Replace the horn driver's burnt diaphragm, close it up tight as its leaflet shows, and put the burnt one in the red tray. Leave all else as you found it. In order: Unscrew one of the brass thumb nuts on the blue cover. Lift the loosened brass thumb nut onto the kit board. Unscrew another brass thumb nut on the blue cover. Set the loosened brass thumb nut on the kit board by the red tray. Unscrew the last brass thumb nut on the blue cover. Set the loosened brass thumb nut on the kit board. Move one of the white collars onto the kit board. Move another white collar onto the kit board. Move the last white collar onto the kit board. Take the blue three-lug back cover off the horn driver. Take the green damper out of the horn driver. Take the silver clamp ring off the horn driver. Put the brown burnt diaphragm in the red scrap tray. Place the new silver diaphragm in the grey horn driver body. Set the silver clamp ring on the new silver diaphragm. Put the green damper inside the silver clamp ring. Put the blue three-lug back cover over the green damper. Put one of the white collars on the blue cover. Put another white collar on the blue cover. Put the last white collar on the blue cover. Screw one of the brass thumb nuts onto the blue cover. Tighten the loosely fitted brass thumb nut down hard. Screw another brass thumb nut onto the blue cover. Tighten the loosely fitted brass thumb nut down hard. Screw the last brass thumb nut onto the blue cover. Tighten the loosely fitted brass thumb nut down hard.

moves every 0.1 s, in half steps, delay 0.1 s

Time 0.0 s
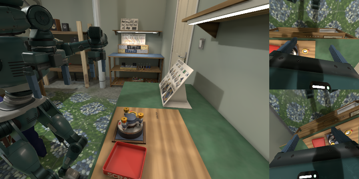C523 R432544350499600500526500597110e386501291 L449552428500600500526500596110e438508501

hold
B504502503
B514507510
B527513519
B539520527
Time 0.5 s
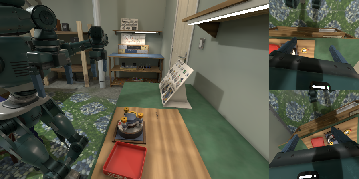C523 R436544352499600500524500597110e390501292 L452552430500600501525499597110e439508503

B548525533
B553527537
B554528538
B551526536
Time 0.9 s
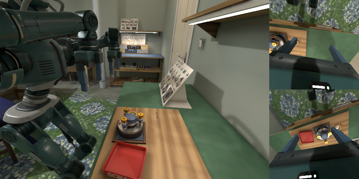C523 R464544367499600500514500599110e421501301 L472552446500600500515500599110e451508516

B544523531
B534517524
B522511515
hold
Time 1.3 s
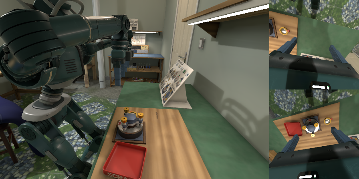C523 R487544381499600500506500600110e452501314 L488553461499600500506500600110e462508530

hold
hold
hold
hold
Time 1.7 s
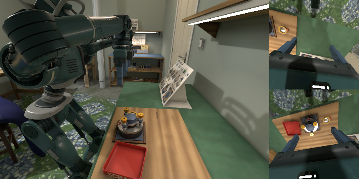C523 R487544382499600500505500600110e455501315 L488552462500600500506500600110e463508532

hold
hold
R502510501501540498460 L497500509
R504520499501582498460 L495500521
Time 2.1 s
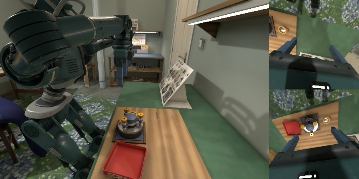C523 R488544382499600500508500600110e455501315 L488552462499600500506500600110e463508532

R504524499501604498460e494492498 L490498535
R504524499502610501460e494488500 L488496547
R504524499502612501460e496490501 L483496562
R504526499500612500460e497494501 L480496571
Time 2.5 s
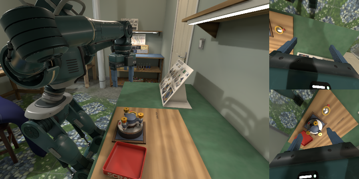C523 R489550382500600500581500559073e454499315 L486552472500600500506500600110e455511539

R502526501500612500462e497492501 L480496576
R502526501502610501500e497492501 L480496576
R504524499502610501500e497492501 L482496566
R504524499500612500500e499492504 L484498558
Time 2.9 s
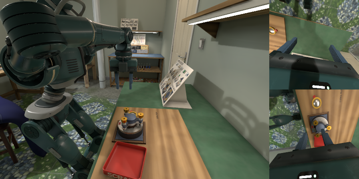C523 R490556382500600500598500482037e454498315 L482551487500600500506500600110e442515548

R504526499500612500500e499492504 L488498547
R504526499501612498500e499492504 L489498537
R504524499501612498500e501492504 L493498525
R504524499502612501500e500490506 L496498518
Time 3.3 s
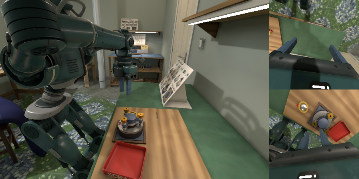C523 R490561381500600500562500421035e454496316 L479550495500600500506500600110e436517551

R504526499502610501500 L499500510
R504526499502612501500
R504526499500612500500
R504526499500612500500e504488512
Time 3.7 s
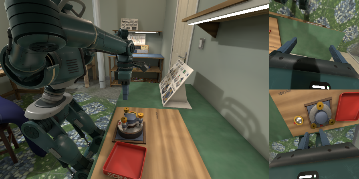C523 R491566381500600500485500401035e454495318 L479550497499600500506500600110e434518552

R504524499500610500500e502484511
R504524499503610499500e501486511
R504526499503612499500
R502524501502610501500
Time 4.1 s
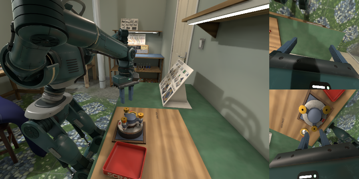C523 R492571381500600500418501443035e455492320 L479550497499600500506500600110e434518552

R502522501500596500500
R503518499500580500500
R502512501500552500500
R502504501502526501500
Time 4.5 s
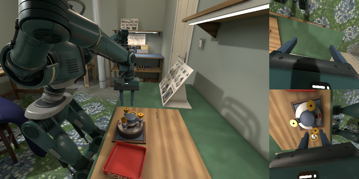C523 R493576381500600500400500505035e456491323 L479550497499600500506500600110e434518552

hold
R501500498500502500500
hold
hold
R495510502
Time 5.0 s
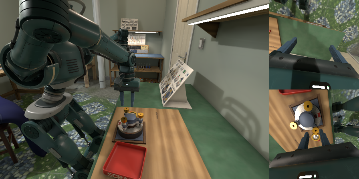C523 R493576381500600500401500511035e456491323 L479550497499600500506500600110e434518552

R490520503499500502500
R492528504
R497530503
R499524502e507502509
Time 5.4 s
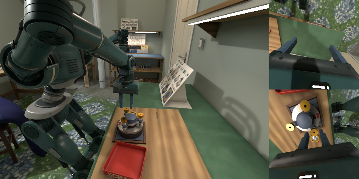C523 R491580382499600500401499512035e457492324 L479550497499600500506500600110e434518552

R500516500500500500465
R500508500
hold
hold
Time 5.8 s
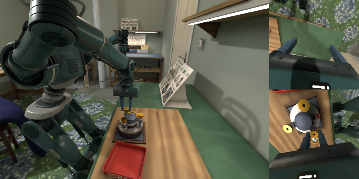C523 R491583382499600500401499512025e459492325 L479550497499600500506500600110e434518552

hold
hold
R500500500500492500500
R500500500500452500500
R500500500500410500500
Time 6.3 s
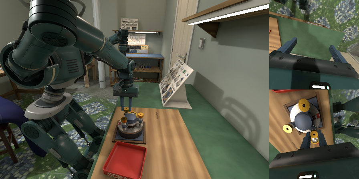C523 R491583382499600500400499510024e459493325 L479550497499600500506500600110e434518552

R500500500500388500500
R500500500500384500500
R500500500500384500500e501514492
R500500500498384499500
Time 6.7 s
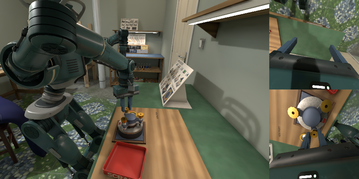C523 R491583382499600500420499440024e459497322 L479550497499600500506500600110e434518552

R500500500498384499500
R500500500500384500500
R500500500499384502500
R500500500499384502500e503512497
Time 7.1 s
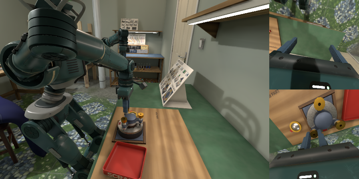C523 R491583382500600500491500400024e459500320 L479550497499600500506500600110e434518552

R500500500500384500500
R500500500498384499500
R500500500498384499500e501510496
R500500500500384500500
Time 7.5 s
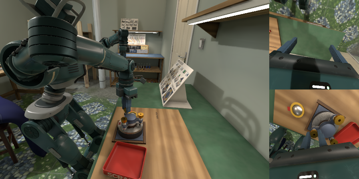C523 R491583382499600500569500428024e460504319 L479550497499600500506500600110e434518552

R500500500500382500500
R500500500498382499500e501510496
R500500500498384499500
R500500500500384500500
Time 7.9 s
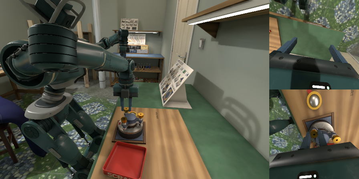C523 R491583382499600500600501504024e460506318 L479550497499600500506500600110e434518552

R500500500500384500500e499504497
R500500500500384500500
R500500500500384500500
R500500500500384500500
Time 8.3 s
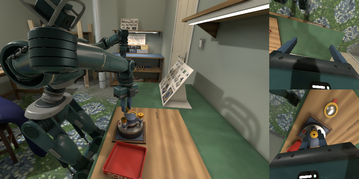C523 R491583382499600500563500578024e460508317 L479550497499600500506500600110e434518552

R500500500498384499500e501506498
R500500500498384499500
R500500500498384499500
R500500500497386501500e503508499
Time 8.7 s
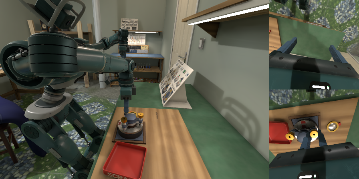C523 R491583382500600500484500599024e460510316 L479550497499600500506500600110e434518552

R500500500497404501500
R500500500498426499511
R500500500500458500500
hold
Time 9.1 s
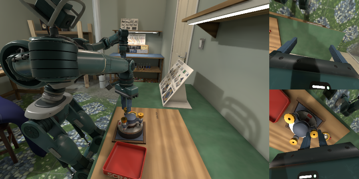C523 R491583382500600500421500562033e460512316 L479550497499600500506500600110e434518552

hold
R500500500498508499500
R500500500498548499500e499488502
R500500500500592500500
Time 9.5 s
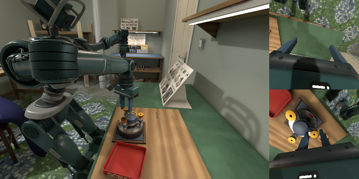C523 R491583382499600500421500561035e460512316 L479550497499600500506500600110e434518552

R500500500502616501500
R500500500500620500500e498490499
R501500498500620500500
R500498500501620498500
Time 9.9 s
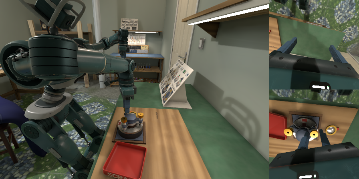C523 R491583382499600499485500599035e460510317 L479550497499600500506500600110e434518552

R500500500501620498500e497488501
R500500500500620500500
R500500500502620501500
R500500500502620501500e499486504
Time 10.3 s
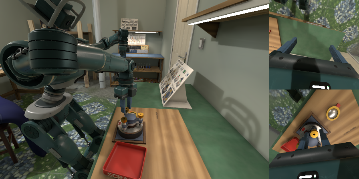C523 R491583382499600499566501575035e460508317 L479550497499600500506500600110e434518552

R500500500500620500500
R500500500500620500500
R500500500501620498500
R500500500501620498500e498484506
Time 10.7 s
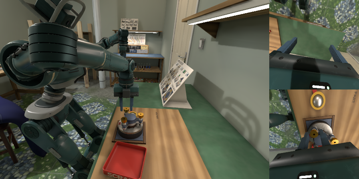C523 R491583382499600500600501497035e460506318 L479550497499600500506500600110e434518552

R500500500500620500500
R500500500500620500500
R500500500500620500500e500486506
R500500500500620500500
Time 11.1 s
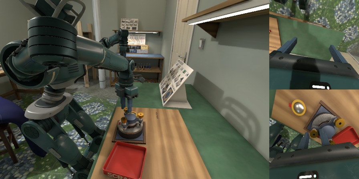C523 R492583382500600500562500421035e459503319 L479550497499600500506500600110e434518552

R500500500500620500500
R500500500501620498500e497482508
R500500500501620498500
R499498502500620500500
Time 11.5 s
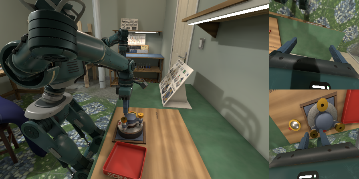C523 R491583382500600499479499402035e459500320 L479550497499600500506500600110e434518552

R500500500502620501500e498480512
R500500500500620500500
R500500500500620500500
R500500500500616500500
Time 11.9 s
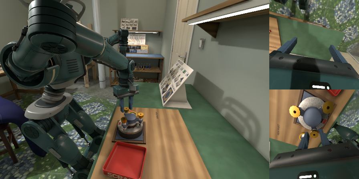C523 R491583382499600499411499454035e459495323 L479550497499600500506500600110e434518552

R500500500500598500500
R500500500501574498500
R500500500501542498500
hold
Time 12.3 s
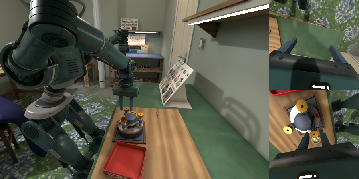C523 R492583382500600499403500523035e459492325 L479550497499600500506500600110e434518552

hold
hold
R500500500500500500465
hold
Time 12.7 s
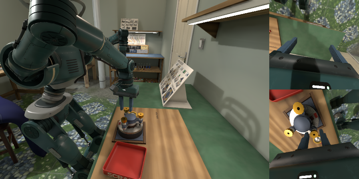C523 R491583382500600499404500530032e458492325 L479550497499600500506500600110e434518552

hold
hold
hold
hold
R500500500500474500500
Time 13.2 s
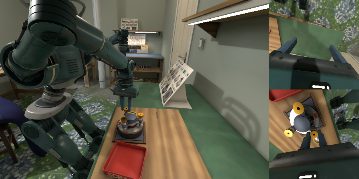C523 R491583382500600499404500530025e458492325 L479550497499600500506500600110e434518552

R500498500499428502500e502508494
R500498500499394502500
R500498500499382502500
R500498500500380500500 L498500499
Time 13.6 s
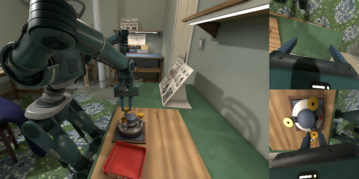C523 R491583382500600499403499475025e459494324 L479550497499600500506500600110e434518552

R500498500500380500500e501516492
R500498500500380500500
R500498500499380502500
R500498500497380501500
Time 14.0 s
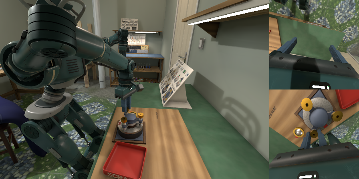C523 R492583382500600500457500410025e459498321 L479550497499600500506500600110e434518552

R500498500498380499500e502512494
R500498500500378500500
R501498498500378500500
R501498498498380499500e499510496
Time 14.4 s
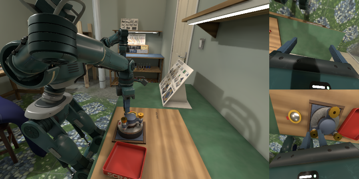C523 R492583382499600500543500410025e459502319 L479550497499600500506500600110e434517552

R501498498498380499500 L500500500
R501498498498380499500
R501498498498380499500
R501498498498380499500e501506498
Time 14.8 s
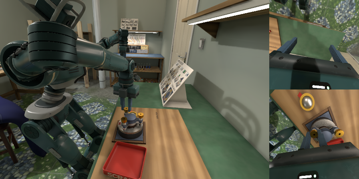C523 R491583382499600500597501475025e459505318 L479550497499600500506500600110e434518552

R501498498498380499500
R501498498498380499500
R501498498498380499500e501506498
R501498498498380499500
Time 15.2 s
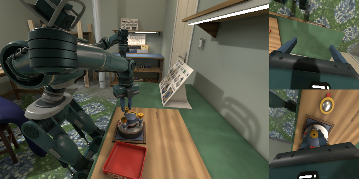C523 R491583382499600500574501567025e460508317 L479550497499600500506500600110e434518552

R501498498498380499500
R501498498500380500500
R501498498500380500500e499504497
R501498498498380499500
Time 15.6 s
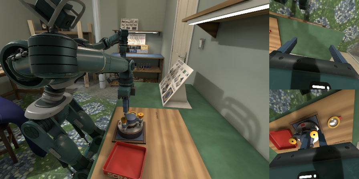C523 R491583382499600500507500600025e460510316 L479550497499600500506500600110e434518552

R503498499498380499500
R503498499498392499500
R503498499498412499500e500498500
R501498498498442499510
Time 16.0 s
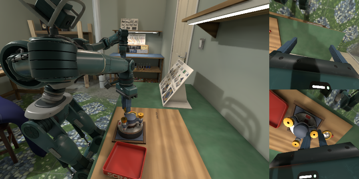C523 R491583382499600500432499574025e460512316 L479550497499600500506500600110e434518552

R501498498498472499500
hold
R499500502
R499500502500528500500
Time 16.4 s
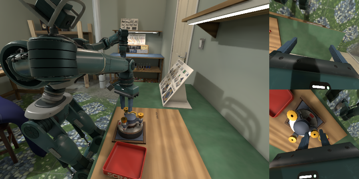C523 R492583381500600500420500559035e460511316 L479550497499600500506500600110e434518552

R500500500500574500500
R500500500500606500500
R500502500500618500500e499490502
R500502500502620501500
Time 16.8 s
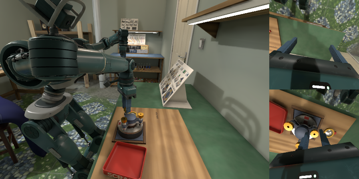C523 R492583382499600499463501593035e460511316 L479550497499600500506500600110e434518552

R500500500501620498500
R500498500501620498500e499486504
R500500500500620500500
R500500500502620501500
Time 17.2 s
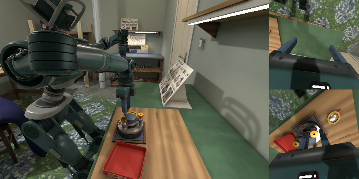C523 R492583382500600499548501588035e460509317 L479550497499600500506500600110e434518552

R500500500502620501500e499492502
R500500500501620498500
R500500500500620500500e500486506
R500500500500620500500
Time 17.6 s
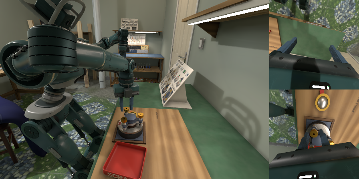C523 R492583382500600499598500519035e460507317 L479550497499600500506500600110e434518552

R500500500500620500500
R499500502501620498500e500486506
R500500500501620498500
R500500500500620500500
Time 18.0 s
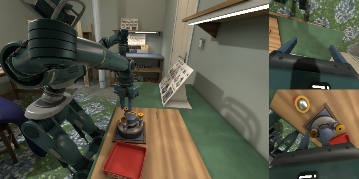C523 R492583382500600499577500437035e460504318 L479550497499600500506500600110e434518552

R500500500502620501500e498484506
R500500500500620500500
R500500500500620500500
R500500500500620500500
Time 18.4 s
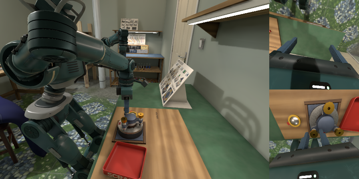C523 R491583382499600500501500400035e459501320 L479550497499600500506500600110e434518552

R500500500501620498500e497480509
R500498500501620498500
R500498500500620500500
R500500500500620500500e500480513
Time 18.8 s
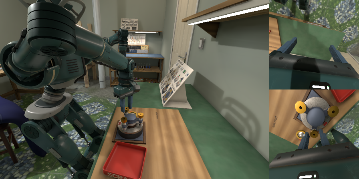C523 R492583382500600500424500435035e459497321 L479550497499600500506500600110e434518552

R500502500500620500500
R500500500500608500500
R500500500502588501500e496482511
R500500500502558501500
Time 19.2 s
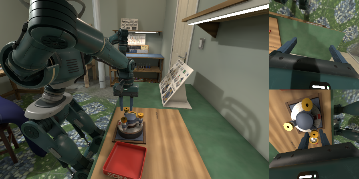C523 R492583382499600499401499511035e459494324 L479550497499600500506500600110e434518552

R500500500500526500500
hold
hold
R500500500500500500466
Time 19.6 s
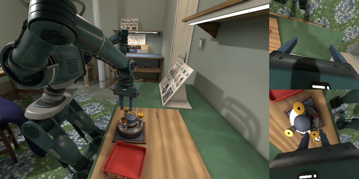C523 R492583382499600500404500529035e458492325 L479550497499600500506500600110e434518552

hold
hold
hold
R500500500500492500500
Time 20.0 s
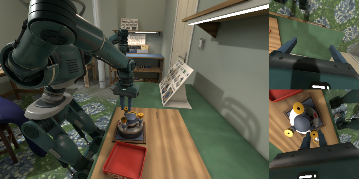C523 R491583382499600500405499530025e458492325 L479550497499600500506500600110e434518552

R500500500500452500500
R500500500500406500500
R500500500500384500500
R500500500500380500500
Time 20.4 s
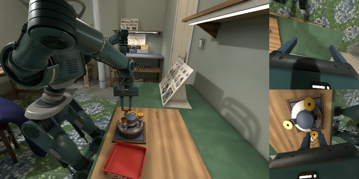C523 R491583382499600500401499485025e459494324 L479550497499600500506500600110e434518552

R500500500500380500500e501516490
R500500500500380500500
R500500500500380500500
R500500500498380499500
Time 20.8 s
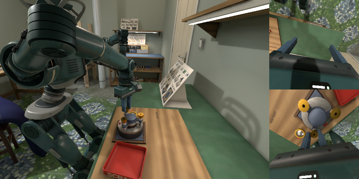C523 R491583382499600500448500414025e459498321 L479550497499600500506500600110e434518552

R500500500498380499500e502512494
R500500500498380499500
R500500500498380499500
R500498500498380499500
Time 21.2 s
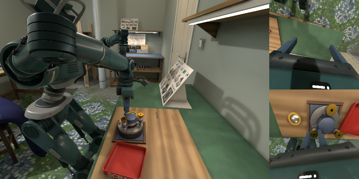C523 R491583382500600500532500405025e459502319 L479550497499600500506500600110e434518552

R500498500498380499500e501506498
R501498498498380499500
R501498498498380499500
R501498498498380499500
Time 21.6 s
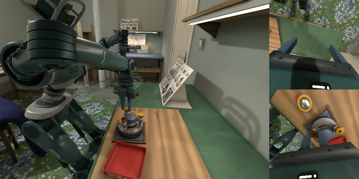C523 R491583382499600500593501464025e459504318 L479550497499600500506500600110e434518552

R501498498498380499500e501508498
R501498498498380499500
R501498498498380499500
R501498498498380499500e501506498
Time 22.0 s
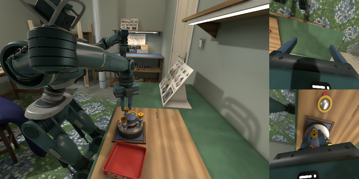C523 R491583382499600500581501558025e460508317 L479550497499600500506500600110e434518552

R501498498498380499500
R501498498498380499500
R501498498500380500500e501508498
R501498498500380500500
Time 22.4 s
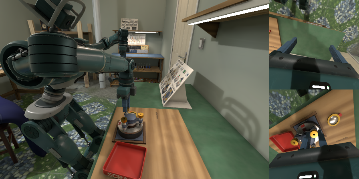C523 R491583382499600500518500598025e460509316 L479550497499600500506500600110e434518552

R501498498498380499500
R501498498498384499500e500502500
R500498500498402499500
R500498500498424499510
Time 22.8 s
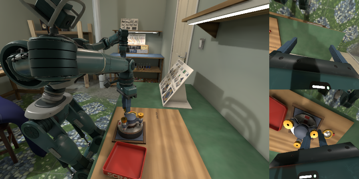C523 R491583382499600500438500579025e460511316 L479550497499600500506500600110e434518552

R500498500500456500500
hold
hold
R500502500498508499500
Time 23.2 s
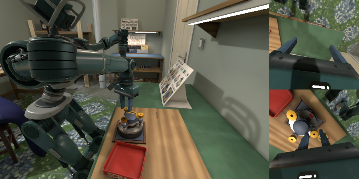C523 R491582382499600500420499559035e460512316 L479550497499600500506500600110e434518552

R500502500498550499500
R500500500500594500500e499490502
R500500500502616501500
R500500500501618498500
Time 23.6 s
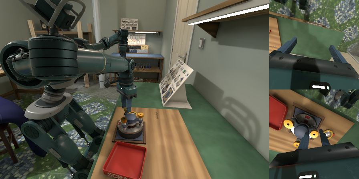C523 R491583382499600499454500589035e460511316 L479550497499600500506500600110e434518552

R500500500500620500500e499490502
R500500500500620500500
R500500500500620500500
R500500500501620498500e497488501
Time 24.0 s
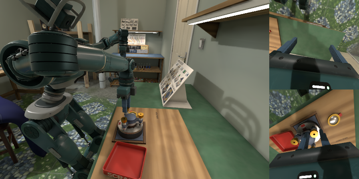C523 R491583382499600499538501592035e460509317 L479550497499600500506500600110e434518552

R500500500501620498500
R500500500502620501500
R500500500502620501500e499486504
R500500500500620500500
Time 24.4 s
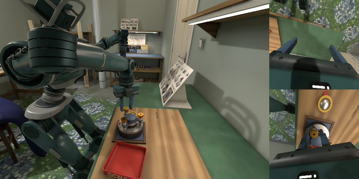C523 R491583382499600500595501530035e460507317 L479550497499600500506500600110e434518552

R500498500500620500500
R500500500501620498500
R500500500501620498500e498484506
R500500500500620500500
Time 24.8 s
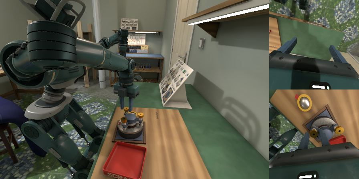C523 R492583382500600500584500446035e459505318 L479550497499600500506500600110e434518552

R500500500500620500500
R500500500500620500500e498484506
R498500499500620500500
R500498500501620498500
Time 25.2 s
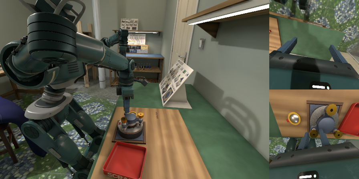C523 R491583382499600499512500401035e459502319 L479550497499600500506500600110e434518552

R500500500501620498500e497480508
R500500500500620500500
R499500502502620501500
R500500500500620500500
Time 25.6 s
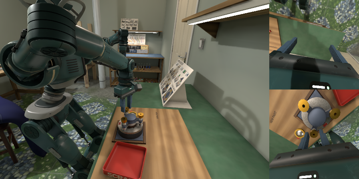C523 R491583382499600499431499427035e459498321 L479550497499600500506500600110e434518552

R500500500500620500500e497476514
R500500500500616500500
R500500500500598500500
R500500500500574500500
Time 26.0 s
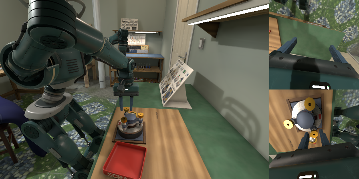C523 R491583382499600499400499504035e458494324 L479550497499600500506500600110e434518552

R502500501500542500500
R500500500
R500500500500502500500
hold
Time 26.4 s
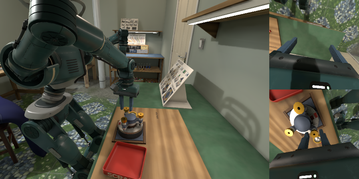C523 R491583382499600499405499530035e458492325 L479550497499600500506500600110e434518552

R500500500500500500465
hold
hold
hold
R500500500500492500500
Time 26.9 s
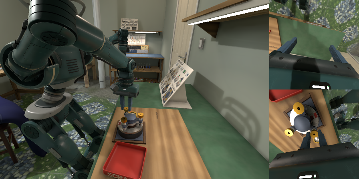C523 R491583382499600499405499530025e458492325 L479550497499600500506500600110e434518552

R501500498500450500500
R501500498500406500500
R501502498500386500500e501518485
R501502498500382500500
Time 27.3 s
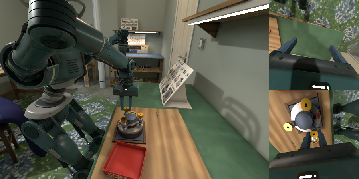C523 R491583382499600499400499496025e459494323 L479550497499600500506500600110e434518552

R501502498500380500500
R501500498500380500500
R501500498498380499500e501514492
R501500498498380499500
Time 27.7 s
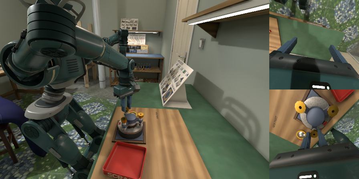C523 R491583382500600500439500421025e459499321 L479550497499600500506500600110e434518552

R501500498498380499500
R501500498497380501500e502512494
R501500498497380501500
R501500498498380499500
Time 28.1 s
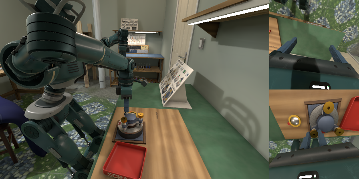C523 R491582382499600500522500402025e459502319 L479550497499600500506500600110e434518552

R501500498498380499500e501512496
R501500498498380499500
R501500498498378499500
R501500498498378499500e499506496
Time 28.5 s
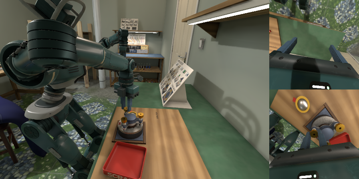C523 R491582382499600500589501454025e459505318 L479550497499600500506500600110e434518552

R501500498498380499500
R501500498498380499500
R501500498500380500500e499508496
R501500498500380500500
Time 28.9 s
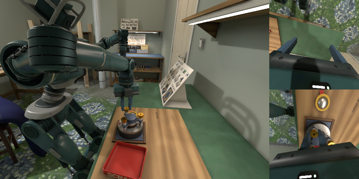C523 R491582382499600500587501549025e460508317 L479550497499600500506500600110e434518552

R501500498498380499500
R501500498498380499500
R501500498500380500500e499504497
R501500498500380500500
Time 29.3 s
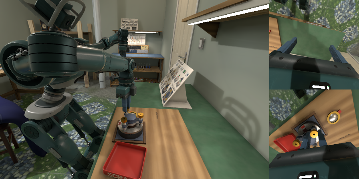C523 R491582382499600500529500596025e460510316 L479550497499600500506500600110e434518552

R501500498498380499500
R501500498498384499500
R501500498498402499500e499500497
R501500498498426499510
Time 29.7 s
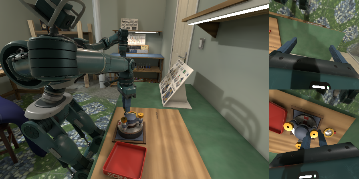C523 R491582382499600500445500584025e460511316 L479550497499600500506500600110e434518552

R501500498498458499500
R501500498500484500500
hold
R499500502500508500500
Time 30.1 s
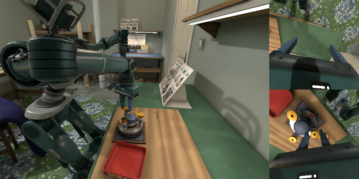C523 R492582381499600500420500560035e460511316 L479550497499600500506500600110e434518552

R499500502500542500500
R500500500500580500500
R500500500500600500500
R500500500500604500500e499490502
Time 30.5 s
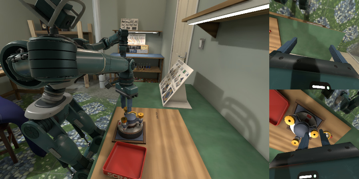C523 R491582382499600500440500580035e460511316 L479550497499600500506500600110e434518552

R500500500500604500500
R500500500500604500500
R500500500500604500500e501490504
R500500500501604498500
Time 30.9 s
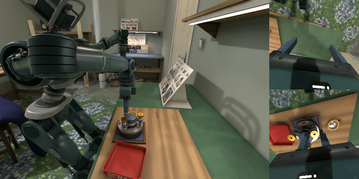C523 R491582382499600500512501599035e460510316 L479550497499600500506500600110e434518552

R500500500501604498500
R498502499500604500500e501492504
R500500500500604500500
R500498500500602500500
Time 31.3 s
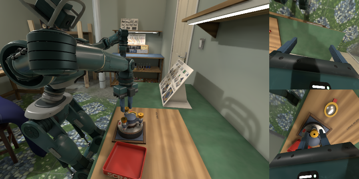C523 R491583381500600499577501563035e460508317 L479550497499600500506500600110e434518552

R500500500502588501500e497488501
R500500500501570498465
R500500500500540500500
R500500500500514500500
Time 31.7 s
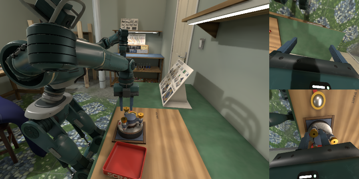C523 R491582381500600499600501504034e459506318 L479550497499600500506500600110e434518552

R500500500
R500500500500494500500
R500500500500458500500
R500500500500420500500
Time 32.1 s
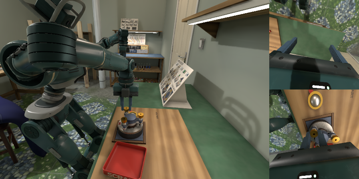C523 R491582382499600499600501499025e459505318 L479550497499600500506500600110e434518552

R500498500500400500500
R500498500500396500500e499504497
R498498499500396500500
R498498499500396500500
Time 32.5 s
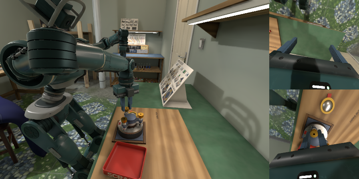C523 R492582382500600500580500561025e459508317 L479550497499600500506500600110e434518552

R498498499498396499500
R498496499498396499500
R498496499499396502500e500500500
R498496499497396501500
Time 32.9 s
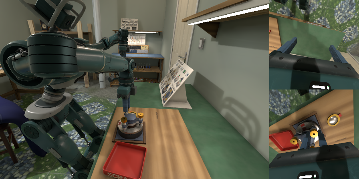C523 R492582382500600500516500599025e460510316 L479550497499600500506500600110e434518552

R499496497498396499500
R497496497498398499500
R497494497497410501500
R499498497497430501500
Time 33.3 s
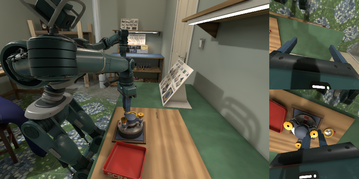C523 R492582382500600500444500583025e459511316 L479550497499600500506500600110e434518552

R499500497499460502500e500498500
hold
R499502497500498500500
hold
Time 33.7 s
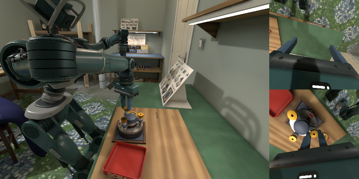C523 R491581382499600500420499560025e460511316 L479550497499600500506500600110e434517552

R500498500
R500484500497506501500
R503470503497520501500
R513474524498556499500
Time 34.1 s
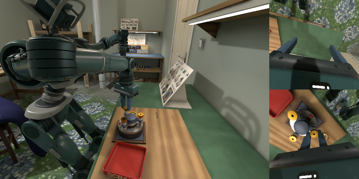C523 R491580382499600500421500561025e459511316 L479550497499600500506500600110e434518552

R524492546501594498500e530484547
R531512557501612498500e537488557
R531526557501616498500e537496559
R530534555501616498500e535504559
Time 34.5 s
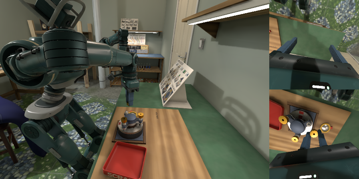C523 R496578389499600499467501594025e465507324 L479550497499600500506500600110e434518552

R530536555501616498500e533510558
R530536555501616498500e530512559
R528538554501616498500e526512560
R529538552501616496500e522512558
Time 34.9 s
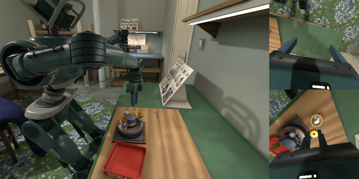C523 R503587403499600498558502581025e473510340 L479550497499600500506500600110e434518552

R527540552501616498500e521518560
R527540552501616498500e519520562
R525544549501614498500e515522560
R524546540501606496500e511522553
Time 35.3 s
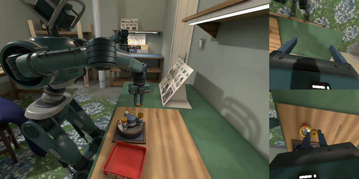C523 R508594412499600498598502520025e477513350 L479550497499600500506500600110e434518552

R517546529501592498500
R509538516501556498500
R502528505
R500514500
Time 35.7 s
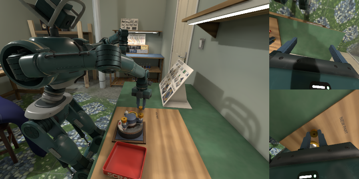C523 R512604419499600499591500459025e479518360 L479550497499600500506500600110e434518552

hold
hold
R500508500500500500510
hold
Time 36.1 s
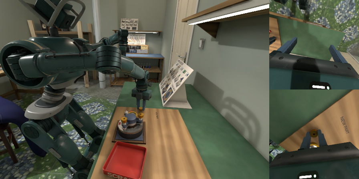C523 R512605419500600499591500457025e479518360 L479550497499600500506500600110e434518552

hold
hold
R498494499
R500480500
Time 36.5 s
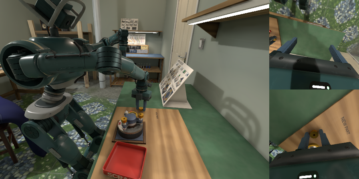C523 R512606419500600499590500457035e479519360 L479550497499600500506500600110e434518552

R500462500500506500500
R496438492500538500500
R492420480500576500500
R486418461500602500500e480430461
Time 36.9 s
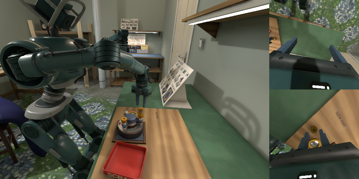C523 R511596418500600499581499441035e478514358 L479550497499600500506500600110e434518552

R478430442500612500500e472430446
R471446424501616498500e465434435
R468460415500618500500e458442431
R467472410500618500500e454448431
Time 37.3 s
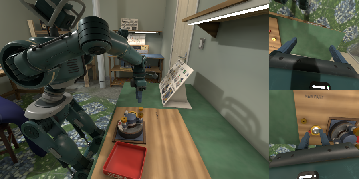C523 R506582405500600499513499401035e472500347 L479550497499600500506500600110e434518552

R466478408500618500500
R466480408500618500500e449476421
R466480408500618500500e448502410
R467482406500616500500e446520405
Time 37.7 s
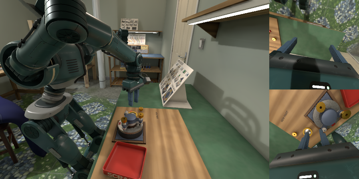C523 R499577385500600499433499426035e462491332 L479550497499600500506500600110e434518552

R466484408500614500500e442520412
R470490416500606500500e444524423
R474496428498592499500e449520440
R482504449497566501500e466512465
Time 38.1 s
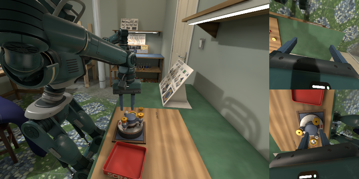C523 R492574367500600500400500496035e450495313 L479550497499600500506500600110e434518552

R491508471499540502500e482506483
R496508488500520500500
R498506493500510500500
hold
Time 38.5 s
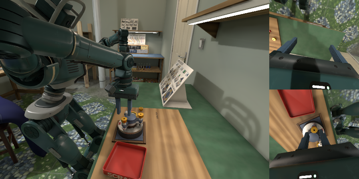C523 R490575361500600499403500523035e444497307 L479550497499600500506500600110e434518552

hold
hold
R499510502
R501522503
R501530503e511518499
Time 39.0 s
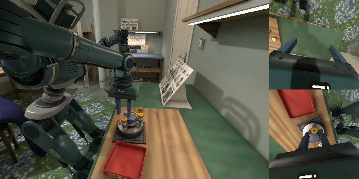C523 R490576361499600499403500524035e445497307 L479550497499600500506500600110e434518552

R501532503e510528495
R500526500e506524494
R500518500500500500465
R500508500
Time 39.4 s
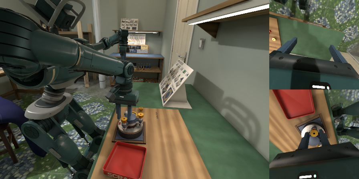C523 R490582362499600499403499524035e447502307 L479550497499600500506500600110e434518552

hold
hold
R500500500500492500500
R500500500500452500500
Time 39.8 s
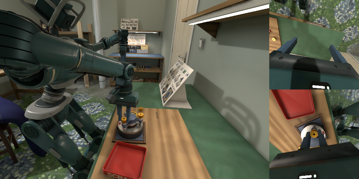C523 R490583362499600499403499524025e447502307 L479550497499600500506500600110e434518552

R500500500500410500500
R500500500499388502500
R501500498499384502500e501506498
R501500498499384502500
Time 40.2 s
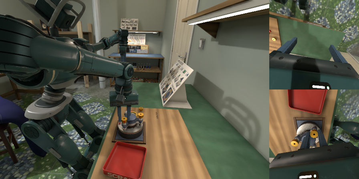C523 R490583362499600499404499471025e447504306 L479550497499600500506500600110e434518552

R501500498499386502500
R500500500499384502500
R500500500497384501500e502504501
R500500500497384501500
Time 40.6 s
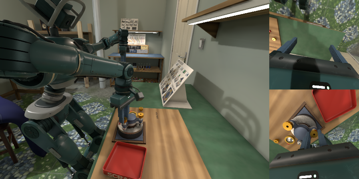C523 R490583362500600500458499409025e447507305 L479550497499600500506500600110e434518552

R500500500497384501500
R502500501497384501500e504504501
R502500501497384501500
R502500501497384501500
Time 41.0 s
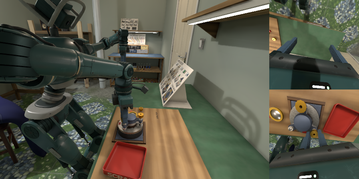C523 R490583362499600499540500409025e447508305 L479550497499600500506500600110e434518552

R502500501499384502500e502502501
R500500500499384502500
R500500500499384502500
R500500500499384502500
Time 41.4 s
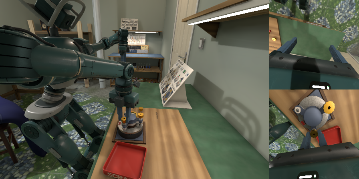C523 R490583362499600499595500470025e447509305 L479550497499600500506500600110e434518552

R500500500499384502500e500502500
R500500500499384502500
R500500500499384502500
R500500500499384504500
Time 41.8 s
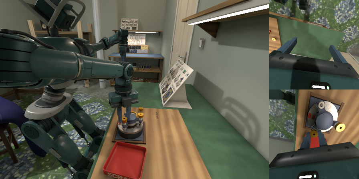C523 R490583362500600499586500551025e446510304 L479550497499600500506500600110e434518552

R500500500499384504500e502498501
R500500500499384504500
R500500500497384501500
R500500500497384501500
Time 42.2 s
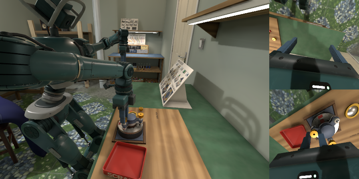C523 R490583362500600500519500598025e446511304 L479550497499600500506500600110e434518552

R500500500497388501500e502502501
R500500500497404501500
R500500500497426501510
R500500500497458501500
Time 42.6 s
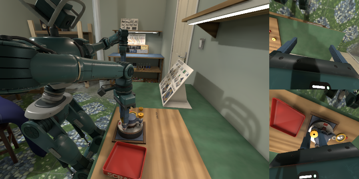C523 R490583362499600500444500583025e446512303 L479550497499600500506500600110e434518552

hold
hold
R500500500500508500500
R500500500501548498500
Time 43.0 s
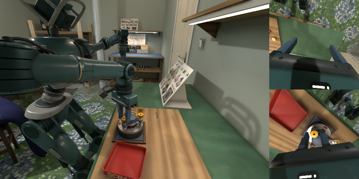C523 R490583362499600499429500571035e447513304 L479550497499600500506500600110e434518552

R500500500501594498500e499492502
R498500499501616498500
R500500500501620498500
R500500500501620498500e501494503
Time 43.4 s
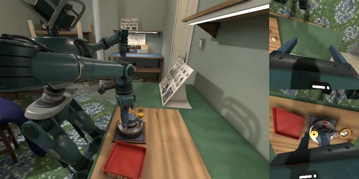C523 R490583362499600499478501597035e447512304 L479550497499600500506500600110e434518552

R500500500500620500500
R500498500500620500500
R500500500501620498500e499492502
R500500500501620498500
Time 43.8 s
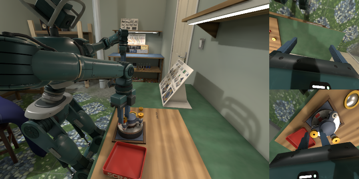C523 R490583362499600499560502580035e447511304 L479550497499600500506500600110e434518552

R500500500501620498500
R500500500501620498500e499492502
R500500500501620498500
R500500500501620498500
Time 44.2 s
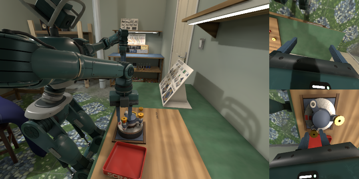C523 R490583362499600499600501504035e447509304 L479550497499600500506500600110e434518552

R500500500501620498500e499492502
R500500500501620498500
R500500500501620498500
R500500500500620500500e501492503
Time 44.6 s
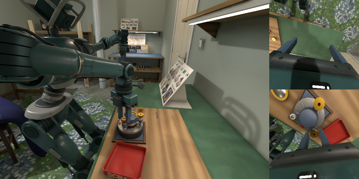C523 R490583362500600499567499426035e447508305 L479550497499600500506500600110e434518552

R500500500500620500500
R502500501501620498500
R500500500501620498500e499490504
R498500499501620498500
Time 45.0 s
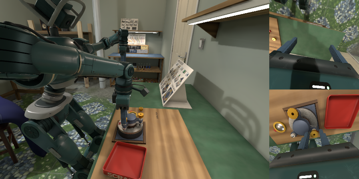C523 R490583362499600499486499401035e447507305 L479550497499600500506500600110e434518552

R500500500500620500500
R500500500500620500500e502488505
R500500500500620500500
R500500500499620497500
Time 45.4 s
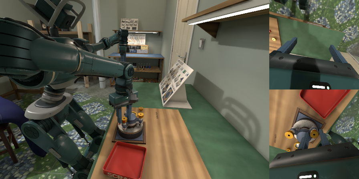C523 R490583362499600499415499447035e447505306 L479550497499600500506500600110e434518552

R500500500499616497500
R500498500501598498500e500488506
R500500500500574500500
R500500500500542500500
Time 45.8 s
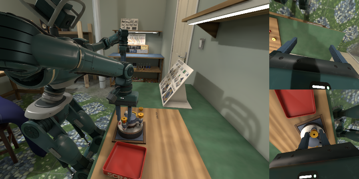C523 R490583362500600499403500526035e447503307 L479550497499600500506500600110e434518552

hold
hold
R500500500500500500500
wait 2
R500500500500500500465
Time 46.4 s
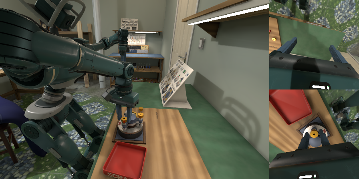C523 R490583362499600499410500543035e447502307 L479550497499600500506500600110e434518552

hold
hold
hold
R500500500500492500500
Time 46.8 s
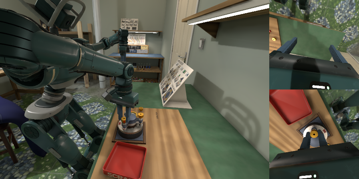C523 R490583362499600499410500544025e447502307 L479550497499600500506500600110e434518552

R500502500502450501500
R500502500502406501500
R500502500502384501500e498510495
R500502500501382503500
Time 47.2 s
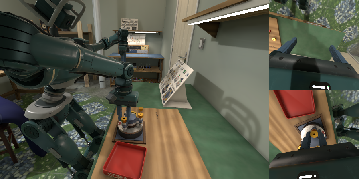C523 R490583362500600499401500510025e447503306 L479550497499600500506500600110e434518552

R500502500499380502500
R500502500499380502500
R500502500499380502500e503508499
R501502498499380502500
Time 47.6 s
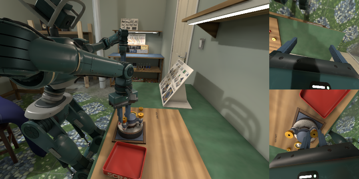C523 R490583362499600500428499430025e446506305 L479550497499600500506500600110e434518552

R501502498499380502500
R500502500500380500500e502506501
R500502500498380499500
R500502500498380499500
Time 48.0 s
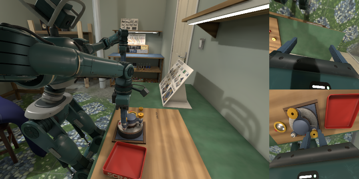C523 R490583362499600500518500402025e446507305 L479550497499600500506500600110e434518552

R500502500500380500500e501508498
R500502500500380500500
R500502500500380500500
R500502500500380500500e500502500
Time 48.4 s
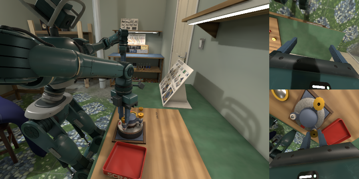C523 R490583362499600500581501442025e446509304 L479550497499600500506500600110e434518552

R500502500500378500500
R500502500498378499500
R500502500498380499500
R500502500500380500500e502506501
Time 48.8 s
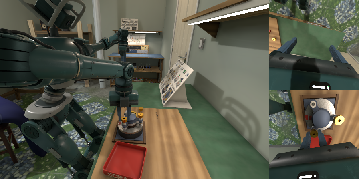C523 R490583362499600500597501526025e446510304 L479550497499600500506500600110e434518552

R500502500499380502500
R500502500499380502500
R500500500499380502500e502502501
R500500500499380502500
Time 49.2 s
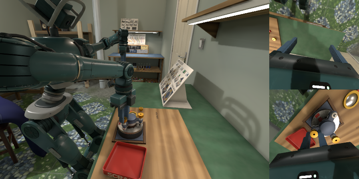C523 R490583362499600500532500595025e446512303 L479550497499600500506500600110e434518552

R500500500500380500500
R500500500500384500500e500504500
R500500500498402499500
R500502500498424499510
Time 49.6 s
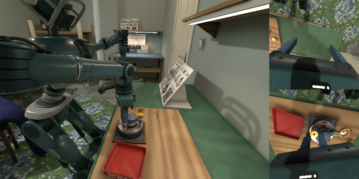C523 R490583362499600500458500591025e446512303 L479550497499600500506500600110e434518552

R500502500500458500500
R500500500500484500500
hold
R500500500498508499500
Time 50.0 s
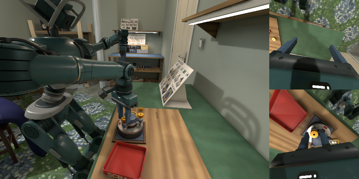C523 R490583362499600500429499571035e446513303 L479550497499600500506500600110e434518552

R500500500498550499500
R500500500500594500500e501492503
R500500500500616500500
R501500498500620500500
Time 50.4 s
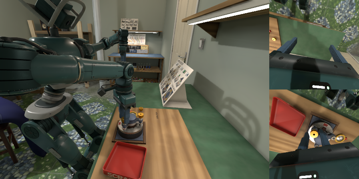C523 R490583362499600499457500590035e446512303 L479550497499600500506500600110e434518552

R500500500501620498500e499494502
R500500500501620498500
R500500500500620500500
R500500500500620500500e501492503
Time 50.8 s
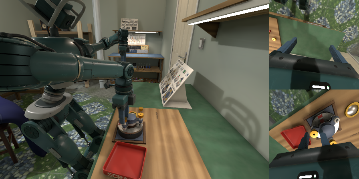C523 R490583362500600499542501591035e446511304 L479550497499600500506500600110e434518552

R500500500500620500500
R500500500501620498500
R500500500501620498500e499492502
R500500500501620498500
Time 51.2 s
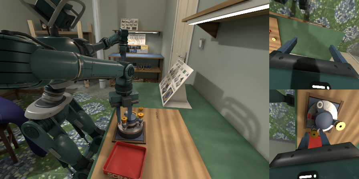C523 R490583361499600499597501526035e447510304 L479550497499600500506500600110e434518552

R500500500500620500500
R500500500500620500500e499492502
R500500500500620500500
R500500500501620498500
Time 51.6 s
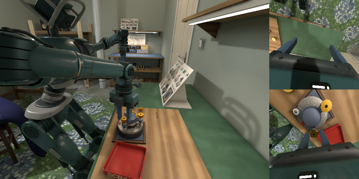C523 R490583361499600499582501442035e447509304 L479550497499600500506500600110e434518552

R500500500501620498500e499492502
R500500500500620500500
R500498500500620500500
R500500500500620500500e499490502
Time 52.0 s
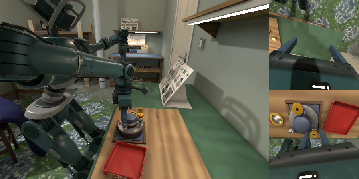C523 R490583362499600500508500400035e447507305 L479550497499600500506500600110e434518552

R500500500501620498500
R500500500500620500500e501488504
R500500500500620500500
R500500500500620500500
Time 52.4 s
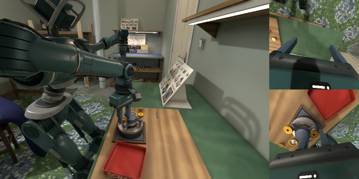C523 R490583361499600500429499430035e446505305 L479550497499600500506500600110e434518552

R500500500500620500500e501488504
R500500500500616500500
R500500500500598500500
R500502500500574500500
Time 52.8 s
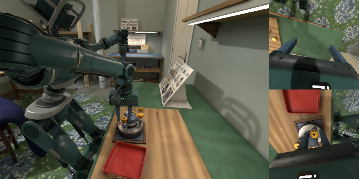C523 R490583361499600500400499509035e447503306 L479550497499600500506500600110e434518552

R500500500500542500500
hold
R500500500500502500500
R500500500
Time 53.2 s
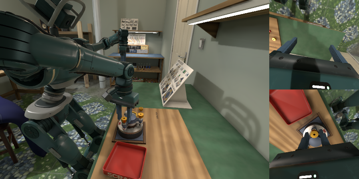C523 R490583362499600500410499543035e447503306 L479550497499600500506500600110e434518552

R500500500500500500465
hold
hold
hold
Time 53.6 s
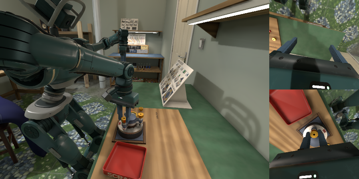C523 R490583362499600500410499543025e447503306 L479550497499600500506500600110e434518552

R500500500500492500500
R500500500500452500500e498498499
R500500500500406500500
R500500500500384500500
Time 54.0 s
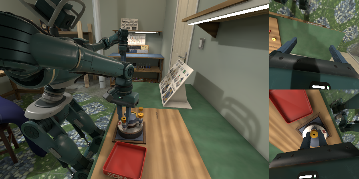C523 R490583362499600500405499530025e447503306 L479550497499600500506500600110e434518552

R500500500500380500500
R500500500500380500500e501506498
R500500500500380500500
R500500500500380500500
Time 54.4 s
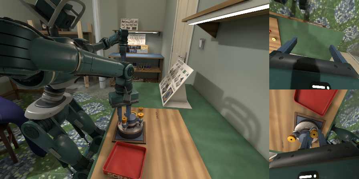C523 R490583362499600500415499448025e447505306 L479550497499600500506500600110e434518552

R500500500500380500500
R500500500500380500500e500502500
R500500500500380500500
R500500500500380500500
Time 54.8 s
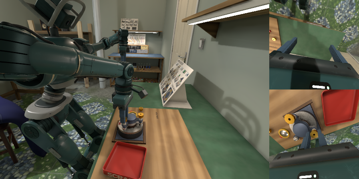C523 R490583362499600500486500401025e446507305 L479550497499600500506500600110e434518552

R500500500500380500500
R500500500498380499500e502504501
R500500500498380499500
R500500500498380499500
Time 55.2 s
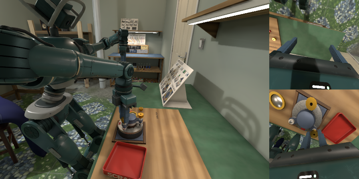C523 R490583362499600500567501426025e446508304 L479550497499600500506500600110e434518552

R500500500500380500500
R500500500500380500500e500502500
R500500500498380499500
R500500500498380499500
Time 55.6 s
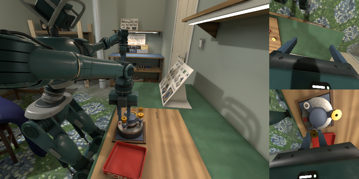C523 R490583362499600500600501504025e446510304 L479550497499600500506500600110e434518552

R500500500500380500500
R500500500499380502500e502502501
R500500500499380502500
R500500500499380502500
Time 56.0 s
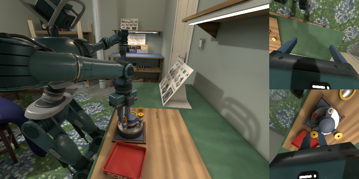C523 R490583362500600500561500579025e446511303 L479550497499600500506500600110e434518552

R500500500499378502500e502504501
R500498500500378500500
R500498500498384499500
R500500500498402499500
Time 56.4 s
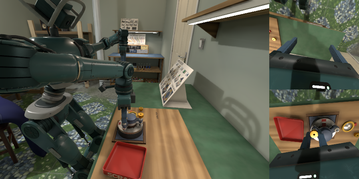C523 R490583362499600500478500597025e446512303 L479550497499600500506500600110e434518552

R500500500500426500510e500500500
R500500500500458500500
R500500500498484499500
hold
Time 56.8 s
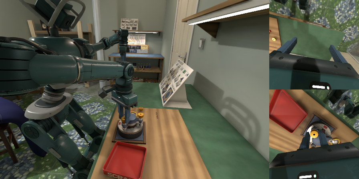C523 R490583362499600500430499572034e446513303 L479550497499600500506500600110e434518552

R500500500500508500500
R500500500500550500500
R500500500500594500500e501494503
R500500500500616500500
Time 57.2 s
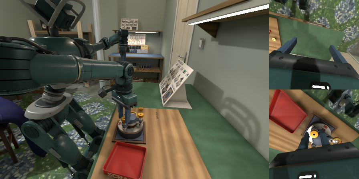C523 R490583362499600500440500580035e446513303 L479550497499600500506500600110e434518552

R500498500500620500500
R500500500500620500500e498492499
R500500500501620498500
R500500500501620498500
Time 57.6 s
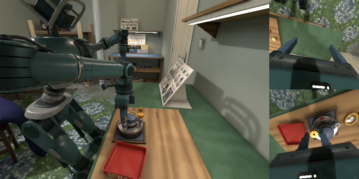C523 R490583362499600499521501598035e447511303 L479550497499600500506500600110e434518552

R500500500500620500500e501494503
R500500500500620500500
R500500500500620500500
R500500500501620498500e499492502
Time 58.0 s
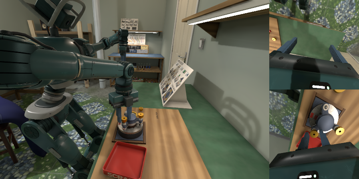C523 R490583362499600499589501546035e447510304 L479550497499600500506500600110e434518552

R500500500501620498500
R500498500500620500500
R500500500500620500500e499492502
R500500500500620500500
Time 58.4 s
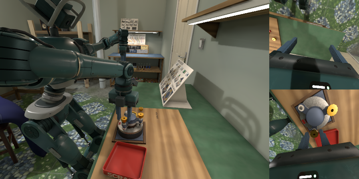C523 R490583361499600499587501452035e446509304 L479550497499600500506500600110e434518552

R500500500501620498500
R500500500500620500500e499490502
R500500500500620500500
R500500500500620500500
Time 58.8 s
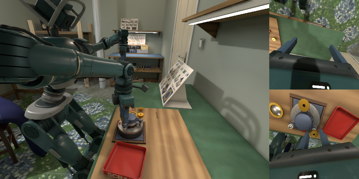C523 R490583361499600500529500404035e446508305 L479550497499600500506500600110e434518552

R500500500500620500500e499490502
R500500500500620500500
R500500500500620500500
R500500500500620500500e501488504
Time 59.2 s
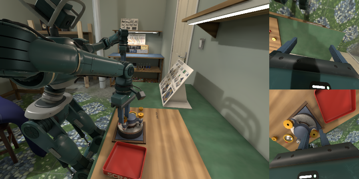C523 R490583362499600500445499416035e446506305 L479550497499600500506500600110e434518552

R500500500500620500500
R499500502498620499500
R500500500498616499500
R500500500501598498500e499488504
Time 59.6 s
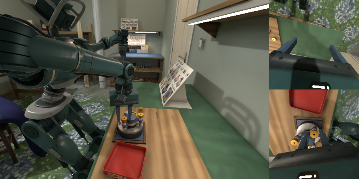C523 R490583362499600500401499489035e447504306 L479550497499600500506500600110e434518552

R500500500501574498500
R500500500500542500500
hold
hold
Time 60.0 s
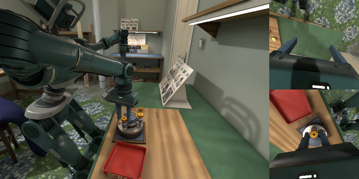C523 R490583362499600499409500542035e447502307 L479550497499600500506500600110e434517552

hold
R500500500500500500465
hold
hold
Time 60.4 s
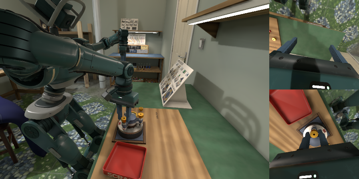C523 R490583362499600499410500543026e447502307 L479550497499600500506500600110e434518552

hold
R500500500500474500500
R500500500500426500500
R500500500500392500500
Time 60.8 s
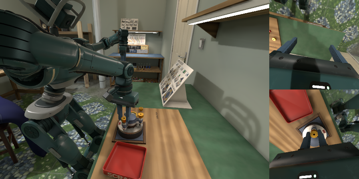C523 R490583362499600499405500530024e447502307 L479550497499600500506500600110e434518552

R500500500500382500500e499508497
R500500500499380502500
R500500500499380502500
R500500500500380500500e501508498
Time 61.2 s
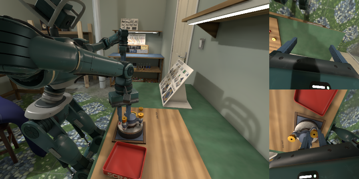C523 R490583362499600500415499448024e446504306 L479550497499600500506500600110e434518552

R500500500500380500500
R500500500499380502500
R500500500499380502500e501506498
R500500500500380500500
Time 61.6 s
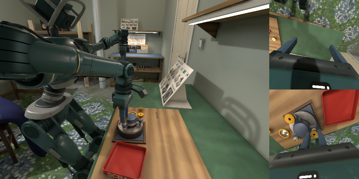C523 R490583362499600500486500401024e446507305 L479550497499600500506500600110e434518552

R500500500500380500500
R500500500500380500500e501506498
R500500500500380500500
R500500500498380499500
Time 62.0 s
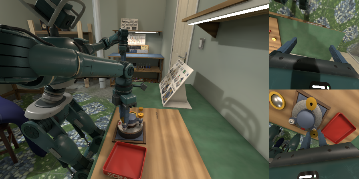C523 R490583362499600500567501426024e446508304 L479550497499600500506500600110e434518552

R500500500500380500500e499504497
R500500500500380500500
R500500500500380500500
R500500500500380500500
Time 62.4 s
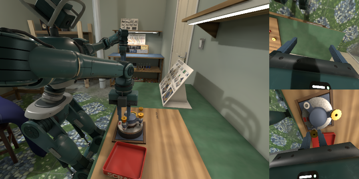C523 R490582362499600500600501503024e446509304 L479550497499600500506500600110e434518552

R500500500500380500500e500502500
R500500500500378500500
R500500500498378499500
R500500500500380500500e499504497
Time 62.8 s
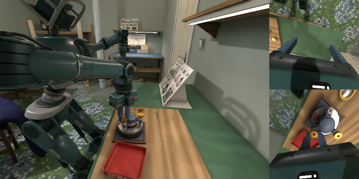C523 R490582362499600500561501579024e446511304 L479550497499600500506500600110e434518552

R500500500500380500500
R500500500500380500500
R500500500500380500500e499504497
R500500500498392499500
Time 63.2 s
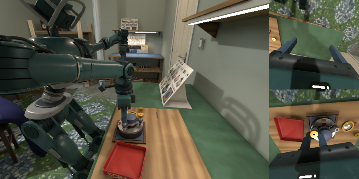C523 R490582362499600500478500598024e446512303 L479550497499600500506500600110e434518552

R500500500498412499500
R500500500500442500511
R500500500500472500500
hold
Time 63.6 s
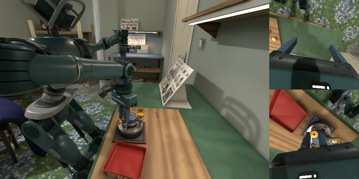C523 R490582362499600500430499571030e446513303 L479550497499600500506500600110e434518552

R500500500498500499500
R500500500498524499500
R500500500500564500500e501494503
R500500500500594500500
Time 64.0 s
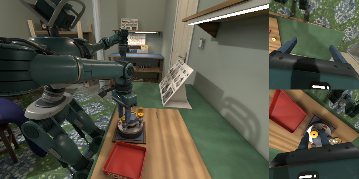C523 R490582362499600499438500579035e446513303 L479550497499600500506500600110e434518552

R501500498500604500500
R500500500500604500500e499490502
R500500500500606500500
R500498500501606498500
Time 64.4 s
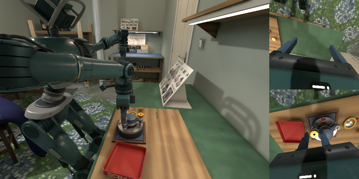C523 R490582362499600499518501598035e446511304 L479550497499600500506500600110e434518552

R500500500501604498500
R500500500500604500500e501492503
R500500500502604501500
R500500500500604500500
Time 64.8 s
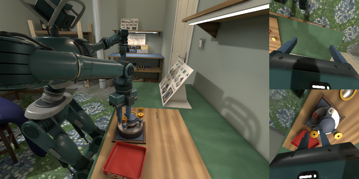C523 R490582362499600499575501566035e446511304 L479550497499600500506500600110e434518552

R498500499500606500500
R500500500500598500500e499492502
R500500500501582498500
R502500501501556498465
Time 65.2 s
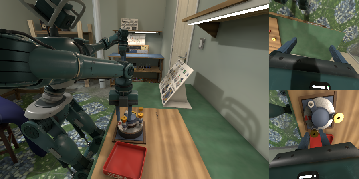C523 R490582361499600500600501499035e446510304 L479550497499600500506500600110e434518552

R500500500500526500500
hold
hold
hold
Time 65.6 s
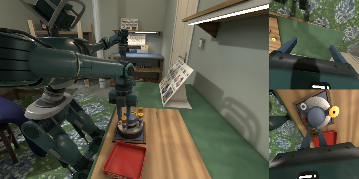C523 R490582362499600500598501481025e446509304 L479550497499600500506500600110e434518552

hold
R500500500500476500500
R500500500500436500500
R500498500500406500500e500500500
R500498500500396500500
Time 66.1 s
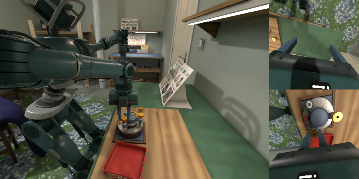C523 R490582362499600500598501521025e446510304 L479550497499600500506500600110e434518552

R500498500500396500500
R500498500499396502500
R500498500499396502500e502500501
R498496499500396500500
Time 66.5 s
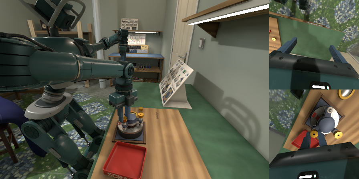C523 R490582362499600500564501577025e446511303 L479550497499600500506500600110e434518552

R498496499498394499500
R498496499498394499500
R498496499500396500500e501500503
R498494499499396502500
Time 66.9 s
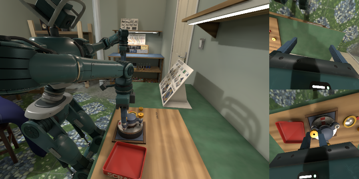C523 R490582362499600500493500600025e446512303 L479550497499600500506500600110e434518552

R498494499497404501500
R500498500498418499500
R500500500500442500500
hold
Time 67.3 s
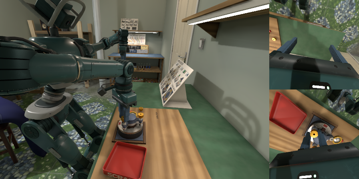C523 R490582362499600499434500575025e446513303 L479550497499600500506500600110e434518552

R500500500500494500500
hold
hold
R500484500500506500500
R499468496500518500500e494484500
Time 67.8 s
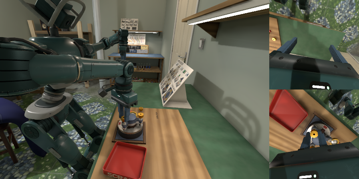C523 R490581362499600499430500571025e446513303 L479550497499600500506500600110e434518552

R499470472500554500500e477484488
R497484448500590500500e462496476
R498502434500610500500e454508469
R496516431500614500500e455514472
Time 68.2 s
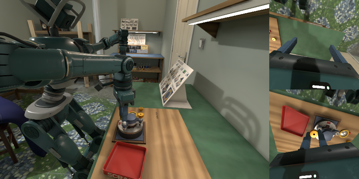C523 R490576354499600500469500595025e442511300 L479550497499600500506500600110e434518552

R496522433500614500500e456514474
R498526434500614500500
R498528434498614499500
R497530435498614499500
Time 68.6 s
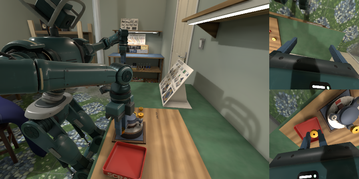C523 R489581340499600500551501586025e432514295 L479550497499600500506500600110e434518552

R497528435499614497500
R495528435501614498500e463516485
R495528435500612500500e470510490
R497530435500612500500e474514491
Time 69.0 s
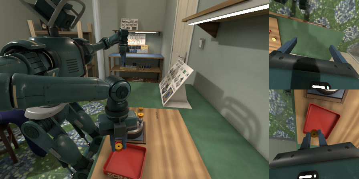C523 R488588326499600500598501520025e425519291 L479550497499600500506500600110e434518552

R497530435498614499500e474516491
R497530435498614499500e477510494
R496532437501614498500e479508495
R497534440501612498500
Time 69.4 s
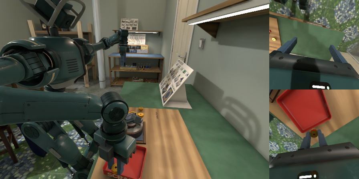C523 R488594313499600500581501442025e420521290 L479551497499600500506500600110e434518552

R498538451498602499500
R498542463498586499500
R501536479498552499500
R499526491
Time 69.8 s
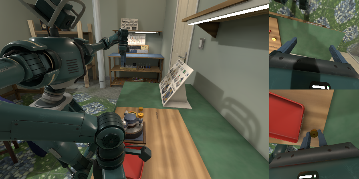C523 R487603303499600500525500403025e418523289 L479550497499600500506500600110e434518552

R500514500500502500500
hold
hold
R499506502500500500510
hold
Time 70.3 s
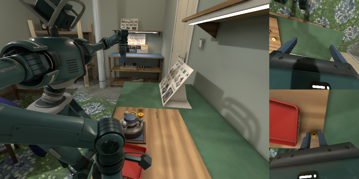C523 R487605303499600499522500402025e419524289 L479550497499600500506500600110e434518552

hold
hold
R500496500
R500480500
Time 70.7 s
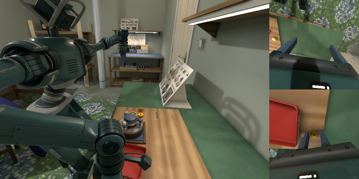C523 R487605303499600499522499402035e419524289 L479550497499600500506500600110e434518552

R500460500500504500500
R502430507501526498500
R505410516501552498500
R512404538500570500500
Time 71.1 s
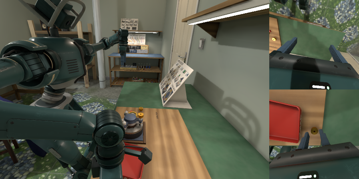C523 R487597303499600499514500401035e416523289 L479550497499600500506500600110e434518552

R520412564502578501500
R528436590502582501500
R534462605500584500500
R535482612500586500500e578462531
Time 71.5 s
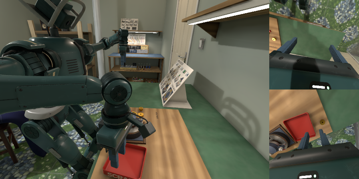C523 R491579316500600500461500408035e421519290 L479550497499600500506500600110e434518552

R536492616502586501500
R536496616502584501500
R536498616500584500500
R537496614501584498500
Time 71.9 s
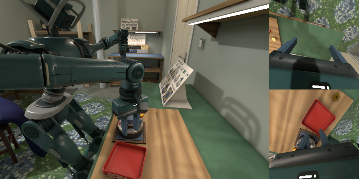C523 R499577340499600499415499448035e438512298 L479550497499600500506500600110e434518552

R534496609501582498500e573472563
R529496595503570499500
R524496578502558501500
R515498554502540501500
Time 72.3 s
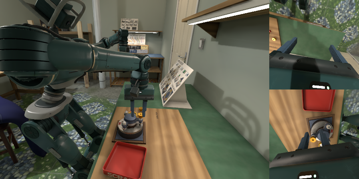C523 R506576362499600499400499502035e454507311 L479550497499600500506500600110e434518552

R510500531500524500500
R506498515501512498500
R504500508501506498500
hold
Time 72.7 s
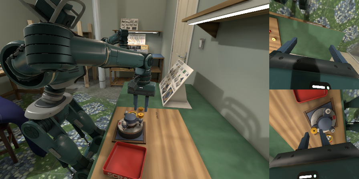C523 R508576371499600500403499523035e459506317 L479550497499600500506500600110e434518552

R500500500
hold
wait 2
R501510498
R501522498
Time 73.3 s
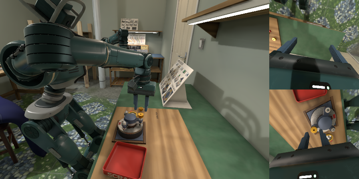C523 R508576371499600500403500524035e459506317 L479550497499600500506500600110e434518552

R501530498
R500530500
R500526500
R500518500500500500465
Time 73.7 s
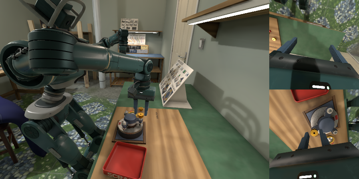C523 R509582371499600500403499524035e460508317 L479550497499600500506500600110e434518552

hold
R500504500
hold
R500502500500492500500
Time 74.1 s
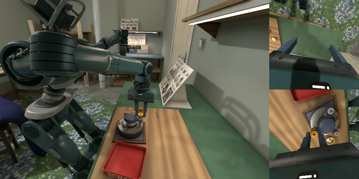C523 R508583371499600500403499524025e460509317 L479550497499600500506500600110e434518552

R500502500500454500500
R500502500500410500500
R500502500500388500500
R500502500500384500500e501506498
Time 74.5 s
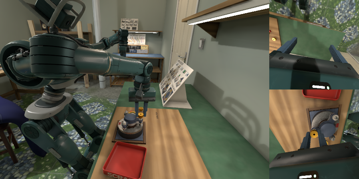C523 R509583371499600500402499482025e460510317 L479550497499600500506500600110e434518552

R500502500500384500500
R500500500500384500500
R498500499500384500500
R498500499500384500500
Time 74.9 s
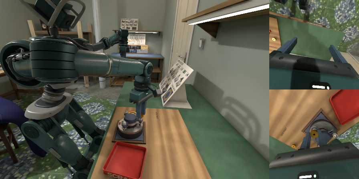C523 R509583371499600500448500415025e460512316 L479550497499600500506500600110e434518552

R498500499500386500500e500502500
R498500499498386499500
R498500499498384499500
R499500497499384502500
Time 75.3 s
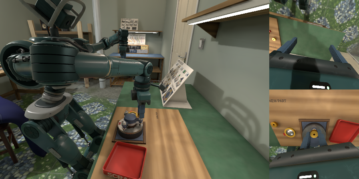C523 R509583371500600500529500404025e460513316 L479550497499600500506500600110e434518552

R499500497497386501500
R499500497498386499500
R499500497500384500500e499504497
R499500497498384499500
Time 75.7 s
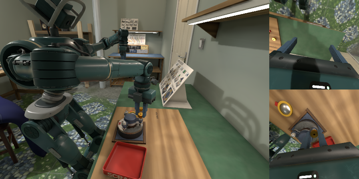C523 R509583371499600500591501458025e460516315 L479550497499600500506500600110e434518552

R499500497498386499500
R499500497500386500500
R499500497500386500500e500502500
R501500498498384499500
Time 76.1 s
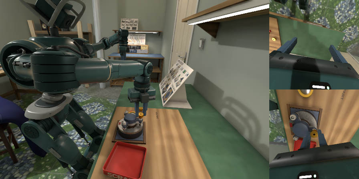C523 R508583371499600500592501539025e460517315 L479550497499600500506500600110e434518552

R501500498498384499500
R501500498500386500500
R501500498500386500500e500500500
R501500498500384500500
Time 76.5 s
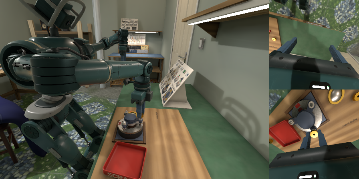C523 R508583371499600500532500595025e460518315 L479550497499600500506500600110e434518552

R501500498500384500500
R501500498498388499500
R501500498498406499500
R501500498500428500510
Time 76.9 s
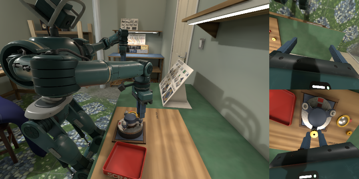C523 R508583371499600500453500588025e460519314 L479550497499600500506500600110e434518552

R501500498498458499500
R500500500498484499500
hold
R499500502500508500500
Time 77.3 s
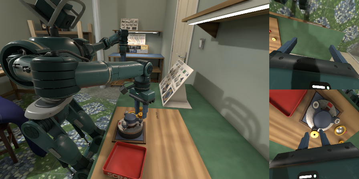C523 R508583371499600500432500573035e460519314 L479550497499600500506500600110e434518552

R500500500500550500500e501492503
R500500500500594500500
R502500501500616500500
R500500500500618500500
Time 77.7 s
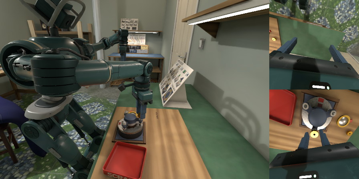C523 R508583371499600499481501598035e460518315 L479550497499600500506500600110e434518552

R500500500501620498500e498492499
R500500500501620498500
R500500500500620500500
R500500500502620501500e498492499
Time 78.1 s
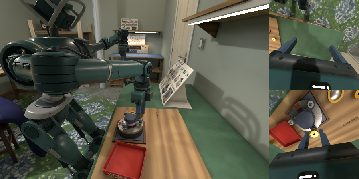C523 R508583371499600499555501584035e460517315 L479550497499600500506500600110e434518552

R500500500500620500500
R500500500501620498500
R500500500500620500500
R500500500500620500500e498492499
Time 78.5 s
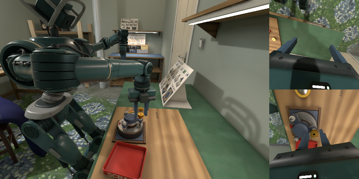C523 R508583371499600500599501512035e460516315 L479550497499600500506500600110e434518552

R500500500500620500500
R500500500501620498500
R500500500500620500500e499490502
R500500500500620500500
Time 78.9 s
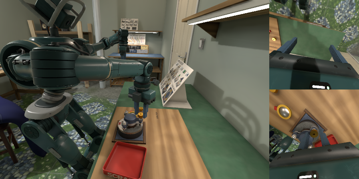C523 R508583371499600500572500431035e460515315 L479550497499600500506500600110e434518552

R500500500500620500500
R500500500500620500500
R500500500500620500500
R500500500500620500500e501486504
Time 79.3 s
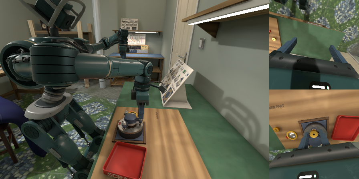C523 R509583371499600500482500402035e460513316 L479550497499600500506500600110e434518552

R500500500500620500500
R500498500501620498500
R500500500500620500500
R500500500500620500500
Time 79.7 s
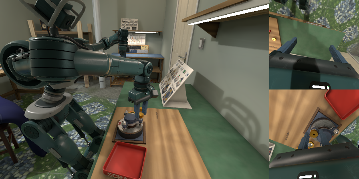C523 R508583371500600500419500441035e460511316 L479550497499600500506500600110e434518552

R500500500500620500500e502486507
R500500500500616500500
R500500500500598500500
R500500500500576500500
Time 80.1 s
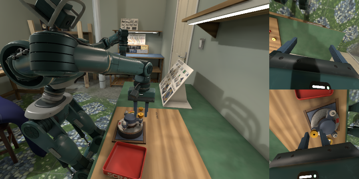C523 R509583371499600500404499529035e460509317 L479550497499600500506500600110e434518552

R500500500500542500500
hold
R500500500500502500500
hold
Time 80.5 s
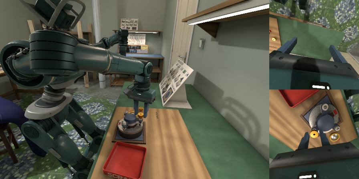C523 R509583371499600500412500547035e460509317 L479550497499600500506500600110e434518552

hold
R500500500500500500465
hold
hold
hold
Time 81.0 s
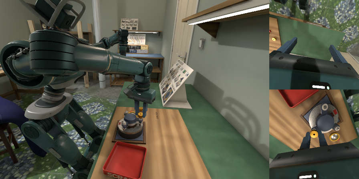C523 R508583371499600500412500547025e460509317 L479550497499600500506500600110e434518552

R500500500500492500500
R500500500500450500500
R500502500500406500500
R499502502500384500500e501506498
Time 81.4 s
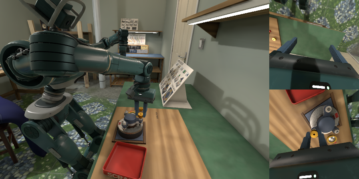C523 R508583371499600500403499524025e460509317 L479550497499600500506500600110e434518552

R499502502500382500500
R497502501500380500500
R497500501500380500500
R497500501500380500500
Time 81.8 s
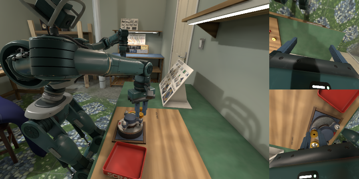C523 R509583371499600500419500442025e460511316 L479550497499600500506500600110e434518552

R497500501500380500500
R497500501498380499500e500502500
R498500499498380499500
R498500499499378502500
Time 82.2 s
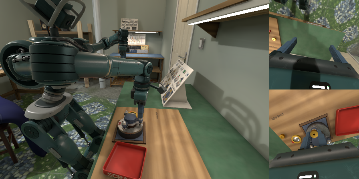C523 R509583371500600500492500400025e460513316 L479550497499600500506500600110e434518552

R498500499499378502500
R498500499497380501500
R498500499498380499500e500502500
R498500499498380499500
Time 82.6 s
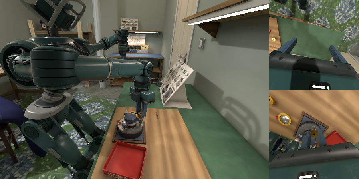C523 R509583371499600500572501430025e460515315 L479550497499600500506500600110e434518552

R498500499498380499500
R498500499500380500500
R498500499500380500500e499504497
R499500497500380500500
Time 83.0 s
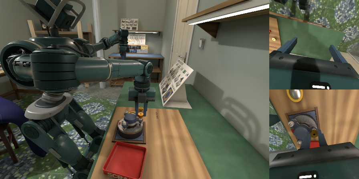C523 R508583371499600500599501511025e460516315 L479550497499600500506500600110e434518552

R499500497500380500500
R499500497498380499500
R500500500498380499500e500500500
R500500500500380500500
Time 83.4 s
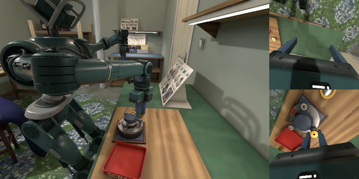C523 R508583371499600500555500583025e460518315 L479550497499600500506500600110e434518552

R500500500500380500500
R500500500500380500500
R500500500500384500500
R500500500498400499500e500498500
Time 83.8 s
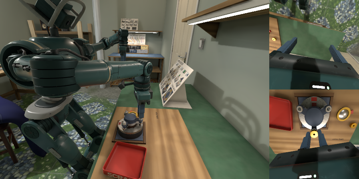C523 R508583371499600500472500596025e460519314 L479550497499600500506500600110e434518552

R500500500498424499510
R500500500498458499500
hold
R500500500500498500500
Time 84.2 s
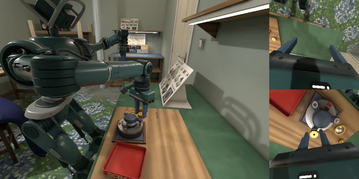C523 R508583371499600500432500574035e460519314 L479550497499600500506500600110e434518552

R500500500500508500500
R500500500500550500500
R500500500500594500500
R500500500500614500500e501494503
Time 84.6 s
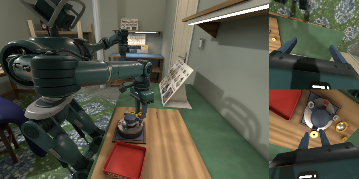C523 R508583371499600500451500587035e460519314 L479550497499600500506500600110e434518552

R500500500500618500500
R500500500500620500500
R500500500500622500500e498492499
R500500500500620500500
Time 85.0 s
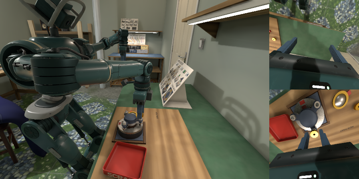C523 R508583371499600499535501594035e460518315 L479550497499600500506500600110e434518552

R500500500501620498500
R500500500501620498500
R500500500500620500500e499488502
R500500500500620500500
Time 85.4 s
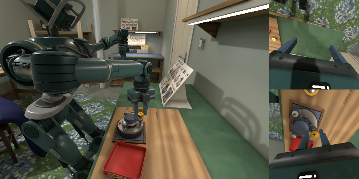C523 R508583371499600500594501533035e460517315 L479550497499600500506500600110e434518552

R500500500500620500500
R500500500500620500500
R501500498501620498500
R500500500501620498500e498490499
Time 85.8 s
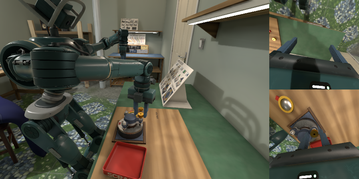C523 R508583371499600500586501448035e460515315 L479550497499600500506500600110e434518552

R500500500500620500500
R500498500500620500500
R500500500500620500500
R500500500500620500500e501488504
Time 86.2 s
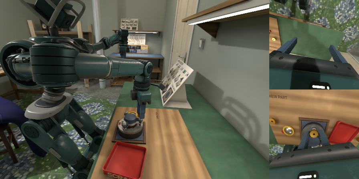C523 R508583371499600500515500401035e460514316 L479550497499600500506500600110e434517552

R500500500500620500500
R500500500501620498500
R500500500500620500500
R500500500500620500500e501488504
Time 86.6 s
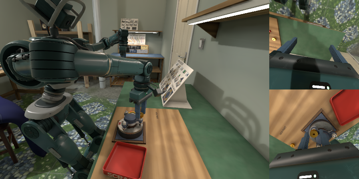C523 R508583371500600500434499425035e460512316 L479550497499600500506500600110e434518552

R499500502500620500500
R499500502500620500500
R500500500500616500500
R501500498500598500500
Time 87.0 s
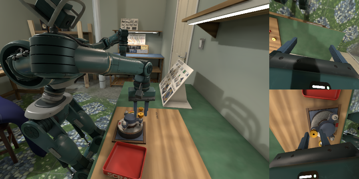C523 R508583371499600500400499503035e460510317 L479550497499600500506500600110e434518552

R500500500500574500500e499486504
R500500500500542500500
R500500500500516500500
R500500500
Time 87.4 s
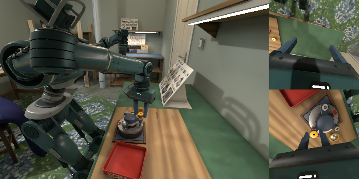C523 R508583371499600499412499547035e460508317 L479550497499600500506500600110e434518552

hold
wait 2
R500500500500500500465
hold
hold
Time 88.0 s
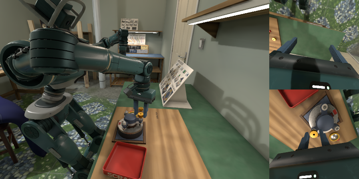C523 R508583371499600500412499547030e460508317 L479550497499600500506500600110e434518552

hold
hold
hold
R500500500500472500500
R500500500500426500500
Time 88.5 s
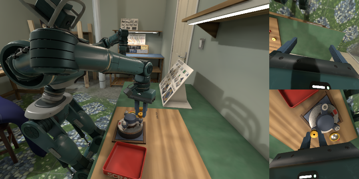C523 R508583371499600499412500547025e460508317 L479550497499600500506500600110e434518552

R500500500500394500500
R500500500500382500500
R500500500500380500500
R500500500500380500500
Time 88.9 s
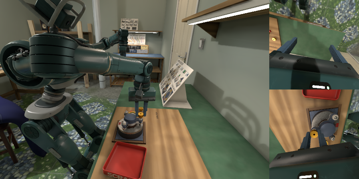C523 R509583371499600500402499482025e460510316 L479550497499600500506500600110e434518552

R500500500500380500500e502504501
R500500500500380500500
R498500499500380500500
R498500499500380500500
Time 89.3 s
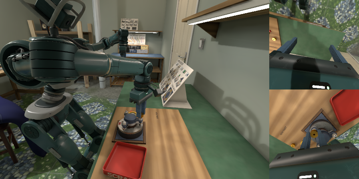C523 R509583371499600500451500413025e460512316 L479550497499600500506500600110e434518552

R498500499498380499500
R498500499498380499500
R498500499497380501500e500500500
R498500499497380501500
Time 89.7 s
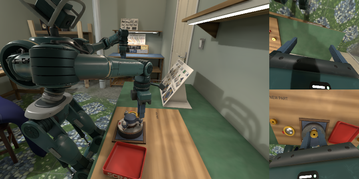C523 R509583371500600500536500407025e460515315 L479550497499600500506500600110e434518552

R498500499498380499500
R498500499500380500500
R499500497500380500500
R499500497500380500500e500502500
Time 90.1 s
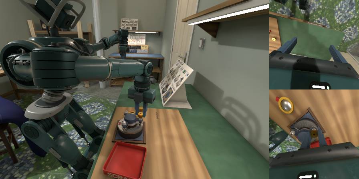C523 R509583371499600500595501467024e460516315 L479550497499600500506500600110e434518552

R499500497498380499500
R501500498498380499500
R501500498500380500500
R501500498500380500500
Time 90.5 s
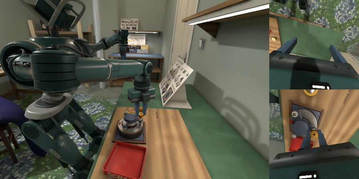C523 R508583371499600500585501552024e460517315 L479550497499600500506500600110e434518552

R501500498500380500500e500500500
R501500498500380500500
R501500498498380499500
R501498498498380499500
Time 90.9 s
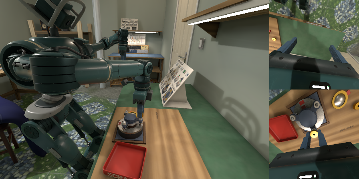C523 R508583371499600500515500599024e460518315 L479550497499600500506500600110e434518552

R500498500500392500500
R500500500500412500500
R500500500498440499511e501494503
R500500500498472499500
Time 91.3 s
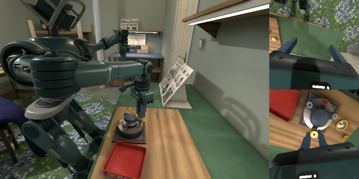C523 R508583371499600500442499581024e460519314 L479550497499600500506500600110e434518552

hold
hold
R500500500500526500500
R500498500500574500500
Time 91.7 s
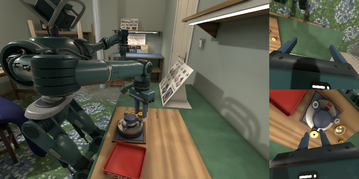C523 R508583371499600499432500573035e460518315 L479550497499600500506500600110e434518552

R500500500502608501500
R500500500502618501500
R500500500500620500500e501492503
R500500500500620500500
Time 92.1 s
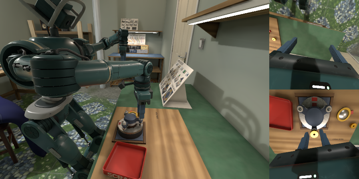C523 R508583371499600500492500600035e460519314 L479550497499600500506500600110e434518552

R500500500500620500500
R500502500500620500500
R500500500500620500500e499488502
R500500500500620500500
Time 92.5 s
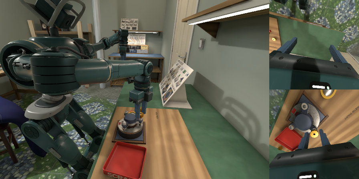C523 R508582371499600500572501570035e460518315 L479550497499600500506500600110e434518552

R500498500501620498500
R500500500500620500500
R500500500500620500500
R500500500500620500500e499488502
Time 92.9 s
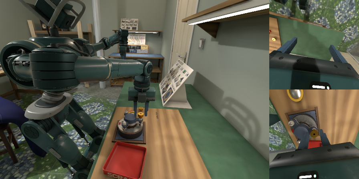C523 R508582371499600500599501490035e460516315 L479550497499600500506500600110e434518552

R500500500500620500500
R500500500500620500500
R500500500500620500500
R500500500501620498500
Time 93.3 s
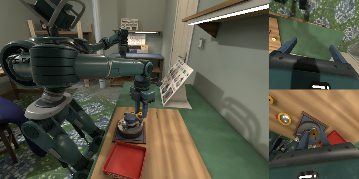C523 R508583371499600500556500417035e460514315 L479550497499600500506500600110e434518552

R500500500501620498500e499488502
R500500500500620500500
R500498500500620500500
R500500500500620500500
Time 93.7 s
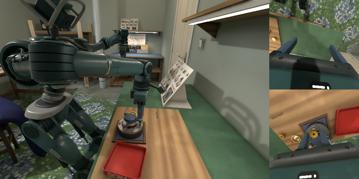C523 R508582371500600500472500404035e460512316 L479550497499600500506500600110e434517552

R500500500500620500500e501488504
R500500500500620500500
R500500500500620500500
R500500500500620500500
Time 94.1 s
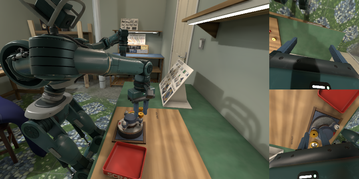C523 R509582371500600500408499460035e460510316 L479550497499600500506500600110e434518552

R500500500500608500500e502488507
R500500500500588500500
R500500500500558500500
R500500500500528500500
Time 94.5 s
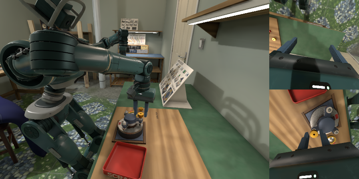C523 R508582371499600499407500536035e460508317 L479550497499600500506500600110e434518552

hold
hold
R500500500500498500465
hold
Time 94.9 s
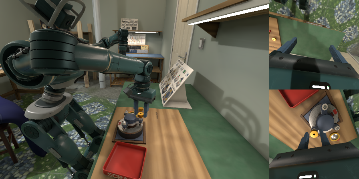C523 R508582371499600499412500547035e460508317 L479550497499600500506500600110e434518552

hold
hold
R500500500500492500500
R500500500500452500500
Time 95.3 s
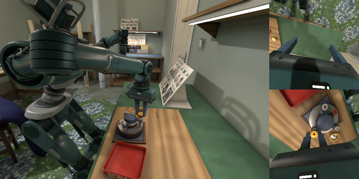C523 R508582371499600499412500547024e460508317 L479550497499600500506500600110e434518552

R500502500500408500500
R500502500500384500500
R500502500500380500500e501508498
R500502500499380502500
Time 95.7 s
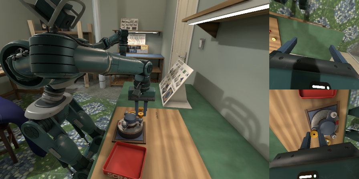C523 R509582371500600499400500493024e460510316 L479550497499600500506500600110e434518552

R500502500499380502500
R498502499500380500500
R498502499500380500500
R498502499499380502500e502504501
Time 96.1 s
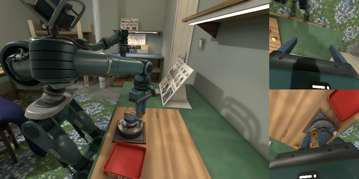C523 R509582371500600500442500419024e460512316 L479550497499600500506500600110e434518552

R498502499499380502500
R498502499499380502500
R498502499498380499500
R498502499498380499500
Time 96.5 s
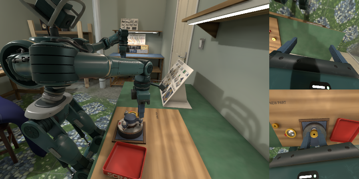C523 R509582371499600500525500403024e460514315 L479550497499600500506500600110e434518552

R498502499497380501500e500502500
R498500499497380501500
R498500499497380501500
R498500499500378500500
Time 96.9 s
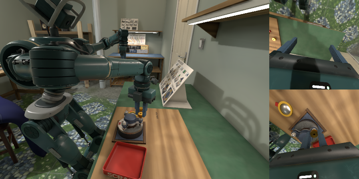C523 R509582371499600500590501457024e460515315 L479550497499600500506500600110e434518552

R498500499500378500500
R498500499500380500500e500500500
R498500499500380500500
R500500500498380499500
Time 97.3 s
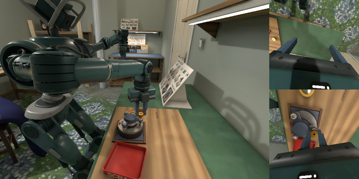C523 R508582371499600500591500542024e460517315 L479550497499600500506500600110e434518552

R500500500498380499500
R500500500500380500500
R500500500500380500500e500500500
R500500500500380500500
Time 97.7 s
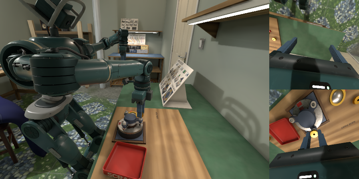C523 R508582371499600500525500597024e460518314 L479550497499600500506500600110e434518552

R500500500498384499500
R500500500498402499500
R500500500500424500511
R500500500500458500500
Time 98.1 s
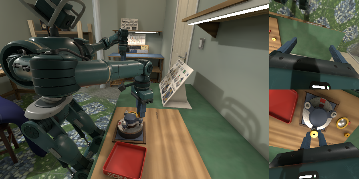C523 R508582371499600500447500585024e460519314 L479550497499600500506500600110e434518552

R500500500498484499500
hold
R500500500500508500500
R500500500500544500500
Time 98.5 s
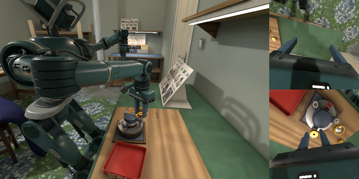C523 R508582371499600500432500573035e460519314 L479550497499600500506500600110e434518552

R500500500500584500500e501492503
R500500500500602500500
R500500500500606500500
R500500500500606500500
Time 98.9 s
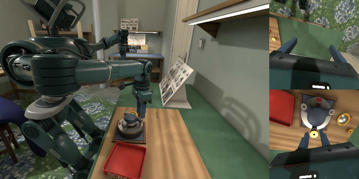C523 R508582371499600500475500597035e460518315 L479550497499600500506500600110e434518552

R500500500500606500500e501494503
R500500500500608500500
R500500500501608498500
R500500500501606498500e498492499
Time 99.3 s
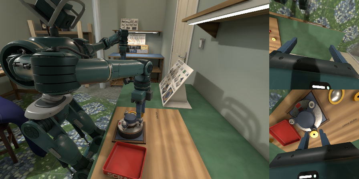C523 R508582371499600499550501586035e460517315 L479550497499600500506500600110e434518552

R501500498500606500500
R500500500500606500500
R500500500500604500500
R500500500501590498500
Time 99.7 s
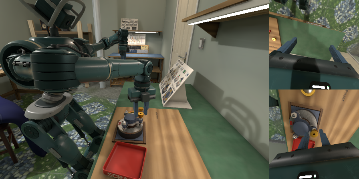C523 R508582371499600499597501526035e460516315 L479550497499600500506500600110e434518552

R500500500501572498465e498492499
R500500500500542500500
hold
hold
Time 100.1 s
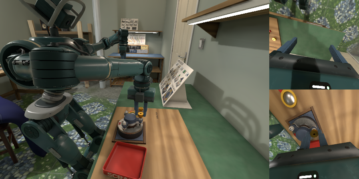C523 R508582371500600499597500475026e460515315 L479550497499600500506500600110e434518552

R500500500502492501500
R500500500502456501500
R500500500500418500500
R500498500500398500500
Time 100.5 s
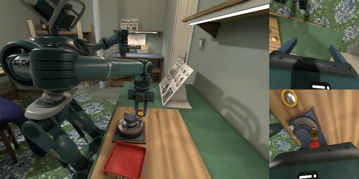C523 R508582371499600500599501486025e460516315 L479550497499600500506500600110e434518552

R500498500500394500500e500500500
R500498500500392500500
R498498499499392502500
R498496499498394499500
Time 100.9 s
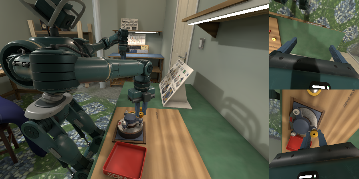C523 R509582371500600500581500558025e460517315 L479550497499600500506500600110e434518552

R498496499498394499500
R498496499499394502500
R498496499499394502500e501496503
R498496499497394501500
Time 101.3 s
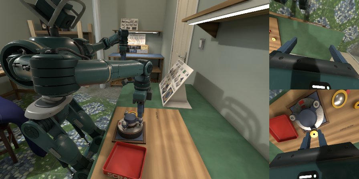C523 R509582371500600500517500599025e460518314 L479550497499600500506500600110e434518552

R498494499498396499500
R498494499498408499500
R500500500500428500500
R500502500499458502500
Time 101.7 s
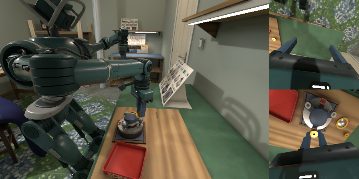C523 R508581371500600500447500585025e460518314 L479550497499600500506500600110e434518552

R500500500
hold
hold
hold
hold
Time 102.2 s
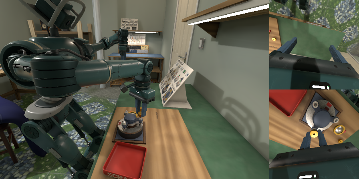C523 R508582371499600500432500573025e460519315 L479550497499600500506500600110e434518552

R498500499
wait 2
R498482499500504500500
R501464496500516500500
R515448486500554500500
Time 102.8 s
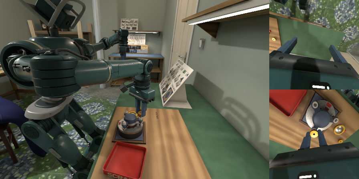C523 R508580371499600500433500574025e460518314 L479550497499600500506500600110e434518552

R529450470500592500500e496472501
R543484456500610500500e499486502
R551526446500614500500e502506501
R553554444500616500500e509522505
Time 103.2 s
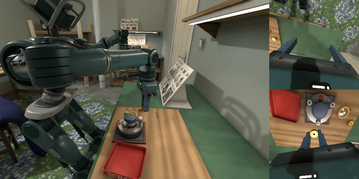C523 R514572365499600500483500599025e459514314 L479550497499600500506500600110e434518552

R552560448499616497500e512524508
R549564449499616497500e513524511
R549564449501616498500
R547566451501614498500
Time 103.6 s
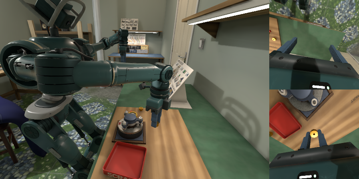C523 R525584354499600500563501577025e461519316 L479550497499600500506500600110e434518552

R544566454499612497500
R535562466498598499500
R525556477500576500500
R513544487501544498500
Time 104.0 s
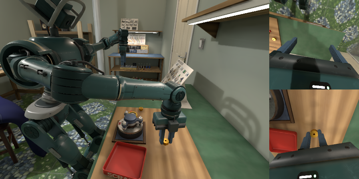C523 R534599344498600500600502502025e466528322 L479550497499600500506500600110e434518552

R504530495
R500514500
hold
hold
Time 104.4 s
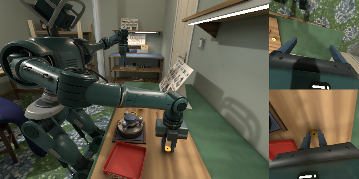C523 R535604343499600500599501489025e466530322 L479550497499600500506500600110e434518552

R500504500500500500510
hold
hold
hold
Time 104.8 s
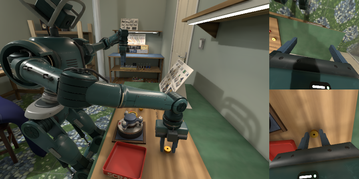C523 R535605343499600500599501489035e466530322 L479550497499600500506500600110e434518552

R499496502
R500482500
R500462500
R496430505500494500500
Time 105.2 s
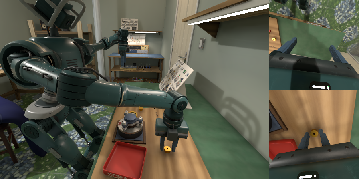C523 R535603343500600500599500489035e466529322 L479550497499600500506500600110e434518552

R487408513500490500491
R469402527500486500500
R448414546499484502500
R430440562499484502500e471460473
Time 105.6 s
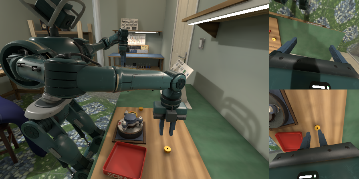C523 R531584347500600500600500497026e463521318 L479550497499600500506500600110e434518552

R418468573500484500500e476472477
R411488579501484503500e481482483
R409498581501484503500e489490490
R409504579501484503500e495492496
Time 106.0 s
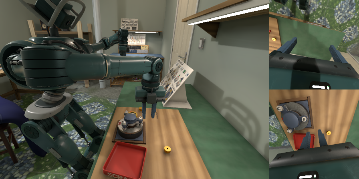C523 R513578362500600500600500509026e458514313 L479550497499600500506500600110e434518552

R414502578502484501500
R423502569500486500500
R438502557499490502500
R457504538501494503500
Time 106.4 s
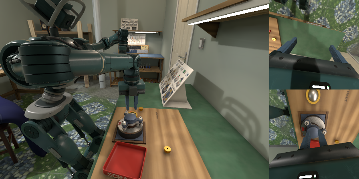C523 R496578377500600499598500520026e458513313 L479550497499600500506500600110e434518552

R475502523501496503500
R487500513
R494500506500498500500
hold
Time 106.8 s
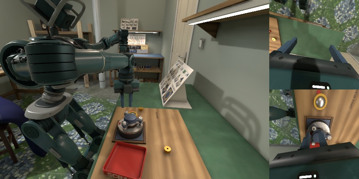C523 R491578382499600499598501522026e459512315 L479550497499600500506500600110e434518552

hold
hold
R502514501
R502526501
R499536502
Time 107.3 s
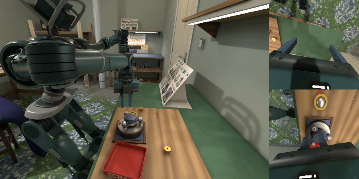C523 R491579382499600499597501523026e459513315 L479550497499600500506500600110e434518552

R500538500500498500500
R500532500
R500522500500500500486
R500510500
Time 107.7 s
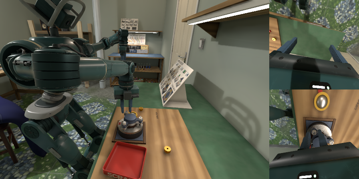C523 R491586382499600499597501523026e461516315 L479550497499600500506500600110e434518552

hold
hold
R500498500
R500486500
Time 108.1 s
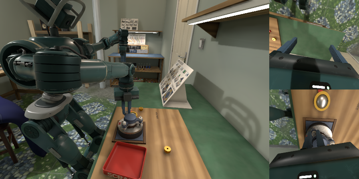C523 R491588382499600499597501523015e461517316 L479550497499600500506500600110e434518552

R500470500e494478498
R499448502
R495440507
R480464527
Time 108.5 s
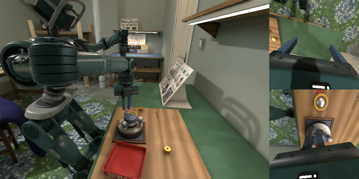C523 R491580382500600499597501523015e460513315 L479550497499600500506500600110e434518552

R464504549
R461550558
R463582557502500501500
R466596550
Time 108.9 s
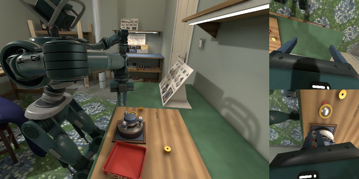C523 R485583392499600499597501523015e464512320 L479550497499600500506500600110e434518552

R468592544e531540540
R476578532
R486562521
R494544511
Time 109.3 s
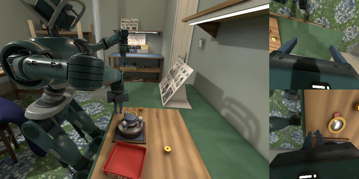C523 R479601400499600500597501523015e470521329 L479550497499600500506500600110e434518552

R499530504
R500516500
hold
hold
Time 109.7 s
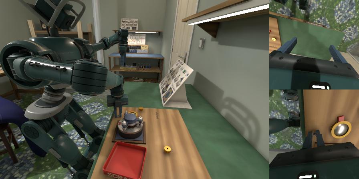C523 R478607401499600500597501523015e471525331 L479550497499600500506500600110e434518552

R501502498500500500511
hold
hold
R500500500
R500498500
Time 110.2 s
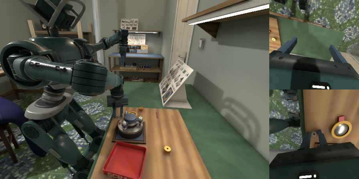C523 R478607401499600500597501523026e471526331 L479550497499600500506500600110e434518552

R500484500
R501464498500502500500
R502436494500510500500
R504416489500520500500
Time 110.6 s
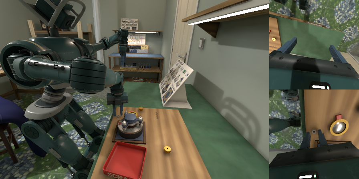C523 R478602400499600500598501522026e471524330 L479550497499600500506500600110e434518552

R509408467500528500500
R515414444500532500500
R526434420500534500500e448462437
R531456405499532502500e441480431
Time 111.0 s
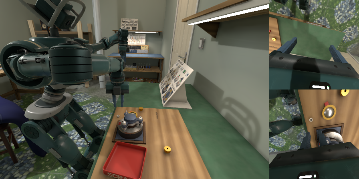C523 R481583392500600500600500501026e465515322 L479550497499600500506500600110e434518552

R531476399499532502500e439498432
R530490400498532499500e442506442
R526496412498526499500e450506455
R522496429500520500500
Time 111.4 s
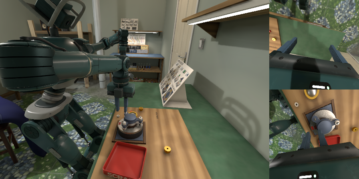C523 R487579371500600500597500478026e452513308 L479550497499600500506500600110e434518552

R514498452499516502500
R508500471497510501500
R505500485498504499500
hold
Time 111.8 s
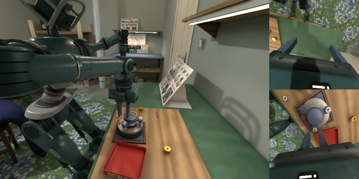C523 R490578362499600500595501468026e446514303 L479550497499600500506500600110e434518552

hold
hold
R500512500
R500526500500502500500
R500536500
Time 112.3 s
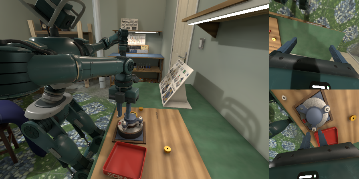C523 R490579362499600500595500469026e446514302 L479550497499600500506500600110e434518552

R502536501
R500530500
R500520500
R500510500
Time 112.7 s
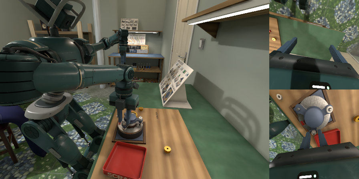C523 R491586362499600500595501468026e447517303 L479550497499600500506500600110e434518552

hold
hold
R500500500500500500486
hold
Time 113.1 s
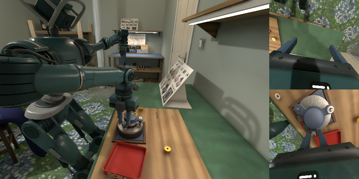C523 R491588362499600500595501468026e447518303 L479550497499600500506500600110e434518552

hold
hold
R500498500
R500486500500500500496
R500470500
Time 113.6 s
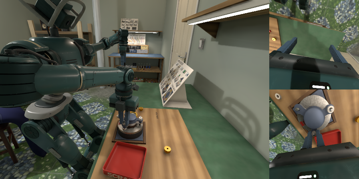C523 R490588362499600500595501468015e447518303 L479550497499600500506500600110e434518552

R500452500
R503438497
R518426485e493468502
R538430471
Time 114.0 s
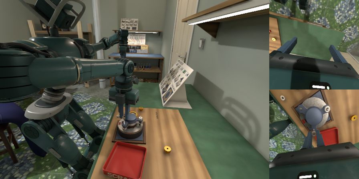C523 R491578361499600500595500468015e446515302 L479550497499600500506500600110e434518552

R557476456
R570532446
R570566444
R568576445
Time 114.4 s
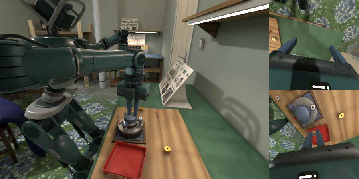C523 R502573353499600500595501468015e446513303 L479550497499600500506500600110e434518552

R566580449
R566582449
R561580451
R555576458
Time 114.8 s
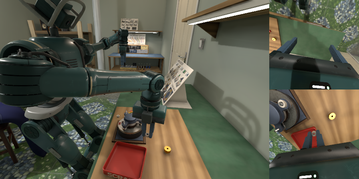C523 R516589342498600500595502468015e452520306 L479550497499600500506500600110e434518552

R540568469e528526524
R526558479
R512542489
R503530497
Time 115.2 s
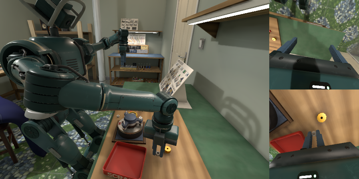C523 R525603335499600500595501468015e457526311 L479550497499600500506500600110e434517552

hold
R500506500
R500502500
hold
R500502500500500500511
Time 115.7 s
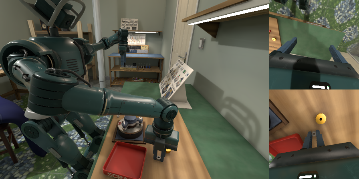C523 R525607335499600500595501468015e458528312 L479550497499600500506500600110e434518552

hold
hold
hold
R500498500
R500486500
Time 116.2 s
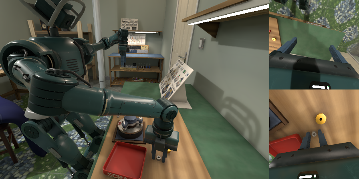C523 R525607335499600500595501468026e458528312 L479550497499600500506500600110e434518552

R499468502500502500500
R497442508500518500500
R493422514500536500500
R483418537500552500500
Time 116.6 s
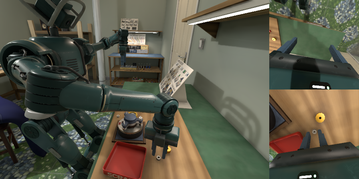C523 R525601335499600500593501463026e457525311 L479550497499600500506500600110e434518552

R473426560500560500500
R464442579500564500500
R459458587500566500500
R458472591502564501500e511472517
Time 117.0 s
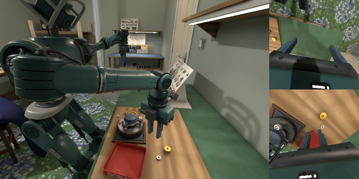C523 R520585347500600500570500429026e455518310 L479550497499600500506500600110e434518552

R461478588502560501500
R466482575499550502500
R473486560499540502500
R482492540502528501500
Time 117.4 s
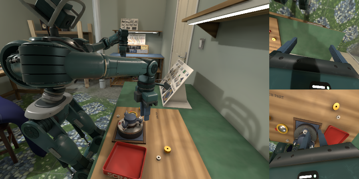C523 R511580364500600499534499406026e458513314 L479550497499600500506500600110e434518552

R490496524502518501500
R494498511
R498498506500504500500
hold
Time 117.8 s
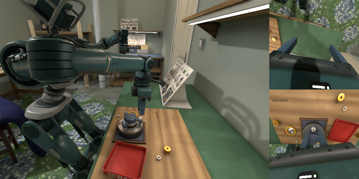C523 R509578370499600500520500402026e460512315 L479550497499600500506500600110e434518552

hold
R500500500
hold
R500502500
R500512500
R500526500
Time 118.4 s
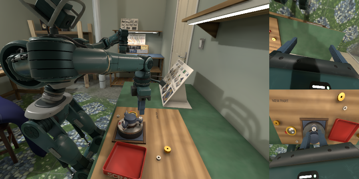C523 R509578371499600500519500402026e460511316 L479550497499600500506500600110e434518552

R500536500
R502538501
R502530501
R500520500500500500486
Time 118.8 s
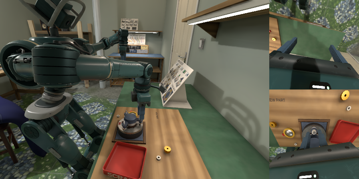C523 R509586371499600500519500402026e460514316 L479550497499600500506500600110e434518552

hold
R500502500
hold
R500498500
R500486500500500500497
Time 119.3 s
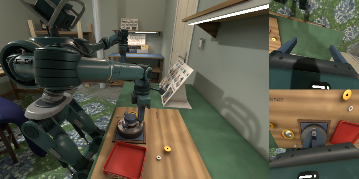C523 R509587371499600500519500402015e461516316 L479550497499600500506500600110e434518552

R500468500500500500497
R500446500500500500497
R505436493500500500497
R521464465500500500497e488484492
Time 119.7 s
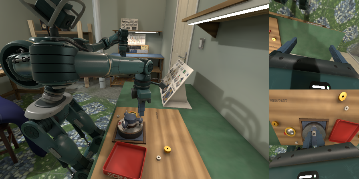C523 R509579371499600500519500402015e460513316 L479550497499600500506500600110e434518552

R537508437500500500497e491504489
R544552428500500500497
R542580432500500500497
R536594438500500500497
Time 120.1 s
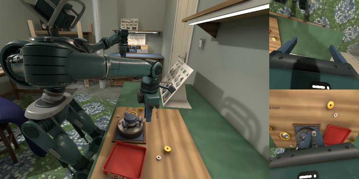C523 R516583359499600500519500402015e458513314 L479550497499600500506500600110e434518552

R532592443500500500497
R525582458
R518566472
R508546488
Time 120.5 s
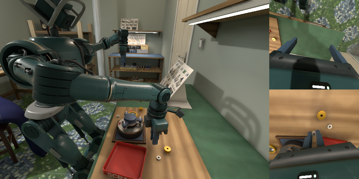C523 R522601348498600500519500402015e460523314 L479550497499600500506500600110e434518552

R503530497
R500516500
hold
hold
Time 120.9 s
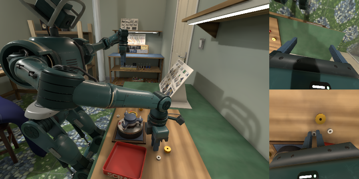C523 R523606347499600500519500402015e461527315 L479550497499600500506500600110e434518552

R500504500500500500511
hold
hold
hold
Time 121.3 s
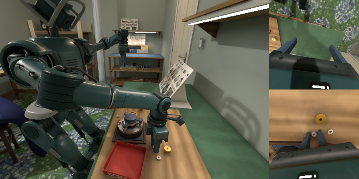C523 R523607347499600500520500402026e461527315 L479550497499600500506500600110e434518552

R500490500
R500476500
R499456502500502500500
R494434504500506500500
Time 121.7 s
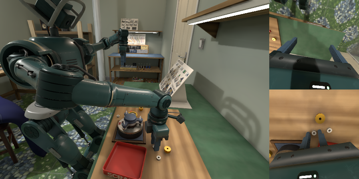C523 R523604347499600500519500402026e460526314 L479550497499600500506500600110e434518552

R487416513500512500539e485454488
R473410524500514500500
R457420540500514500500
R441440554499514502500
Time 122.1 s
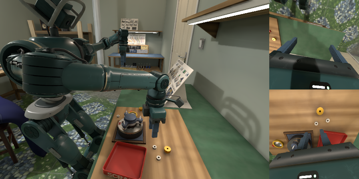C523 R519586351500600500511500401043e458518312 L479550497499600500506500600110e434518552

R432460561499516502500
R430478567500514500500
R435490560502512501500
R444496551501510503500
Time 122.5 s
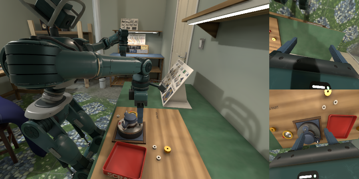C523 R505579364500600499501499400065e455512310 L479550497499600500506500600110e434518552

R460498537501508503500e504488508
R474500525500506500500
R487500514
R494500506
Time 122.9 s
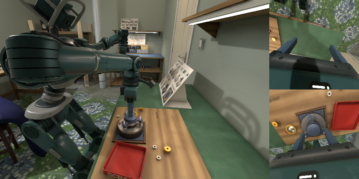C523 R497578371500600499495499400065e455510311 L479550497499600500506500600110e434518552

hold
R499500502
hold
R500500500
hold
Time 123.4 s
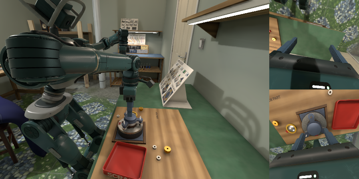C523 R497578371500600500495500400065e455510311 L479550497499600500506500600110e434518552

R500506500
R500518500
R500530500
R500536500
R500534500
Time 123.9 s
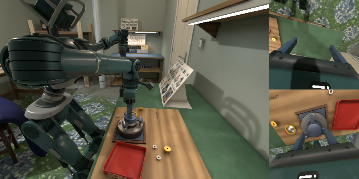C523 R497582371500600500495500400065e455512311 L479550497499600500506500600110e434518552

R500526500
R500514500500500500484
R500506500
hold
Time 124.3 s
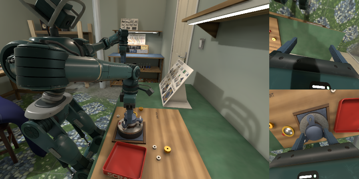C523 R497587371499600500495500400065e456514311 L479550497499600500506500600110e434518552

hold
hold
hold
R500492500
R500478500
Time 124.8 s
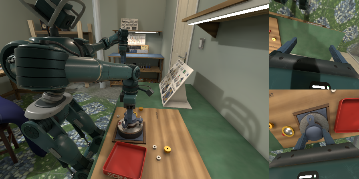C523 R497587371499600500495499400053e456514311 L479550497499600500506500600110e434518552

R500464500
R500456500
R500444500
R503426499
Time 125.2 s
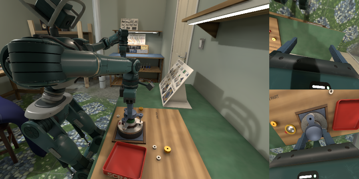C523 R497580371500600500495500400053e455512311 L479550497499600500506500600110e434518552

R522426499e499466510
R554446497
R580492496
R587544494
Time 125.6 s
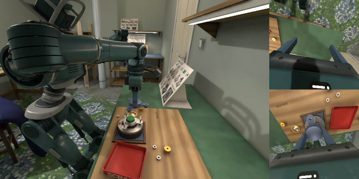C523 R504567371499600500495500400053e455506313 L479550497499600500506500600110e434518552

R584578495
R582590495
R580590496
R574590494
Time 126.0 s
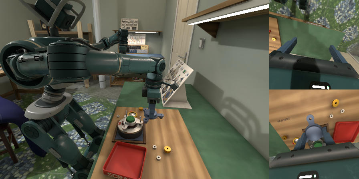C523 R522582370499600500495500400053e465513322 L479550497499600500506500600110e434518552

R561584496
R544574496
R526556498
R511540499
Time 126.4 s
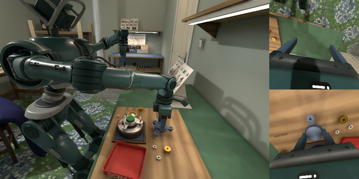C523 R533598369499600500495500400053e471524331 L479550497499600500506500600110e434518552

R502524501
R500510500500500500500
hold
R500502500
hold
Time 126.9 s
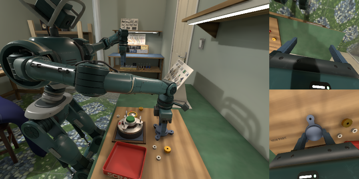C523 R534602369499600500495500400053e472527333 L479550497499600500506500600110e434518552

R500502500500500500512
hold
hold
hold
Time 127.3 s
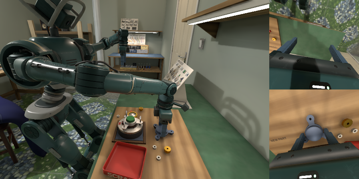C523 R534603369499600500495500400065e472527333 L479550497499600500506500600110e434518552

R500490500
R500474500
R494446500e495468490
R480420502e489448482
R457414502500500500485
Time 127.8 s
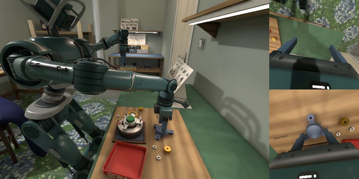C523 R534597369499600500495500400065e472524332 L479550497499600500506500600110e434518552

R425428504
R401452506
R390470506
R394486508
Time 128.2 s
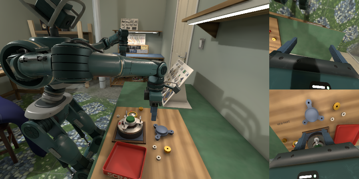C523 R520582370500600500495500400050e464514321 L479550497499600500506500600110e434518552

R407494506
R428498505
R454498503
R476500502
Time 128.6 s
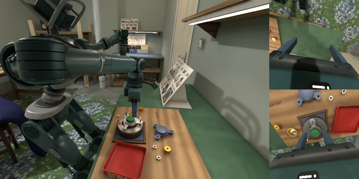C523 R500580371500600500495500400050e456511312 L479550497499600500506500600110e434518552

R489500501
R496500501
hold
hold
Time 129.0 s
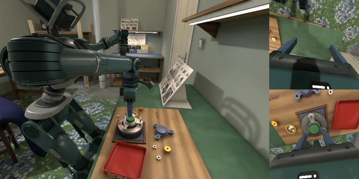C523 R497579371500600500495500400050e455511311 L479550497499600500506500600110e434518552

R500514500
R500528500
R498536499
R500536500e504508501
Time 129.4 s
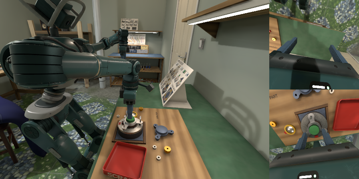C523 R497583371499600500495500400050e455513311 L479550497499600500506500600110e434518552

R500532500
R500522500500500500484
hold
R500502500
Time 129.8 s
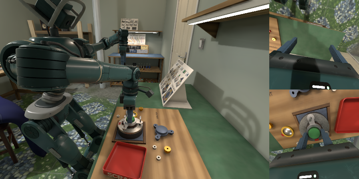C523 R497589372499600500495500400040e456514311 L479550497499600500506500600110e434518552

hold
R500498500
R500484500
R500464500
R501436496
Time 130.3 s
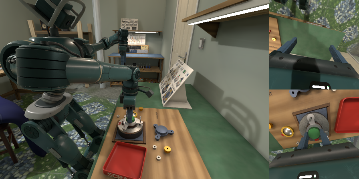C523 R497588372499600500495500400038e456514311 L479550497499600500506500600110e434518552

R507418486
R521426457
R536452428
R546498410
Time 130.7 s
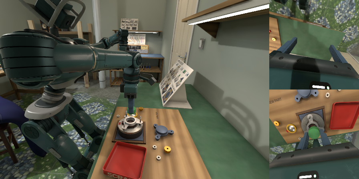C523 R499573368500600500495500400038e453509309 L479550497499600500506500600110e434518552

R549536407e483518481
R547558406
R547562406
R547566408
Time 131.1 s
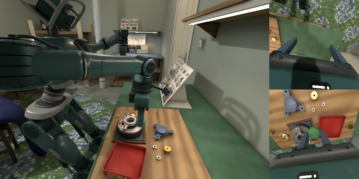C523 R509578348499600500495500400038e449513305 L479550497499600500506500600110e434518552

R547566408
R545564414
R540564421
R531560441
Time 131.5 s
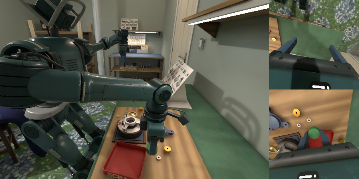C523 R518591329499600501495500400038e450520304 L479550497499600500506500600110e434518552

R522554461
R512540483
R504528495
R500514500
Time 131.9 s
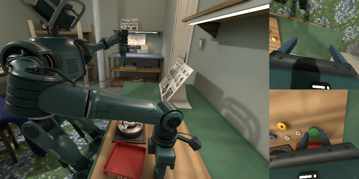C523 R523603320499600500495500400038e453526307 L479550497499600500506500600110e434518552

hold
hold
R502504501500500500512
hold
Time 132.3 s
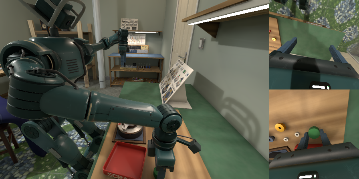C523 R523604320499600500495500400038e453527307 L479550497499600500506500600110e434518552

hold
hold
R499496502
R499482502
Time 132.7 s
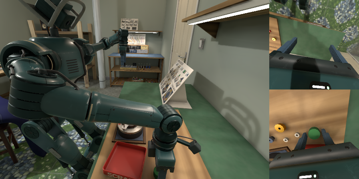C523 R523605320499600500495500400050e453527307 L479550497499600500506500600110e434518552

R499464502
R495438509e492468493
R488420521500500500516e486458491
R475422547
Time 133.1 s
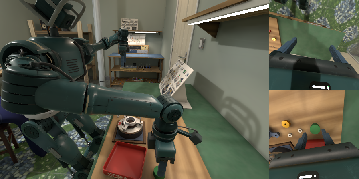C523 R522595321500600500495500400050e452523306 L479550497499600500506500600110e434517552

R463438572
R454458590
R449476599
R450488603
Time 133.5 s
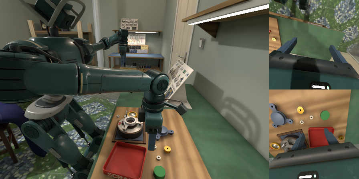C523 R514583337500600500495500400066e448516304 L479550497499600500506500600110e434518552

R450492601e513484513
R449494599e519482519
R452494596
R459496583
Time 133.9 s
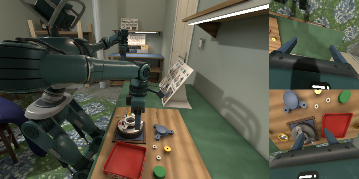C523 R503581358500600499495499400066e450513306 L479550497499600500506500600110e434518552

R466496567
R476498545
R486498527
R494500513
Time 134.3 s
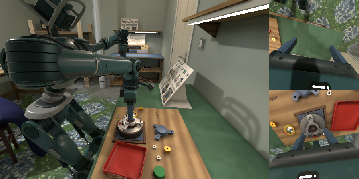C523 R497581370500600499495499400066e454511310 L479550497499600500506500600110e434518552

R497500508
hold
hold
hold
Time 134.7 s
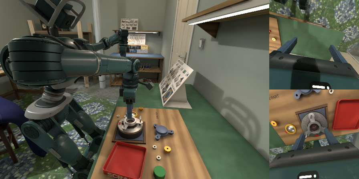C523 R497580372499600500495500400066e455511311 L479550497499600500506500600110e434518552

R501514498
R501530498
R501542498
R502544501
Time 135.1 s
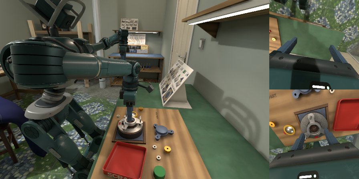C523 R497585371499600500495500400066e456513311 L479550497499600500506500600110e434518552

R500536500
R500524500
R501512498
hold
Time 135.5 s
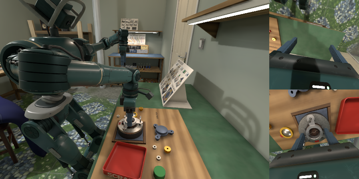C523 R497591371499600500495500400066e457516311 L479550497499600500506500600110e434518552

hold
R500500500500500500485
hold
hold
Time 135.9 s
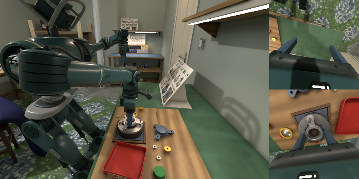C523 R497591371499600500495500400056e457516311 L479550497499600500506500600110e434518552

hold
R500496500
R500486500
R500474500
R500464500e496478501
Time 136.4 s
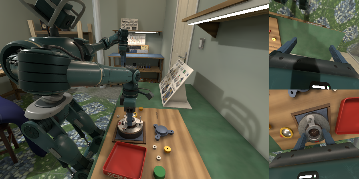C523 R497590371499600500495500400054e457516311 L479550497499600500506500600110e434518552

R500458500
R500450500
R503444503
R519440519
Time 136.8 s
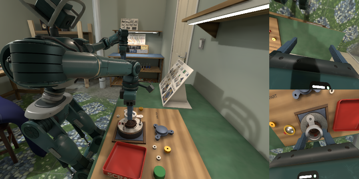C523 R497582371499600500495500400054e455512311 L479550497499600500506500600110e434518552

R536446538
R553484554
R565526563
R568554566
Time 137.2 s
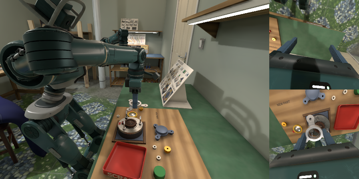C523 R504572378499600500495500400054e461508318 L479550497499600500506500600110e434518552

R566564565
R565568563
R562572559
R556574553
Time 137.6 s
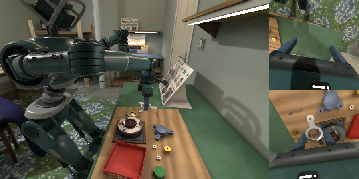C523 R518584392499600499495499400054e472515335 L479550497499600500506500600110e434518552

R546574544
R531566528
R518556515
R509542505
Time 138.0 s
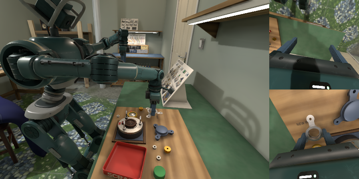C523 R527599401499600500495499400054e478525349 L479550497499600500506500600110e434518552

R502528501
R500514500
hold
hold
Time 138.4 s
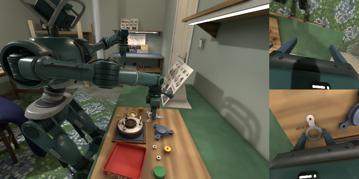C523 R528606402499600500495500400054e478529351 L479550497499600500506500600110e434518552

R500502500500500500512
hold
hold
hold
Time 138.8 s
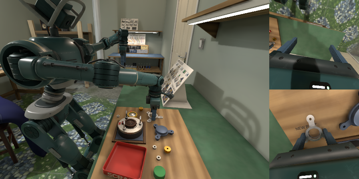C523 R528606402499600500495500400064e478529351 L479550497499600500506500600110e434518552

R500496500
R500482500
R499464497
R492438493e497458484
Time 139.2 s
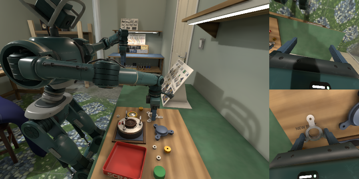C523 R528604402499600500495500400066e478528351 L479550497499600500506500600110e434518552

R484420484
R466416465
R444428447
R430446433
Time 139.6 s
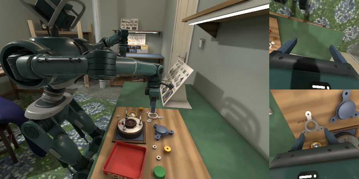C523 R525589398500600500495500400066e476518344 L479550497499600500506500600110e434518552

R424462427
R422474425
R426482428
R436490435
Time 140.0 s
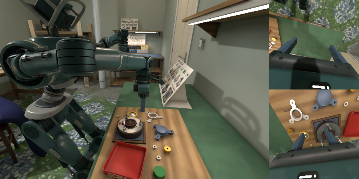C523 R509580384500600500495500400066e466511324 L479550497499600500506500600110e434518552

R446498448
R465506467
R481512483e484498484
R491510490
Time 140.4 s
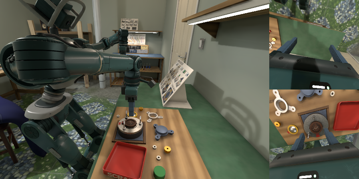C523 R498579373500600500495500400066e456511312 L479550497499600500506500600110e434518552

hold
hold
hold
hold
R500518500
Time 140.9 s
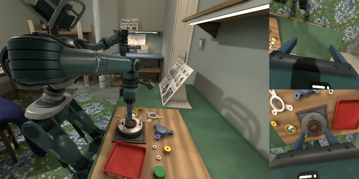C523 R497580371499600500495500400066e455511311 L479550497499600500506500600110e434518552

R500538500
R500554500
R500558500
R500546500
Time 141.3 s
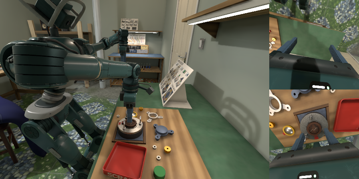C523 R497587371499600500495500400066e456514311 L479550497499600500506500600110e434518552

R500530500500500500487
R499514502
hold
R500502500
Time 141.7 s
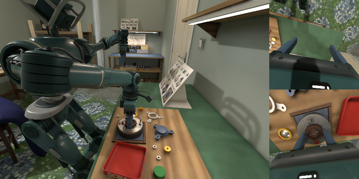C523 R497594371499600500495500400057e457517312 L479550497499600500506500600110e434518552

R500500500
R500484500500500500496
R500464500
R500434500
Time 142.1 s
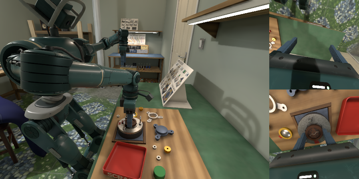C523 R497592371499600500495500400056e457517312 L479550497499600500506500600110e434518552

R499410496e486458497
R500398483
R500406464
R500458432
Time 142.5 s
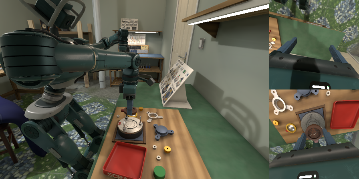C523 R497573369500600500495500400056e454509310 L479550497499600500506500600110e434518552

R500514409
R500556403
R500570407
R498576413e458532469
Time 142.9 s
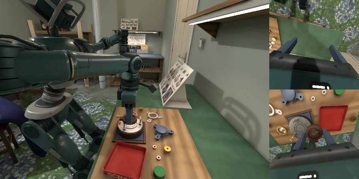C523 R497577351499600500495500400056e444512301 L479550497499600500506500600110e434518552

R499574417e462528474
R500562428e470524481
R499552441e481518489
R501536460e487510494
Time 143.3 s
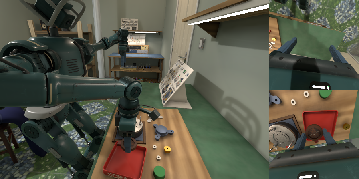C523 R496591335499600500495500400056e436519296 L479550497499600500506500600110e434517552

R500522475e491510495
R500510487
hold
hold
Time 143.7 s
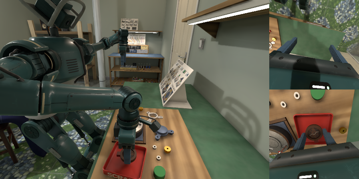C523 R497596330499600500495500400056e434521295 L479550497499600500506500600110e434518552

hold
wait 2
R500510500
R500524500
R500534500
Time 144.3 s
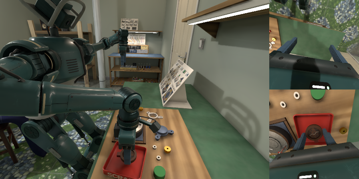C523 R496597330499600500495500400056e434521295 L479550497499600500506500600110e434518552

R500536500
R500530500
R500520500
R500510500
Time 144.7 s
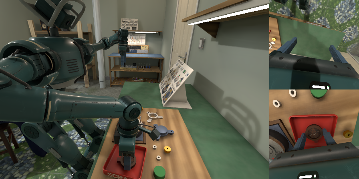C523 R496604330499600500495500400056e435523295 L479550497499600500506500600110e434518552

hold
hold
R500502500500500500512
hold
hold
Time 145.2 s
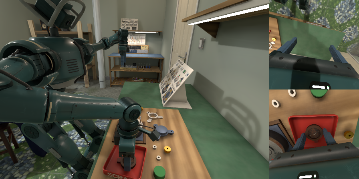C523 R496604330499600500495500400062e436523295 L479550497499600500506500600110e434518552

R500500500
R500490500
R500472500
R501446509500508500500
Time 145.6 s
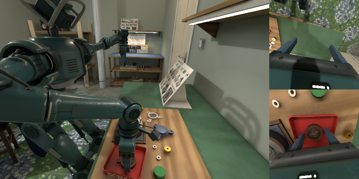C523 R496603330499600500495500400068e436523295 L479550497499600500506500600110e434518552

R501420522500524500500
R501414547500536500500e508466507
R500424578500542500500
R503442602500544500500
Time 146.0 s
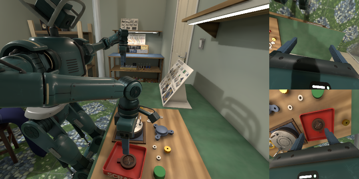C523 R497587337500600500477500403068e435519295 L479550497499600500506500600110e434518552

R503460613500544500500
R503470620500544500500
R502476621502544501500e568466560
R502478621502544501500e568466568
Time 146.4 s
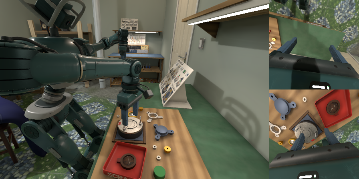C523 R497579361500600499447499415068e447513304 L479550497499600500506500600110e434518552

R503478620502546501500
R503484620502546501500
R502494621500544500500
R502520611500544500500
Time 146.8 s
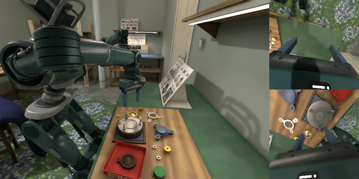C523 R498575386499600500422499437068e461507319 L479550497499600500506500600110e434518552

R502556594502544501500
R501578564502540501500
R501582534501534498500
R502568511501526498500e512524519
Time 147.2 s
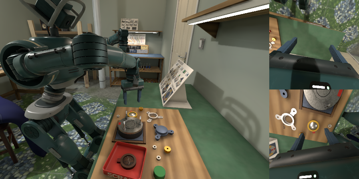C523 R498587404499600499407498463068e472510336 L479550497499600500506500600110e434518552

R501546503503516499500
R502524501502510501500
R500512500
hold
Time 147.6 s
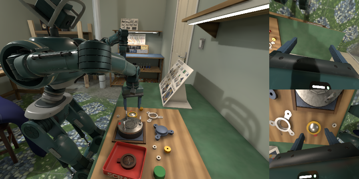C523 R498595405499600500403499474068e474514339 L479550497499600500506500600110e434518552

hold
hold
R501512498499500497500
R501526496
R501538498
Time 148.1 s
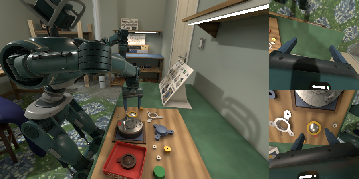C523 R498596405500600500403500474068e474514339 L479550497499600500506500600110e434518552

R503540499
R501532498
R501520498500500500485
R501510498
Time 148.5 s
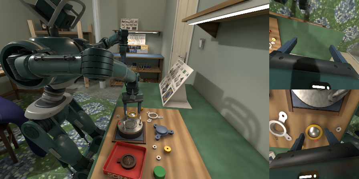C523 R498604404500600499404500474068e475519340 L479550497499600500506500600110e434518552

R500504500
hold
R500498500
R500486500
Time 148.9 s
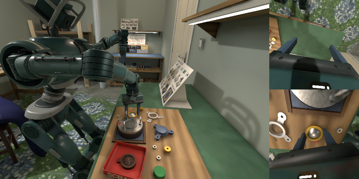C523 R499605404500600499404500474057e475519340 L479550497499600500506500600110e434518552

R500470500500496500496
R499444496500476500500
R499424491500450500500
R498412476500434500500
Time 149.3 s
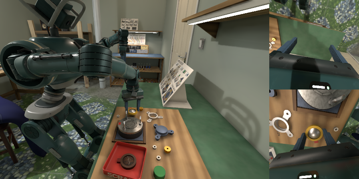C523 R499597404500600500407500462056e474516339 L479550497499600500506500600110e434518552

R497412459498428499500
R497426435497424501500
R495444418497424501500
R493464409499428502500
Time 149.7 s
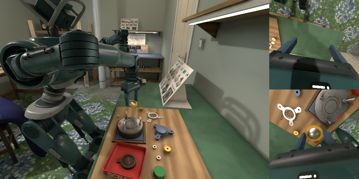C523 R498580393500600499440499420056e468509329 L479550497499600500506500600110e434518552

R493480409499432502500e448498429
R496492420500440500500
R498502438498452499500
R499508460497468501500
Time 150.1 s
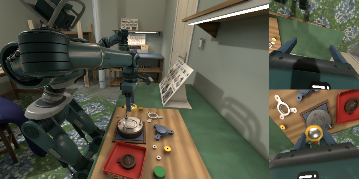C523 R497576375500600500482500402056e458508314 L479550497499600500506500600110e434518552

R499512478497482501500
R499508491500490500500
R499504497
hold
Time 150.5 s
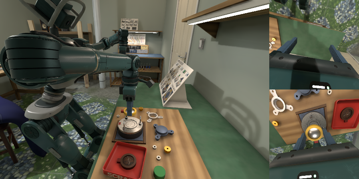C523 R497578371500600499495499400056e455510311 L479550497499600500506500600110e434518552

hold
hold
R502518501
R502536501
R504552501
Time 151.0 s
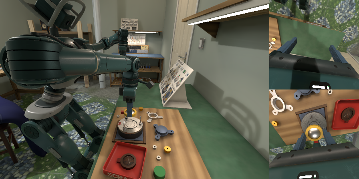C523 R497580371500600500495500400056e455511311 L479550497499600500506500600110e434518552

R504558501500498500500
R502550501
R500536500
R500526500
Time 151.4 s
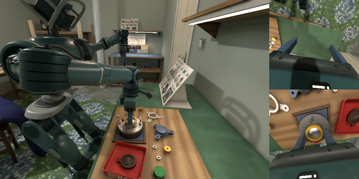C523 R497591372499600500496500400056e457516312 L479550497499600500506500600110e434518552

R500520500
R500512500
hold
hold
R500504500498500499512
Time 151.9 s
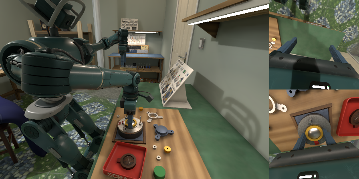C523 R497594372500600500496500400056e457518312 L479550497499600500506500600110e434518552

hold
R500502500500500500500
hold
R500496500
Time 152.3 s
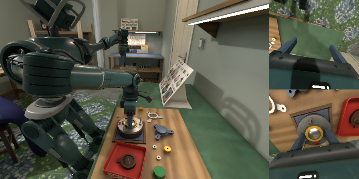C523 R497595372500600499496499400068e458518312 L479550497499600500506500600110e434518552

R500482500
R502462501e496474501
R504432506e495464502
R514414515500500500497
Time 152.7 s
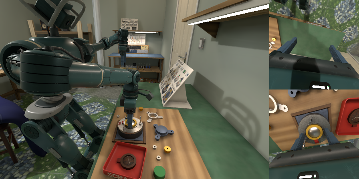C523 R497591372500600500495500400068e457516312 L479550497499600500506500600110e434518552

R538432538
R561468561
R574514572
R576544573
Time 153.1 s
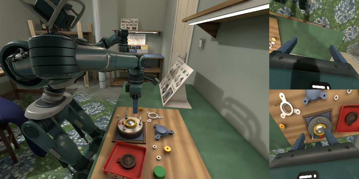C523 R505578379500600499495499400065e462510319 L479550497499600500506500600110e434518552

R573562572
R568562568
R560556559
R549546547
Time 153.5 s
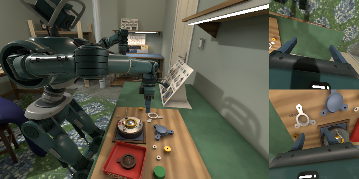C523 R520588394499600499496499400065e474517338 L479550497499600500506500600110e434518552

R534532531
R521520518
R511510510
R504506506
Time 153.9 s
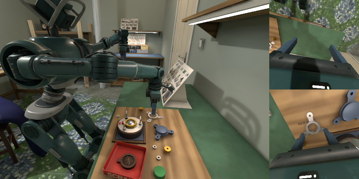C523 R528595401500600499496499400065e477523349 L479550497499600500506500600110e434518552

hold
hold
hold
R503514499
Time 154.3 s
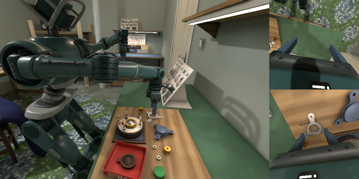C523 R528596402500600499496499400065e478524350 L479550497499600500506500600110e434518552

R503526499
R500536500
R500538500
R500532500
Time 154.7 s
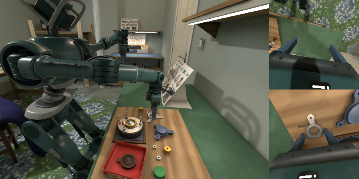C523 R528602402500600499495499400065e478526350 L479550497499600500506500600110e434518552

R500522500
hold
R500504500
hold
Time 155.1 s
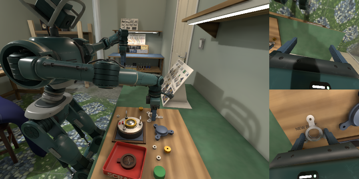C523 R528606402500600499496499400065e478529351 L479550497499600500506500600110e434518552

R500500500500500500486
hold
hold
hold
R501490498
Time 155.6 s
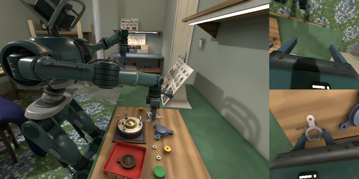C523 R528606402500600499496499400055e478529351 L479550497499600500506500600110e434518552

R501474498500500500496
R492452493
R479432482
R464420464e482440443
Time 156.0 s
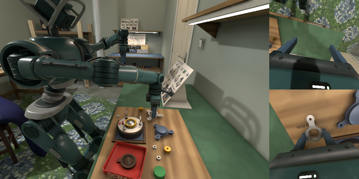C523 R528601401500600499496499400054e478526349 L479550497499600500506500600110e434518552

R448422448
R435430437
R428438433
R427446430
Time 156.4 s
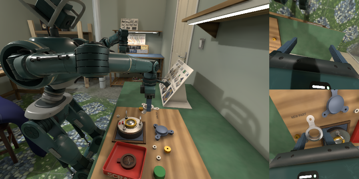C523 R518585392501600500496500400054e472514334 L479550497499600500506500600110e434518552

R427452430499502502500
R432466434
R441482444
R459500458
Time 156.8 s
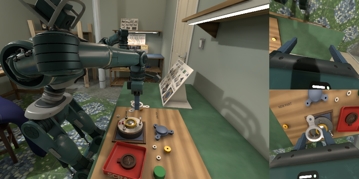C523 R503575377501600500495500400054e460509317 L479550497499600500506500600110e434518552

R478512478
R491516490
R497510497
hold
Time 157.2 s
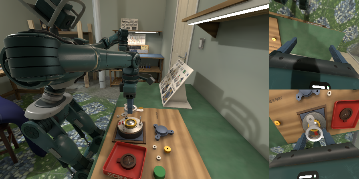C523 R497576371500600499495499400054e454510311 L479550497499600500506500600110e434518552

R500502500
hold
hold
hold
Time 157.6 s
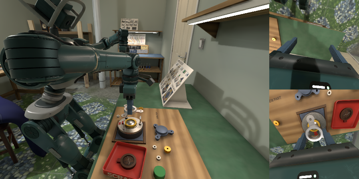C523 R497576371500600499495499400054e454510311 L479550497499600500506500600110e434518552

R500512500
R502526501
R502532501
R502532501
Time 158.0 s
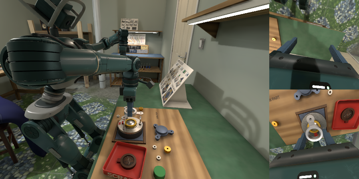C523 R497580371500600499495499400054e455511311 L479550497499600500506500600110e434518552

R500530500
R500530500
R500530500e505506504
R500530500
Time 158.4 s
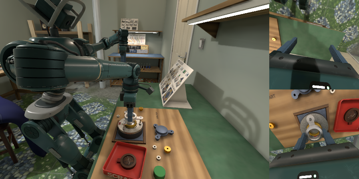C523 R497587371500600499495499400054e456514311 L479550497499600500506500600110e434518552

R502526501
R500522500
R500514500
hold
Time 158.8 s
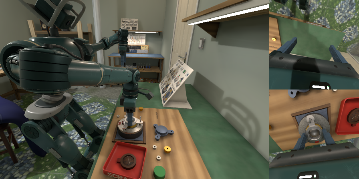C523 R497592371500600499495499400054e457516312 L479550497499600500506500600110e434518552

hold
R500502500500500500512
hold
hold
hold
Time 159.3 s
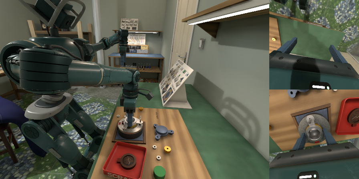C523 R497592371500600499495499400063e457516312 L479550497499600500506500600110e434518552

R500490500
R500472500
R501444496
R504416489
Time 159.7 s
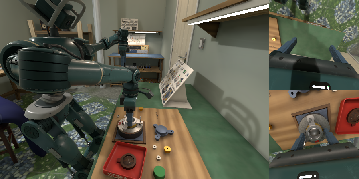C523 R497589372500600499495499400066e457515312 L479550497499600500506500600110e434518552

R516414467500500500484
R533438435
R544478409
R549518401e478512478
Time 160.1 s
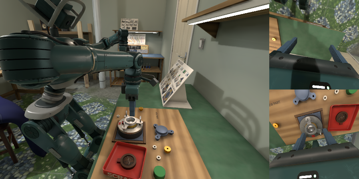C523 R501574364500600499495499400055e452510308 L479550497499600500506500600110e434518552

R549546401
R551556401
R548556402
R548556404
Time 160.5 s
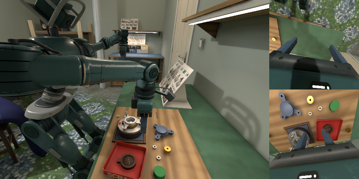C523 R511581344500600500495500400050e448515304 L479550497499600500506500600110e434518552

R543550411
R539544425
R530532445
R519522464
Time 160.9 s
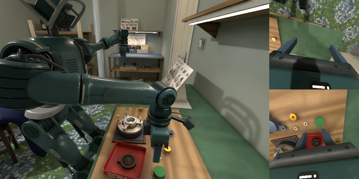C523 R520591325499600500495500400050e450521305 L479550497499600500506500600110e434518552

R510512482
R507504492
hold
R500500500
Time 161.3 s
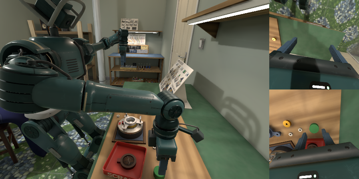C523 R523594320500600500495500400050e451522306 L479550497499600500506500600110e434518552

hold
hold
hold
R500514500
R500526500
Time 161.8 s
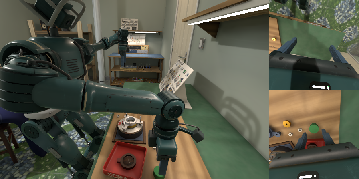C523 R523594320500600500495500400050e451522305 L479550497499600500506500600110e434518552

R500536500
R502538501
R500532500
R500522500500500500484
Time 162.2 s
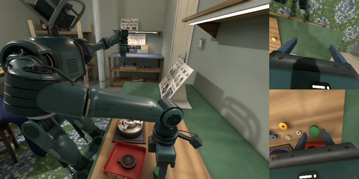C523 R523601320500600500495500400050e452525306 L479550497499600500506500600110e434518552

R500510500
hold
R500500500
R500496500
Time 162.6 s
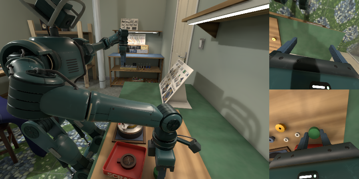C523 R523604320500600500495500400038e453527307 L479550497499600500506500600110e434518552

R499482502
R495466509e497478497
R481456538
R465452570
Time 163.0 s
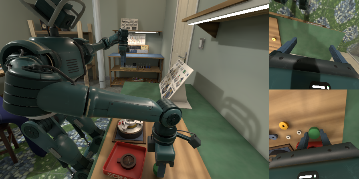C523 R522599321500600499495499400038e452525306 L479550497499600500506500600110e434518552

R453454592
R448458601
R447462604
R447462604
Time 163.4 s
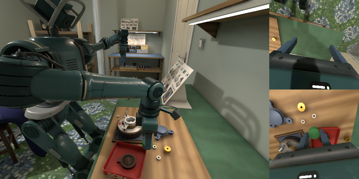C523 R513590341501600499495499400038e449519304 L479550497499600500506500600110e434518552

R447462604e512470515
R450462601
R457468589
R465474570
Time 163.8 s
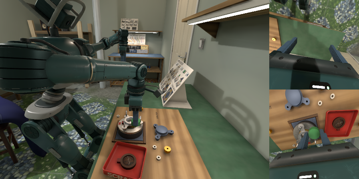C523 R502582362500600499495499400038e451513307 L479550497499600500506500600110e434518552

R475482548
R485488531
R493494514
R497498508
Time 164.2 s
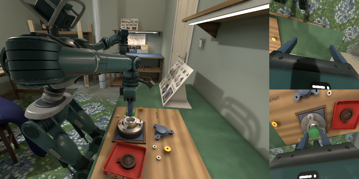C523 R497578371500600499495499400038e455511311 L479550497499600500506500600110e434518552

hold
hold
hold
R500514500
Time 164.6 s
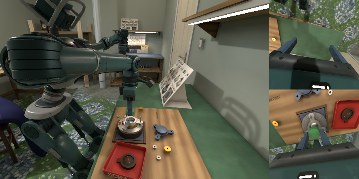C523 R497578372500600499495499400038e455511311 L479550497499600500506500600110e434518552

R500526500
R501532498
R501532498
R500528500
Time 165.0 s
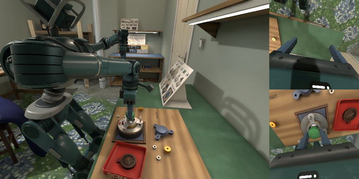C523 R497584371500600499495499400038e456513311 L479550497499600500506500600110e434518552

R500524500
R500520500
R500518500
hold
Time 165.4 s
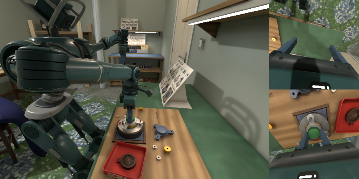C523 R497588372500600499495499400038e456515311 L479550497499600500506500600110e434518552

hold
hold
R500504500500500500512
hold
hold
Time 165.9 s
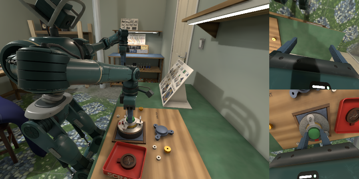C523 R497589371500600499495499400042e457516311 L479550497499600500506500600110e434518552

hold
R500492500
R500478500
R504456499
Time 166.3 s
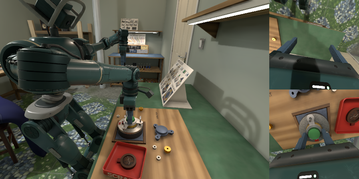C523 R497589371500600499495499400050e457516311 L479550497499600500506500600110e434518552

R511434499e495468502
R535438497500500500515e504470512
R569464496e524486529
R591500493e537506540
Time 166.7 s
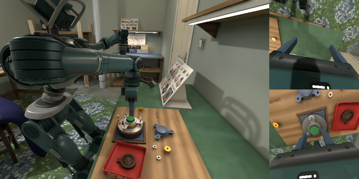C523 R500578371500600499495499400052e456510312 L479550497500600500506500600110e434517552

R597528493e543520547
R593546494
R587550494
R576550495
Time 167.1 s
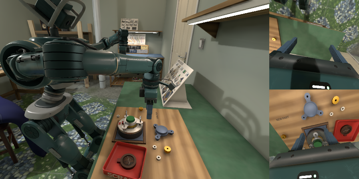C523 R520581370499600500495499400065e465514321 L479550497499600500506500600110e434518552

R561546496
R541538497
R523526500
R511516499
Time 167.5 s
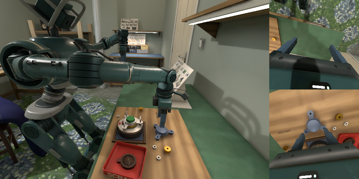C523 R533591369499600500495500400065e471520330 L479550497499600500506500600110e434518552

R504510499500498500500
hold
hold
hold
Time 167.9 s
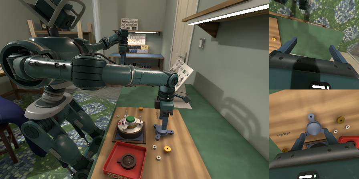C523 R534593369499600500496500400065e472522332 L479550497499600500506500600110e434518552

R501512498
R501526498
R500538500
R502538501
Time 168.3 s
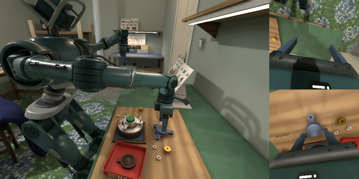C523 R534596369499600500496500400065e472523332 L479550497499600500506500600110e434518552

R502532501
R500522500
hold
hold
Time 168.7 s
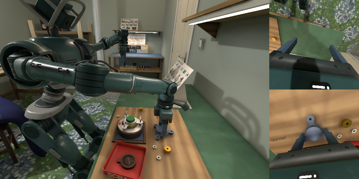C523 R534603369499600499496499400065e472527333 L479550497499600500506500600110e434518552

hold
R500500500500500500485
hold
hold
hold
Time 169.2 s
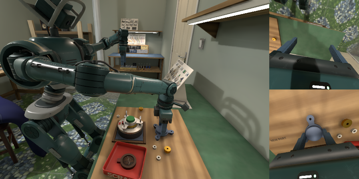C523 R534602369499600500496499400054e472527333 L479550497499600500506500600110e434518552

R500492500
R500478500500500500496
R493456502
R478434501
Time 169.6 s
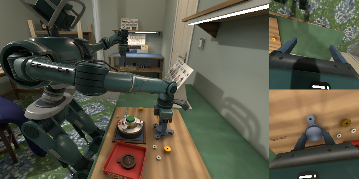C523 R534601369499600499496499400053e472526332 L479550497499600500506500600110e434518552

R459422503
R439422504
R424428505e462450451
R414434504500502500500e458450451
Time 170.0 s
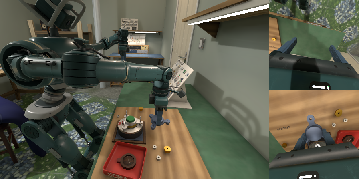C523 R526586370500600499496499400053e468517325 L479550497499600500506500600110e434518552

R411444505
R409452507
R418464505
R428482505
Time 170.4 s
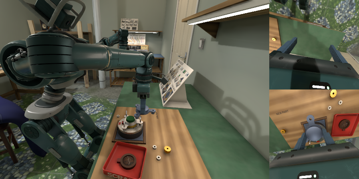C523 R508573371501600499495499400053e458509315 L479550497499600500506500600110e434518552

R450500504
R474510502
R491512501
R496510501
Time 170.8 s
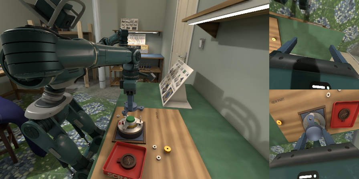C523 R497572371500600499495499400053e454508311 L479550497499600500506500600110e434518552

hold
hold
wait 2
R502512501
R504524499
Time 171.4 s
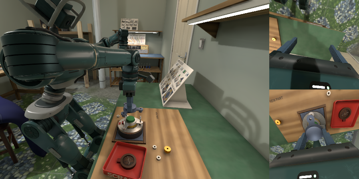C523 R497573371500600499495499400053e454509311 L479550497499600500506500600110e434518552

R504530499
R502528501
R500528500
R500528500
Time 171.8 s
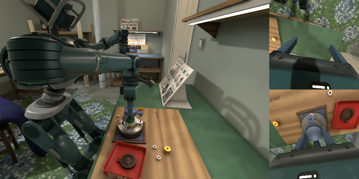C523 R497579371500600499495499400053e455511311 L479550497499600500506500600110e434518552

R500530500
R500528500
R500524500
R500518500
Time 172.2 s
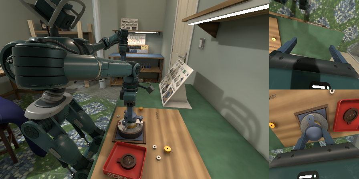C523 R497585371500600499495499400053e456514311 L479550497499600500506500600110e434518552

R502510501
hold
hold
hold
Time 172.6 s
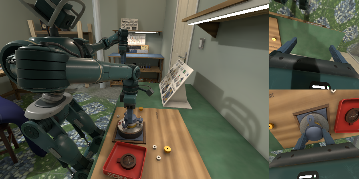C523 R497587372500600499495499400053e456515311 L479550497499600500506500600110e434518552

R500502500500500500512
hold
hold
hold
R500490500
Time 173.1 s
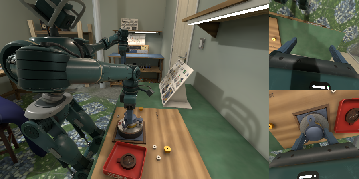C523 R497588372500600499495499400065e457515311 L479550497499600500506500600110e434518552

R500476500e497484501
R503450497e492472499
R506424494
R522428480500500500461
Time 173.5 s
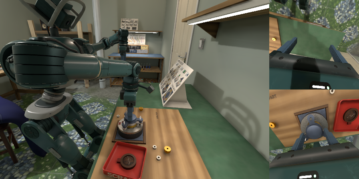C523 R497582371500600499495499400065e456512311 L479550497499600500506500600110e434518552

R547462457
R563510441
R563550439
R560574442
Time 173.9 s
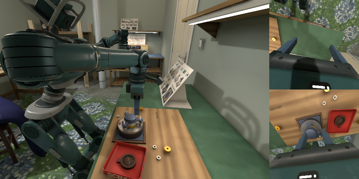C523 R506574364500600499495499400044e454510310 L479550497499600500506500600110e434518552

R559580446
R553574451
R546562459
R534546469
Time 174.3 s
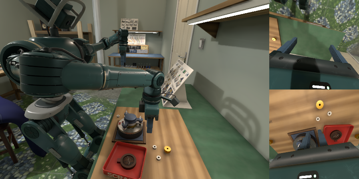C523 R518590352499600500495499400026e457518312 L479550497499600500506500600110e434518552

R521530482
R511516491
R506506496
hold
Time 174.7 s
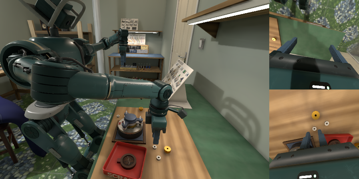C523 R523597348500600499495499400026e459522313 L479550497499600500506500600110e434518552

R501502498
hold
hold
hold
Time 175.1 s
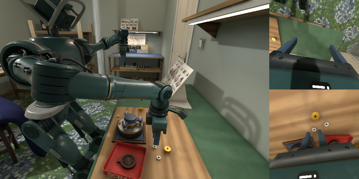C523 R523597347500600499495499400026e459522313 L479550497499600500506500600110e434518552

R500512500
R500526500e501504503
R498536499
R500536500
R500530500
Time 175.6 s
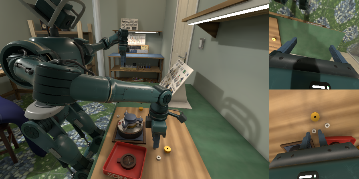C523 R523602347500600499495499400026e460524314 L479550497499600500506500600110e434518552

R500520500
R500510500
hold
hold
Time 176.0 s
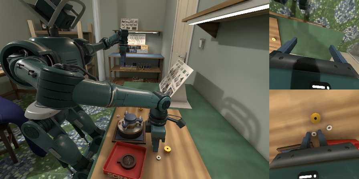C523 R523606347500600499495499400026e461526315 L479550497499600500506500600110e434518552

R500500500500500500486
hold
hold
hold
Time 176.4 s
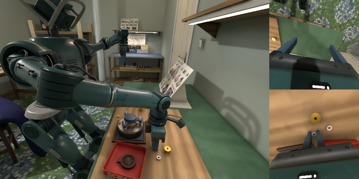C523 R523606347500600499495499400014e461526315 L479550497499600500506500600110e434518552

R500498500
R500484500
R497468503
R489450519
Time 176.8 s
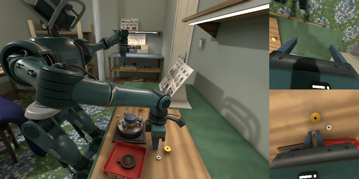C523 R523604347500600499495499400014e460525314 L479550497499600500506500600110e434518552

R476436538
R469426553
R463424559
R462428561
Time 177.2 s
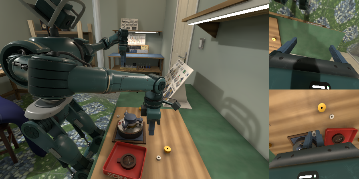C523 R518590356500600499495499400014e459519313 L479550497499600500506500600110e434518552

R463434559e499460508
R467444552
R472458543
R481480531
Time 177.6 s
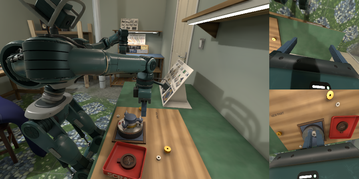C523 R510576368500600499495499400014e459510315 L479550497499600500506500600110e434518552

R489496519
R495502509
R499502504
hold
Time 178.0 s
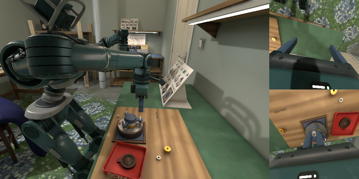C523 R508576371500600499495499400014e459510316 L479550497499600500506500600110e434518552

hold
R500500500
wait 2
R500516500
R503530499502502501500
R503536499
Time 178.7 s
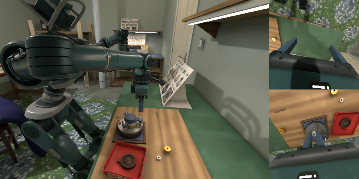C523 R508577371500600499495499400014e459511316 L479550497499600500506500600110e434518552

R501530498500500500500
R499528502
R499526502
R500522500
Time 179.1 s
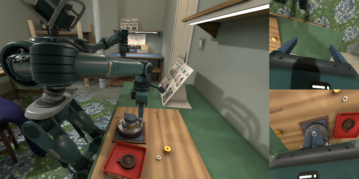C523 R509584371499600500495500400014e460514316 L479550497499600500506500600110e434518552

R500520500
R500512500
hold
R500504500500500500497
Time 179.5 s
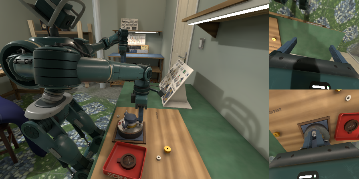C523 R509587371500600500495500400015e461515316 L479550497499600500506500600110e434518552

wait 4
R500504500500500500512
hold
hold
hold
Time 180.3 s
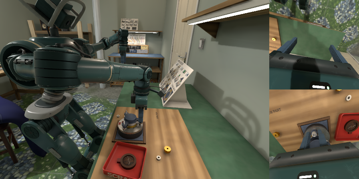C523 R509588371500600500495500400026e461516316 L479550497499600500506500600110e434518552

R500490500
R500476500
R502454494
R508432484
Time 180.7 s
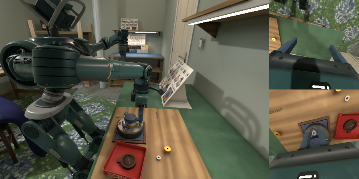C523 R509585371500600500495500400026e460515316 L479550497499600500506500600110e434518552

R518444460
R530486430e481496481
R538530414
R539552412
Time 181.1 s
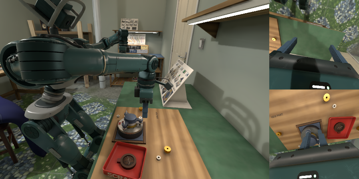C523 R513577360500600500495500400026e457512313 L479550497499600500506500600110e434518552

R535562417
R534564421
R530558430
R527548441
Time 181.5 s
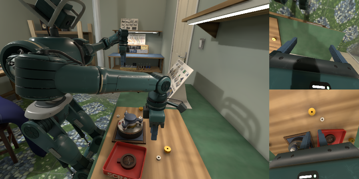C523 R522592341499600500495500400026e456520310 L479550497499600500506500600110e434518552

R519534458
R512522472
R507512486
R503506492
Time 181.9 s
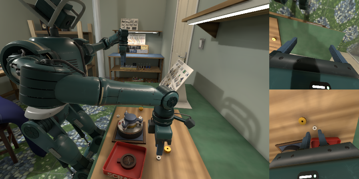C523 R524597335500600500495500400026e456523310 L479550497499600500506500600110e434518552

R501502498
hold
hold
R502512501
R502526501
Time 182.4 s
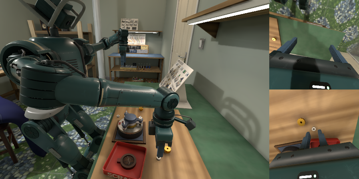C523 R525597334500600500495500400026e456523310 L479550497499600500506500600110e434518552

R502536501
R502536501
R502530501
R500520500500502500486
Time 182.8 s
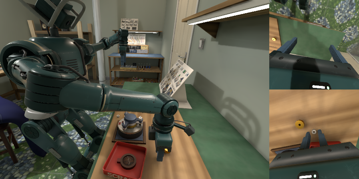C523 R525604335500600500495500400026e458526311 L479550497499600500506500600110e434518552

R500510500
R500504500500500500500
hold
R500498500
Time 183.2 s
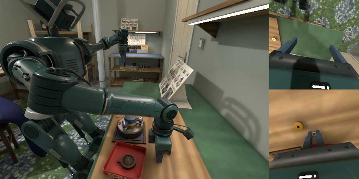C523 R525607335500600500494500400014e458528312 L479550497499600500506500600110e434518552

R500486500
R497470503500496500497
R477454517500484500500e487468487
R457448534500468500500e474466476
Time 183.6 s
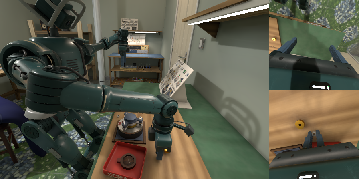C523 R525602335500600500497500400014e457526311 L479550497499600500506500600110e434518552

R439444549500458500500e467468472
R430446554499454502500e467474474
R427446557499452502500e471472479
R427448557499452502500
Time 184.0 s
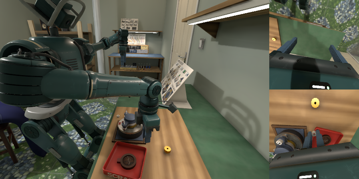C523 R511591345500600499527499404014e451519306 L479550497499600500506500600110e434517552

R429450558501454503500
R432454555501456503500
R442460546502462501500
R454468535500470500500
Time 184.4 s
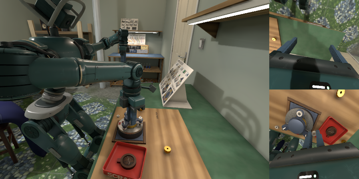C523 R497580357500600500557500418014e447515303 L479550497499600500506500600110e434518552

R470478526499480502500
R481488517499488502500
R490494509
R497496503502498501500
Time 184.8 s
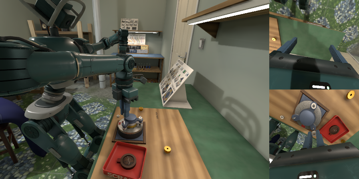C523 R491576362500600499567500426014e446513303 L479550497499600500506500600110e434518552

hold
R500500500
hold
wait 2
R500516500
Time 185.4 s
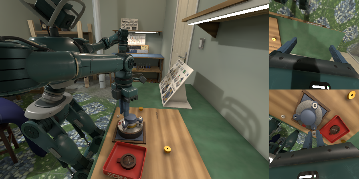C523 R491576362499600500568500426014e446513302 L479550497499600500506500600110e434518552

R498530499497500501500
R498536499
R498530499
R500526500
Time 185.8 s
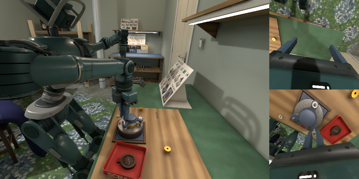C523 R490581362499600499568500426014e447515303 L479550497499600500506500600110e434518552

R500526500e502502501
R500524500
R500518500
R500512500
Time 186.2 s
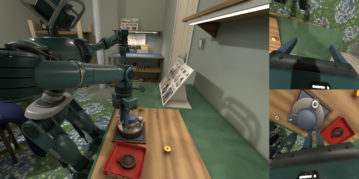C523 R490586362499600499568500426014e447516303 L479550497499600500506500600110e434518552

hold
hold
R500504500500500500512
hold
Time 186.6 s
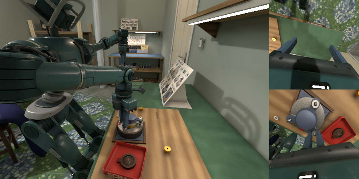C523 R490587362499600499568500426014e447516303 L479550497499600500506500600110e434518552

hold
hold
R502496501
R502480501
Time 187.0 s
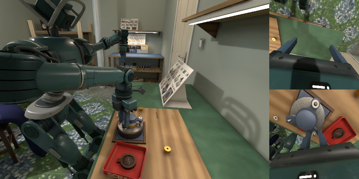C523 R490588362499600499568500426026e448516303 L479550497499600500506500600110e434518552

R499460502
R495430507
R493414521
R483440555
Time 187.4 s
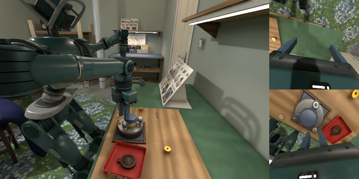C523 R490577363499600499568500426026e447514303 L479550497499600500506500600110e434518552

R474488586500500500500e544476543
R470534600e558488554
R471560596
R471574591
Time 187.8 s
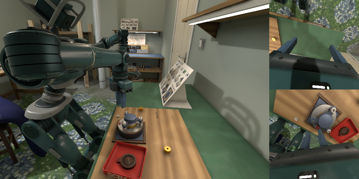C523 R485577380499600499568499426026e454509311 L479550497499600500506500600110e434518552

R473576586
R477570572
R482560557
R490544535
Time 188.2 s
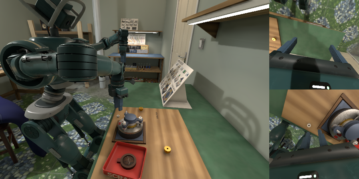C523 R479592397499600498568499426026e467514325 L479550497499600500506500600110e434518552

R494528517
R498514506
R499506504
R499502502
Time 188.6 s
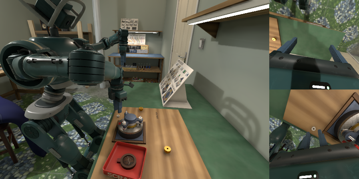C523 R478597400499600499568499426026e471518330 L479550497499600500506500600110e434518552

hold
hold
R500512500502500501500
R502526501
R502536501502500501500
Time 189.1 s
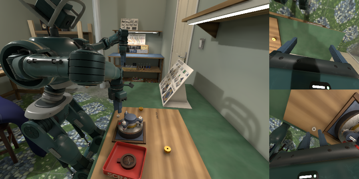C523 R478598401499600499568500426026e471519330 L479550497499600500506500600110e434518552

R501536503
R499530502
R500520500501500498486
R500510500
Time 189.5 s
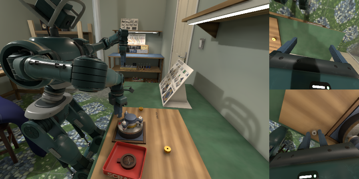C523 R478605401499600500568501426026e471523331 L479550497499600500506500600110e434518552

R500502500500500500500
R500500500
R500496500
R500482500500496500500
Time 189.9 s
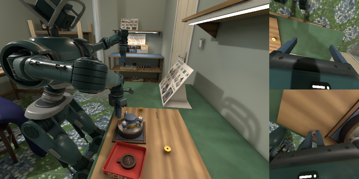C523 R478607401499600500568501426014e471524331 L479550497499600500506500600110e434518552

R503462497500486500497e496470494
R512434483500458500500
R523414465500428500500
R535412449500410500500
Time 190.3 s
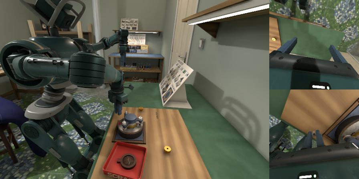C523 R479599400499600500577501437014e470519329 L479550497499600500506500600110e434517552

R542418438500406500500
R542432438498414499500
R535448447498428499500
R526466462500450500500
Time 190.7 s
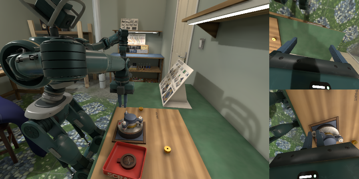C523 R488580386500600500600500502014e461511317 L479550497499600500506500600110e434518552

R516480478500470500500
R508492488498486499500
R504496495498494499500
hold
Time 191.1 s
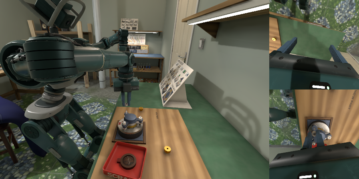C523 R491576382499600500598500521014e459511315 L479550497499600500506500600110e434518552

hold
R500500500
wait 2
R500516500
R499530502
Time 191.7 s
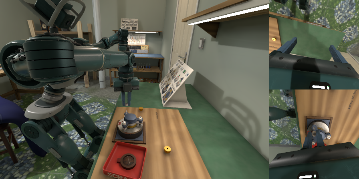C523 R492576382500600500597500522014e459511315 L479550497499600500506500600110e434518552

R499534502
R500530500e505510504
R500528500e503506503
R500526500e503506503
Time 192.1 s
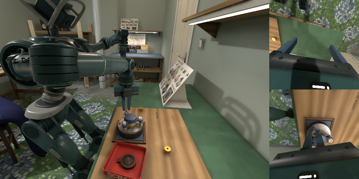C523 R491583382500600500598501522014e460513316 L479550497499600500506500600110e434518552

R500524500
R499520502
R500512500
hold
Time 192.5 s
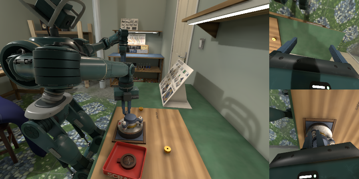C523 R491588382500600500598501522014e461515316 L479550497499600500506500600110e434518552

hold
hold
R500502500500498500512
hold
R500500500
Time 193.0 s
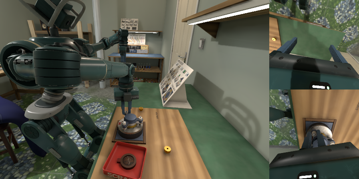C523 R491588382500600500597501523023e461515316 L479550497499600500506500600110e434518552

hold
R500496500
R500484500
R500466500500504500500
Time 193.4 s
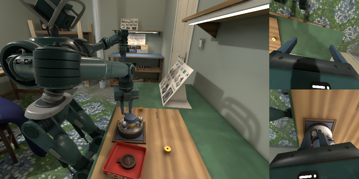C523 R491587382499600500597501523026e461515316 L479550497499600500506500600110e434518552

R503440497500518500500
R510422491502534501509
R531428471500546500500
R553450451499554502500
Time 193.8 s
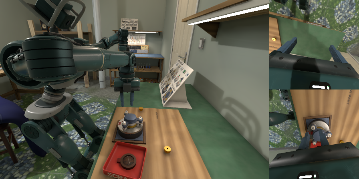C523 R494573379500600500600500502035e458509314 L479550497499600500506500600110e434518552

R568492439499556502500
R573528434500556500500e499510496
R573552434500556500500
R573556434500556500500
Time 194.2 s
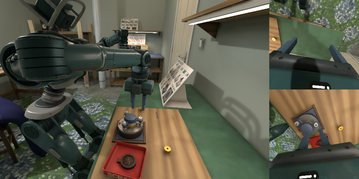C523 R507574368499600500594501466035e457510313 L479550497499600500506500600110e434518552

R571560436498558499500
R570558438499556497500
R570556439499554497500
R566554443499552497500
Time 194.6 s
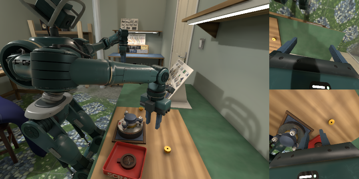C523 R522586354499600500572501431035e460516315 L479550497499600500506500600110e434518552

R557548450500544500500
R545538461500536500500
R530526474499524497500
R518516485499514497500
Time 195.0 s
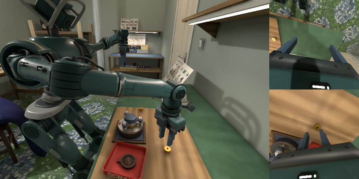C523 R533595345498600501548501412035e465523320 L479550497499600500506500600110e434518552

R511508493498508499500
R505504498
hold
hold
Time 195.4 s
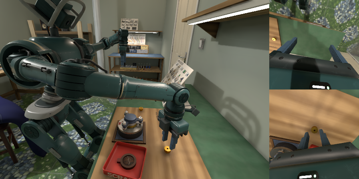C523 R535597343499600500543500410035e466524322 L479550497499600500506500600110e434518552

hold
R503510499
R503520499
R501528498
R500530500
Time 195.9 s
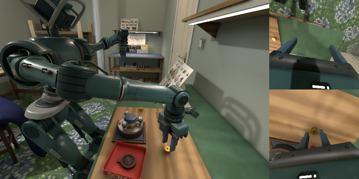C523 R535600343499600500543500410035e466525322 L479550497499600500506500600110e434518552

R500526500
R500516500501500498465
R500508500
hold
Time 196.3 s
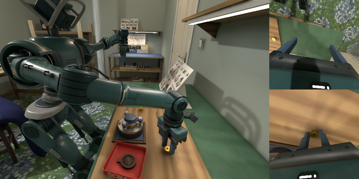C523 R535604343500600500543500410029e467528323 L479550497499600500506500600110e434518552

hold
R500498500
R500484500500494500500
R497468503500482500500
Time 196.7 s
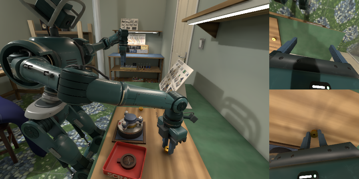C523 R535604343500600500544500410025e467528322 L479550497499600500506500600110e434518552

R487460514500444500500
R476458526500406500500e487472483
R468460531499388502500e485474482
R467462533499386502500e488480485
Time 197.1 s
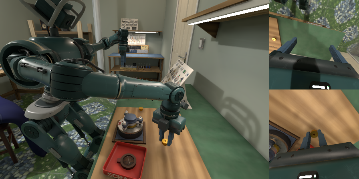C523 R532596346500600500581500441025e465524320 L479550497499600500506500600110e434518552

R467466535499386502500e489482488
R467466535502384501500e489482488
R466468537502384501500
R465468534500386500500
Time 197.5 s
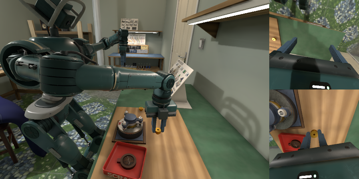C523 R525588354500600500598500521025e462519317 L479550497499600500506500600110e434518552

R464468536499384502500
R466468537499384502500
R466468537500384500500
R467468535500386500500e493484495
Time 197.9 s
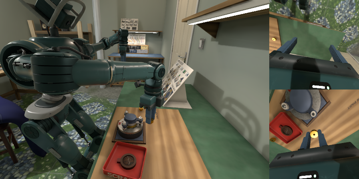C523 R517582362499600500549500587025e460517315 L479550497499600500506500600110e434518552

R467468535500386500500e497480501
R467470535499390502500
R474476527499412502500
R483484518500440500500
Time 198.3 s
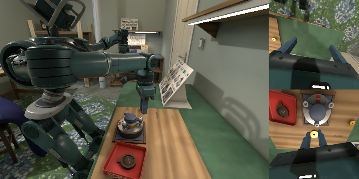C523 R510575369499600500471500596025e459514314 L479550497499600500506500600110e434518552

R490492509500468500500
R494496504500486500500
hold
hold
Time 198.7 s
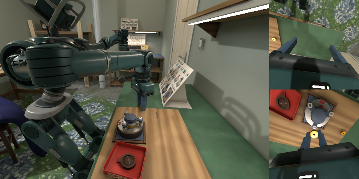C523 R509573371499600500451500587025e459514315 L479550497499600500506500600110e434518552

R500500500500500500500
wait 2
R500512500
R500522500
R500528500
R502524501
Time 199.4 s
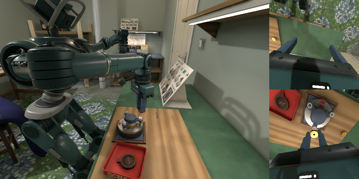C523 R508576371499600500451500587025e459515314 L479550497499600500506500600110e434518552

R499522502
R500520500
R500518500
R502514501500508500500
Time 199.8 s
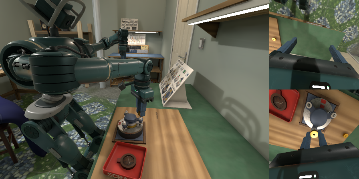C523 R508581371499600500451500587025e460517315 L479550497499600500506500600110e434518552

R502510501500546500500
R502506501500588500500e501494503
R502506501500612500500
R502506501500616500500
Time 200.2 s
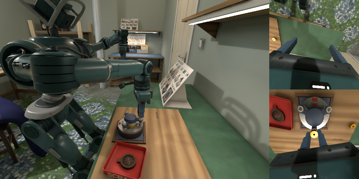C523 R508582371499600500490500600025e460517315 L479550497500600500506500600110e434518552

R502506501500618500500
R502506501500618500500e498492499
R503506499500618500500
R503506499500616500500
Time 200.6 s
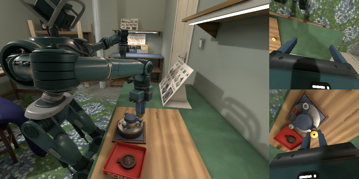C523 R508582371499600500568501573025e460516315 L479550497499600500506500600110e434518552

R501506498500616500500
R501506498500618500500e499490502
R501506498500618500500
R500506500500618500500
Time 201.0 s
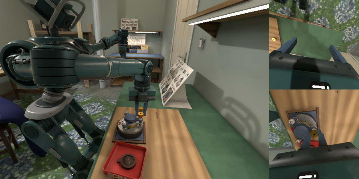C523 R509582371499600500600501497025e460515315 L479550497499600500506500600110e434518552

R500506500500618500500
R500506500500616500500
R500506500500616500500e499492502
R500506500500616500500
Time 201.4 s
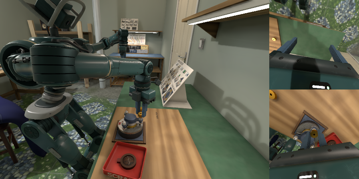C523 R509582371499600500565501424025e460514316 L479550497499600500506500600110e434518552

R500506500500618500500
R500506500500618500500
R500506500500616500500e499490502
R500506500500616500500
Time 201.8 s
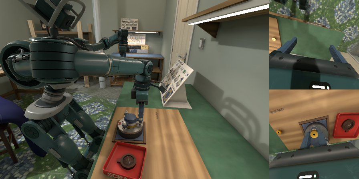C523 R509582371499600500485500401025e460512316 L479550497499600500506500600110e434518552

R499506502500616500500
R499506502500618500500
R499506502500618500500e501488504
R499506502500616500500
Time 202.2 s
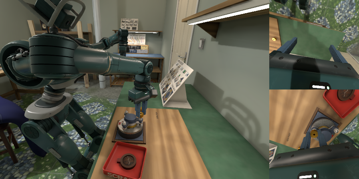C523 R509582371499600500416499445025e460510317 L479550497499600500506500600110e434518552

R499506502502616501500
R499506502502614501500
R501506503500598500500e502488507
R501506503500576500500
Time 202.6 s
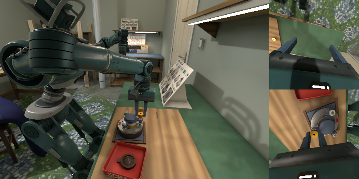C523 R508582371499600500403499524025e460508317 L479550497499600500506500600110e434518552

R501506503500542500500
R502506501500516500500
hold
hold
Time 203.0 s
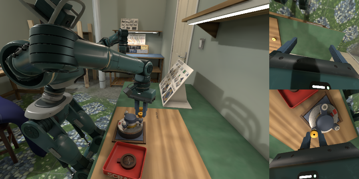C523 R508582371499600500412499548025e460506318 L479550497499600500506500600110e434518552

R502506501500500500510
hold
hold
hold
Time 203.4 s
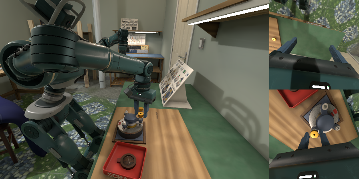C523 R509583371499600500412499548035e460507318 L479550497499600500506500600110e434518552

R499500502501492498500
R499500502502452501500
R500500500500408500500
R501500498500384500500
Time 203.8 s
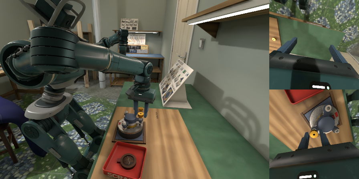C523 R509583371499600500404499527035e460507318 L479550497499600500506500600110e434518552

R500500500500380500500e501508498
R500500500500380500500
R500498500500380500500
R500500500500380500500
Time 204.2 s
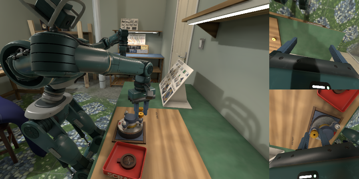C523 R509583371499600500418499443035e460509317 L479550497499600500506500600110e434518552

R500500500501380498500
R500500500500378500500e499504497
R500500500500378500500
R500500500500380500500
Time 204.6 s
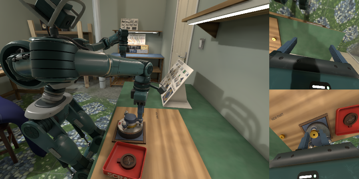C523 R509583371499600500491500400035e460512316 L479550497499600500506500600110e434518552

R500500500500380500500
R500500500500380500500
R500500500501380498500e499502497
R500500500500380500500
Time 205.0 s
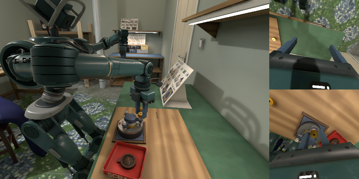C523 R509583371499600500571501430035e460514316 L479550497499600500506500600110e434518552

R500500500500380500500
R500502500500380500500
R500500500500380500500
R500500500500380500500e500502500
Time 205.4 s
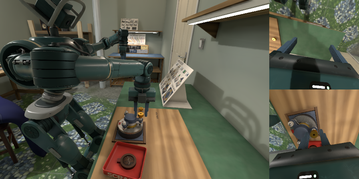C523 R509583371499600500600501510035e460515315 L479550497499600500506500600110e434518552

R500500500500380500500
R500500500500380500500
R500500500500380500500
R501500498500380500500
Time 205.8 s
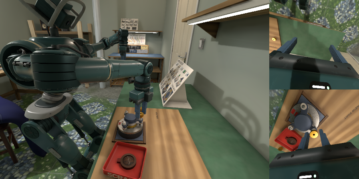C523 R509583371499600500547500588035e460517315 L479550497499600500506500600110e434518552

R500498500500378500500e500500500
R500500500500378500500
R500500500500384500500
R500500500500402500500
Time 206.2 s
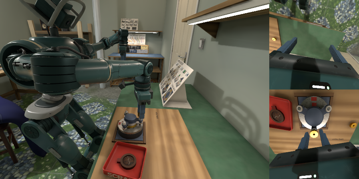C523 R509583371499600500462499593035e460518315 L479550497499600500506500600110e434518552

R500500500500426500465
R500500500500458500500
hold
hold
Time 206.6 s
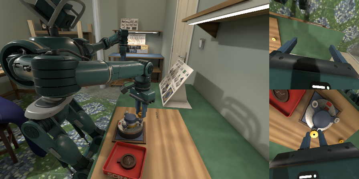C523 R509583371499600500432499574025e460519315 L479550497499600500506500600110e434518552

R500500500500508500500
R500500500500548500500e499488502
R500500500500592500500
R500500500500616500500
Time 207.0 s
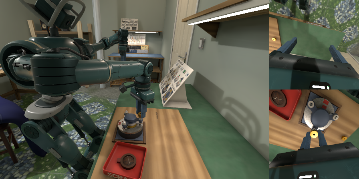C523 R509583371499600500451499587025e460518315 L479550497499600500506500600110e434518552

R500500500500620500500
R500500500500620500500
R500500500500620500500
R500500500500620500500e498490499
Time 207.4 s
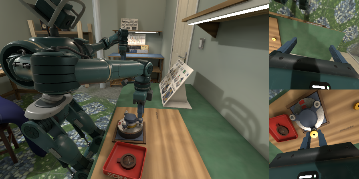C523 R509583371499600500536500593025e460517315 L479550497499600500506500600110e434518552

R500500500500620500500
R500500500500620500500
R500500500500620500500e499490502
R500500500500620500500
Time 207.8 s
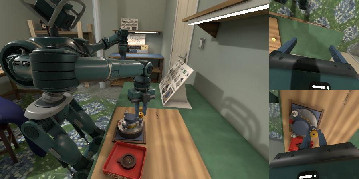C523 R509583371499600500595501533025e460516315 L479550497499600500506500600110e434518552

R500500500500620500500
R500500500500622500500
R500500500500622500500e499488502
R502500501500620500500
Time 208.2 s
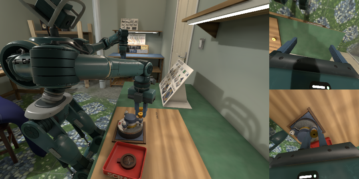C523 R508583371499600500585501448025e460515315 L479550497499600500506500600110e434518552

R502500501500620500500
R502500501502620501500
R502500501500620500500
R502500501500620500500e501488504
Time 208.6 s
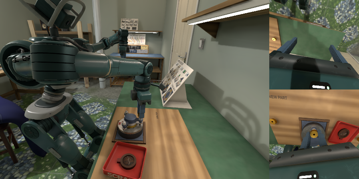C523 R508583371499600500514500401025e460513316 L479550497499600500506500600110e434518552

R502500501501620498500
R502500501501620498500
R500500500500620500500
R500500500500620500500e499486504
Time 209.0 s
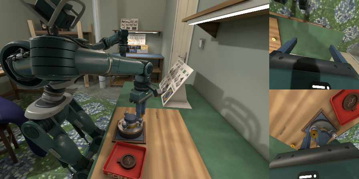C523 R508583371499600500433499426025e460511317 L479550497499600500506500600110e434518552

R500500500500620500500
R500500500500620500500
R501500498500616500500
R500500500500598500500
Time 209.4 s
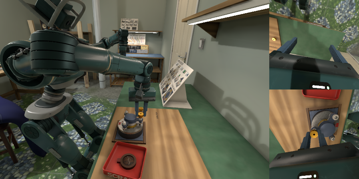C523 R509583371499600500400499503025e460509317 L479550497499600500506500600110e434518552

R500500500500576500510e501488504
R500500500500542500500
R500500500500516500500
R500502500500502500500
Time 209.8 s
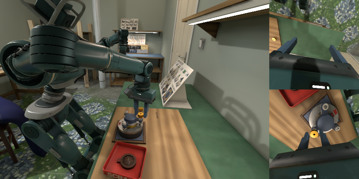C523 R509583371499600500412499547035e460507318 L479550497499600500506500600110e434518552

hold
hold
hold
R500498500500452500500
R498498499500402500500
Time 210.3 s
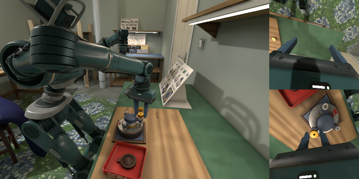C523 R509583371499600500412499547035e460507318 L479550497499600500506500600110e434518552

R498498499500382500500
R500498500500380500500
R500500500500380500500e499504497
R500500500500380500500
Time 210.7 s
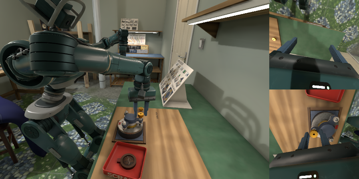C523 R508583371499600500408499461035e460510317 L479550497499600500506500600110e434518552

R500500500500380500500
R500500500500380500500
R500500500501380498500
R500500500500380500500e499504497
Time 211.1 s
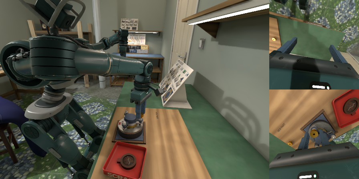C523 R508583371499600500460500408035e460511316 L479550497499600500506500600110e434518552

R500500500500380500500
R500500500500380500500
R500502500500380500500
R500500500500380500500
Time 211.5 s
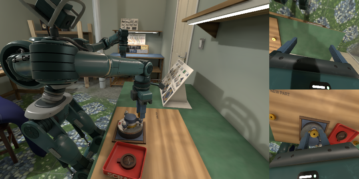C523 R508583371499600500545500411035e460513316 L479550497499600500506500600110e434518552

R500500500500380500500e499504497
R500500500500380500500
R500500500500380500500
R500500500500380500500
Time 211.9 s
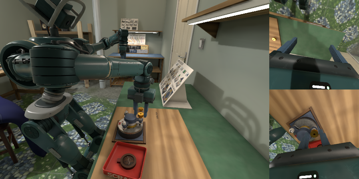C523 R508583371499600500597501478035e460515315 L479550497499600500506500600110e434518552

R500500500500380500500e499504497
R500500500500380500500
R500500500500380500500
R500500500500380500500
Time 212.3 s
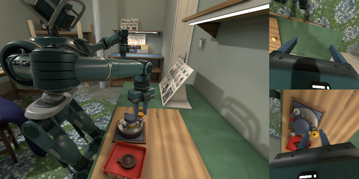C523 R508583371499600500579501561035e460516315 L479550497499600500506500600110e434518552

R500500500500380500500e500502500
R500500500500380500500
R500500500500380500500
R500500500500384500500
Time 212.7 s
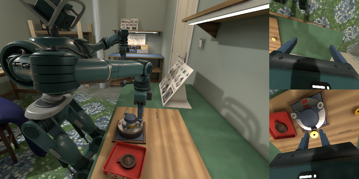C523 R508583371499600500504500600035e460517315 L479550497499600500506500600110e434518552

R500502500500402500500e500498500
R500500500500426500465
R502498501500458500500
hold
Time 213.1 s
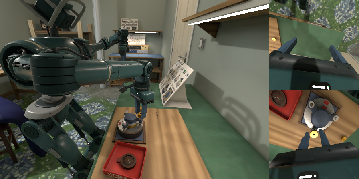C523 R508583371499600500438499578029e460518315 L479550497499600500506500600110e434518552

R500500500500498500500
R500500500500508500500
R500502500500548500500
R500502500500592500500
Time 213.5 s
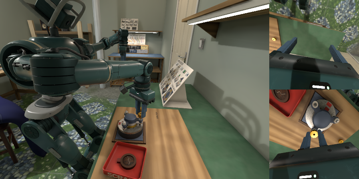C523 R508583371499600500434499575024e460518315 L479550497499600500506500600110e434518552

R500502500500616500500
R500502500500620500500e501494503
R500502500500620500500
R500502500500620500500
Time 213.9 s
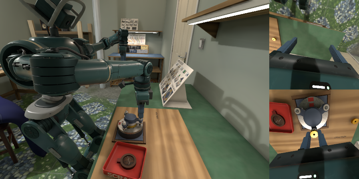C523 R508583371499600500504500600024e460517315 L479550497499600500506500600110e434518552

R500502500500620500500e501494503
R500502500500620500500
R500502500500620500500
R500502500500620500500e498492499
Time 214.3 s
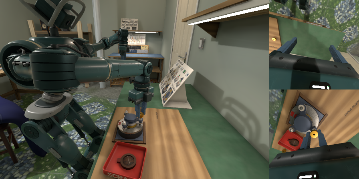C523 R508583371499600500579500561024e460516315 L479550497499600500506500600110e434518552

R500502500500620500500
R498502499502620501500
R498502499502620501500e499490502
R498502499500622500500
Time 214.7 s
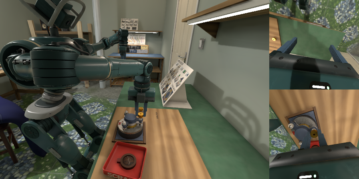C523 R509583371499600500598501479024e460515315 L479550497499600500506500600110e434518552

R498502499499620502500
R498502499499620502500
R498502499500620500500
R498502499502620501500e499490502
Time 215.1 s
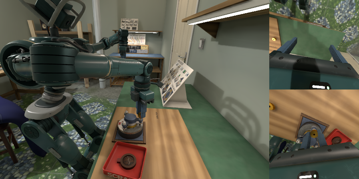C523 R509583371500600500546500411024e460513316 L479550497499600500506500600110e434518552

R498502499502620501500
R497502501501620503500
R497502501502620501500
R497502501500620500500e497488501
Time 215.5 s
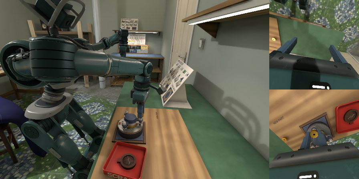C523 R509583371499600500461500408024e460512316 L479550497499600500506500600110e434518552

R497502501500620500500
R497502501502620501500
R497502501502620501500e501488504
R499502502502616501500
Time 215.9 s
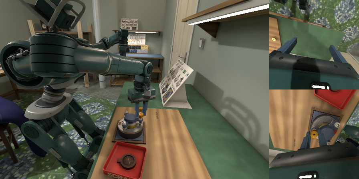C523 R509583371499600500404499471024e460510317 L479550497499600500506500600110e434518552

R499502502500598500500
R499502502500574500511
R499502502500542500500
R500500500500516500500
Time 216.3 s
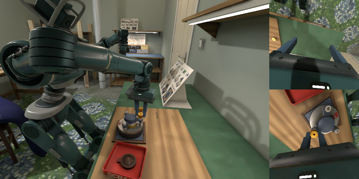C523 R508583371499600500409499541029e460507317 L479550497499600500506500600110e434518552

hold
hold
hold
R502498501500450500500
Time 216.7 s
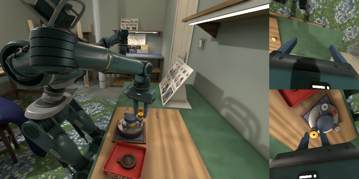C523 R508583371499600500412499547035e460507318 L479550497499600500506500600110e434518552

R502498501498400499500
R502500501498380499500e501508498
R500502500499380502500
R500500500499380502500
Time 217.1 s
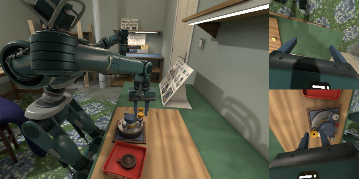C523 R509583371499600499402499482035e460509317 L479550497499600500506500600110e434518552

R500500500500380500500
R500500500500380500500e499504497
R500500500500380500500
R500500500500380500500
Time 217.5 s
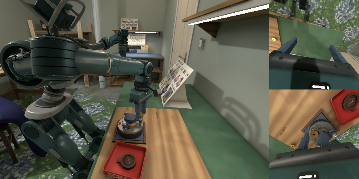C523 R509583371499600499451499413035e460511317 L479550497499600500506500600110e434518552

R498500499500380500500
R500500500500380500500
R500500500499380502500e502504501
R500500500499380502500
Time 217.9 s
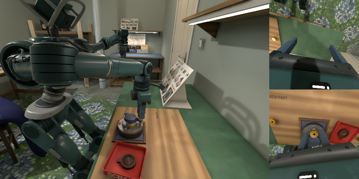C523 R508583371499600500536500407035e460513316 L479550497499600500506500600110e434518552

R500500500500380500500
R500502500500380500500
R500500500500380500500e500502500
R500500500500380500500
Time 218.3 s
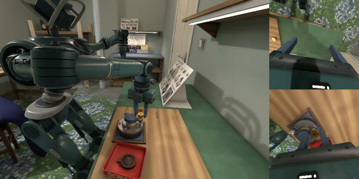C523 R508583371499600499595501468035e460515315 L479550497499600500506500600110e434518552

R500500500500380500500
R500500500500380500500
R501500498499380502500
R500500500499380502500e503502503
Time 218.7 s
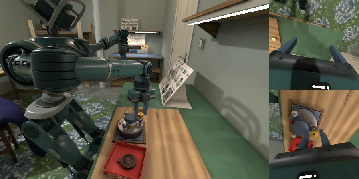C523 R509583371500600500585500552035e460516315 L479550497499600500506500600110e434518552

R500500500500380500500
R500500500500380500500
R500500500500380500500
R502500501500380500500
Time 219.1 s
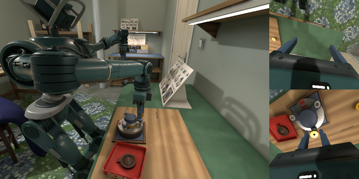C523 R508583371499600500515500599035e460517315 L479550497499600500506500600110e434518552

R500500500499384502500e500500500
R500500500499402502500
R500500500500426500465
R498502499498458499500
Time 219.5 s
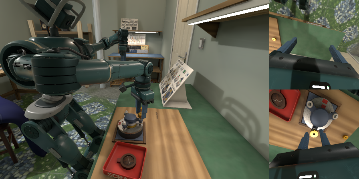C523 R509583371499600500442499581035e460518315 L479550497499600500506500600110e434518552

R500500500
R500498500500498500500
R500498500500508500500
R500498500500550500500
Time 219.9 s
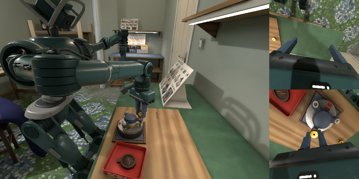C523 R508583371499600499432500574024e460518315 L479550497499600500506500600110e434518552

R500498500501594498500
R502498501501616498500e498490499
R502498501501618498500
R502498501501620498500
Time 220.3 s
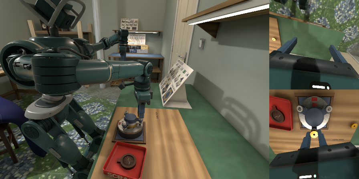C523 R508583371499600499492501600024e460518315 L479550497499600500506500600110e434518552

R500498500501620498500
R500498500501620498500e499488502
R500500500501620498500
R500500500501620498500
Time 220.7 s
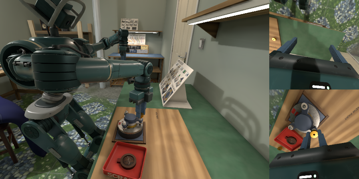C523 R508583371499600499572501570024e460516315 L479550497499600500506500600110e434518552

R500500500501620498500
R500500500501620498500
R500500500501620498500e499490502
R500500500501620498500
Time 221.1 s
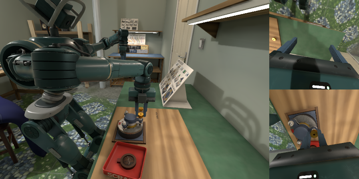C523 R509583371499600500599501490024e460516315 L479550497499600500506500600110e434518552

R500500500499620497500
R500500500499620497500
R500500500498620499500e499488502
R500500500500620500500
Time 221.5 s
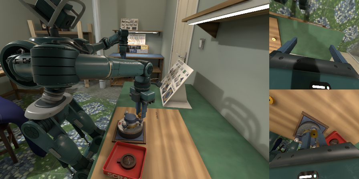C523 R509583371499600500546500411024e460514316 L479550497499600500506500600110e434518552

R500500500500620500500
R500500500498620499500
R500500500498620499500e501486504
R500500500500622500500
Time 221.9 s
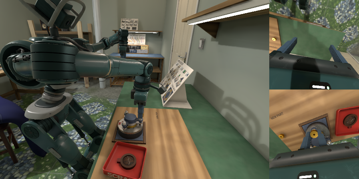C523 R509583371499600500472500404024e460513316 L479550497499600500506500600110e434518552

R500500500500622500500
R500500500500620500500
R500500500500620500500e499486504
R500500500498620499500
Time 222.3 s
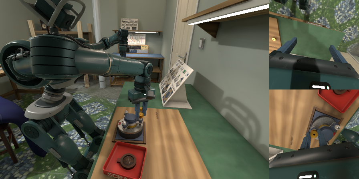C523 R509583371499600500408499460024e460511317 L479550497499600500506500600110e434518552

R500500500498616499500
R500500500501598498500
R500500500501574498511
R502500501500542500500
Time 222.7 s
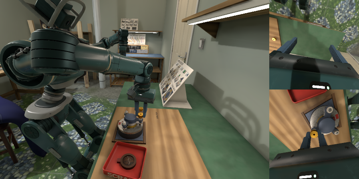C523 R508583371499600500407499535024e460508318 L479550497499600500506500600110e434518552

R502500501500516500500
R500500500
R498500499501492498500
R500498500500450500500
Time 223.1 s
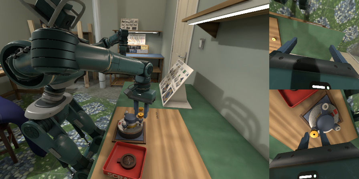C523 R509583371499600500412499547035e460508318 L479550497499600500506500600110e434518552

R500498500500406500500e500500500
R500500500500386500500
R500502500500382500500
R500502500500380500500
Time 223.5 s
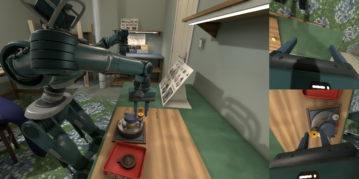C523 R509583371499600500402499483035e460508317 L479550497499600500506500600110e434518552

R500500500498380499500
R500500500498380499500
R500500500500382500500
R501500498499382502500e499504497
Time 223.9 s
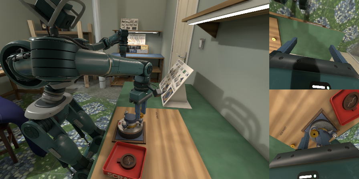C523 R508583371499600499450499413035e460511316 L479550497499600500506500600110e434518552

R500500500499380502500
R500500500500380500500
R500500500500380500500
R500500500500382500500e499504497
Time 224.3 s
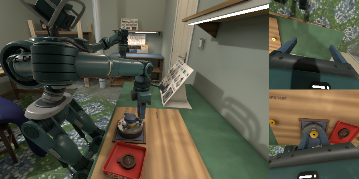C523 R509583371499600499534500406035e460513316 L479550497499600500506500600110e434518552

R500500500500384500500
R500500500500402500500
R500500500500426500500
R500500500500458500500
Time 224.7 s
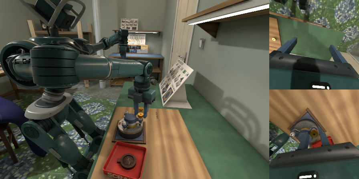C523 R509583371499600500590500456035e460515315 L479550497499600500506500600110e434518552

hold
hold
hold
R500500500500500500465
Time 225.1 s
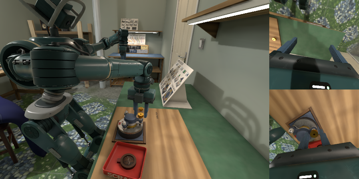C523 R508583371500600500595500467035e460515315 L479550497499600500506500600110e434518552

hold
hold
hold
R500500500500526500500
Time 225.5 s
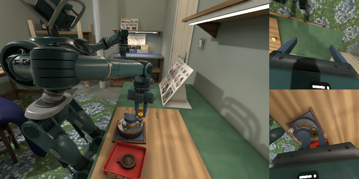C523 R508583371500600500595500468024e460515315 L479550497499600500506500600110e434518552

R500500500500570500500e502490505
R500500500500602500500
R500500500500612500500
R500500500500614500500
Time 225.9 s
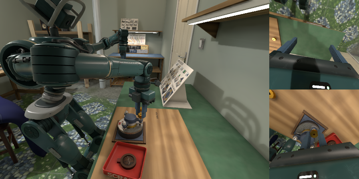C523 R508583371499600499565500424024e460514316 L479550497499600500506500600110e434518552

R500500500500614500500
R500500500500612500500e501488504
R500500500500612500500
R500500500500612500500
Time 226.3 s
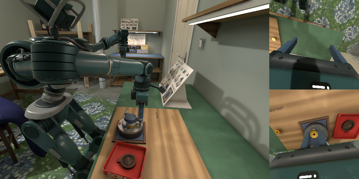C523 R508583371499600499488499401024e460513316 L479550497499600500506500600110e434518552

R500500500501614498500
R500500500501614498500e501488504
R500500500500614500500
R500500500500604500500
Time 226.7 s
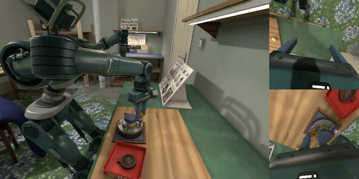C523 R508583371499600500419499441024e460511317 L479550497499600500506500600110e434518552

R500500500500586500500
R500500500500560500500
R501500498500532500500
hold
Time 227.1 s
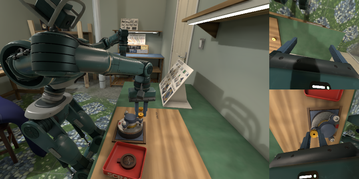C523 R508583371499600500401499489025e460509317 L479550497499600500506500600110e434518552

hold
R500500500500502500510
hold
hold
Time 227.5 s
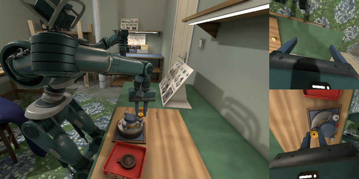C523 R508583371499600500400499491029e460509317 L479550497499600500506500600110e434518552

hold
R500498500
R500484500
R500466500500496500500
R499438496500482500500
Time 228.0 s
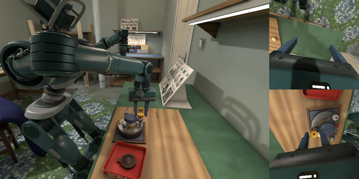C523 R509582371499600500400499492035e460509317 L479550497499600500506500600110e434518552

R496420486500464500500
R487422459500450500500
R477446431499442502500e450486455
R472488410499438502500
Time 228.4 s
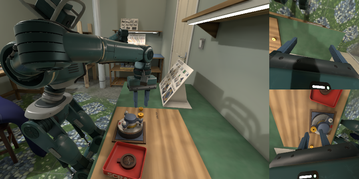C523 R507568367499600500405499469035e455504314 L479550497499600500506500600110e434518552

R470526403500436500500
R470548403500436500500
R469554405499438502500
R469556407497438501500
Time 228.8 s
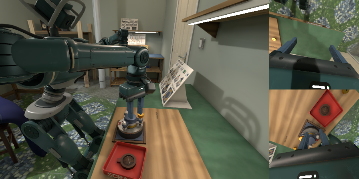C523 R501570347499600500428500430035e443509301 L479550497499600500506500600110e434518552

R471556405498436499500
R471556405500436500500
R471556405500438500500
R471556407499438502500
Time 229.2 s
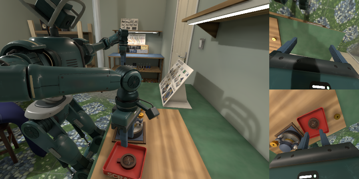C523 R495582327499600500467500406035e429518293 L479550497499600500506500600110e434518552

R471552412497440501500e450516485
R477544424498448499500
R483534439500460500500
R487524459500472500500
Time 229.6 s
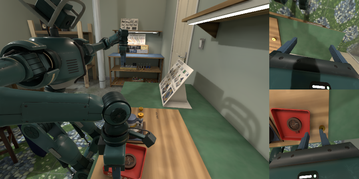C523 R489593309499600499508499400035e419522290 L479550497499600500506500600110e434518552

R491514476500482500500
R496506488
R500504494500496500500
R501502498
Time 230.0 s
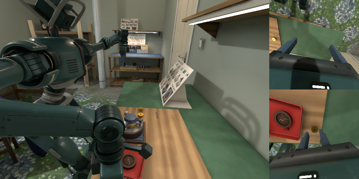C523 R487596303499600500523500403035e416524289 L479550497499600500506500600110e434518552

R500500500
hold
hold
R500510500
R500522500
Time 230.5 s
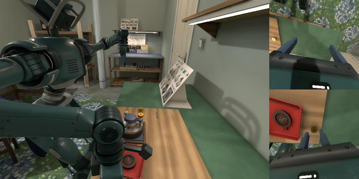C523 R487597303499600500524500403035e416524289 L479550497499600500506500600110e434518552

R500530500
R502530501
R502526501
R500518500500500500465
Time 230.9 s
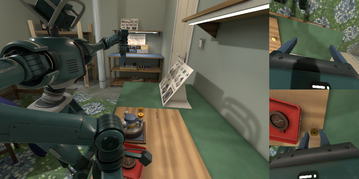C523 R487603303499600500524500403035e418524289 L479550497499600500506500600110e434518552

hold
hold
R500500500
hold
hold
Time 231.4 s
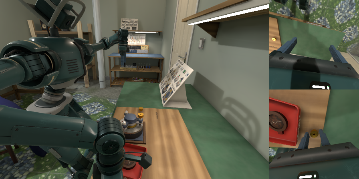C523 R487604303499600500524500403035e418525289 L479550497499600500506500600110e434518552

hold
hold
R500498500
R499484502500496500500
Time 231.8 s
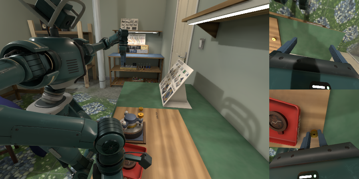C523 R487604303499600500524500403025e418525289 L479550497499600500506500600110e434518552

R500468506500484500500
R501460528500448500500
R504460550500412500500
R504464563499392502500e518488504
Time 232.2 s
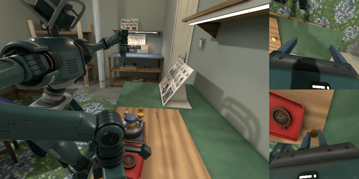C523 R487599305499600500540500408025e417524289 L479550497499600500506500600110e434518552

R504468567499388502500e521484505
R504470567499388502500e523486506
R504470567502388501500e528486510
R504470569502388501500e528484510
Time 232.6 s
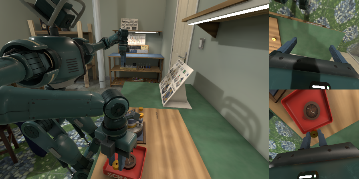C523 R488592319499600499594500465025e421522290 L479550497499600500506500600110e434517552

R504472567500388500500e530486510
R504472567499388502500e537482515
R504472569501388503500
R504470569501388503500
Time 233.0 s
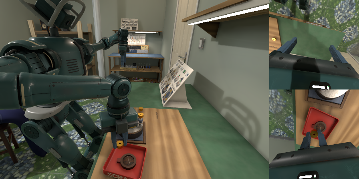C523 R489586333499600499589501545025e428518292 L479550497499600500506500600110e434518552

R504472569500388500500
R504472569500388500500e543480523
R504472567500388500500e542478525
R505472565502392501500e541480527
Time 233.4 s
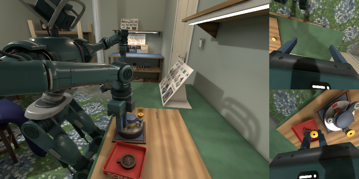C523 R490580348499600499528501596025e436515297 L479550497499600500506500600110e434518552

R503476560501400503500e538486526
R502482543500426500500e527490520
R501488528500454500500
R501492515500476500500
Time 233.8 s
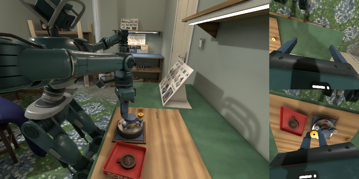C523 R491575360499600499459500591025e444511302 L479550497499600500506500600110e434518552

R502498507500488500500
hold
R500500500
hold
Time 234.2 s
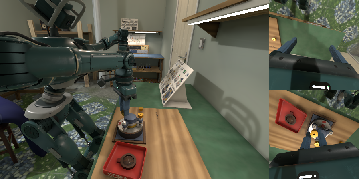C523 R491574362499600499449500586025e446511303 L479550497499600500506500600110e434518552

hold
R498514499
R496528499
R496532499
R500528500
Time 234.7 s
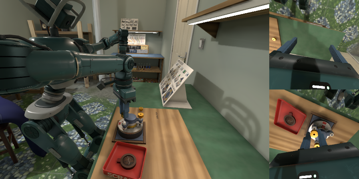C523 R490578362499600499449500586025e446512303 L479550497499600500506500600110e434518552

R500524500
R500520500500508500500
R500512500500546500500
R500506500500588500500e501494503
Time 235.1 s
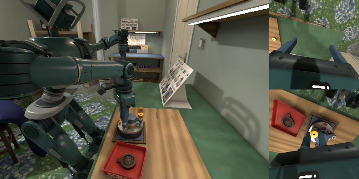C523 R490582362499600499454500589025e446514303 L479550497499600500506500600110e434518552

R501504498500610500500
R501504498500616500500
R501504498500616500500
R501504498500616500500e501494503
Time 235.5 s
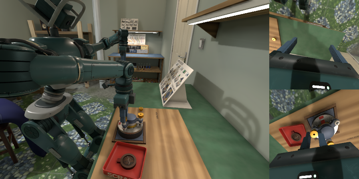C523 R490582362499600500530501595025e446514303 L479550497499600500506500600110e434518552

R501504498501616498500
R501504498499618497500
R499504497500616500500e499492502
R499504497500616500500
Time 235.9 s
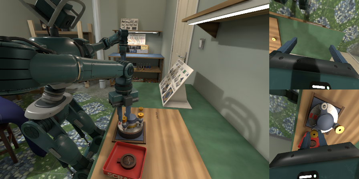C523 R490582362499600499591501541025e446513303 L479550497499600500506500600110e434518552

R499504497500616500500
R499504497500616500500
R499504497500616500500e498494499
R498504499500618500500
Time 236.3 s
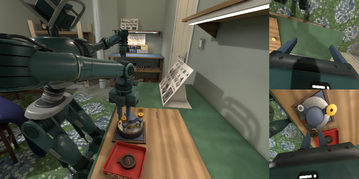C523 R490582362499600500592501460025e446512303 L479550497499600500506500600110e434518552

R498504499498616499500
R498504499498616499500
R498504499500616500500e499492502
R498504499500616500500
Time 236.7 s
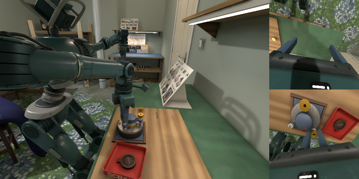C523 R490582362499600500532500405025e446511304 L479550497499600500506500600110e434518552

R498504499500616500500
R498504499500616500500
R498504499500616500500e502490505
R498504499500616500500
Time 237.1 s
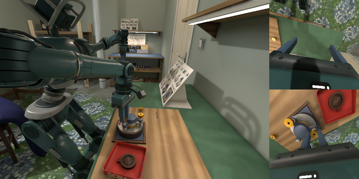C523 R490582362499600500451499413025e446510304 L479550497499600500506500600110e434518552

R498504499500616500500
R500504500500616500500
R500504500500616500500e502492505
R500504500500614500500
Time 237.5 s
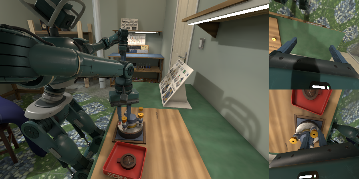C523 R490582362499600499402499479025e446508304 L479550497499600500506500600110e434518552

R500504500500596500500
R500504500500574500500
R500504500500542500500
R500504500500516500500
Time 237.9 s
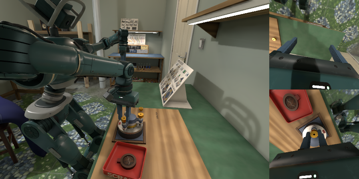C523 R490582362499600499408499540025e447507305 L479550497499600500506500600110e434518552

hold
hold
R500504500500500500510
hold
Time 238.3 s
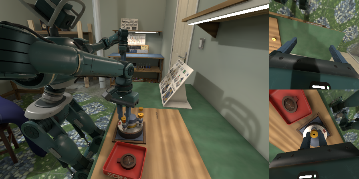C523 R490582362499600499410499543025e447507305 L479550497499600500506500600110e434518552

R500504500
hold
R500500500500474500500e499494502
R500500500500428500500
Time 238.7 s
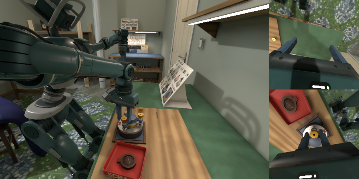C523 R490583362499600500409499541035e447507305 L479550497499600500506500600110e434518552

R500498500500394500500
R500500500500380500500
R500500500500378500500e501506498
R500500500500380500500
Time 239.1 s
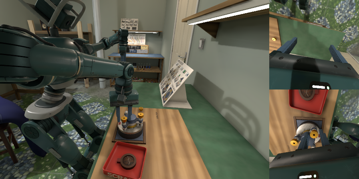C523 R490583362499600500410499457035e447508304 L479550497499600500506500600110e434518552

R500500500500380500500
R500500500500380500500e500504500
R500498500500378500500
R500500500499378502500
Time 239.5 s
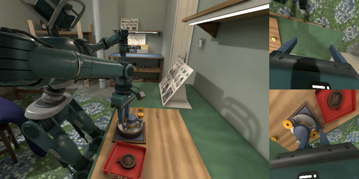C523 R490583362499600500465499406035e446509304 L479550497499600500506500600110e434518552

R500500500499380502500
R500500500500380500500e500502500
R500500500500380500500
R500500500500378500500
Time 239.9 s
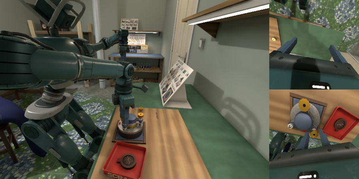C523 R490583362499600499550500414035e447510304 L479550497499600500506500600110e434518552

R500500500500378500500
R500500500500380500500e500500500
R500500500499380502500
R500500500499380502500
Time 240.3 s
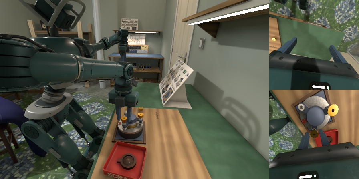C523 R490583362499600499599500484035e446512303 L479550497499600500506500600110e434518552

R500500500499380502500
R500500500502378501500e497504497
R500500500502378501500
R500500500500380500500
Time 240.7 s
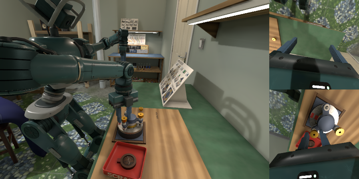C523 R490583362499600500575501567035e446513303 L479550497499600500506500600110e434518552

R500500500500380500500e503502503
R500500500499380502500
R500498500500380500500
R501500498500378500500
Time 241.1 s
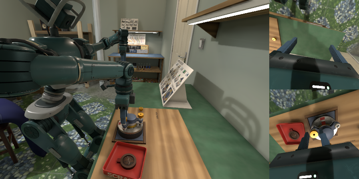C523 R490583362499600500497500600035e446513303 L479550497499600500506500600110e434518552

R500500500500390500500e500500500
R500500500500412500500
R499500502500442500465
R500502500500474500500
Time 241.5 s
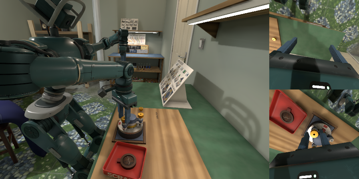C523 R490583362499600500431500573033e446514303 L479550497499600500506500600110e434518552

hold
R500500500500500500500
R500500500500526500500
R500500500500572500500
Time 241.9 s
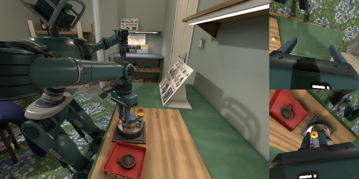C523 R490583362499600500428499569025e446515303 L479550497499600500506500600110e434518552

R500500500500608500500e501494503
R500500500500620500500
R500500500500620500500
R500500500500620500500e501494503
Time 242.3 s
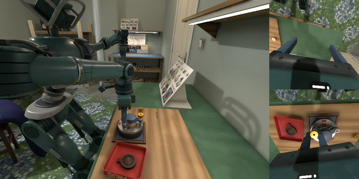C523 R490583362499600500496500600025e446514303 L479550497499600500506500600110e434518552

R500500500500620500500
R500500500498620499500
R501500498498620499500e501494503
R501500498500620500500
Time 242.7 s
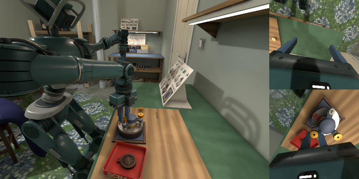C523 R490583362499600500574501567025e446513303 L479550497499600500506500600110e434518552

R501500498500620500500
R501500498498620499500e501492503
R501500498498620499500
R501500498498620499500
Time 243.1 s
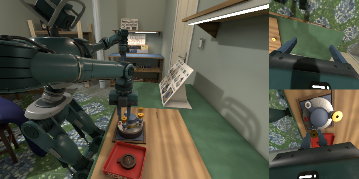C523 R490583362499600500599501487025e447512303 L479550497499600500506500600110e434518552

R499500497501622498500e497490501
R499500497499620497500
R498500499498620499500
R498500499500620500500
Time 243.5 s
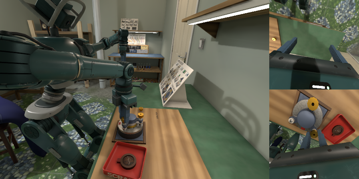C523 R490583362499600500553500415025e446510304 L479550497499600500506500600110e434518552

R498500499500620500500e499492502
R498500499500620500500
R498500499500620500500
R498500499500620500500e502490505
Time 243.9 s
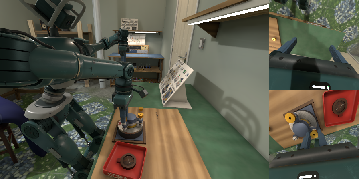C523 R490583362499600500469500405025e446510304 L479550497499600500506500600110e434518552

R498500499500620500500
R498500499500620500500
R500500500500620500500
R499500502500620500500e502492505
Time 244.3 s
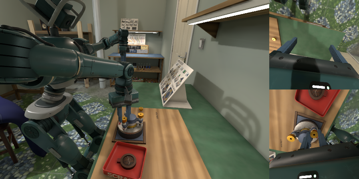C523 R490583361499600500407499463025e446508304 L479550497499600500506500600110e434518552

R499500502500608500500
R500500500500588500500
R500500500500558500510
R500500500500528500500
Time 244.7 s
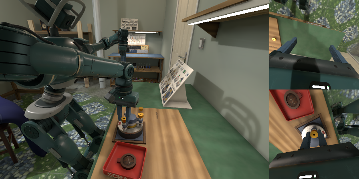C523 R490583361499600500406499533025e447507305 L479550497499600500506500600110e434518552

hold
hold
hold
hold
R500500500500452500500e501496503
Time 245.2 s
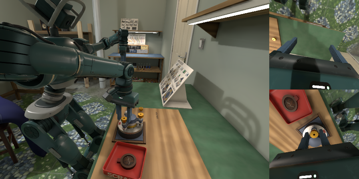C523 R490583362499600500408499540035e447507305 L479550497499600500506500600110e434518552

R499500502500402500500
R499500502500382500500
R500500500500380500500
R500500500500380500500e500502500
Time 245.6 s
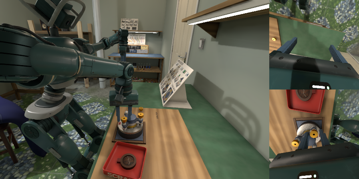C523 R490583362499600500403499475035e447508305 L479550497499600500506500600110e434518552

R500500500500380500500
R500500500500380500500
R501500498500380500500
R500500500500380500500e499504497
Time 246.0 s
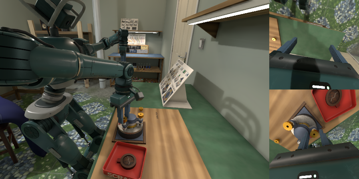C523 R490583362499600500458499409035e446509304 L479550497499600500506500600110e434518552

R500500500500380500500
R500500500500380500500
R500500500499380502500
R500500500500380500500e500500500
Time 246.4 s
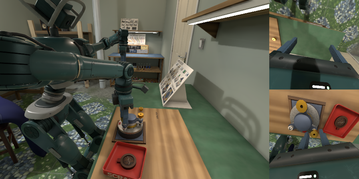C523 R490583362499600500542500409035e446511304 L479550497499600500506500600110e434518552

R500500500500380500500
R500500500500380500500
R500500500499380502500
R500500500500380500500e500502500
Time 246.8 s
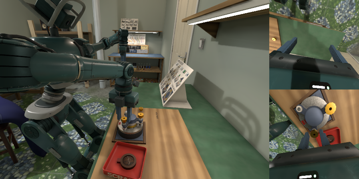C523 R490583362499600500597501475035e446512303 L479550497499600500506500600110e434518552

R500500500500380500500
R500500500500380500500
R500500500500380500500
R500500500499380502500e502504501
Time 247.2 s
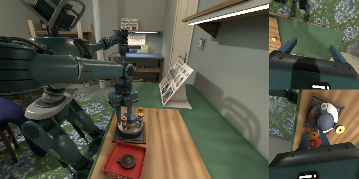C523 R490583362499600500581501558035e446513303 L479550497499600500506500600110e434518552

R500500500499380502500
R502500501500380500500e500500500
R500500500500380500500
R500500500500380500500
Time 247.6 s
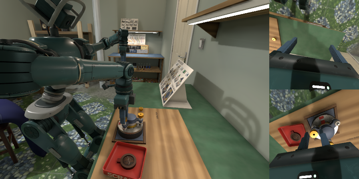C523 R490583362499600500507500600035e447514303 L479550497499600500506500600110e434518552

R500500500499382502500e502504501
R500500500499402502500
R500500500500426500465
R500500500500458500500
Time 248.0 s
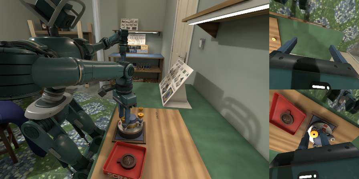C523 R490583362499600499436500577035e447515303 L479550497499600500506500600110e434518552

R500500500
R500500500500498500500
R500500500500508500500
R500500500500548500500e501494503
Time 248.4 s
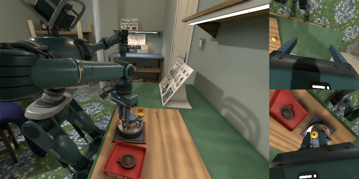C523 R490583362499600500427499568024e446515303 L479550497499600500506500600110e434518552

R500500500500594500500
R500500500501616498500
R500500500501620498500e499492502
R500500500500620500500
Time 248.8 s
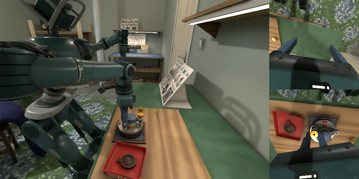C523 R490583362499600500485500599024e446515303 L479550497499600500506500600110e434518552

R500500500500620500500
R500500500500620500500
R500500500500620500500e501494503
R500500500500620500500
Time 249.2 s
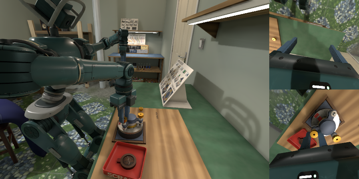C523 R490583362499600500566501575024e446514303 L479550497499600500506500600110e434518552

R500500500500620500500
R500500500498620499500e501492503
R500500500498620499500
R500500500501620498500
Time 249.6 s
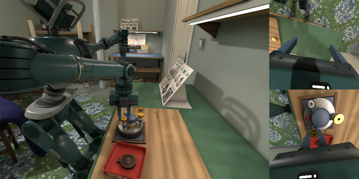C523 R490583362499600499600501498024e447512303 L479550497499600500506500600110e434518552

R500500500501620498500e499492502
R500500500498620499500
R500500500498620499500
R500500500498620499500
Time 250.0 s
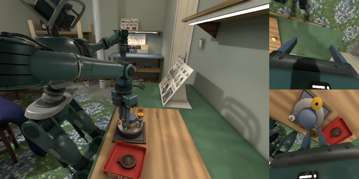C523 R490583362499600500562501422024e447511304 L479550497499600500506500600110e434518552

R500500500499620497500e499490502
R500500500499620497500
R500500500500620500500
R500500500500620500500e502492505
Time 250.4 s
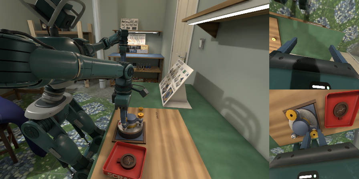C523 R490583362499600500480500402024e446510304 L479550497499600500506500600110e434518552

R500500500500620500500
R500500500500622500500
R500500500500622500500e502492505
R500500500500620500500
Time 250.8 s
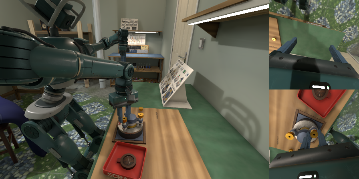C523 R490583362499600500411499454024e447509304 L479550497499600500506500600110e434518552

R500500500500616500500
R500500500500598500500
R500500500500574500511e501490504
R500500500498542499500
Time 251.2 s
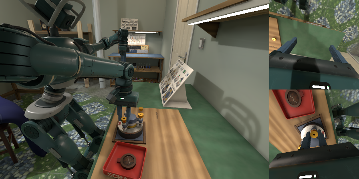C523 R490583362499600500404499528025e447508305 L479550497499600500506500600110e434518552

R500500500498516499500
hold
hold
hold
R500500500502450501500
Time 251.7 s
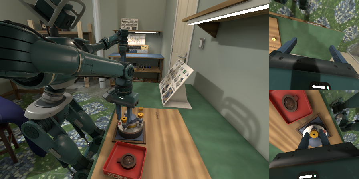C523 R490583362499600499408499540035e447506305 L479550497499600500506500600110e434518552

R500500500502402501500
R500500500500382500500
R500500500500380500500e499504497
R500500500500378500500
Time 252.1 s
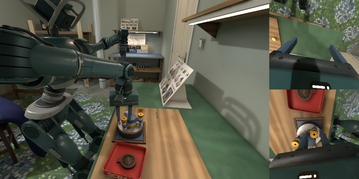C523 R490583362499600500403499474035e447508305 L479550497499600500506500600110e434518552

R500500500500380500500
R500500500500380500500e501508498
R500500500500380500500
R500500500500380500500e499502497
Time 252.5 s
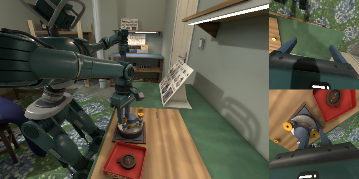C523 R490583362499600500458499409035e447510304 L479550497499600500506500600110e434518552

R500500500500380500500
R500498500500380500500
R500500500500380500500e499504497
R500500500500380500500
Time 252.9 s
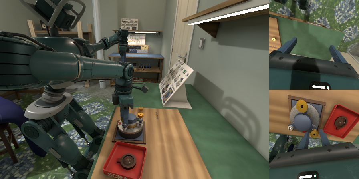C523 R490583362499600500543500410035e446511304 L479550497499600500506500600110e434518552

R500500500500380500500
R500502500500380500500
R500500500500380500500e500502500
R500500500500380500500
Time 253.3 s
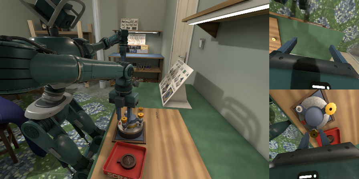C523 R490583362499600500597501475035e446512303 L479550497499600500506500600110e434518552

R500500500500380500500
R501500498500380500500e500502500
R500500500500380500500
R500500500500380500500
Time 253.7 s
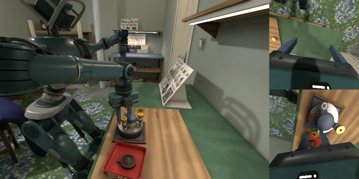C523 R490583362499600500581501559035e446513303 L479550497499600500506500600110e434518552

R500500500500380500500
R500500500498380499500e500500500
R500500500498380499500
R500500500500380500500
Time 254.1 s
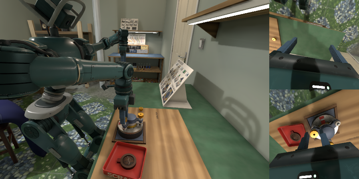C523 R490583362500600500506500600035e446514303 L479550497499600500506500600110e434518552

R500500500499384502500
R500500500499402502500e502498501
R500500500500426500465
R500500500501458498500
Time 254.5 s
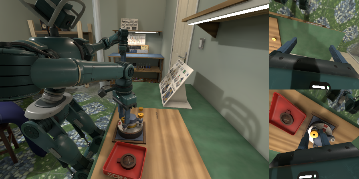C523 R490583362499600500435499576035e446515303 L479550497499600500506500600110e434518552

R500500500500484500500
hold
R500500500500508500500
R500500500500550500500
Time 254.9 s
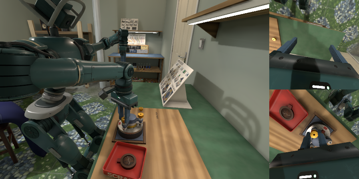C523 R490583362499600500426499568024e446515303 L479550497499600500506500600110e434518552

R500500500500594500500
R500500500500616500500e501494503
R500500500500620500500
R500500500500620500500
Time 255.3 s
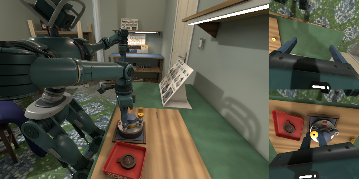C523 R490583362499600500484500599024e446514303 L479550497499600500506500600110e434518552

R500500500500620500500e498492499
R500500500500620500500
R500500500500620500500
R500500500500620500500e501494503
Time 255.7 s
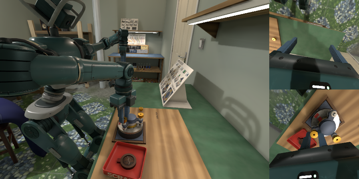C523 R490583362499600500566501575024e446513303 L479550497499600500506500600110e434518552

R500500500500620500500
R500500500500620500500
R500500500500620500500e498492499
R500500500500620500500
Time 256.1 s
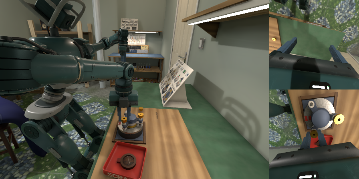C523 R490583362499600500600501498024e447513303 L479550497499600500506500600110e434518552

R500500500501620498500
R500500500501620498500
R498500499500620500500e499492502
R498500499500620500500
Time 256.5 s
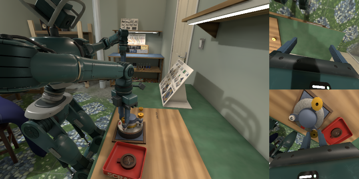C523 R490583362499600500562501422024e446512303 L479550497499600500506500600110e434518552

R498500499500620500500
R498500499500620500500e499492502
R498500499500620500500
R498500499500620500500
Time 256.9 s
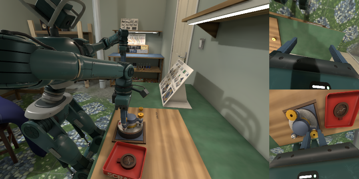C523 R490583362499600500480500402024e446510304 L479550497499600500506500600110e434518552

R500500500500622500500e501492503
R499500502500620500500
R499500502500620500500
R499500502500620500500e499492502
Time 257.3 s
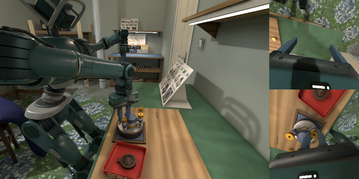C523 R490583362499600500412499453024e447509304 L479550497499600500506500600110e434518552

R499500502500616500500
R499500502500598500500
R500500500501576498511
R500500500500542500500
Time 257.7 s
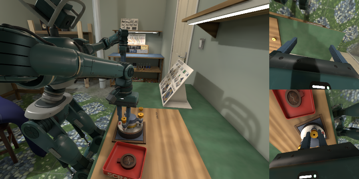C523 R490583362499600500406499533027e446508305 L479550497499600500506500600110e434518552

R500500500500514500500
R500500500500502500500
R500500500500492500500
R500500500500452500500e500496500
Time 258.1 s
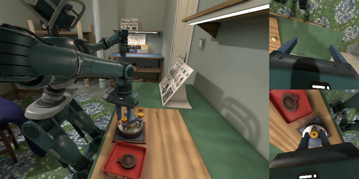C523 R490583362499600500408499539035e446508305 L479550497499600500506500600110e434518552

R500500500500408500500
R500500500500384500500
R500500500500380500500
R500500500500380500500e500504500
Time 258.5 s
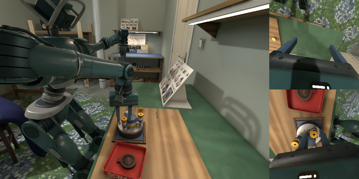C523 R490583362499600500403499474035e446508304 L479550497499600500506500600110e434518552

R500500500498380499500
R500500500498380499500
R500500500500380500500e499504497
R500500500500380500500
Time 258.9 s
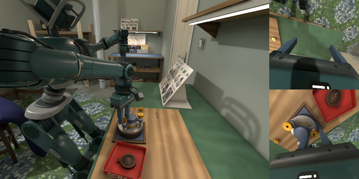C523 R490583362499600499458499409035e447510304 L479550497499600500506500600110e434518552

R500500500500382500500
R500500500500382500500
R502500501500380500500e500502500
R500500500500380500500
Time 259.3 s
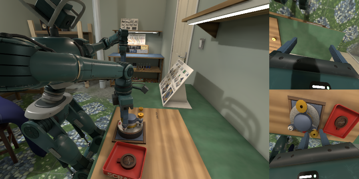C523 R490583362500600500542500409035e446511303 L479550497499600500506500600110e434518552

R500500500500384500500
R500500500500402500500
R500500500500426500500e503500503
R500500500500458500500
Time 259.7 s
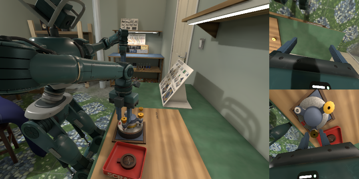C523 R490583362499600500593501464035e446512303 L479550497499600500506500600110e434518552

hold
R501500498500498500500
hold
R500500500
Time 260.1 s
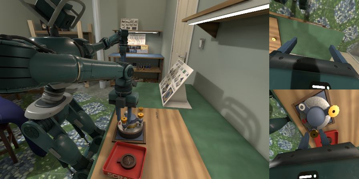C523 R490583362499600500597501476035e446512303 L479550497499600500506500600110e434518552

R500500500500500500465
hold
R500500500
hold
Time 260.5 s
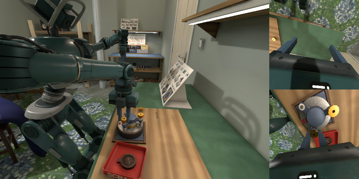C523 R490583362499600500597501476025e446512303 L479550497499600500506500600110e434518552

R500500500500508500500
R500500500498548499500
R500500500498590499500
R500500500500612500500e501494503
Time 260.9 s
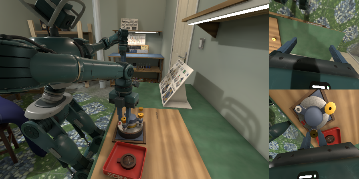C523 R490583362499600499589500455024e446512303 L479550497499600500506500600110e434518552

R500500500500614500500
R500500500500614500500
R500500500500616500500e501492503
R500500500501616498500
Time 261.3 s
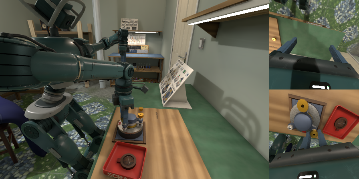C523 R490583362499600500526500404024e447511304 L479550497499600500506500600110e434518552

R500500500501614498500
R500500500500614500500e502494505
R500500500500616500500
R500500500500616500500
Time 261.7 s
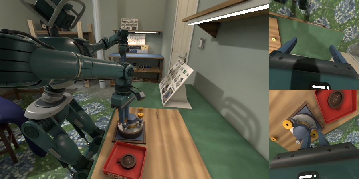C523 R490583362499600500446499416024e447510304 L479550497499600500506500600110e434518552

R500500500500612500500e499488502
R500500500500596500500
R500500500500576500500
R500500500500546500500
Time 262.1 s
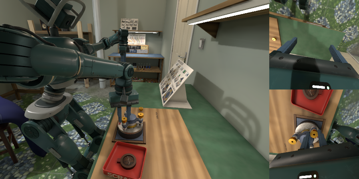C523 R490584362499600499404499473025e447508305 L479550497499600500506500600110e434518552

hold
hold
hold
R500500500500504500510
hold
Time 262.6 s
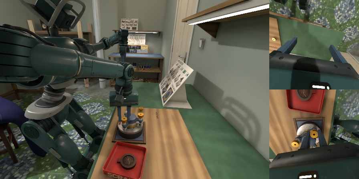C523 R490584362499600499401499486025e447508305 L479550497499600500506500600110e434518552

hold
hold
R500492500
R500476500
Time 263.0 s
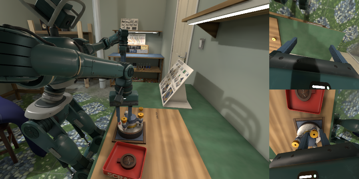C523 R490584362499600499401499487035e447508305 L479550497499600500506500600110e434518552

R501448503500482500500
R502422507500450500500
R509420529500420500500
R521440560499402502500e540470543
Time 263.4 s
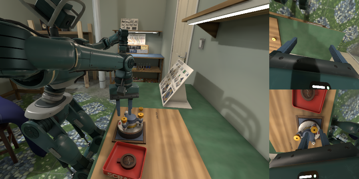C523 R491573362499600500404499471035e445505304 L479550497499600500506500600110e434518552

R532480585499394502500e564482565
R537522595500390500500e573502572
R535552595500390500500
R536562593500390500500
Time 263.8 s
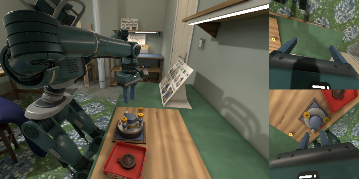C523 R496568378499600499450499414035e456502316 L479550497499600500506500600110e434518552

R534566592500390500500
R534568592502390501500
R534566590502390501500
R535564588503392499500
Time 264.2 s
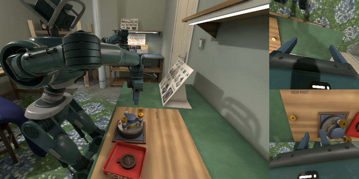C523 R504581397498600499527499404035e470510333 L479550497499600500506500600110e434518552

R531558581503402499500
R526550566501418498500
R519538549501440498500
R515524531501460498500
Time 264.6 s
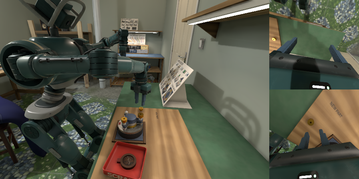C523 R510593414498600499583501445035e477520350 L479550497499600500506500600110e434518552

R509514518501478498500
R504506508501490498500
R501504503500496500500
hold
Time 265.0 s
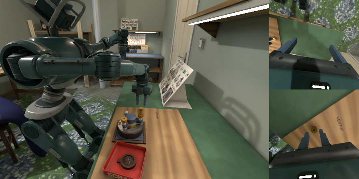C523 R512597419499600499593500463035e479523355 L479550497499600500506500600110e434518552

hold
hold
R500510500
R502520501503500499500
R501528503
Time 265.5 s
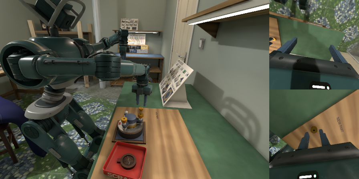C523 R512598419499600499593500463035e479524355 L479550497499600500506500600110e434518552

R500530500e501508504
R498526499
R500518500500500500465
hold
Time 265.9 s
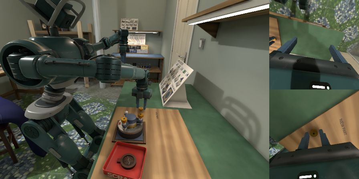C523 R512603419500600500593500464035e479526356 L479550497499600500506500600110e434517552

R500502500
hold
R500498500
R498484499500496500500
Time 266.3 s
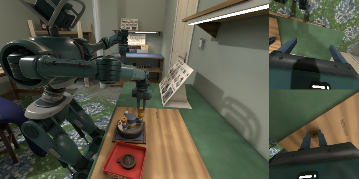C523 R512605419500600500593500464024e479527356 L479550497499600500506500600110e434517552

R496466494500482500500
R487456476500446500500
R478454459500408500500
R473456448500390500500
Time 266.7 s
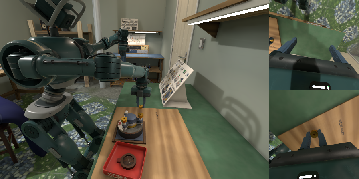C523 R511599417500600500598500481024e478523353 L479550497499600500506500600110e434517552

R470458445497386501500
R468460445497384501500
R468462445500384500500
R469462443500386500500
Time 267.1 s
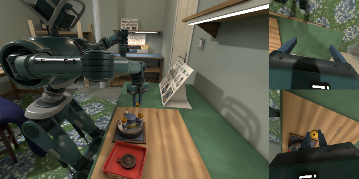C523 R505590406500600500581500559024e474519339 L479550497499600500506500600110e434517552

R469462443497386501500e469478443
R469464443497384501500
R468464445497386501500
R468464445500390500500
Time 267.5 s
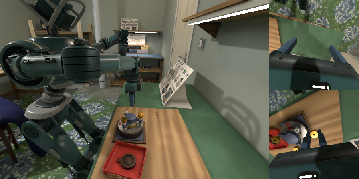C523 R498582394500600500510500600024e468515326 L479550497499600500506500600110e434518552

R471468450500396500500
R479476463497422501500
R487484476497450501500e483490481
R495492490500474500500
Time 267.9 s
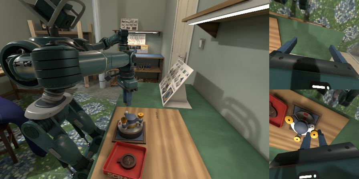C523 R492575384500600500442500582024e460515316 L479550497499600500506500600110e434518552

R498496495500488500500
R499500497
hold
hold
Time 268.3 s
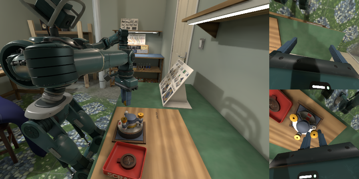C523 R491574382499600500432500573024e459513314 L479550497499600500506500600110e434518552

R500510500
R501520498
R501526498
R502524501
R500522500
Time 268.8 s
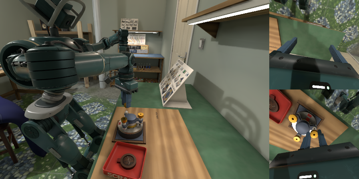C523 R491577382499600500432500574024e459515314 L479550497499600500506500600110e434518552

R500520500
R500516500
R500514500500508500500
R500508500500546500500
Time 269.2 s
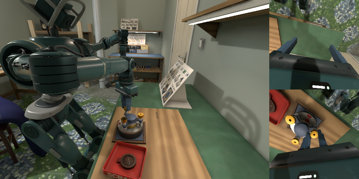C523 R491582382499600500432500574024e460517314 L479550497499600500506500600110e434518552

R502504501500588500500
R502504501500612500500e501494503
R502504501500616500500
R502504501500616500500
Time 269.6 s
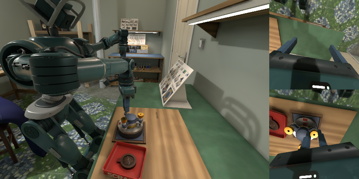C523 R491582382499600500479500598024e460517315 L479550497499600500506500600110e434518552

R502504501501616498500e501498503
R502504501501616498500
R502504501502616501500e499492502
R502504501502616501500
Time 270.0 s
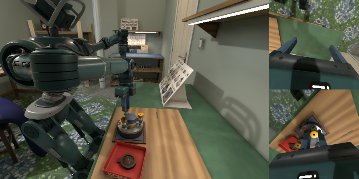C523 R491582382500600500558501581024e460516315 L479550497499600500506500600110e434517552

R502504501500616500500
R502504501500616500500
R502504501501618498500e500496500
R502504501501618498500
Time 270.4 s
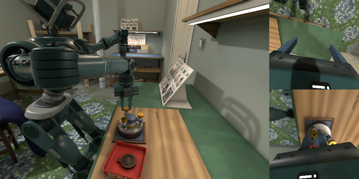C523 R491582382499600500599501512024e460515315 L479550497499600500506500600110e434518552

R502504501502616501500e499492502
R502504501502616501500
R502504501501616498500
R502504501500616500500
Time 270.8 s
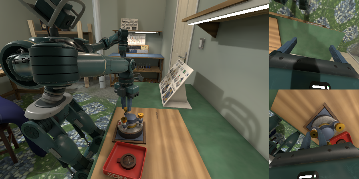C523 R492582382499600500575500433024e460514316 L479550497499600500506500600110e434518552

R502504501502616501500e499490502
R500506500500616500500
R500506500500616500500
R500506500503616499500
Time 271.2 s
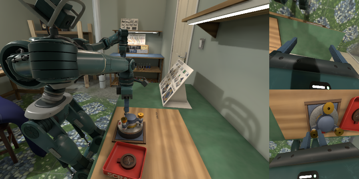C523 R492582382499600499501499400024e460512316 L479550497499600500506500600110e434518552

R500506500503616499500
R500506500502616501500e499492502
R502506501502616501500
R501506503502616501500
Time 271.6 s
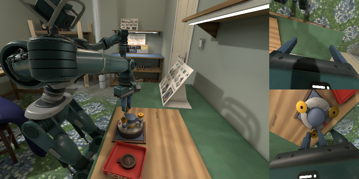C523 R492583382500600500426500433024e460511316 L479550497499600500506500600110e434518552

R501506503502614501500
R501504503500598500500
R501504503500574500500e501494503
R502504501503542499500
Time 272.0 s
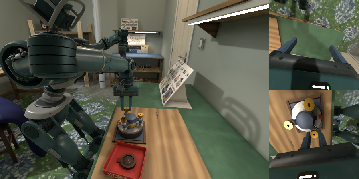C523 R491583382499600499400499505024e460510316 L479550497499600500506500600110e434518552

R502504501503516499500
hold
hold
R502506501500500500511
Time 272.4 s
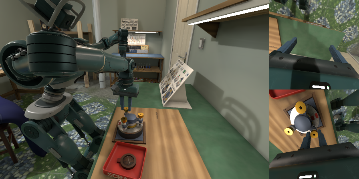C523 R491583382499600500403500523024e460509316 L479550497499600500506500600110e434518552

hold
hold
R500498500
R500498500500474500500
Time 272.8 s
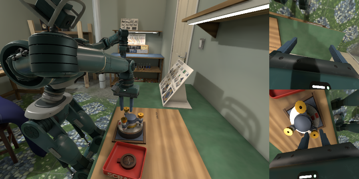C523 R492583382499600500403499523035e460509317 L479550497499600500506500600110e434518552

R500498500500428500500
R500500500500394500500e500504500
R499500502500382500500
R499500502500378500500
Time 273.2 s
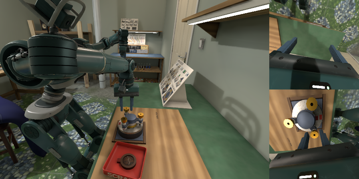C523 R492583382499600500402499479035e460510316 L479550497499600500506500600110e434518552

R500500500500378500500
R501500498498380499500e501504498
R502500501499380497500
R499500502500378500500
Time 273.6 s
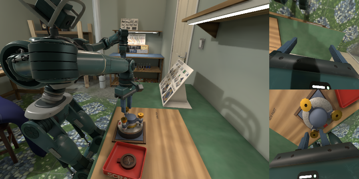C523 R492583382499600500454499411035e460512316 L479550497499600500506500600110e434518552

R500502500500378500500
R500500500500380500500e499502497
R500500500500380500500
R500500500500380500500
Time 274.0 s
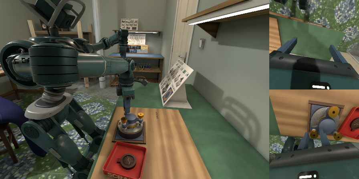C523 R492583382500600500540500408035e460513315 L479550497499600500506500600110e434518552

R500500500500380500500
R500500500498380499500e500500500
R500500500498378499500
R500500500500378500500
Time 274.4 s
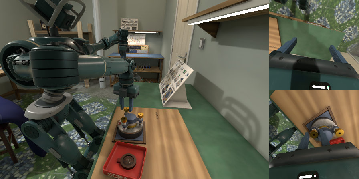C523 R492583382500600500596500472035e460515315 L479550497499600500506500600110e434518552

R500500500500380500500
R500500500500380500500e499500497
R500500500500380500500
R500500500500380500500
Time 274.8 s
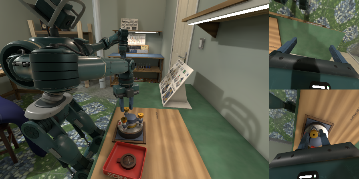C523 R492583382500600500583500556035e460516315 L479550497499600500506500600110e434518552

R500500500498380499500
R500500500498378499500
R500500500498378499500e500498500
R500500500500380500500
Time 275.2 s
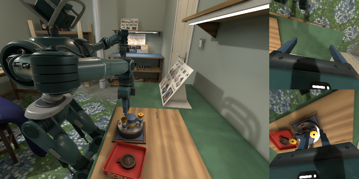C523 R492583382500600500509500600035e460517315 L479550497499600500506500600110e434518552

R499498502500380500500
R500500500500390500500
R500500500498412499500
R500500500498442499465
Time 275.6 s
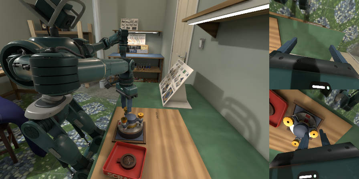C523 R492583382500600501425499566035e460518314 L479550497499600500506500600110e434518552

R500500500500474500500
R500500500
R500500500500500500500
R500500500500526500500
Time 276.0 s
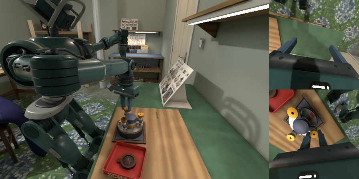C523 R492583382500600500414500552025e460518314 L479550497499600500506500600110e434518552

R500500500500572500500e501494503
R500500500500608500500
R500500500502618501500e499490502
R500500500502620501500
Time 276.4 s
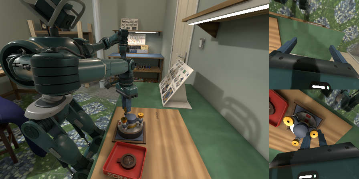C523 R492583382500600500445500584025e460518315 L479550497499600500506500600110e434518552

R500500500502620501500
R499500502502620501500
R499500502502620501500e500496500
R499500502502620501500
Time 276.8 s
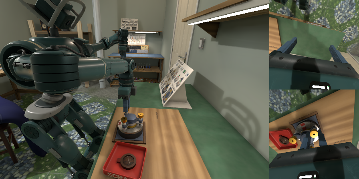C523 R492583382500600499529501596025e460517315 L479550497499600500506500600110e434518552

R499500502503620499500e498492499
R499500502503620499500
R501500503503620499500
R501500503503620499500e499492502
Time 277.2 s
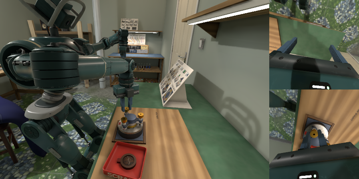C523 R492583382499600499592501539025e460515315 L479550497499600500506500600110e434518552

R501500503503620499500
R501500503503620499500
R501500503503620499500
R503500503501620498500e501494503
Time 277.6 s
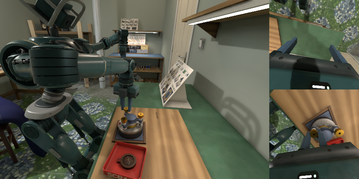C523 R491583382499600499589501454025e460514315 L479550497499600500506500600110e434518552

R503500503501622498500
R503500503501622498500e499490502
R504500501501620498500
R504500501501620498500
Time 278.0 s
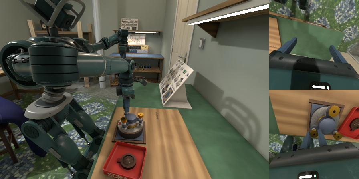C523 R491583382499600500521500402025e460513316 L479550497499600500506500600110e434518552

R504500501501620498500e499490502
R504500501501620498500
R504500501501620498500
R504500501501620498500
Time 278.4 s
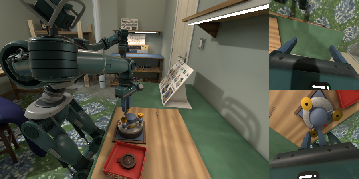C523 R491583382499600500438499421025e460511316 L479550497499600500506500600110e434518552

R502502501500620500500e501488504
R503500499500608500500
R503500499500588500500
R503500499500560500510
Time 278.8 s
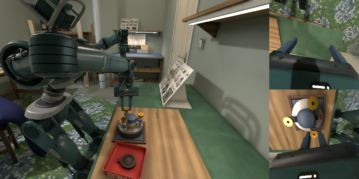C523 R491583382499600500400499494025e460509317 L479550497499600500506500600110e434518552

R502500501500528500500
hold
hold
hold
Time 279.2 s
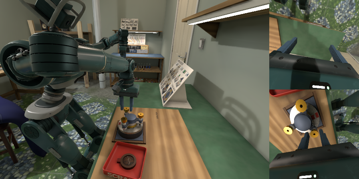C523 R492583382499600500402499521035e460509317 L479550497499600500506500600110e434518552

hold
R499500497498450499500
R498500495498400499500
R499500497500380500500e498504495
R498500499500380500500
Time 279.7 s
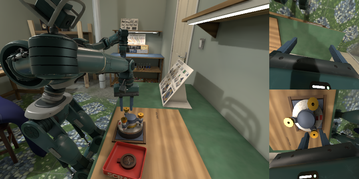C523 R491583382500600499403499475035e460510316 L479550497499600500506500600110e434518552

R500500500498380499500
R500502500498380499500
R500500500499380502500
R500500500499380502500e500504500
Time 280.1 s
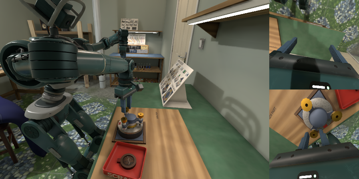C523 R491583382500600499457499410035e460512316 L479550497499600500506500600110e434518552

R500500500500380500500
R500500500500380500500
R500500500500380500500
R500500500500380500500e500500500
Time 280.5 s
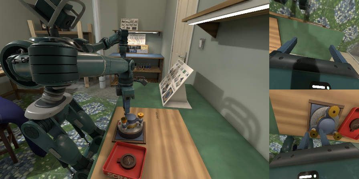C523 R491583382499600500542500409035e460513315 L479550497499600500506500600110e434518552

R500500500500380500500
R500500500498380499500
R500500500498380499500
R500500500499380502500
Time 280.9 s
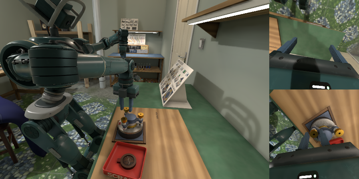C523 R491583382500600499599500485035e460515315 L479550497499600500506500600110e434518552

R500500500499380502500e500500500
R500500500500380500500
R500500500500380500500
R500500500500380500500
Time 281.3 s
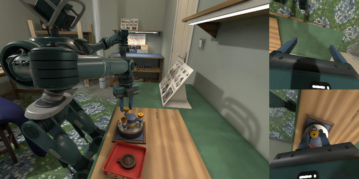C523 R491583382500600500582500558035e460515315 L479550497499600500506500600110e434518552

R500500500498380499500
R500500500498380499500e500498500
R500500500499380502500
R500500500499380502500
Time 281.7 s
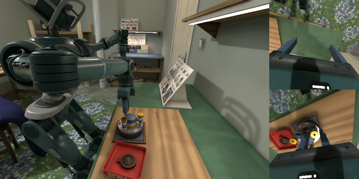C523 R491583382500600500508500600035e460517315 L479550497499600500506500600110e434518552

R500502500498380499500
R500500500498384499500
R500500500499402502500e500496500
R500500500499424502465
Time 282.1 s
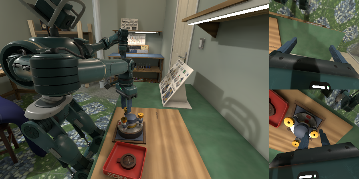C523 R491583382500600499430500572035e460518315 L479550497499600500506500600110e434518552

R500500500500458500500
hold
R500500500500498500500
R500500500500508500500
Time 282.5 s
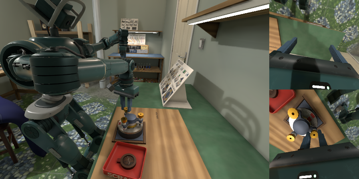C523 R491583382499600500414500551025e460517315 L479550497499600500506500600110e434518552

R500500500500548500500
R500500500500594500500
R500500500501616498500
R501500498501620498500e498492499
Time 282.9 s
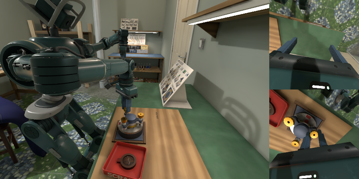C523 R491583382499600499445500583025e460518315 L479550497499600500506500600110e434518552

R501500498501620498500
R501500498500620500500
R501500498500620500500
R501500498501620498500e498492499
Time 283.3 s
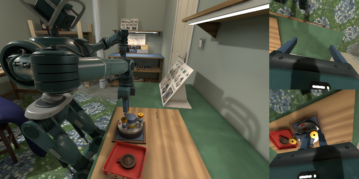C523 R491583382499600499528501596025e460517315 L479550497499600500506500600110e434518552

R501500498501620498500
R501500498501620498500
R501500496501622498500e498494499
R501500496501622498500
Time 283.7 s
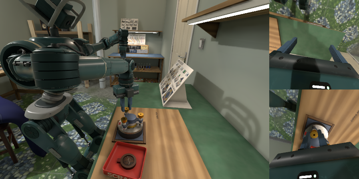C523 R491583382499600499592501540025e460516315 L479550497499600500506500600110e434518552

R501500496501620498500
R499500496501620498500e498494499
R499500496501620498500
R499500497501620498500e496486499
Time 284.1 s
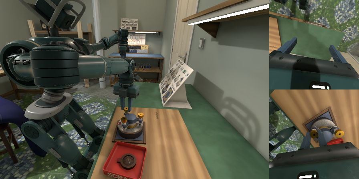C523 R492583382499600500589501455025e460515315 L479550497499600500506500600110e434518552

R499500497500620500500
R499500497500620500500
R499500497500620500500
R499500497500620500500
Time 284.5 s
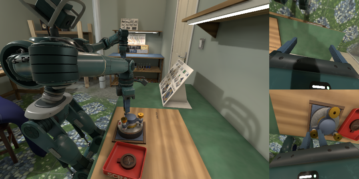C523 R492583382500600500522500403025e460513315 L479550497499600500506500600110e434518552

R499500497500622500500e499490502
R498500499500622500500
R498500499500620500500
R498500499500620500500e498490499
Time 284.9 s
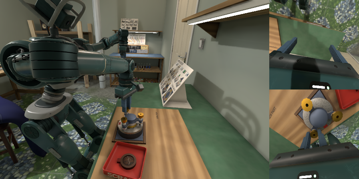C523 R492583382500600499439499421025e460512316 L479550497499600500506500600110e434518552

R498500499501620498500
R498500499501616498500
R498500499503598499500
R500500500503574499510e497490501
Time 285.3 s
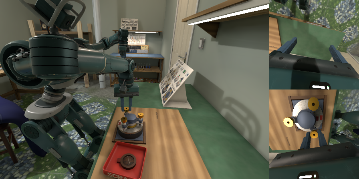C523 R491583382499600499400499493025e460510316 L479550497499600500506500600110e434518552

R500500500501542498500
hold
R500500500500502500500
hold
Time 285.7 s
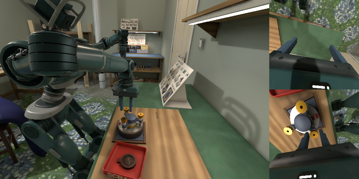C523 R491583382500600499402500520035e460509317 L479550497499600500506500600110e434518552

hold
R500500500500452500500
R502500501500402500500
R502500501500382500500
R502498501500380500500
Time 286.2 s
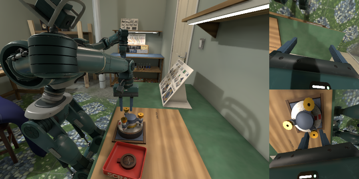C523 R491583382500600500401500486035e460510316 L479550497499600500506500600110e434518552

R500500500498380499500e500500500
R500500500498380499500
R499500502497380501500
R500500500499380502500
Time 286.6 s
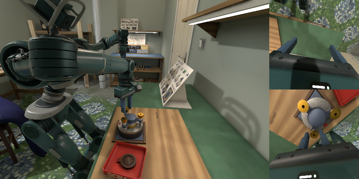C523 R492583382500600499447499415035e460511316 L479550497499600500506500600110e434518552

R500500500500380500500
R500500500500380500500e499502497
R500500500500380500500
R500500500500380500500
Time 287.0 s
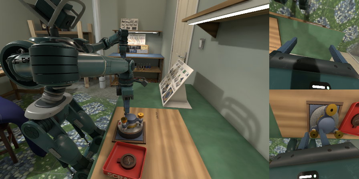C523 R492583382500600499532500405035e460513316 L479550497499600500506500600110e434518552

R500500500500380500500
R500500500498380499500
R500500500498380499500e500500500
R500500500499380502500
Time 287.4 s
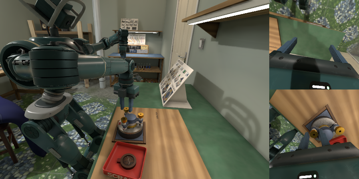C523 R492583382500600500593500464035e460515315 L479550497499600500506500600110e434518552

R500500500499380502500
R500500500499380502500
R500500500500380500500e500502500
R500500500500380500500
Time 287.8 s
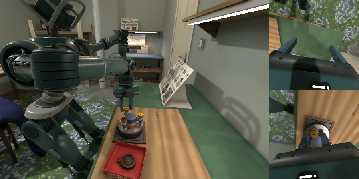C523 R492583382499600499587501549035e460516315 L479550497499600500506500600110e434518552

R498500499498380499500
R500500500498380499500
R500500500500380500500e500502500
R500500500499380502500
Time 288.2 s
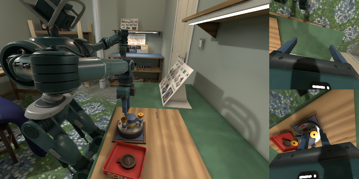C523 R491583382500600499519501598035e460517315 L479550497499600500506500600110e434518552

R500500500499380502500
R500500500500384500500
R500500500500402500500e500500500
R500500500498424499465
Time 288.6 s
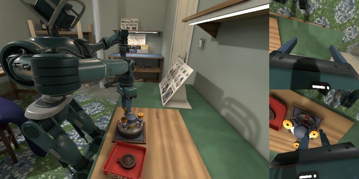C523 R492583382500600500437500578035e460518315 L479550497499600500506500600110e434518552

R500500500498458499500
R500502500500486500500
hold
R501500498500508500500
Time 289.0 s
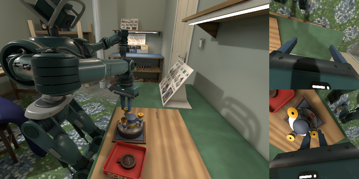C523 R491583382500600499414500551025e460518315 L479550497499600500506500600110e434518552

R501500498500548500500
R501500498500594500500
R500500500500616500500e501496503
R500502500500620500500
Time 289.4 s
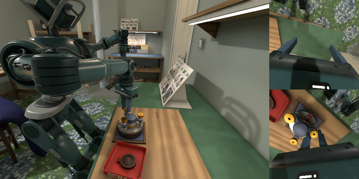C523 R492583382500600499436500577025e460518315 L479550497499600500506500600110e434518552

R500502500503620499500e498492499
R500502500501620498500
R500502500501620498500
R500502500503620499500
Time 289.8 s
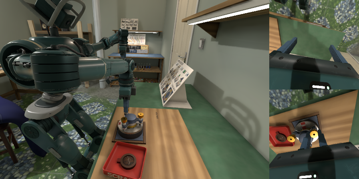C523 R492583382500600499518501598025e460517315 L479550497499600500506500600110e434517552

R500502500503620499500e498494499
R500502500503622499500
R500502500503622499500
R500502500501620498500e498494499
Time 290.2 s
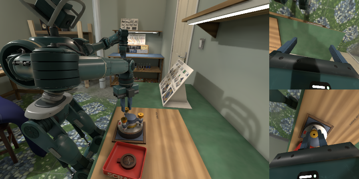C523 R491583382499600499587501549025e460516315 L479550497499600500506500600110e434518552

R500502500501620498500
R500502500501620498500
R500502500501620498500e498490499
R502502501501620498500
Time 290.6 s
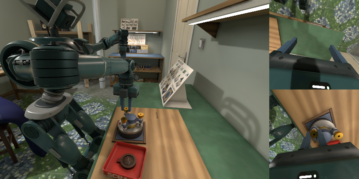C523 R491583382499600499593501464025e460515315 L479550497499600500506500600110e434518552

R502502501501620498500
R502502501501620498500
R502502501501620498500
R502502501501620498500e499490502
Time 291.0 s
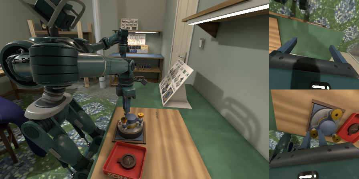C523 R491583382499600500532500405025e460514316 L479550497499600500506500600110e434518552

R502502501501620498500
R503502499501620498500
R503502499500620500500
R503502499501620498500e499490502
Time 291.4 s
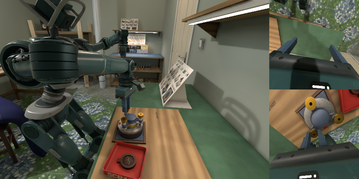C523 R491583382499600499448499414025e460512316 L479550497499600500506500600110e434518552

R503502499501620498500
R501502498501618498500
R501502498501600498500
R501502498501574498510e499492502
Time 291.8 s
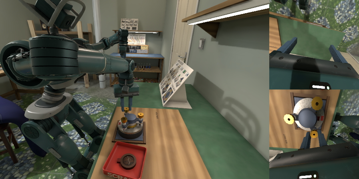C523 R491583382499600499401499484025e460511316 L479550497499600500506500600110e434518552

R501502498501542498500
hold
R500498500500502500500
R499498502500492500500
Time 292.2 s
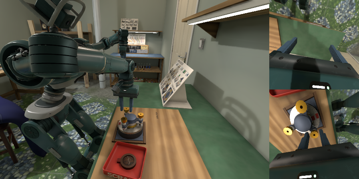C523 R491584382500600500402500520035e460510316 L479550497499600500506500600110e434518552

R502500501500454500500
R500500500500412500500
R500500500500392500500
R500500500500388500500
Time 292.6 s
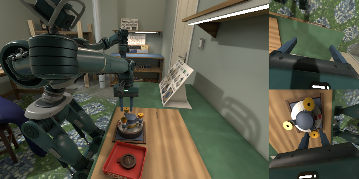C523 R492584382500600500401500488035e460511316 L479550497499600500506500600110e434518552

R500500500498388499500e501500503
R500500500498386499500
R499500502500386500500
R500500500499388502500
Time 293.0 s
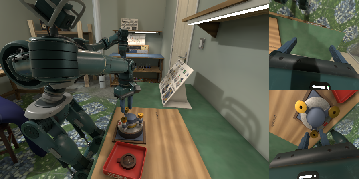C523 R491584382500600499441499419035e460512316 L479550497499600500506500600110e434518552

R501500498498388499500
R500500500500388500500e500502500
R500500500500388500500
R500500500500388500500
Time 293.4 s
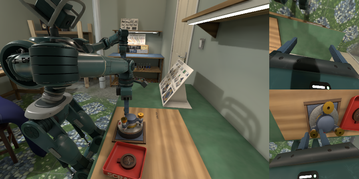C523 R491584382500600500519500402035e460513316 L479550497499600500506500600110e434518552

R500500500500386500500
R500502500497386501500e502502501
R500500500498388499500
R500500500500392500500
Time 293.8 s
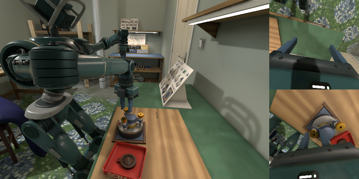C523 R491584382500600499585500448035e460515315 L479550497499600500506500600110e434518552

R500500500500406500500
R500500500500426500500
R500500500500458500500
hold
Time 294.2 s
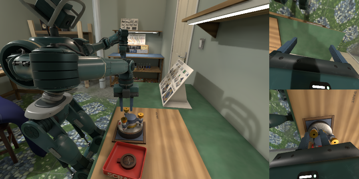C523 R492584382500600500599500514035e460516315 L479550497499600500506500600110e434518552

hold
hold
R500500500499500502465
hold
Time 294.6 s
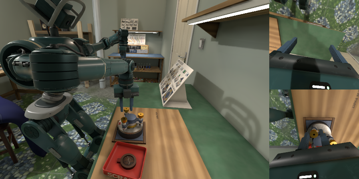C523 R492584382500600500598500520035e460516315 L479550497499600500506500600110e434518552

R500500500500500500500
hold
hold
hold
R500500500500526500500
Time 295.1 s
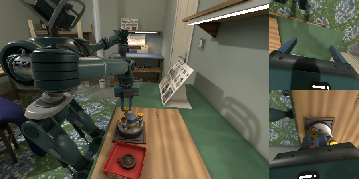C523 R491584382499600500598501520025e460516315 L479550497499600500506500600110e434518552

R500500500500570500500e499488502
R500498500500604500500
R500498500500614500500
R500498500498616499500
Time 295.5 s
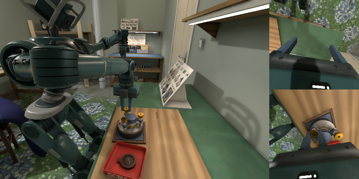C523 R491584382499600500594501466025e460515315 L479550497499600500506500600110e434518552

R500498500498614499500
R500498500500614500500e499490502
R502500501499616497500
R502500501499616497500
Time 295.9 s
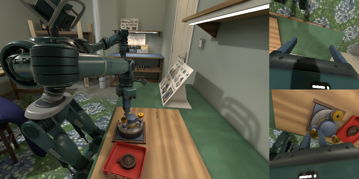C523 R491584382498600499538500408025e460514316 L479550497499600500506500600110e434518552

R502500501499616497500
R500500500498616499500e499486502
R500500500498616499500
R500500500498606499500
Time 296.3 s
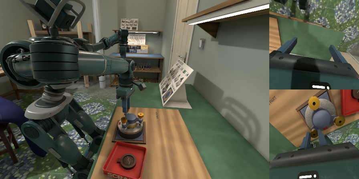C523 R491584382499600499457499410025e460512316 L479550497499600500506500600110e434518552

R500500500500586500500
R500500500500560500500
R500500500500530500500
hold
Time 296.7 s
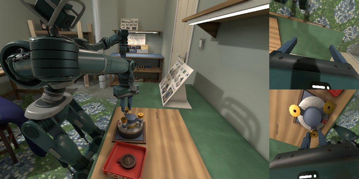C523 R491584382499600499417499444025e460511316 L479550497499600500506500600110e434518552

R500500500500504500500
hold
hold
R500500500500502500510
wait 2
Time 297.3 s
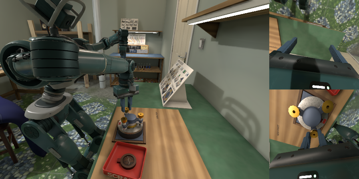C523 R491584382499600499416499445027e460511316 L479550497499600500506500600110e434518552

hold
R500490500
R500476500
R499452496500494500500
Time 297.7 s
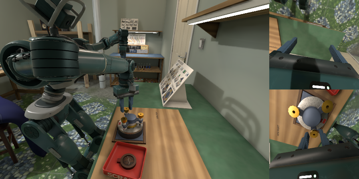C523 R491583382499600499416498446035e460511316 L479550497499600500506500600110e434518552

R500426487500480500500
R498414470500466500535e467466478
R494416443500458500500e452474462
R492430419499454502500e440490447
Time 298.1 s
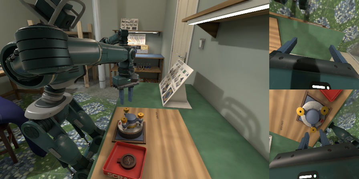C523 R491569379499600499424499435039e456506314 L479550497499600500506500600110e434518552

R492448402499452502500e433502443
R492462396500452500500e430514444
R490470395500454500500
R491474404497458501500
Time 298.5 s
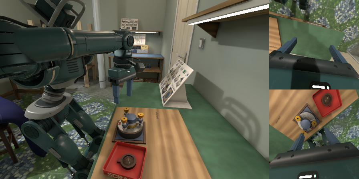C523 R490557360499600500450499413070e442506302 L479550497499600500506500600110e434518552

R492480419497466501500
R496486439500474500500
R497492459500482500500
R498494476497490501500
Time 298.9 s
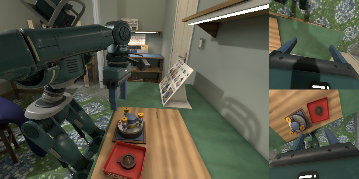C523 R488552342499600500474500403070e431510295 L479550497499600500506500600110e434518552

hold
hold
R500500500500500500500
hold
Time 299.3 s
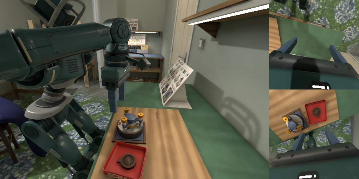C523 R488552339499600499478499402070e430510295 L479550497499600500506500600110e434518552

hold
hold
hold
hold
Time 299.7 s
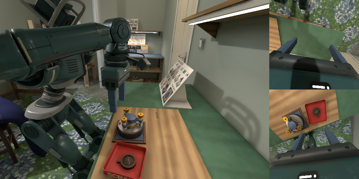C523 R488552339499600499479499402070e430510295 L479550497499600500506500600110e434518552

hold
hold
hold
hold
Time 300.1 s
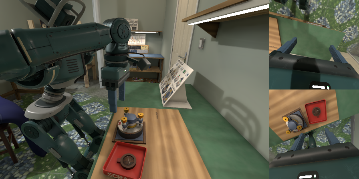C523 R488552339499600499478499402070e430510295 L479550497499600500506500600110e434518552

done
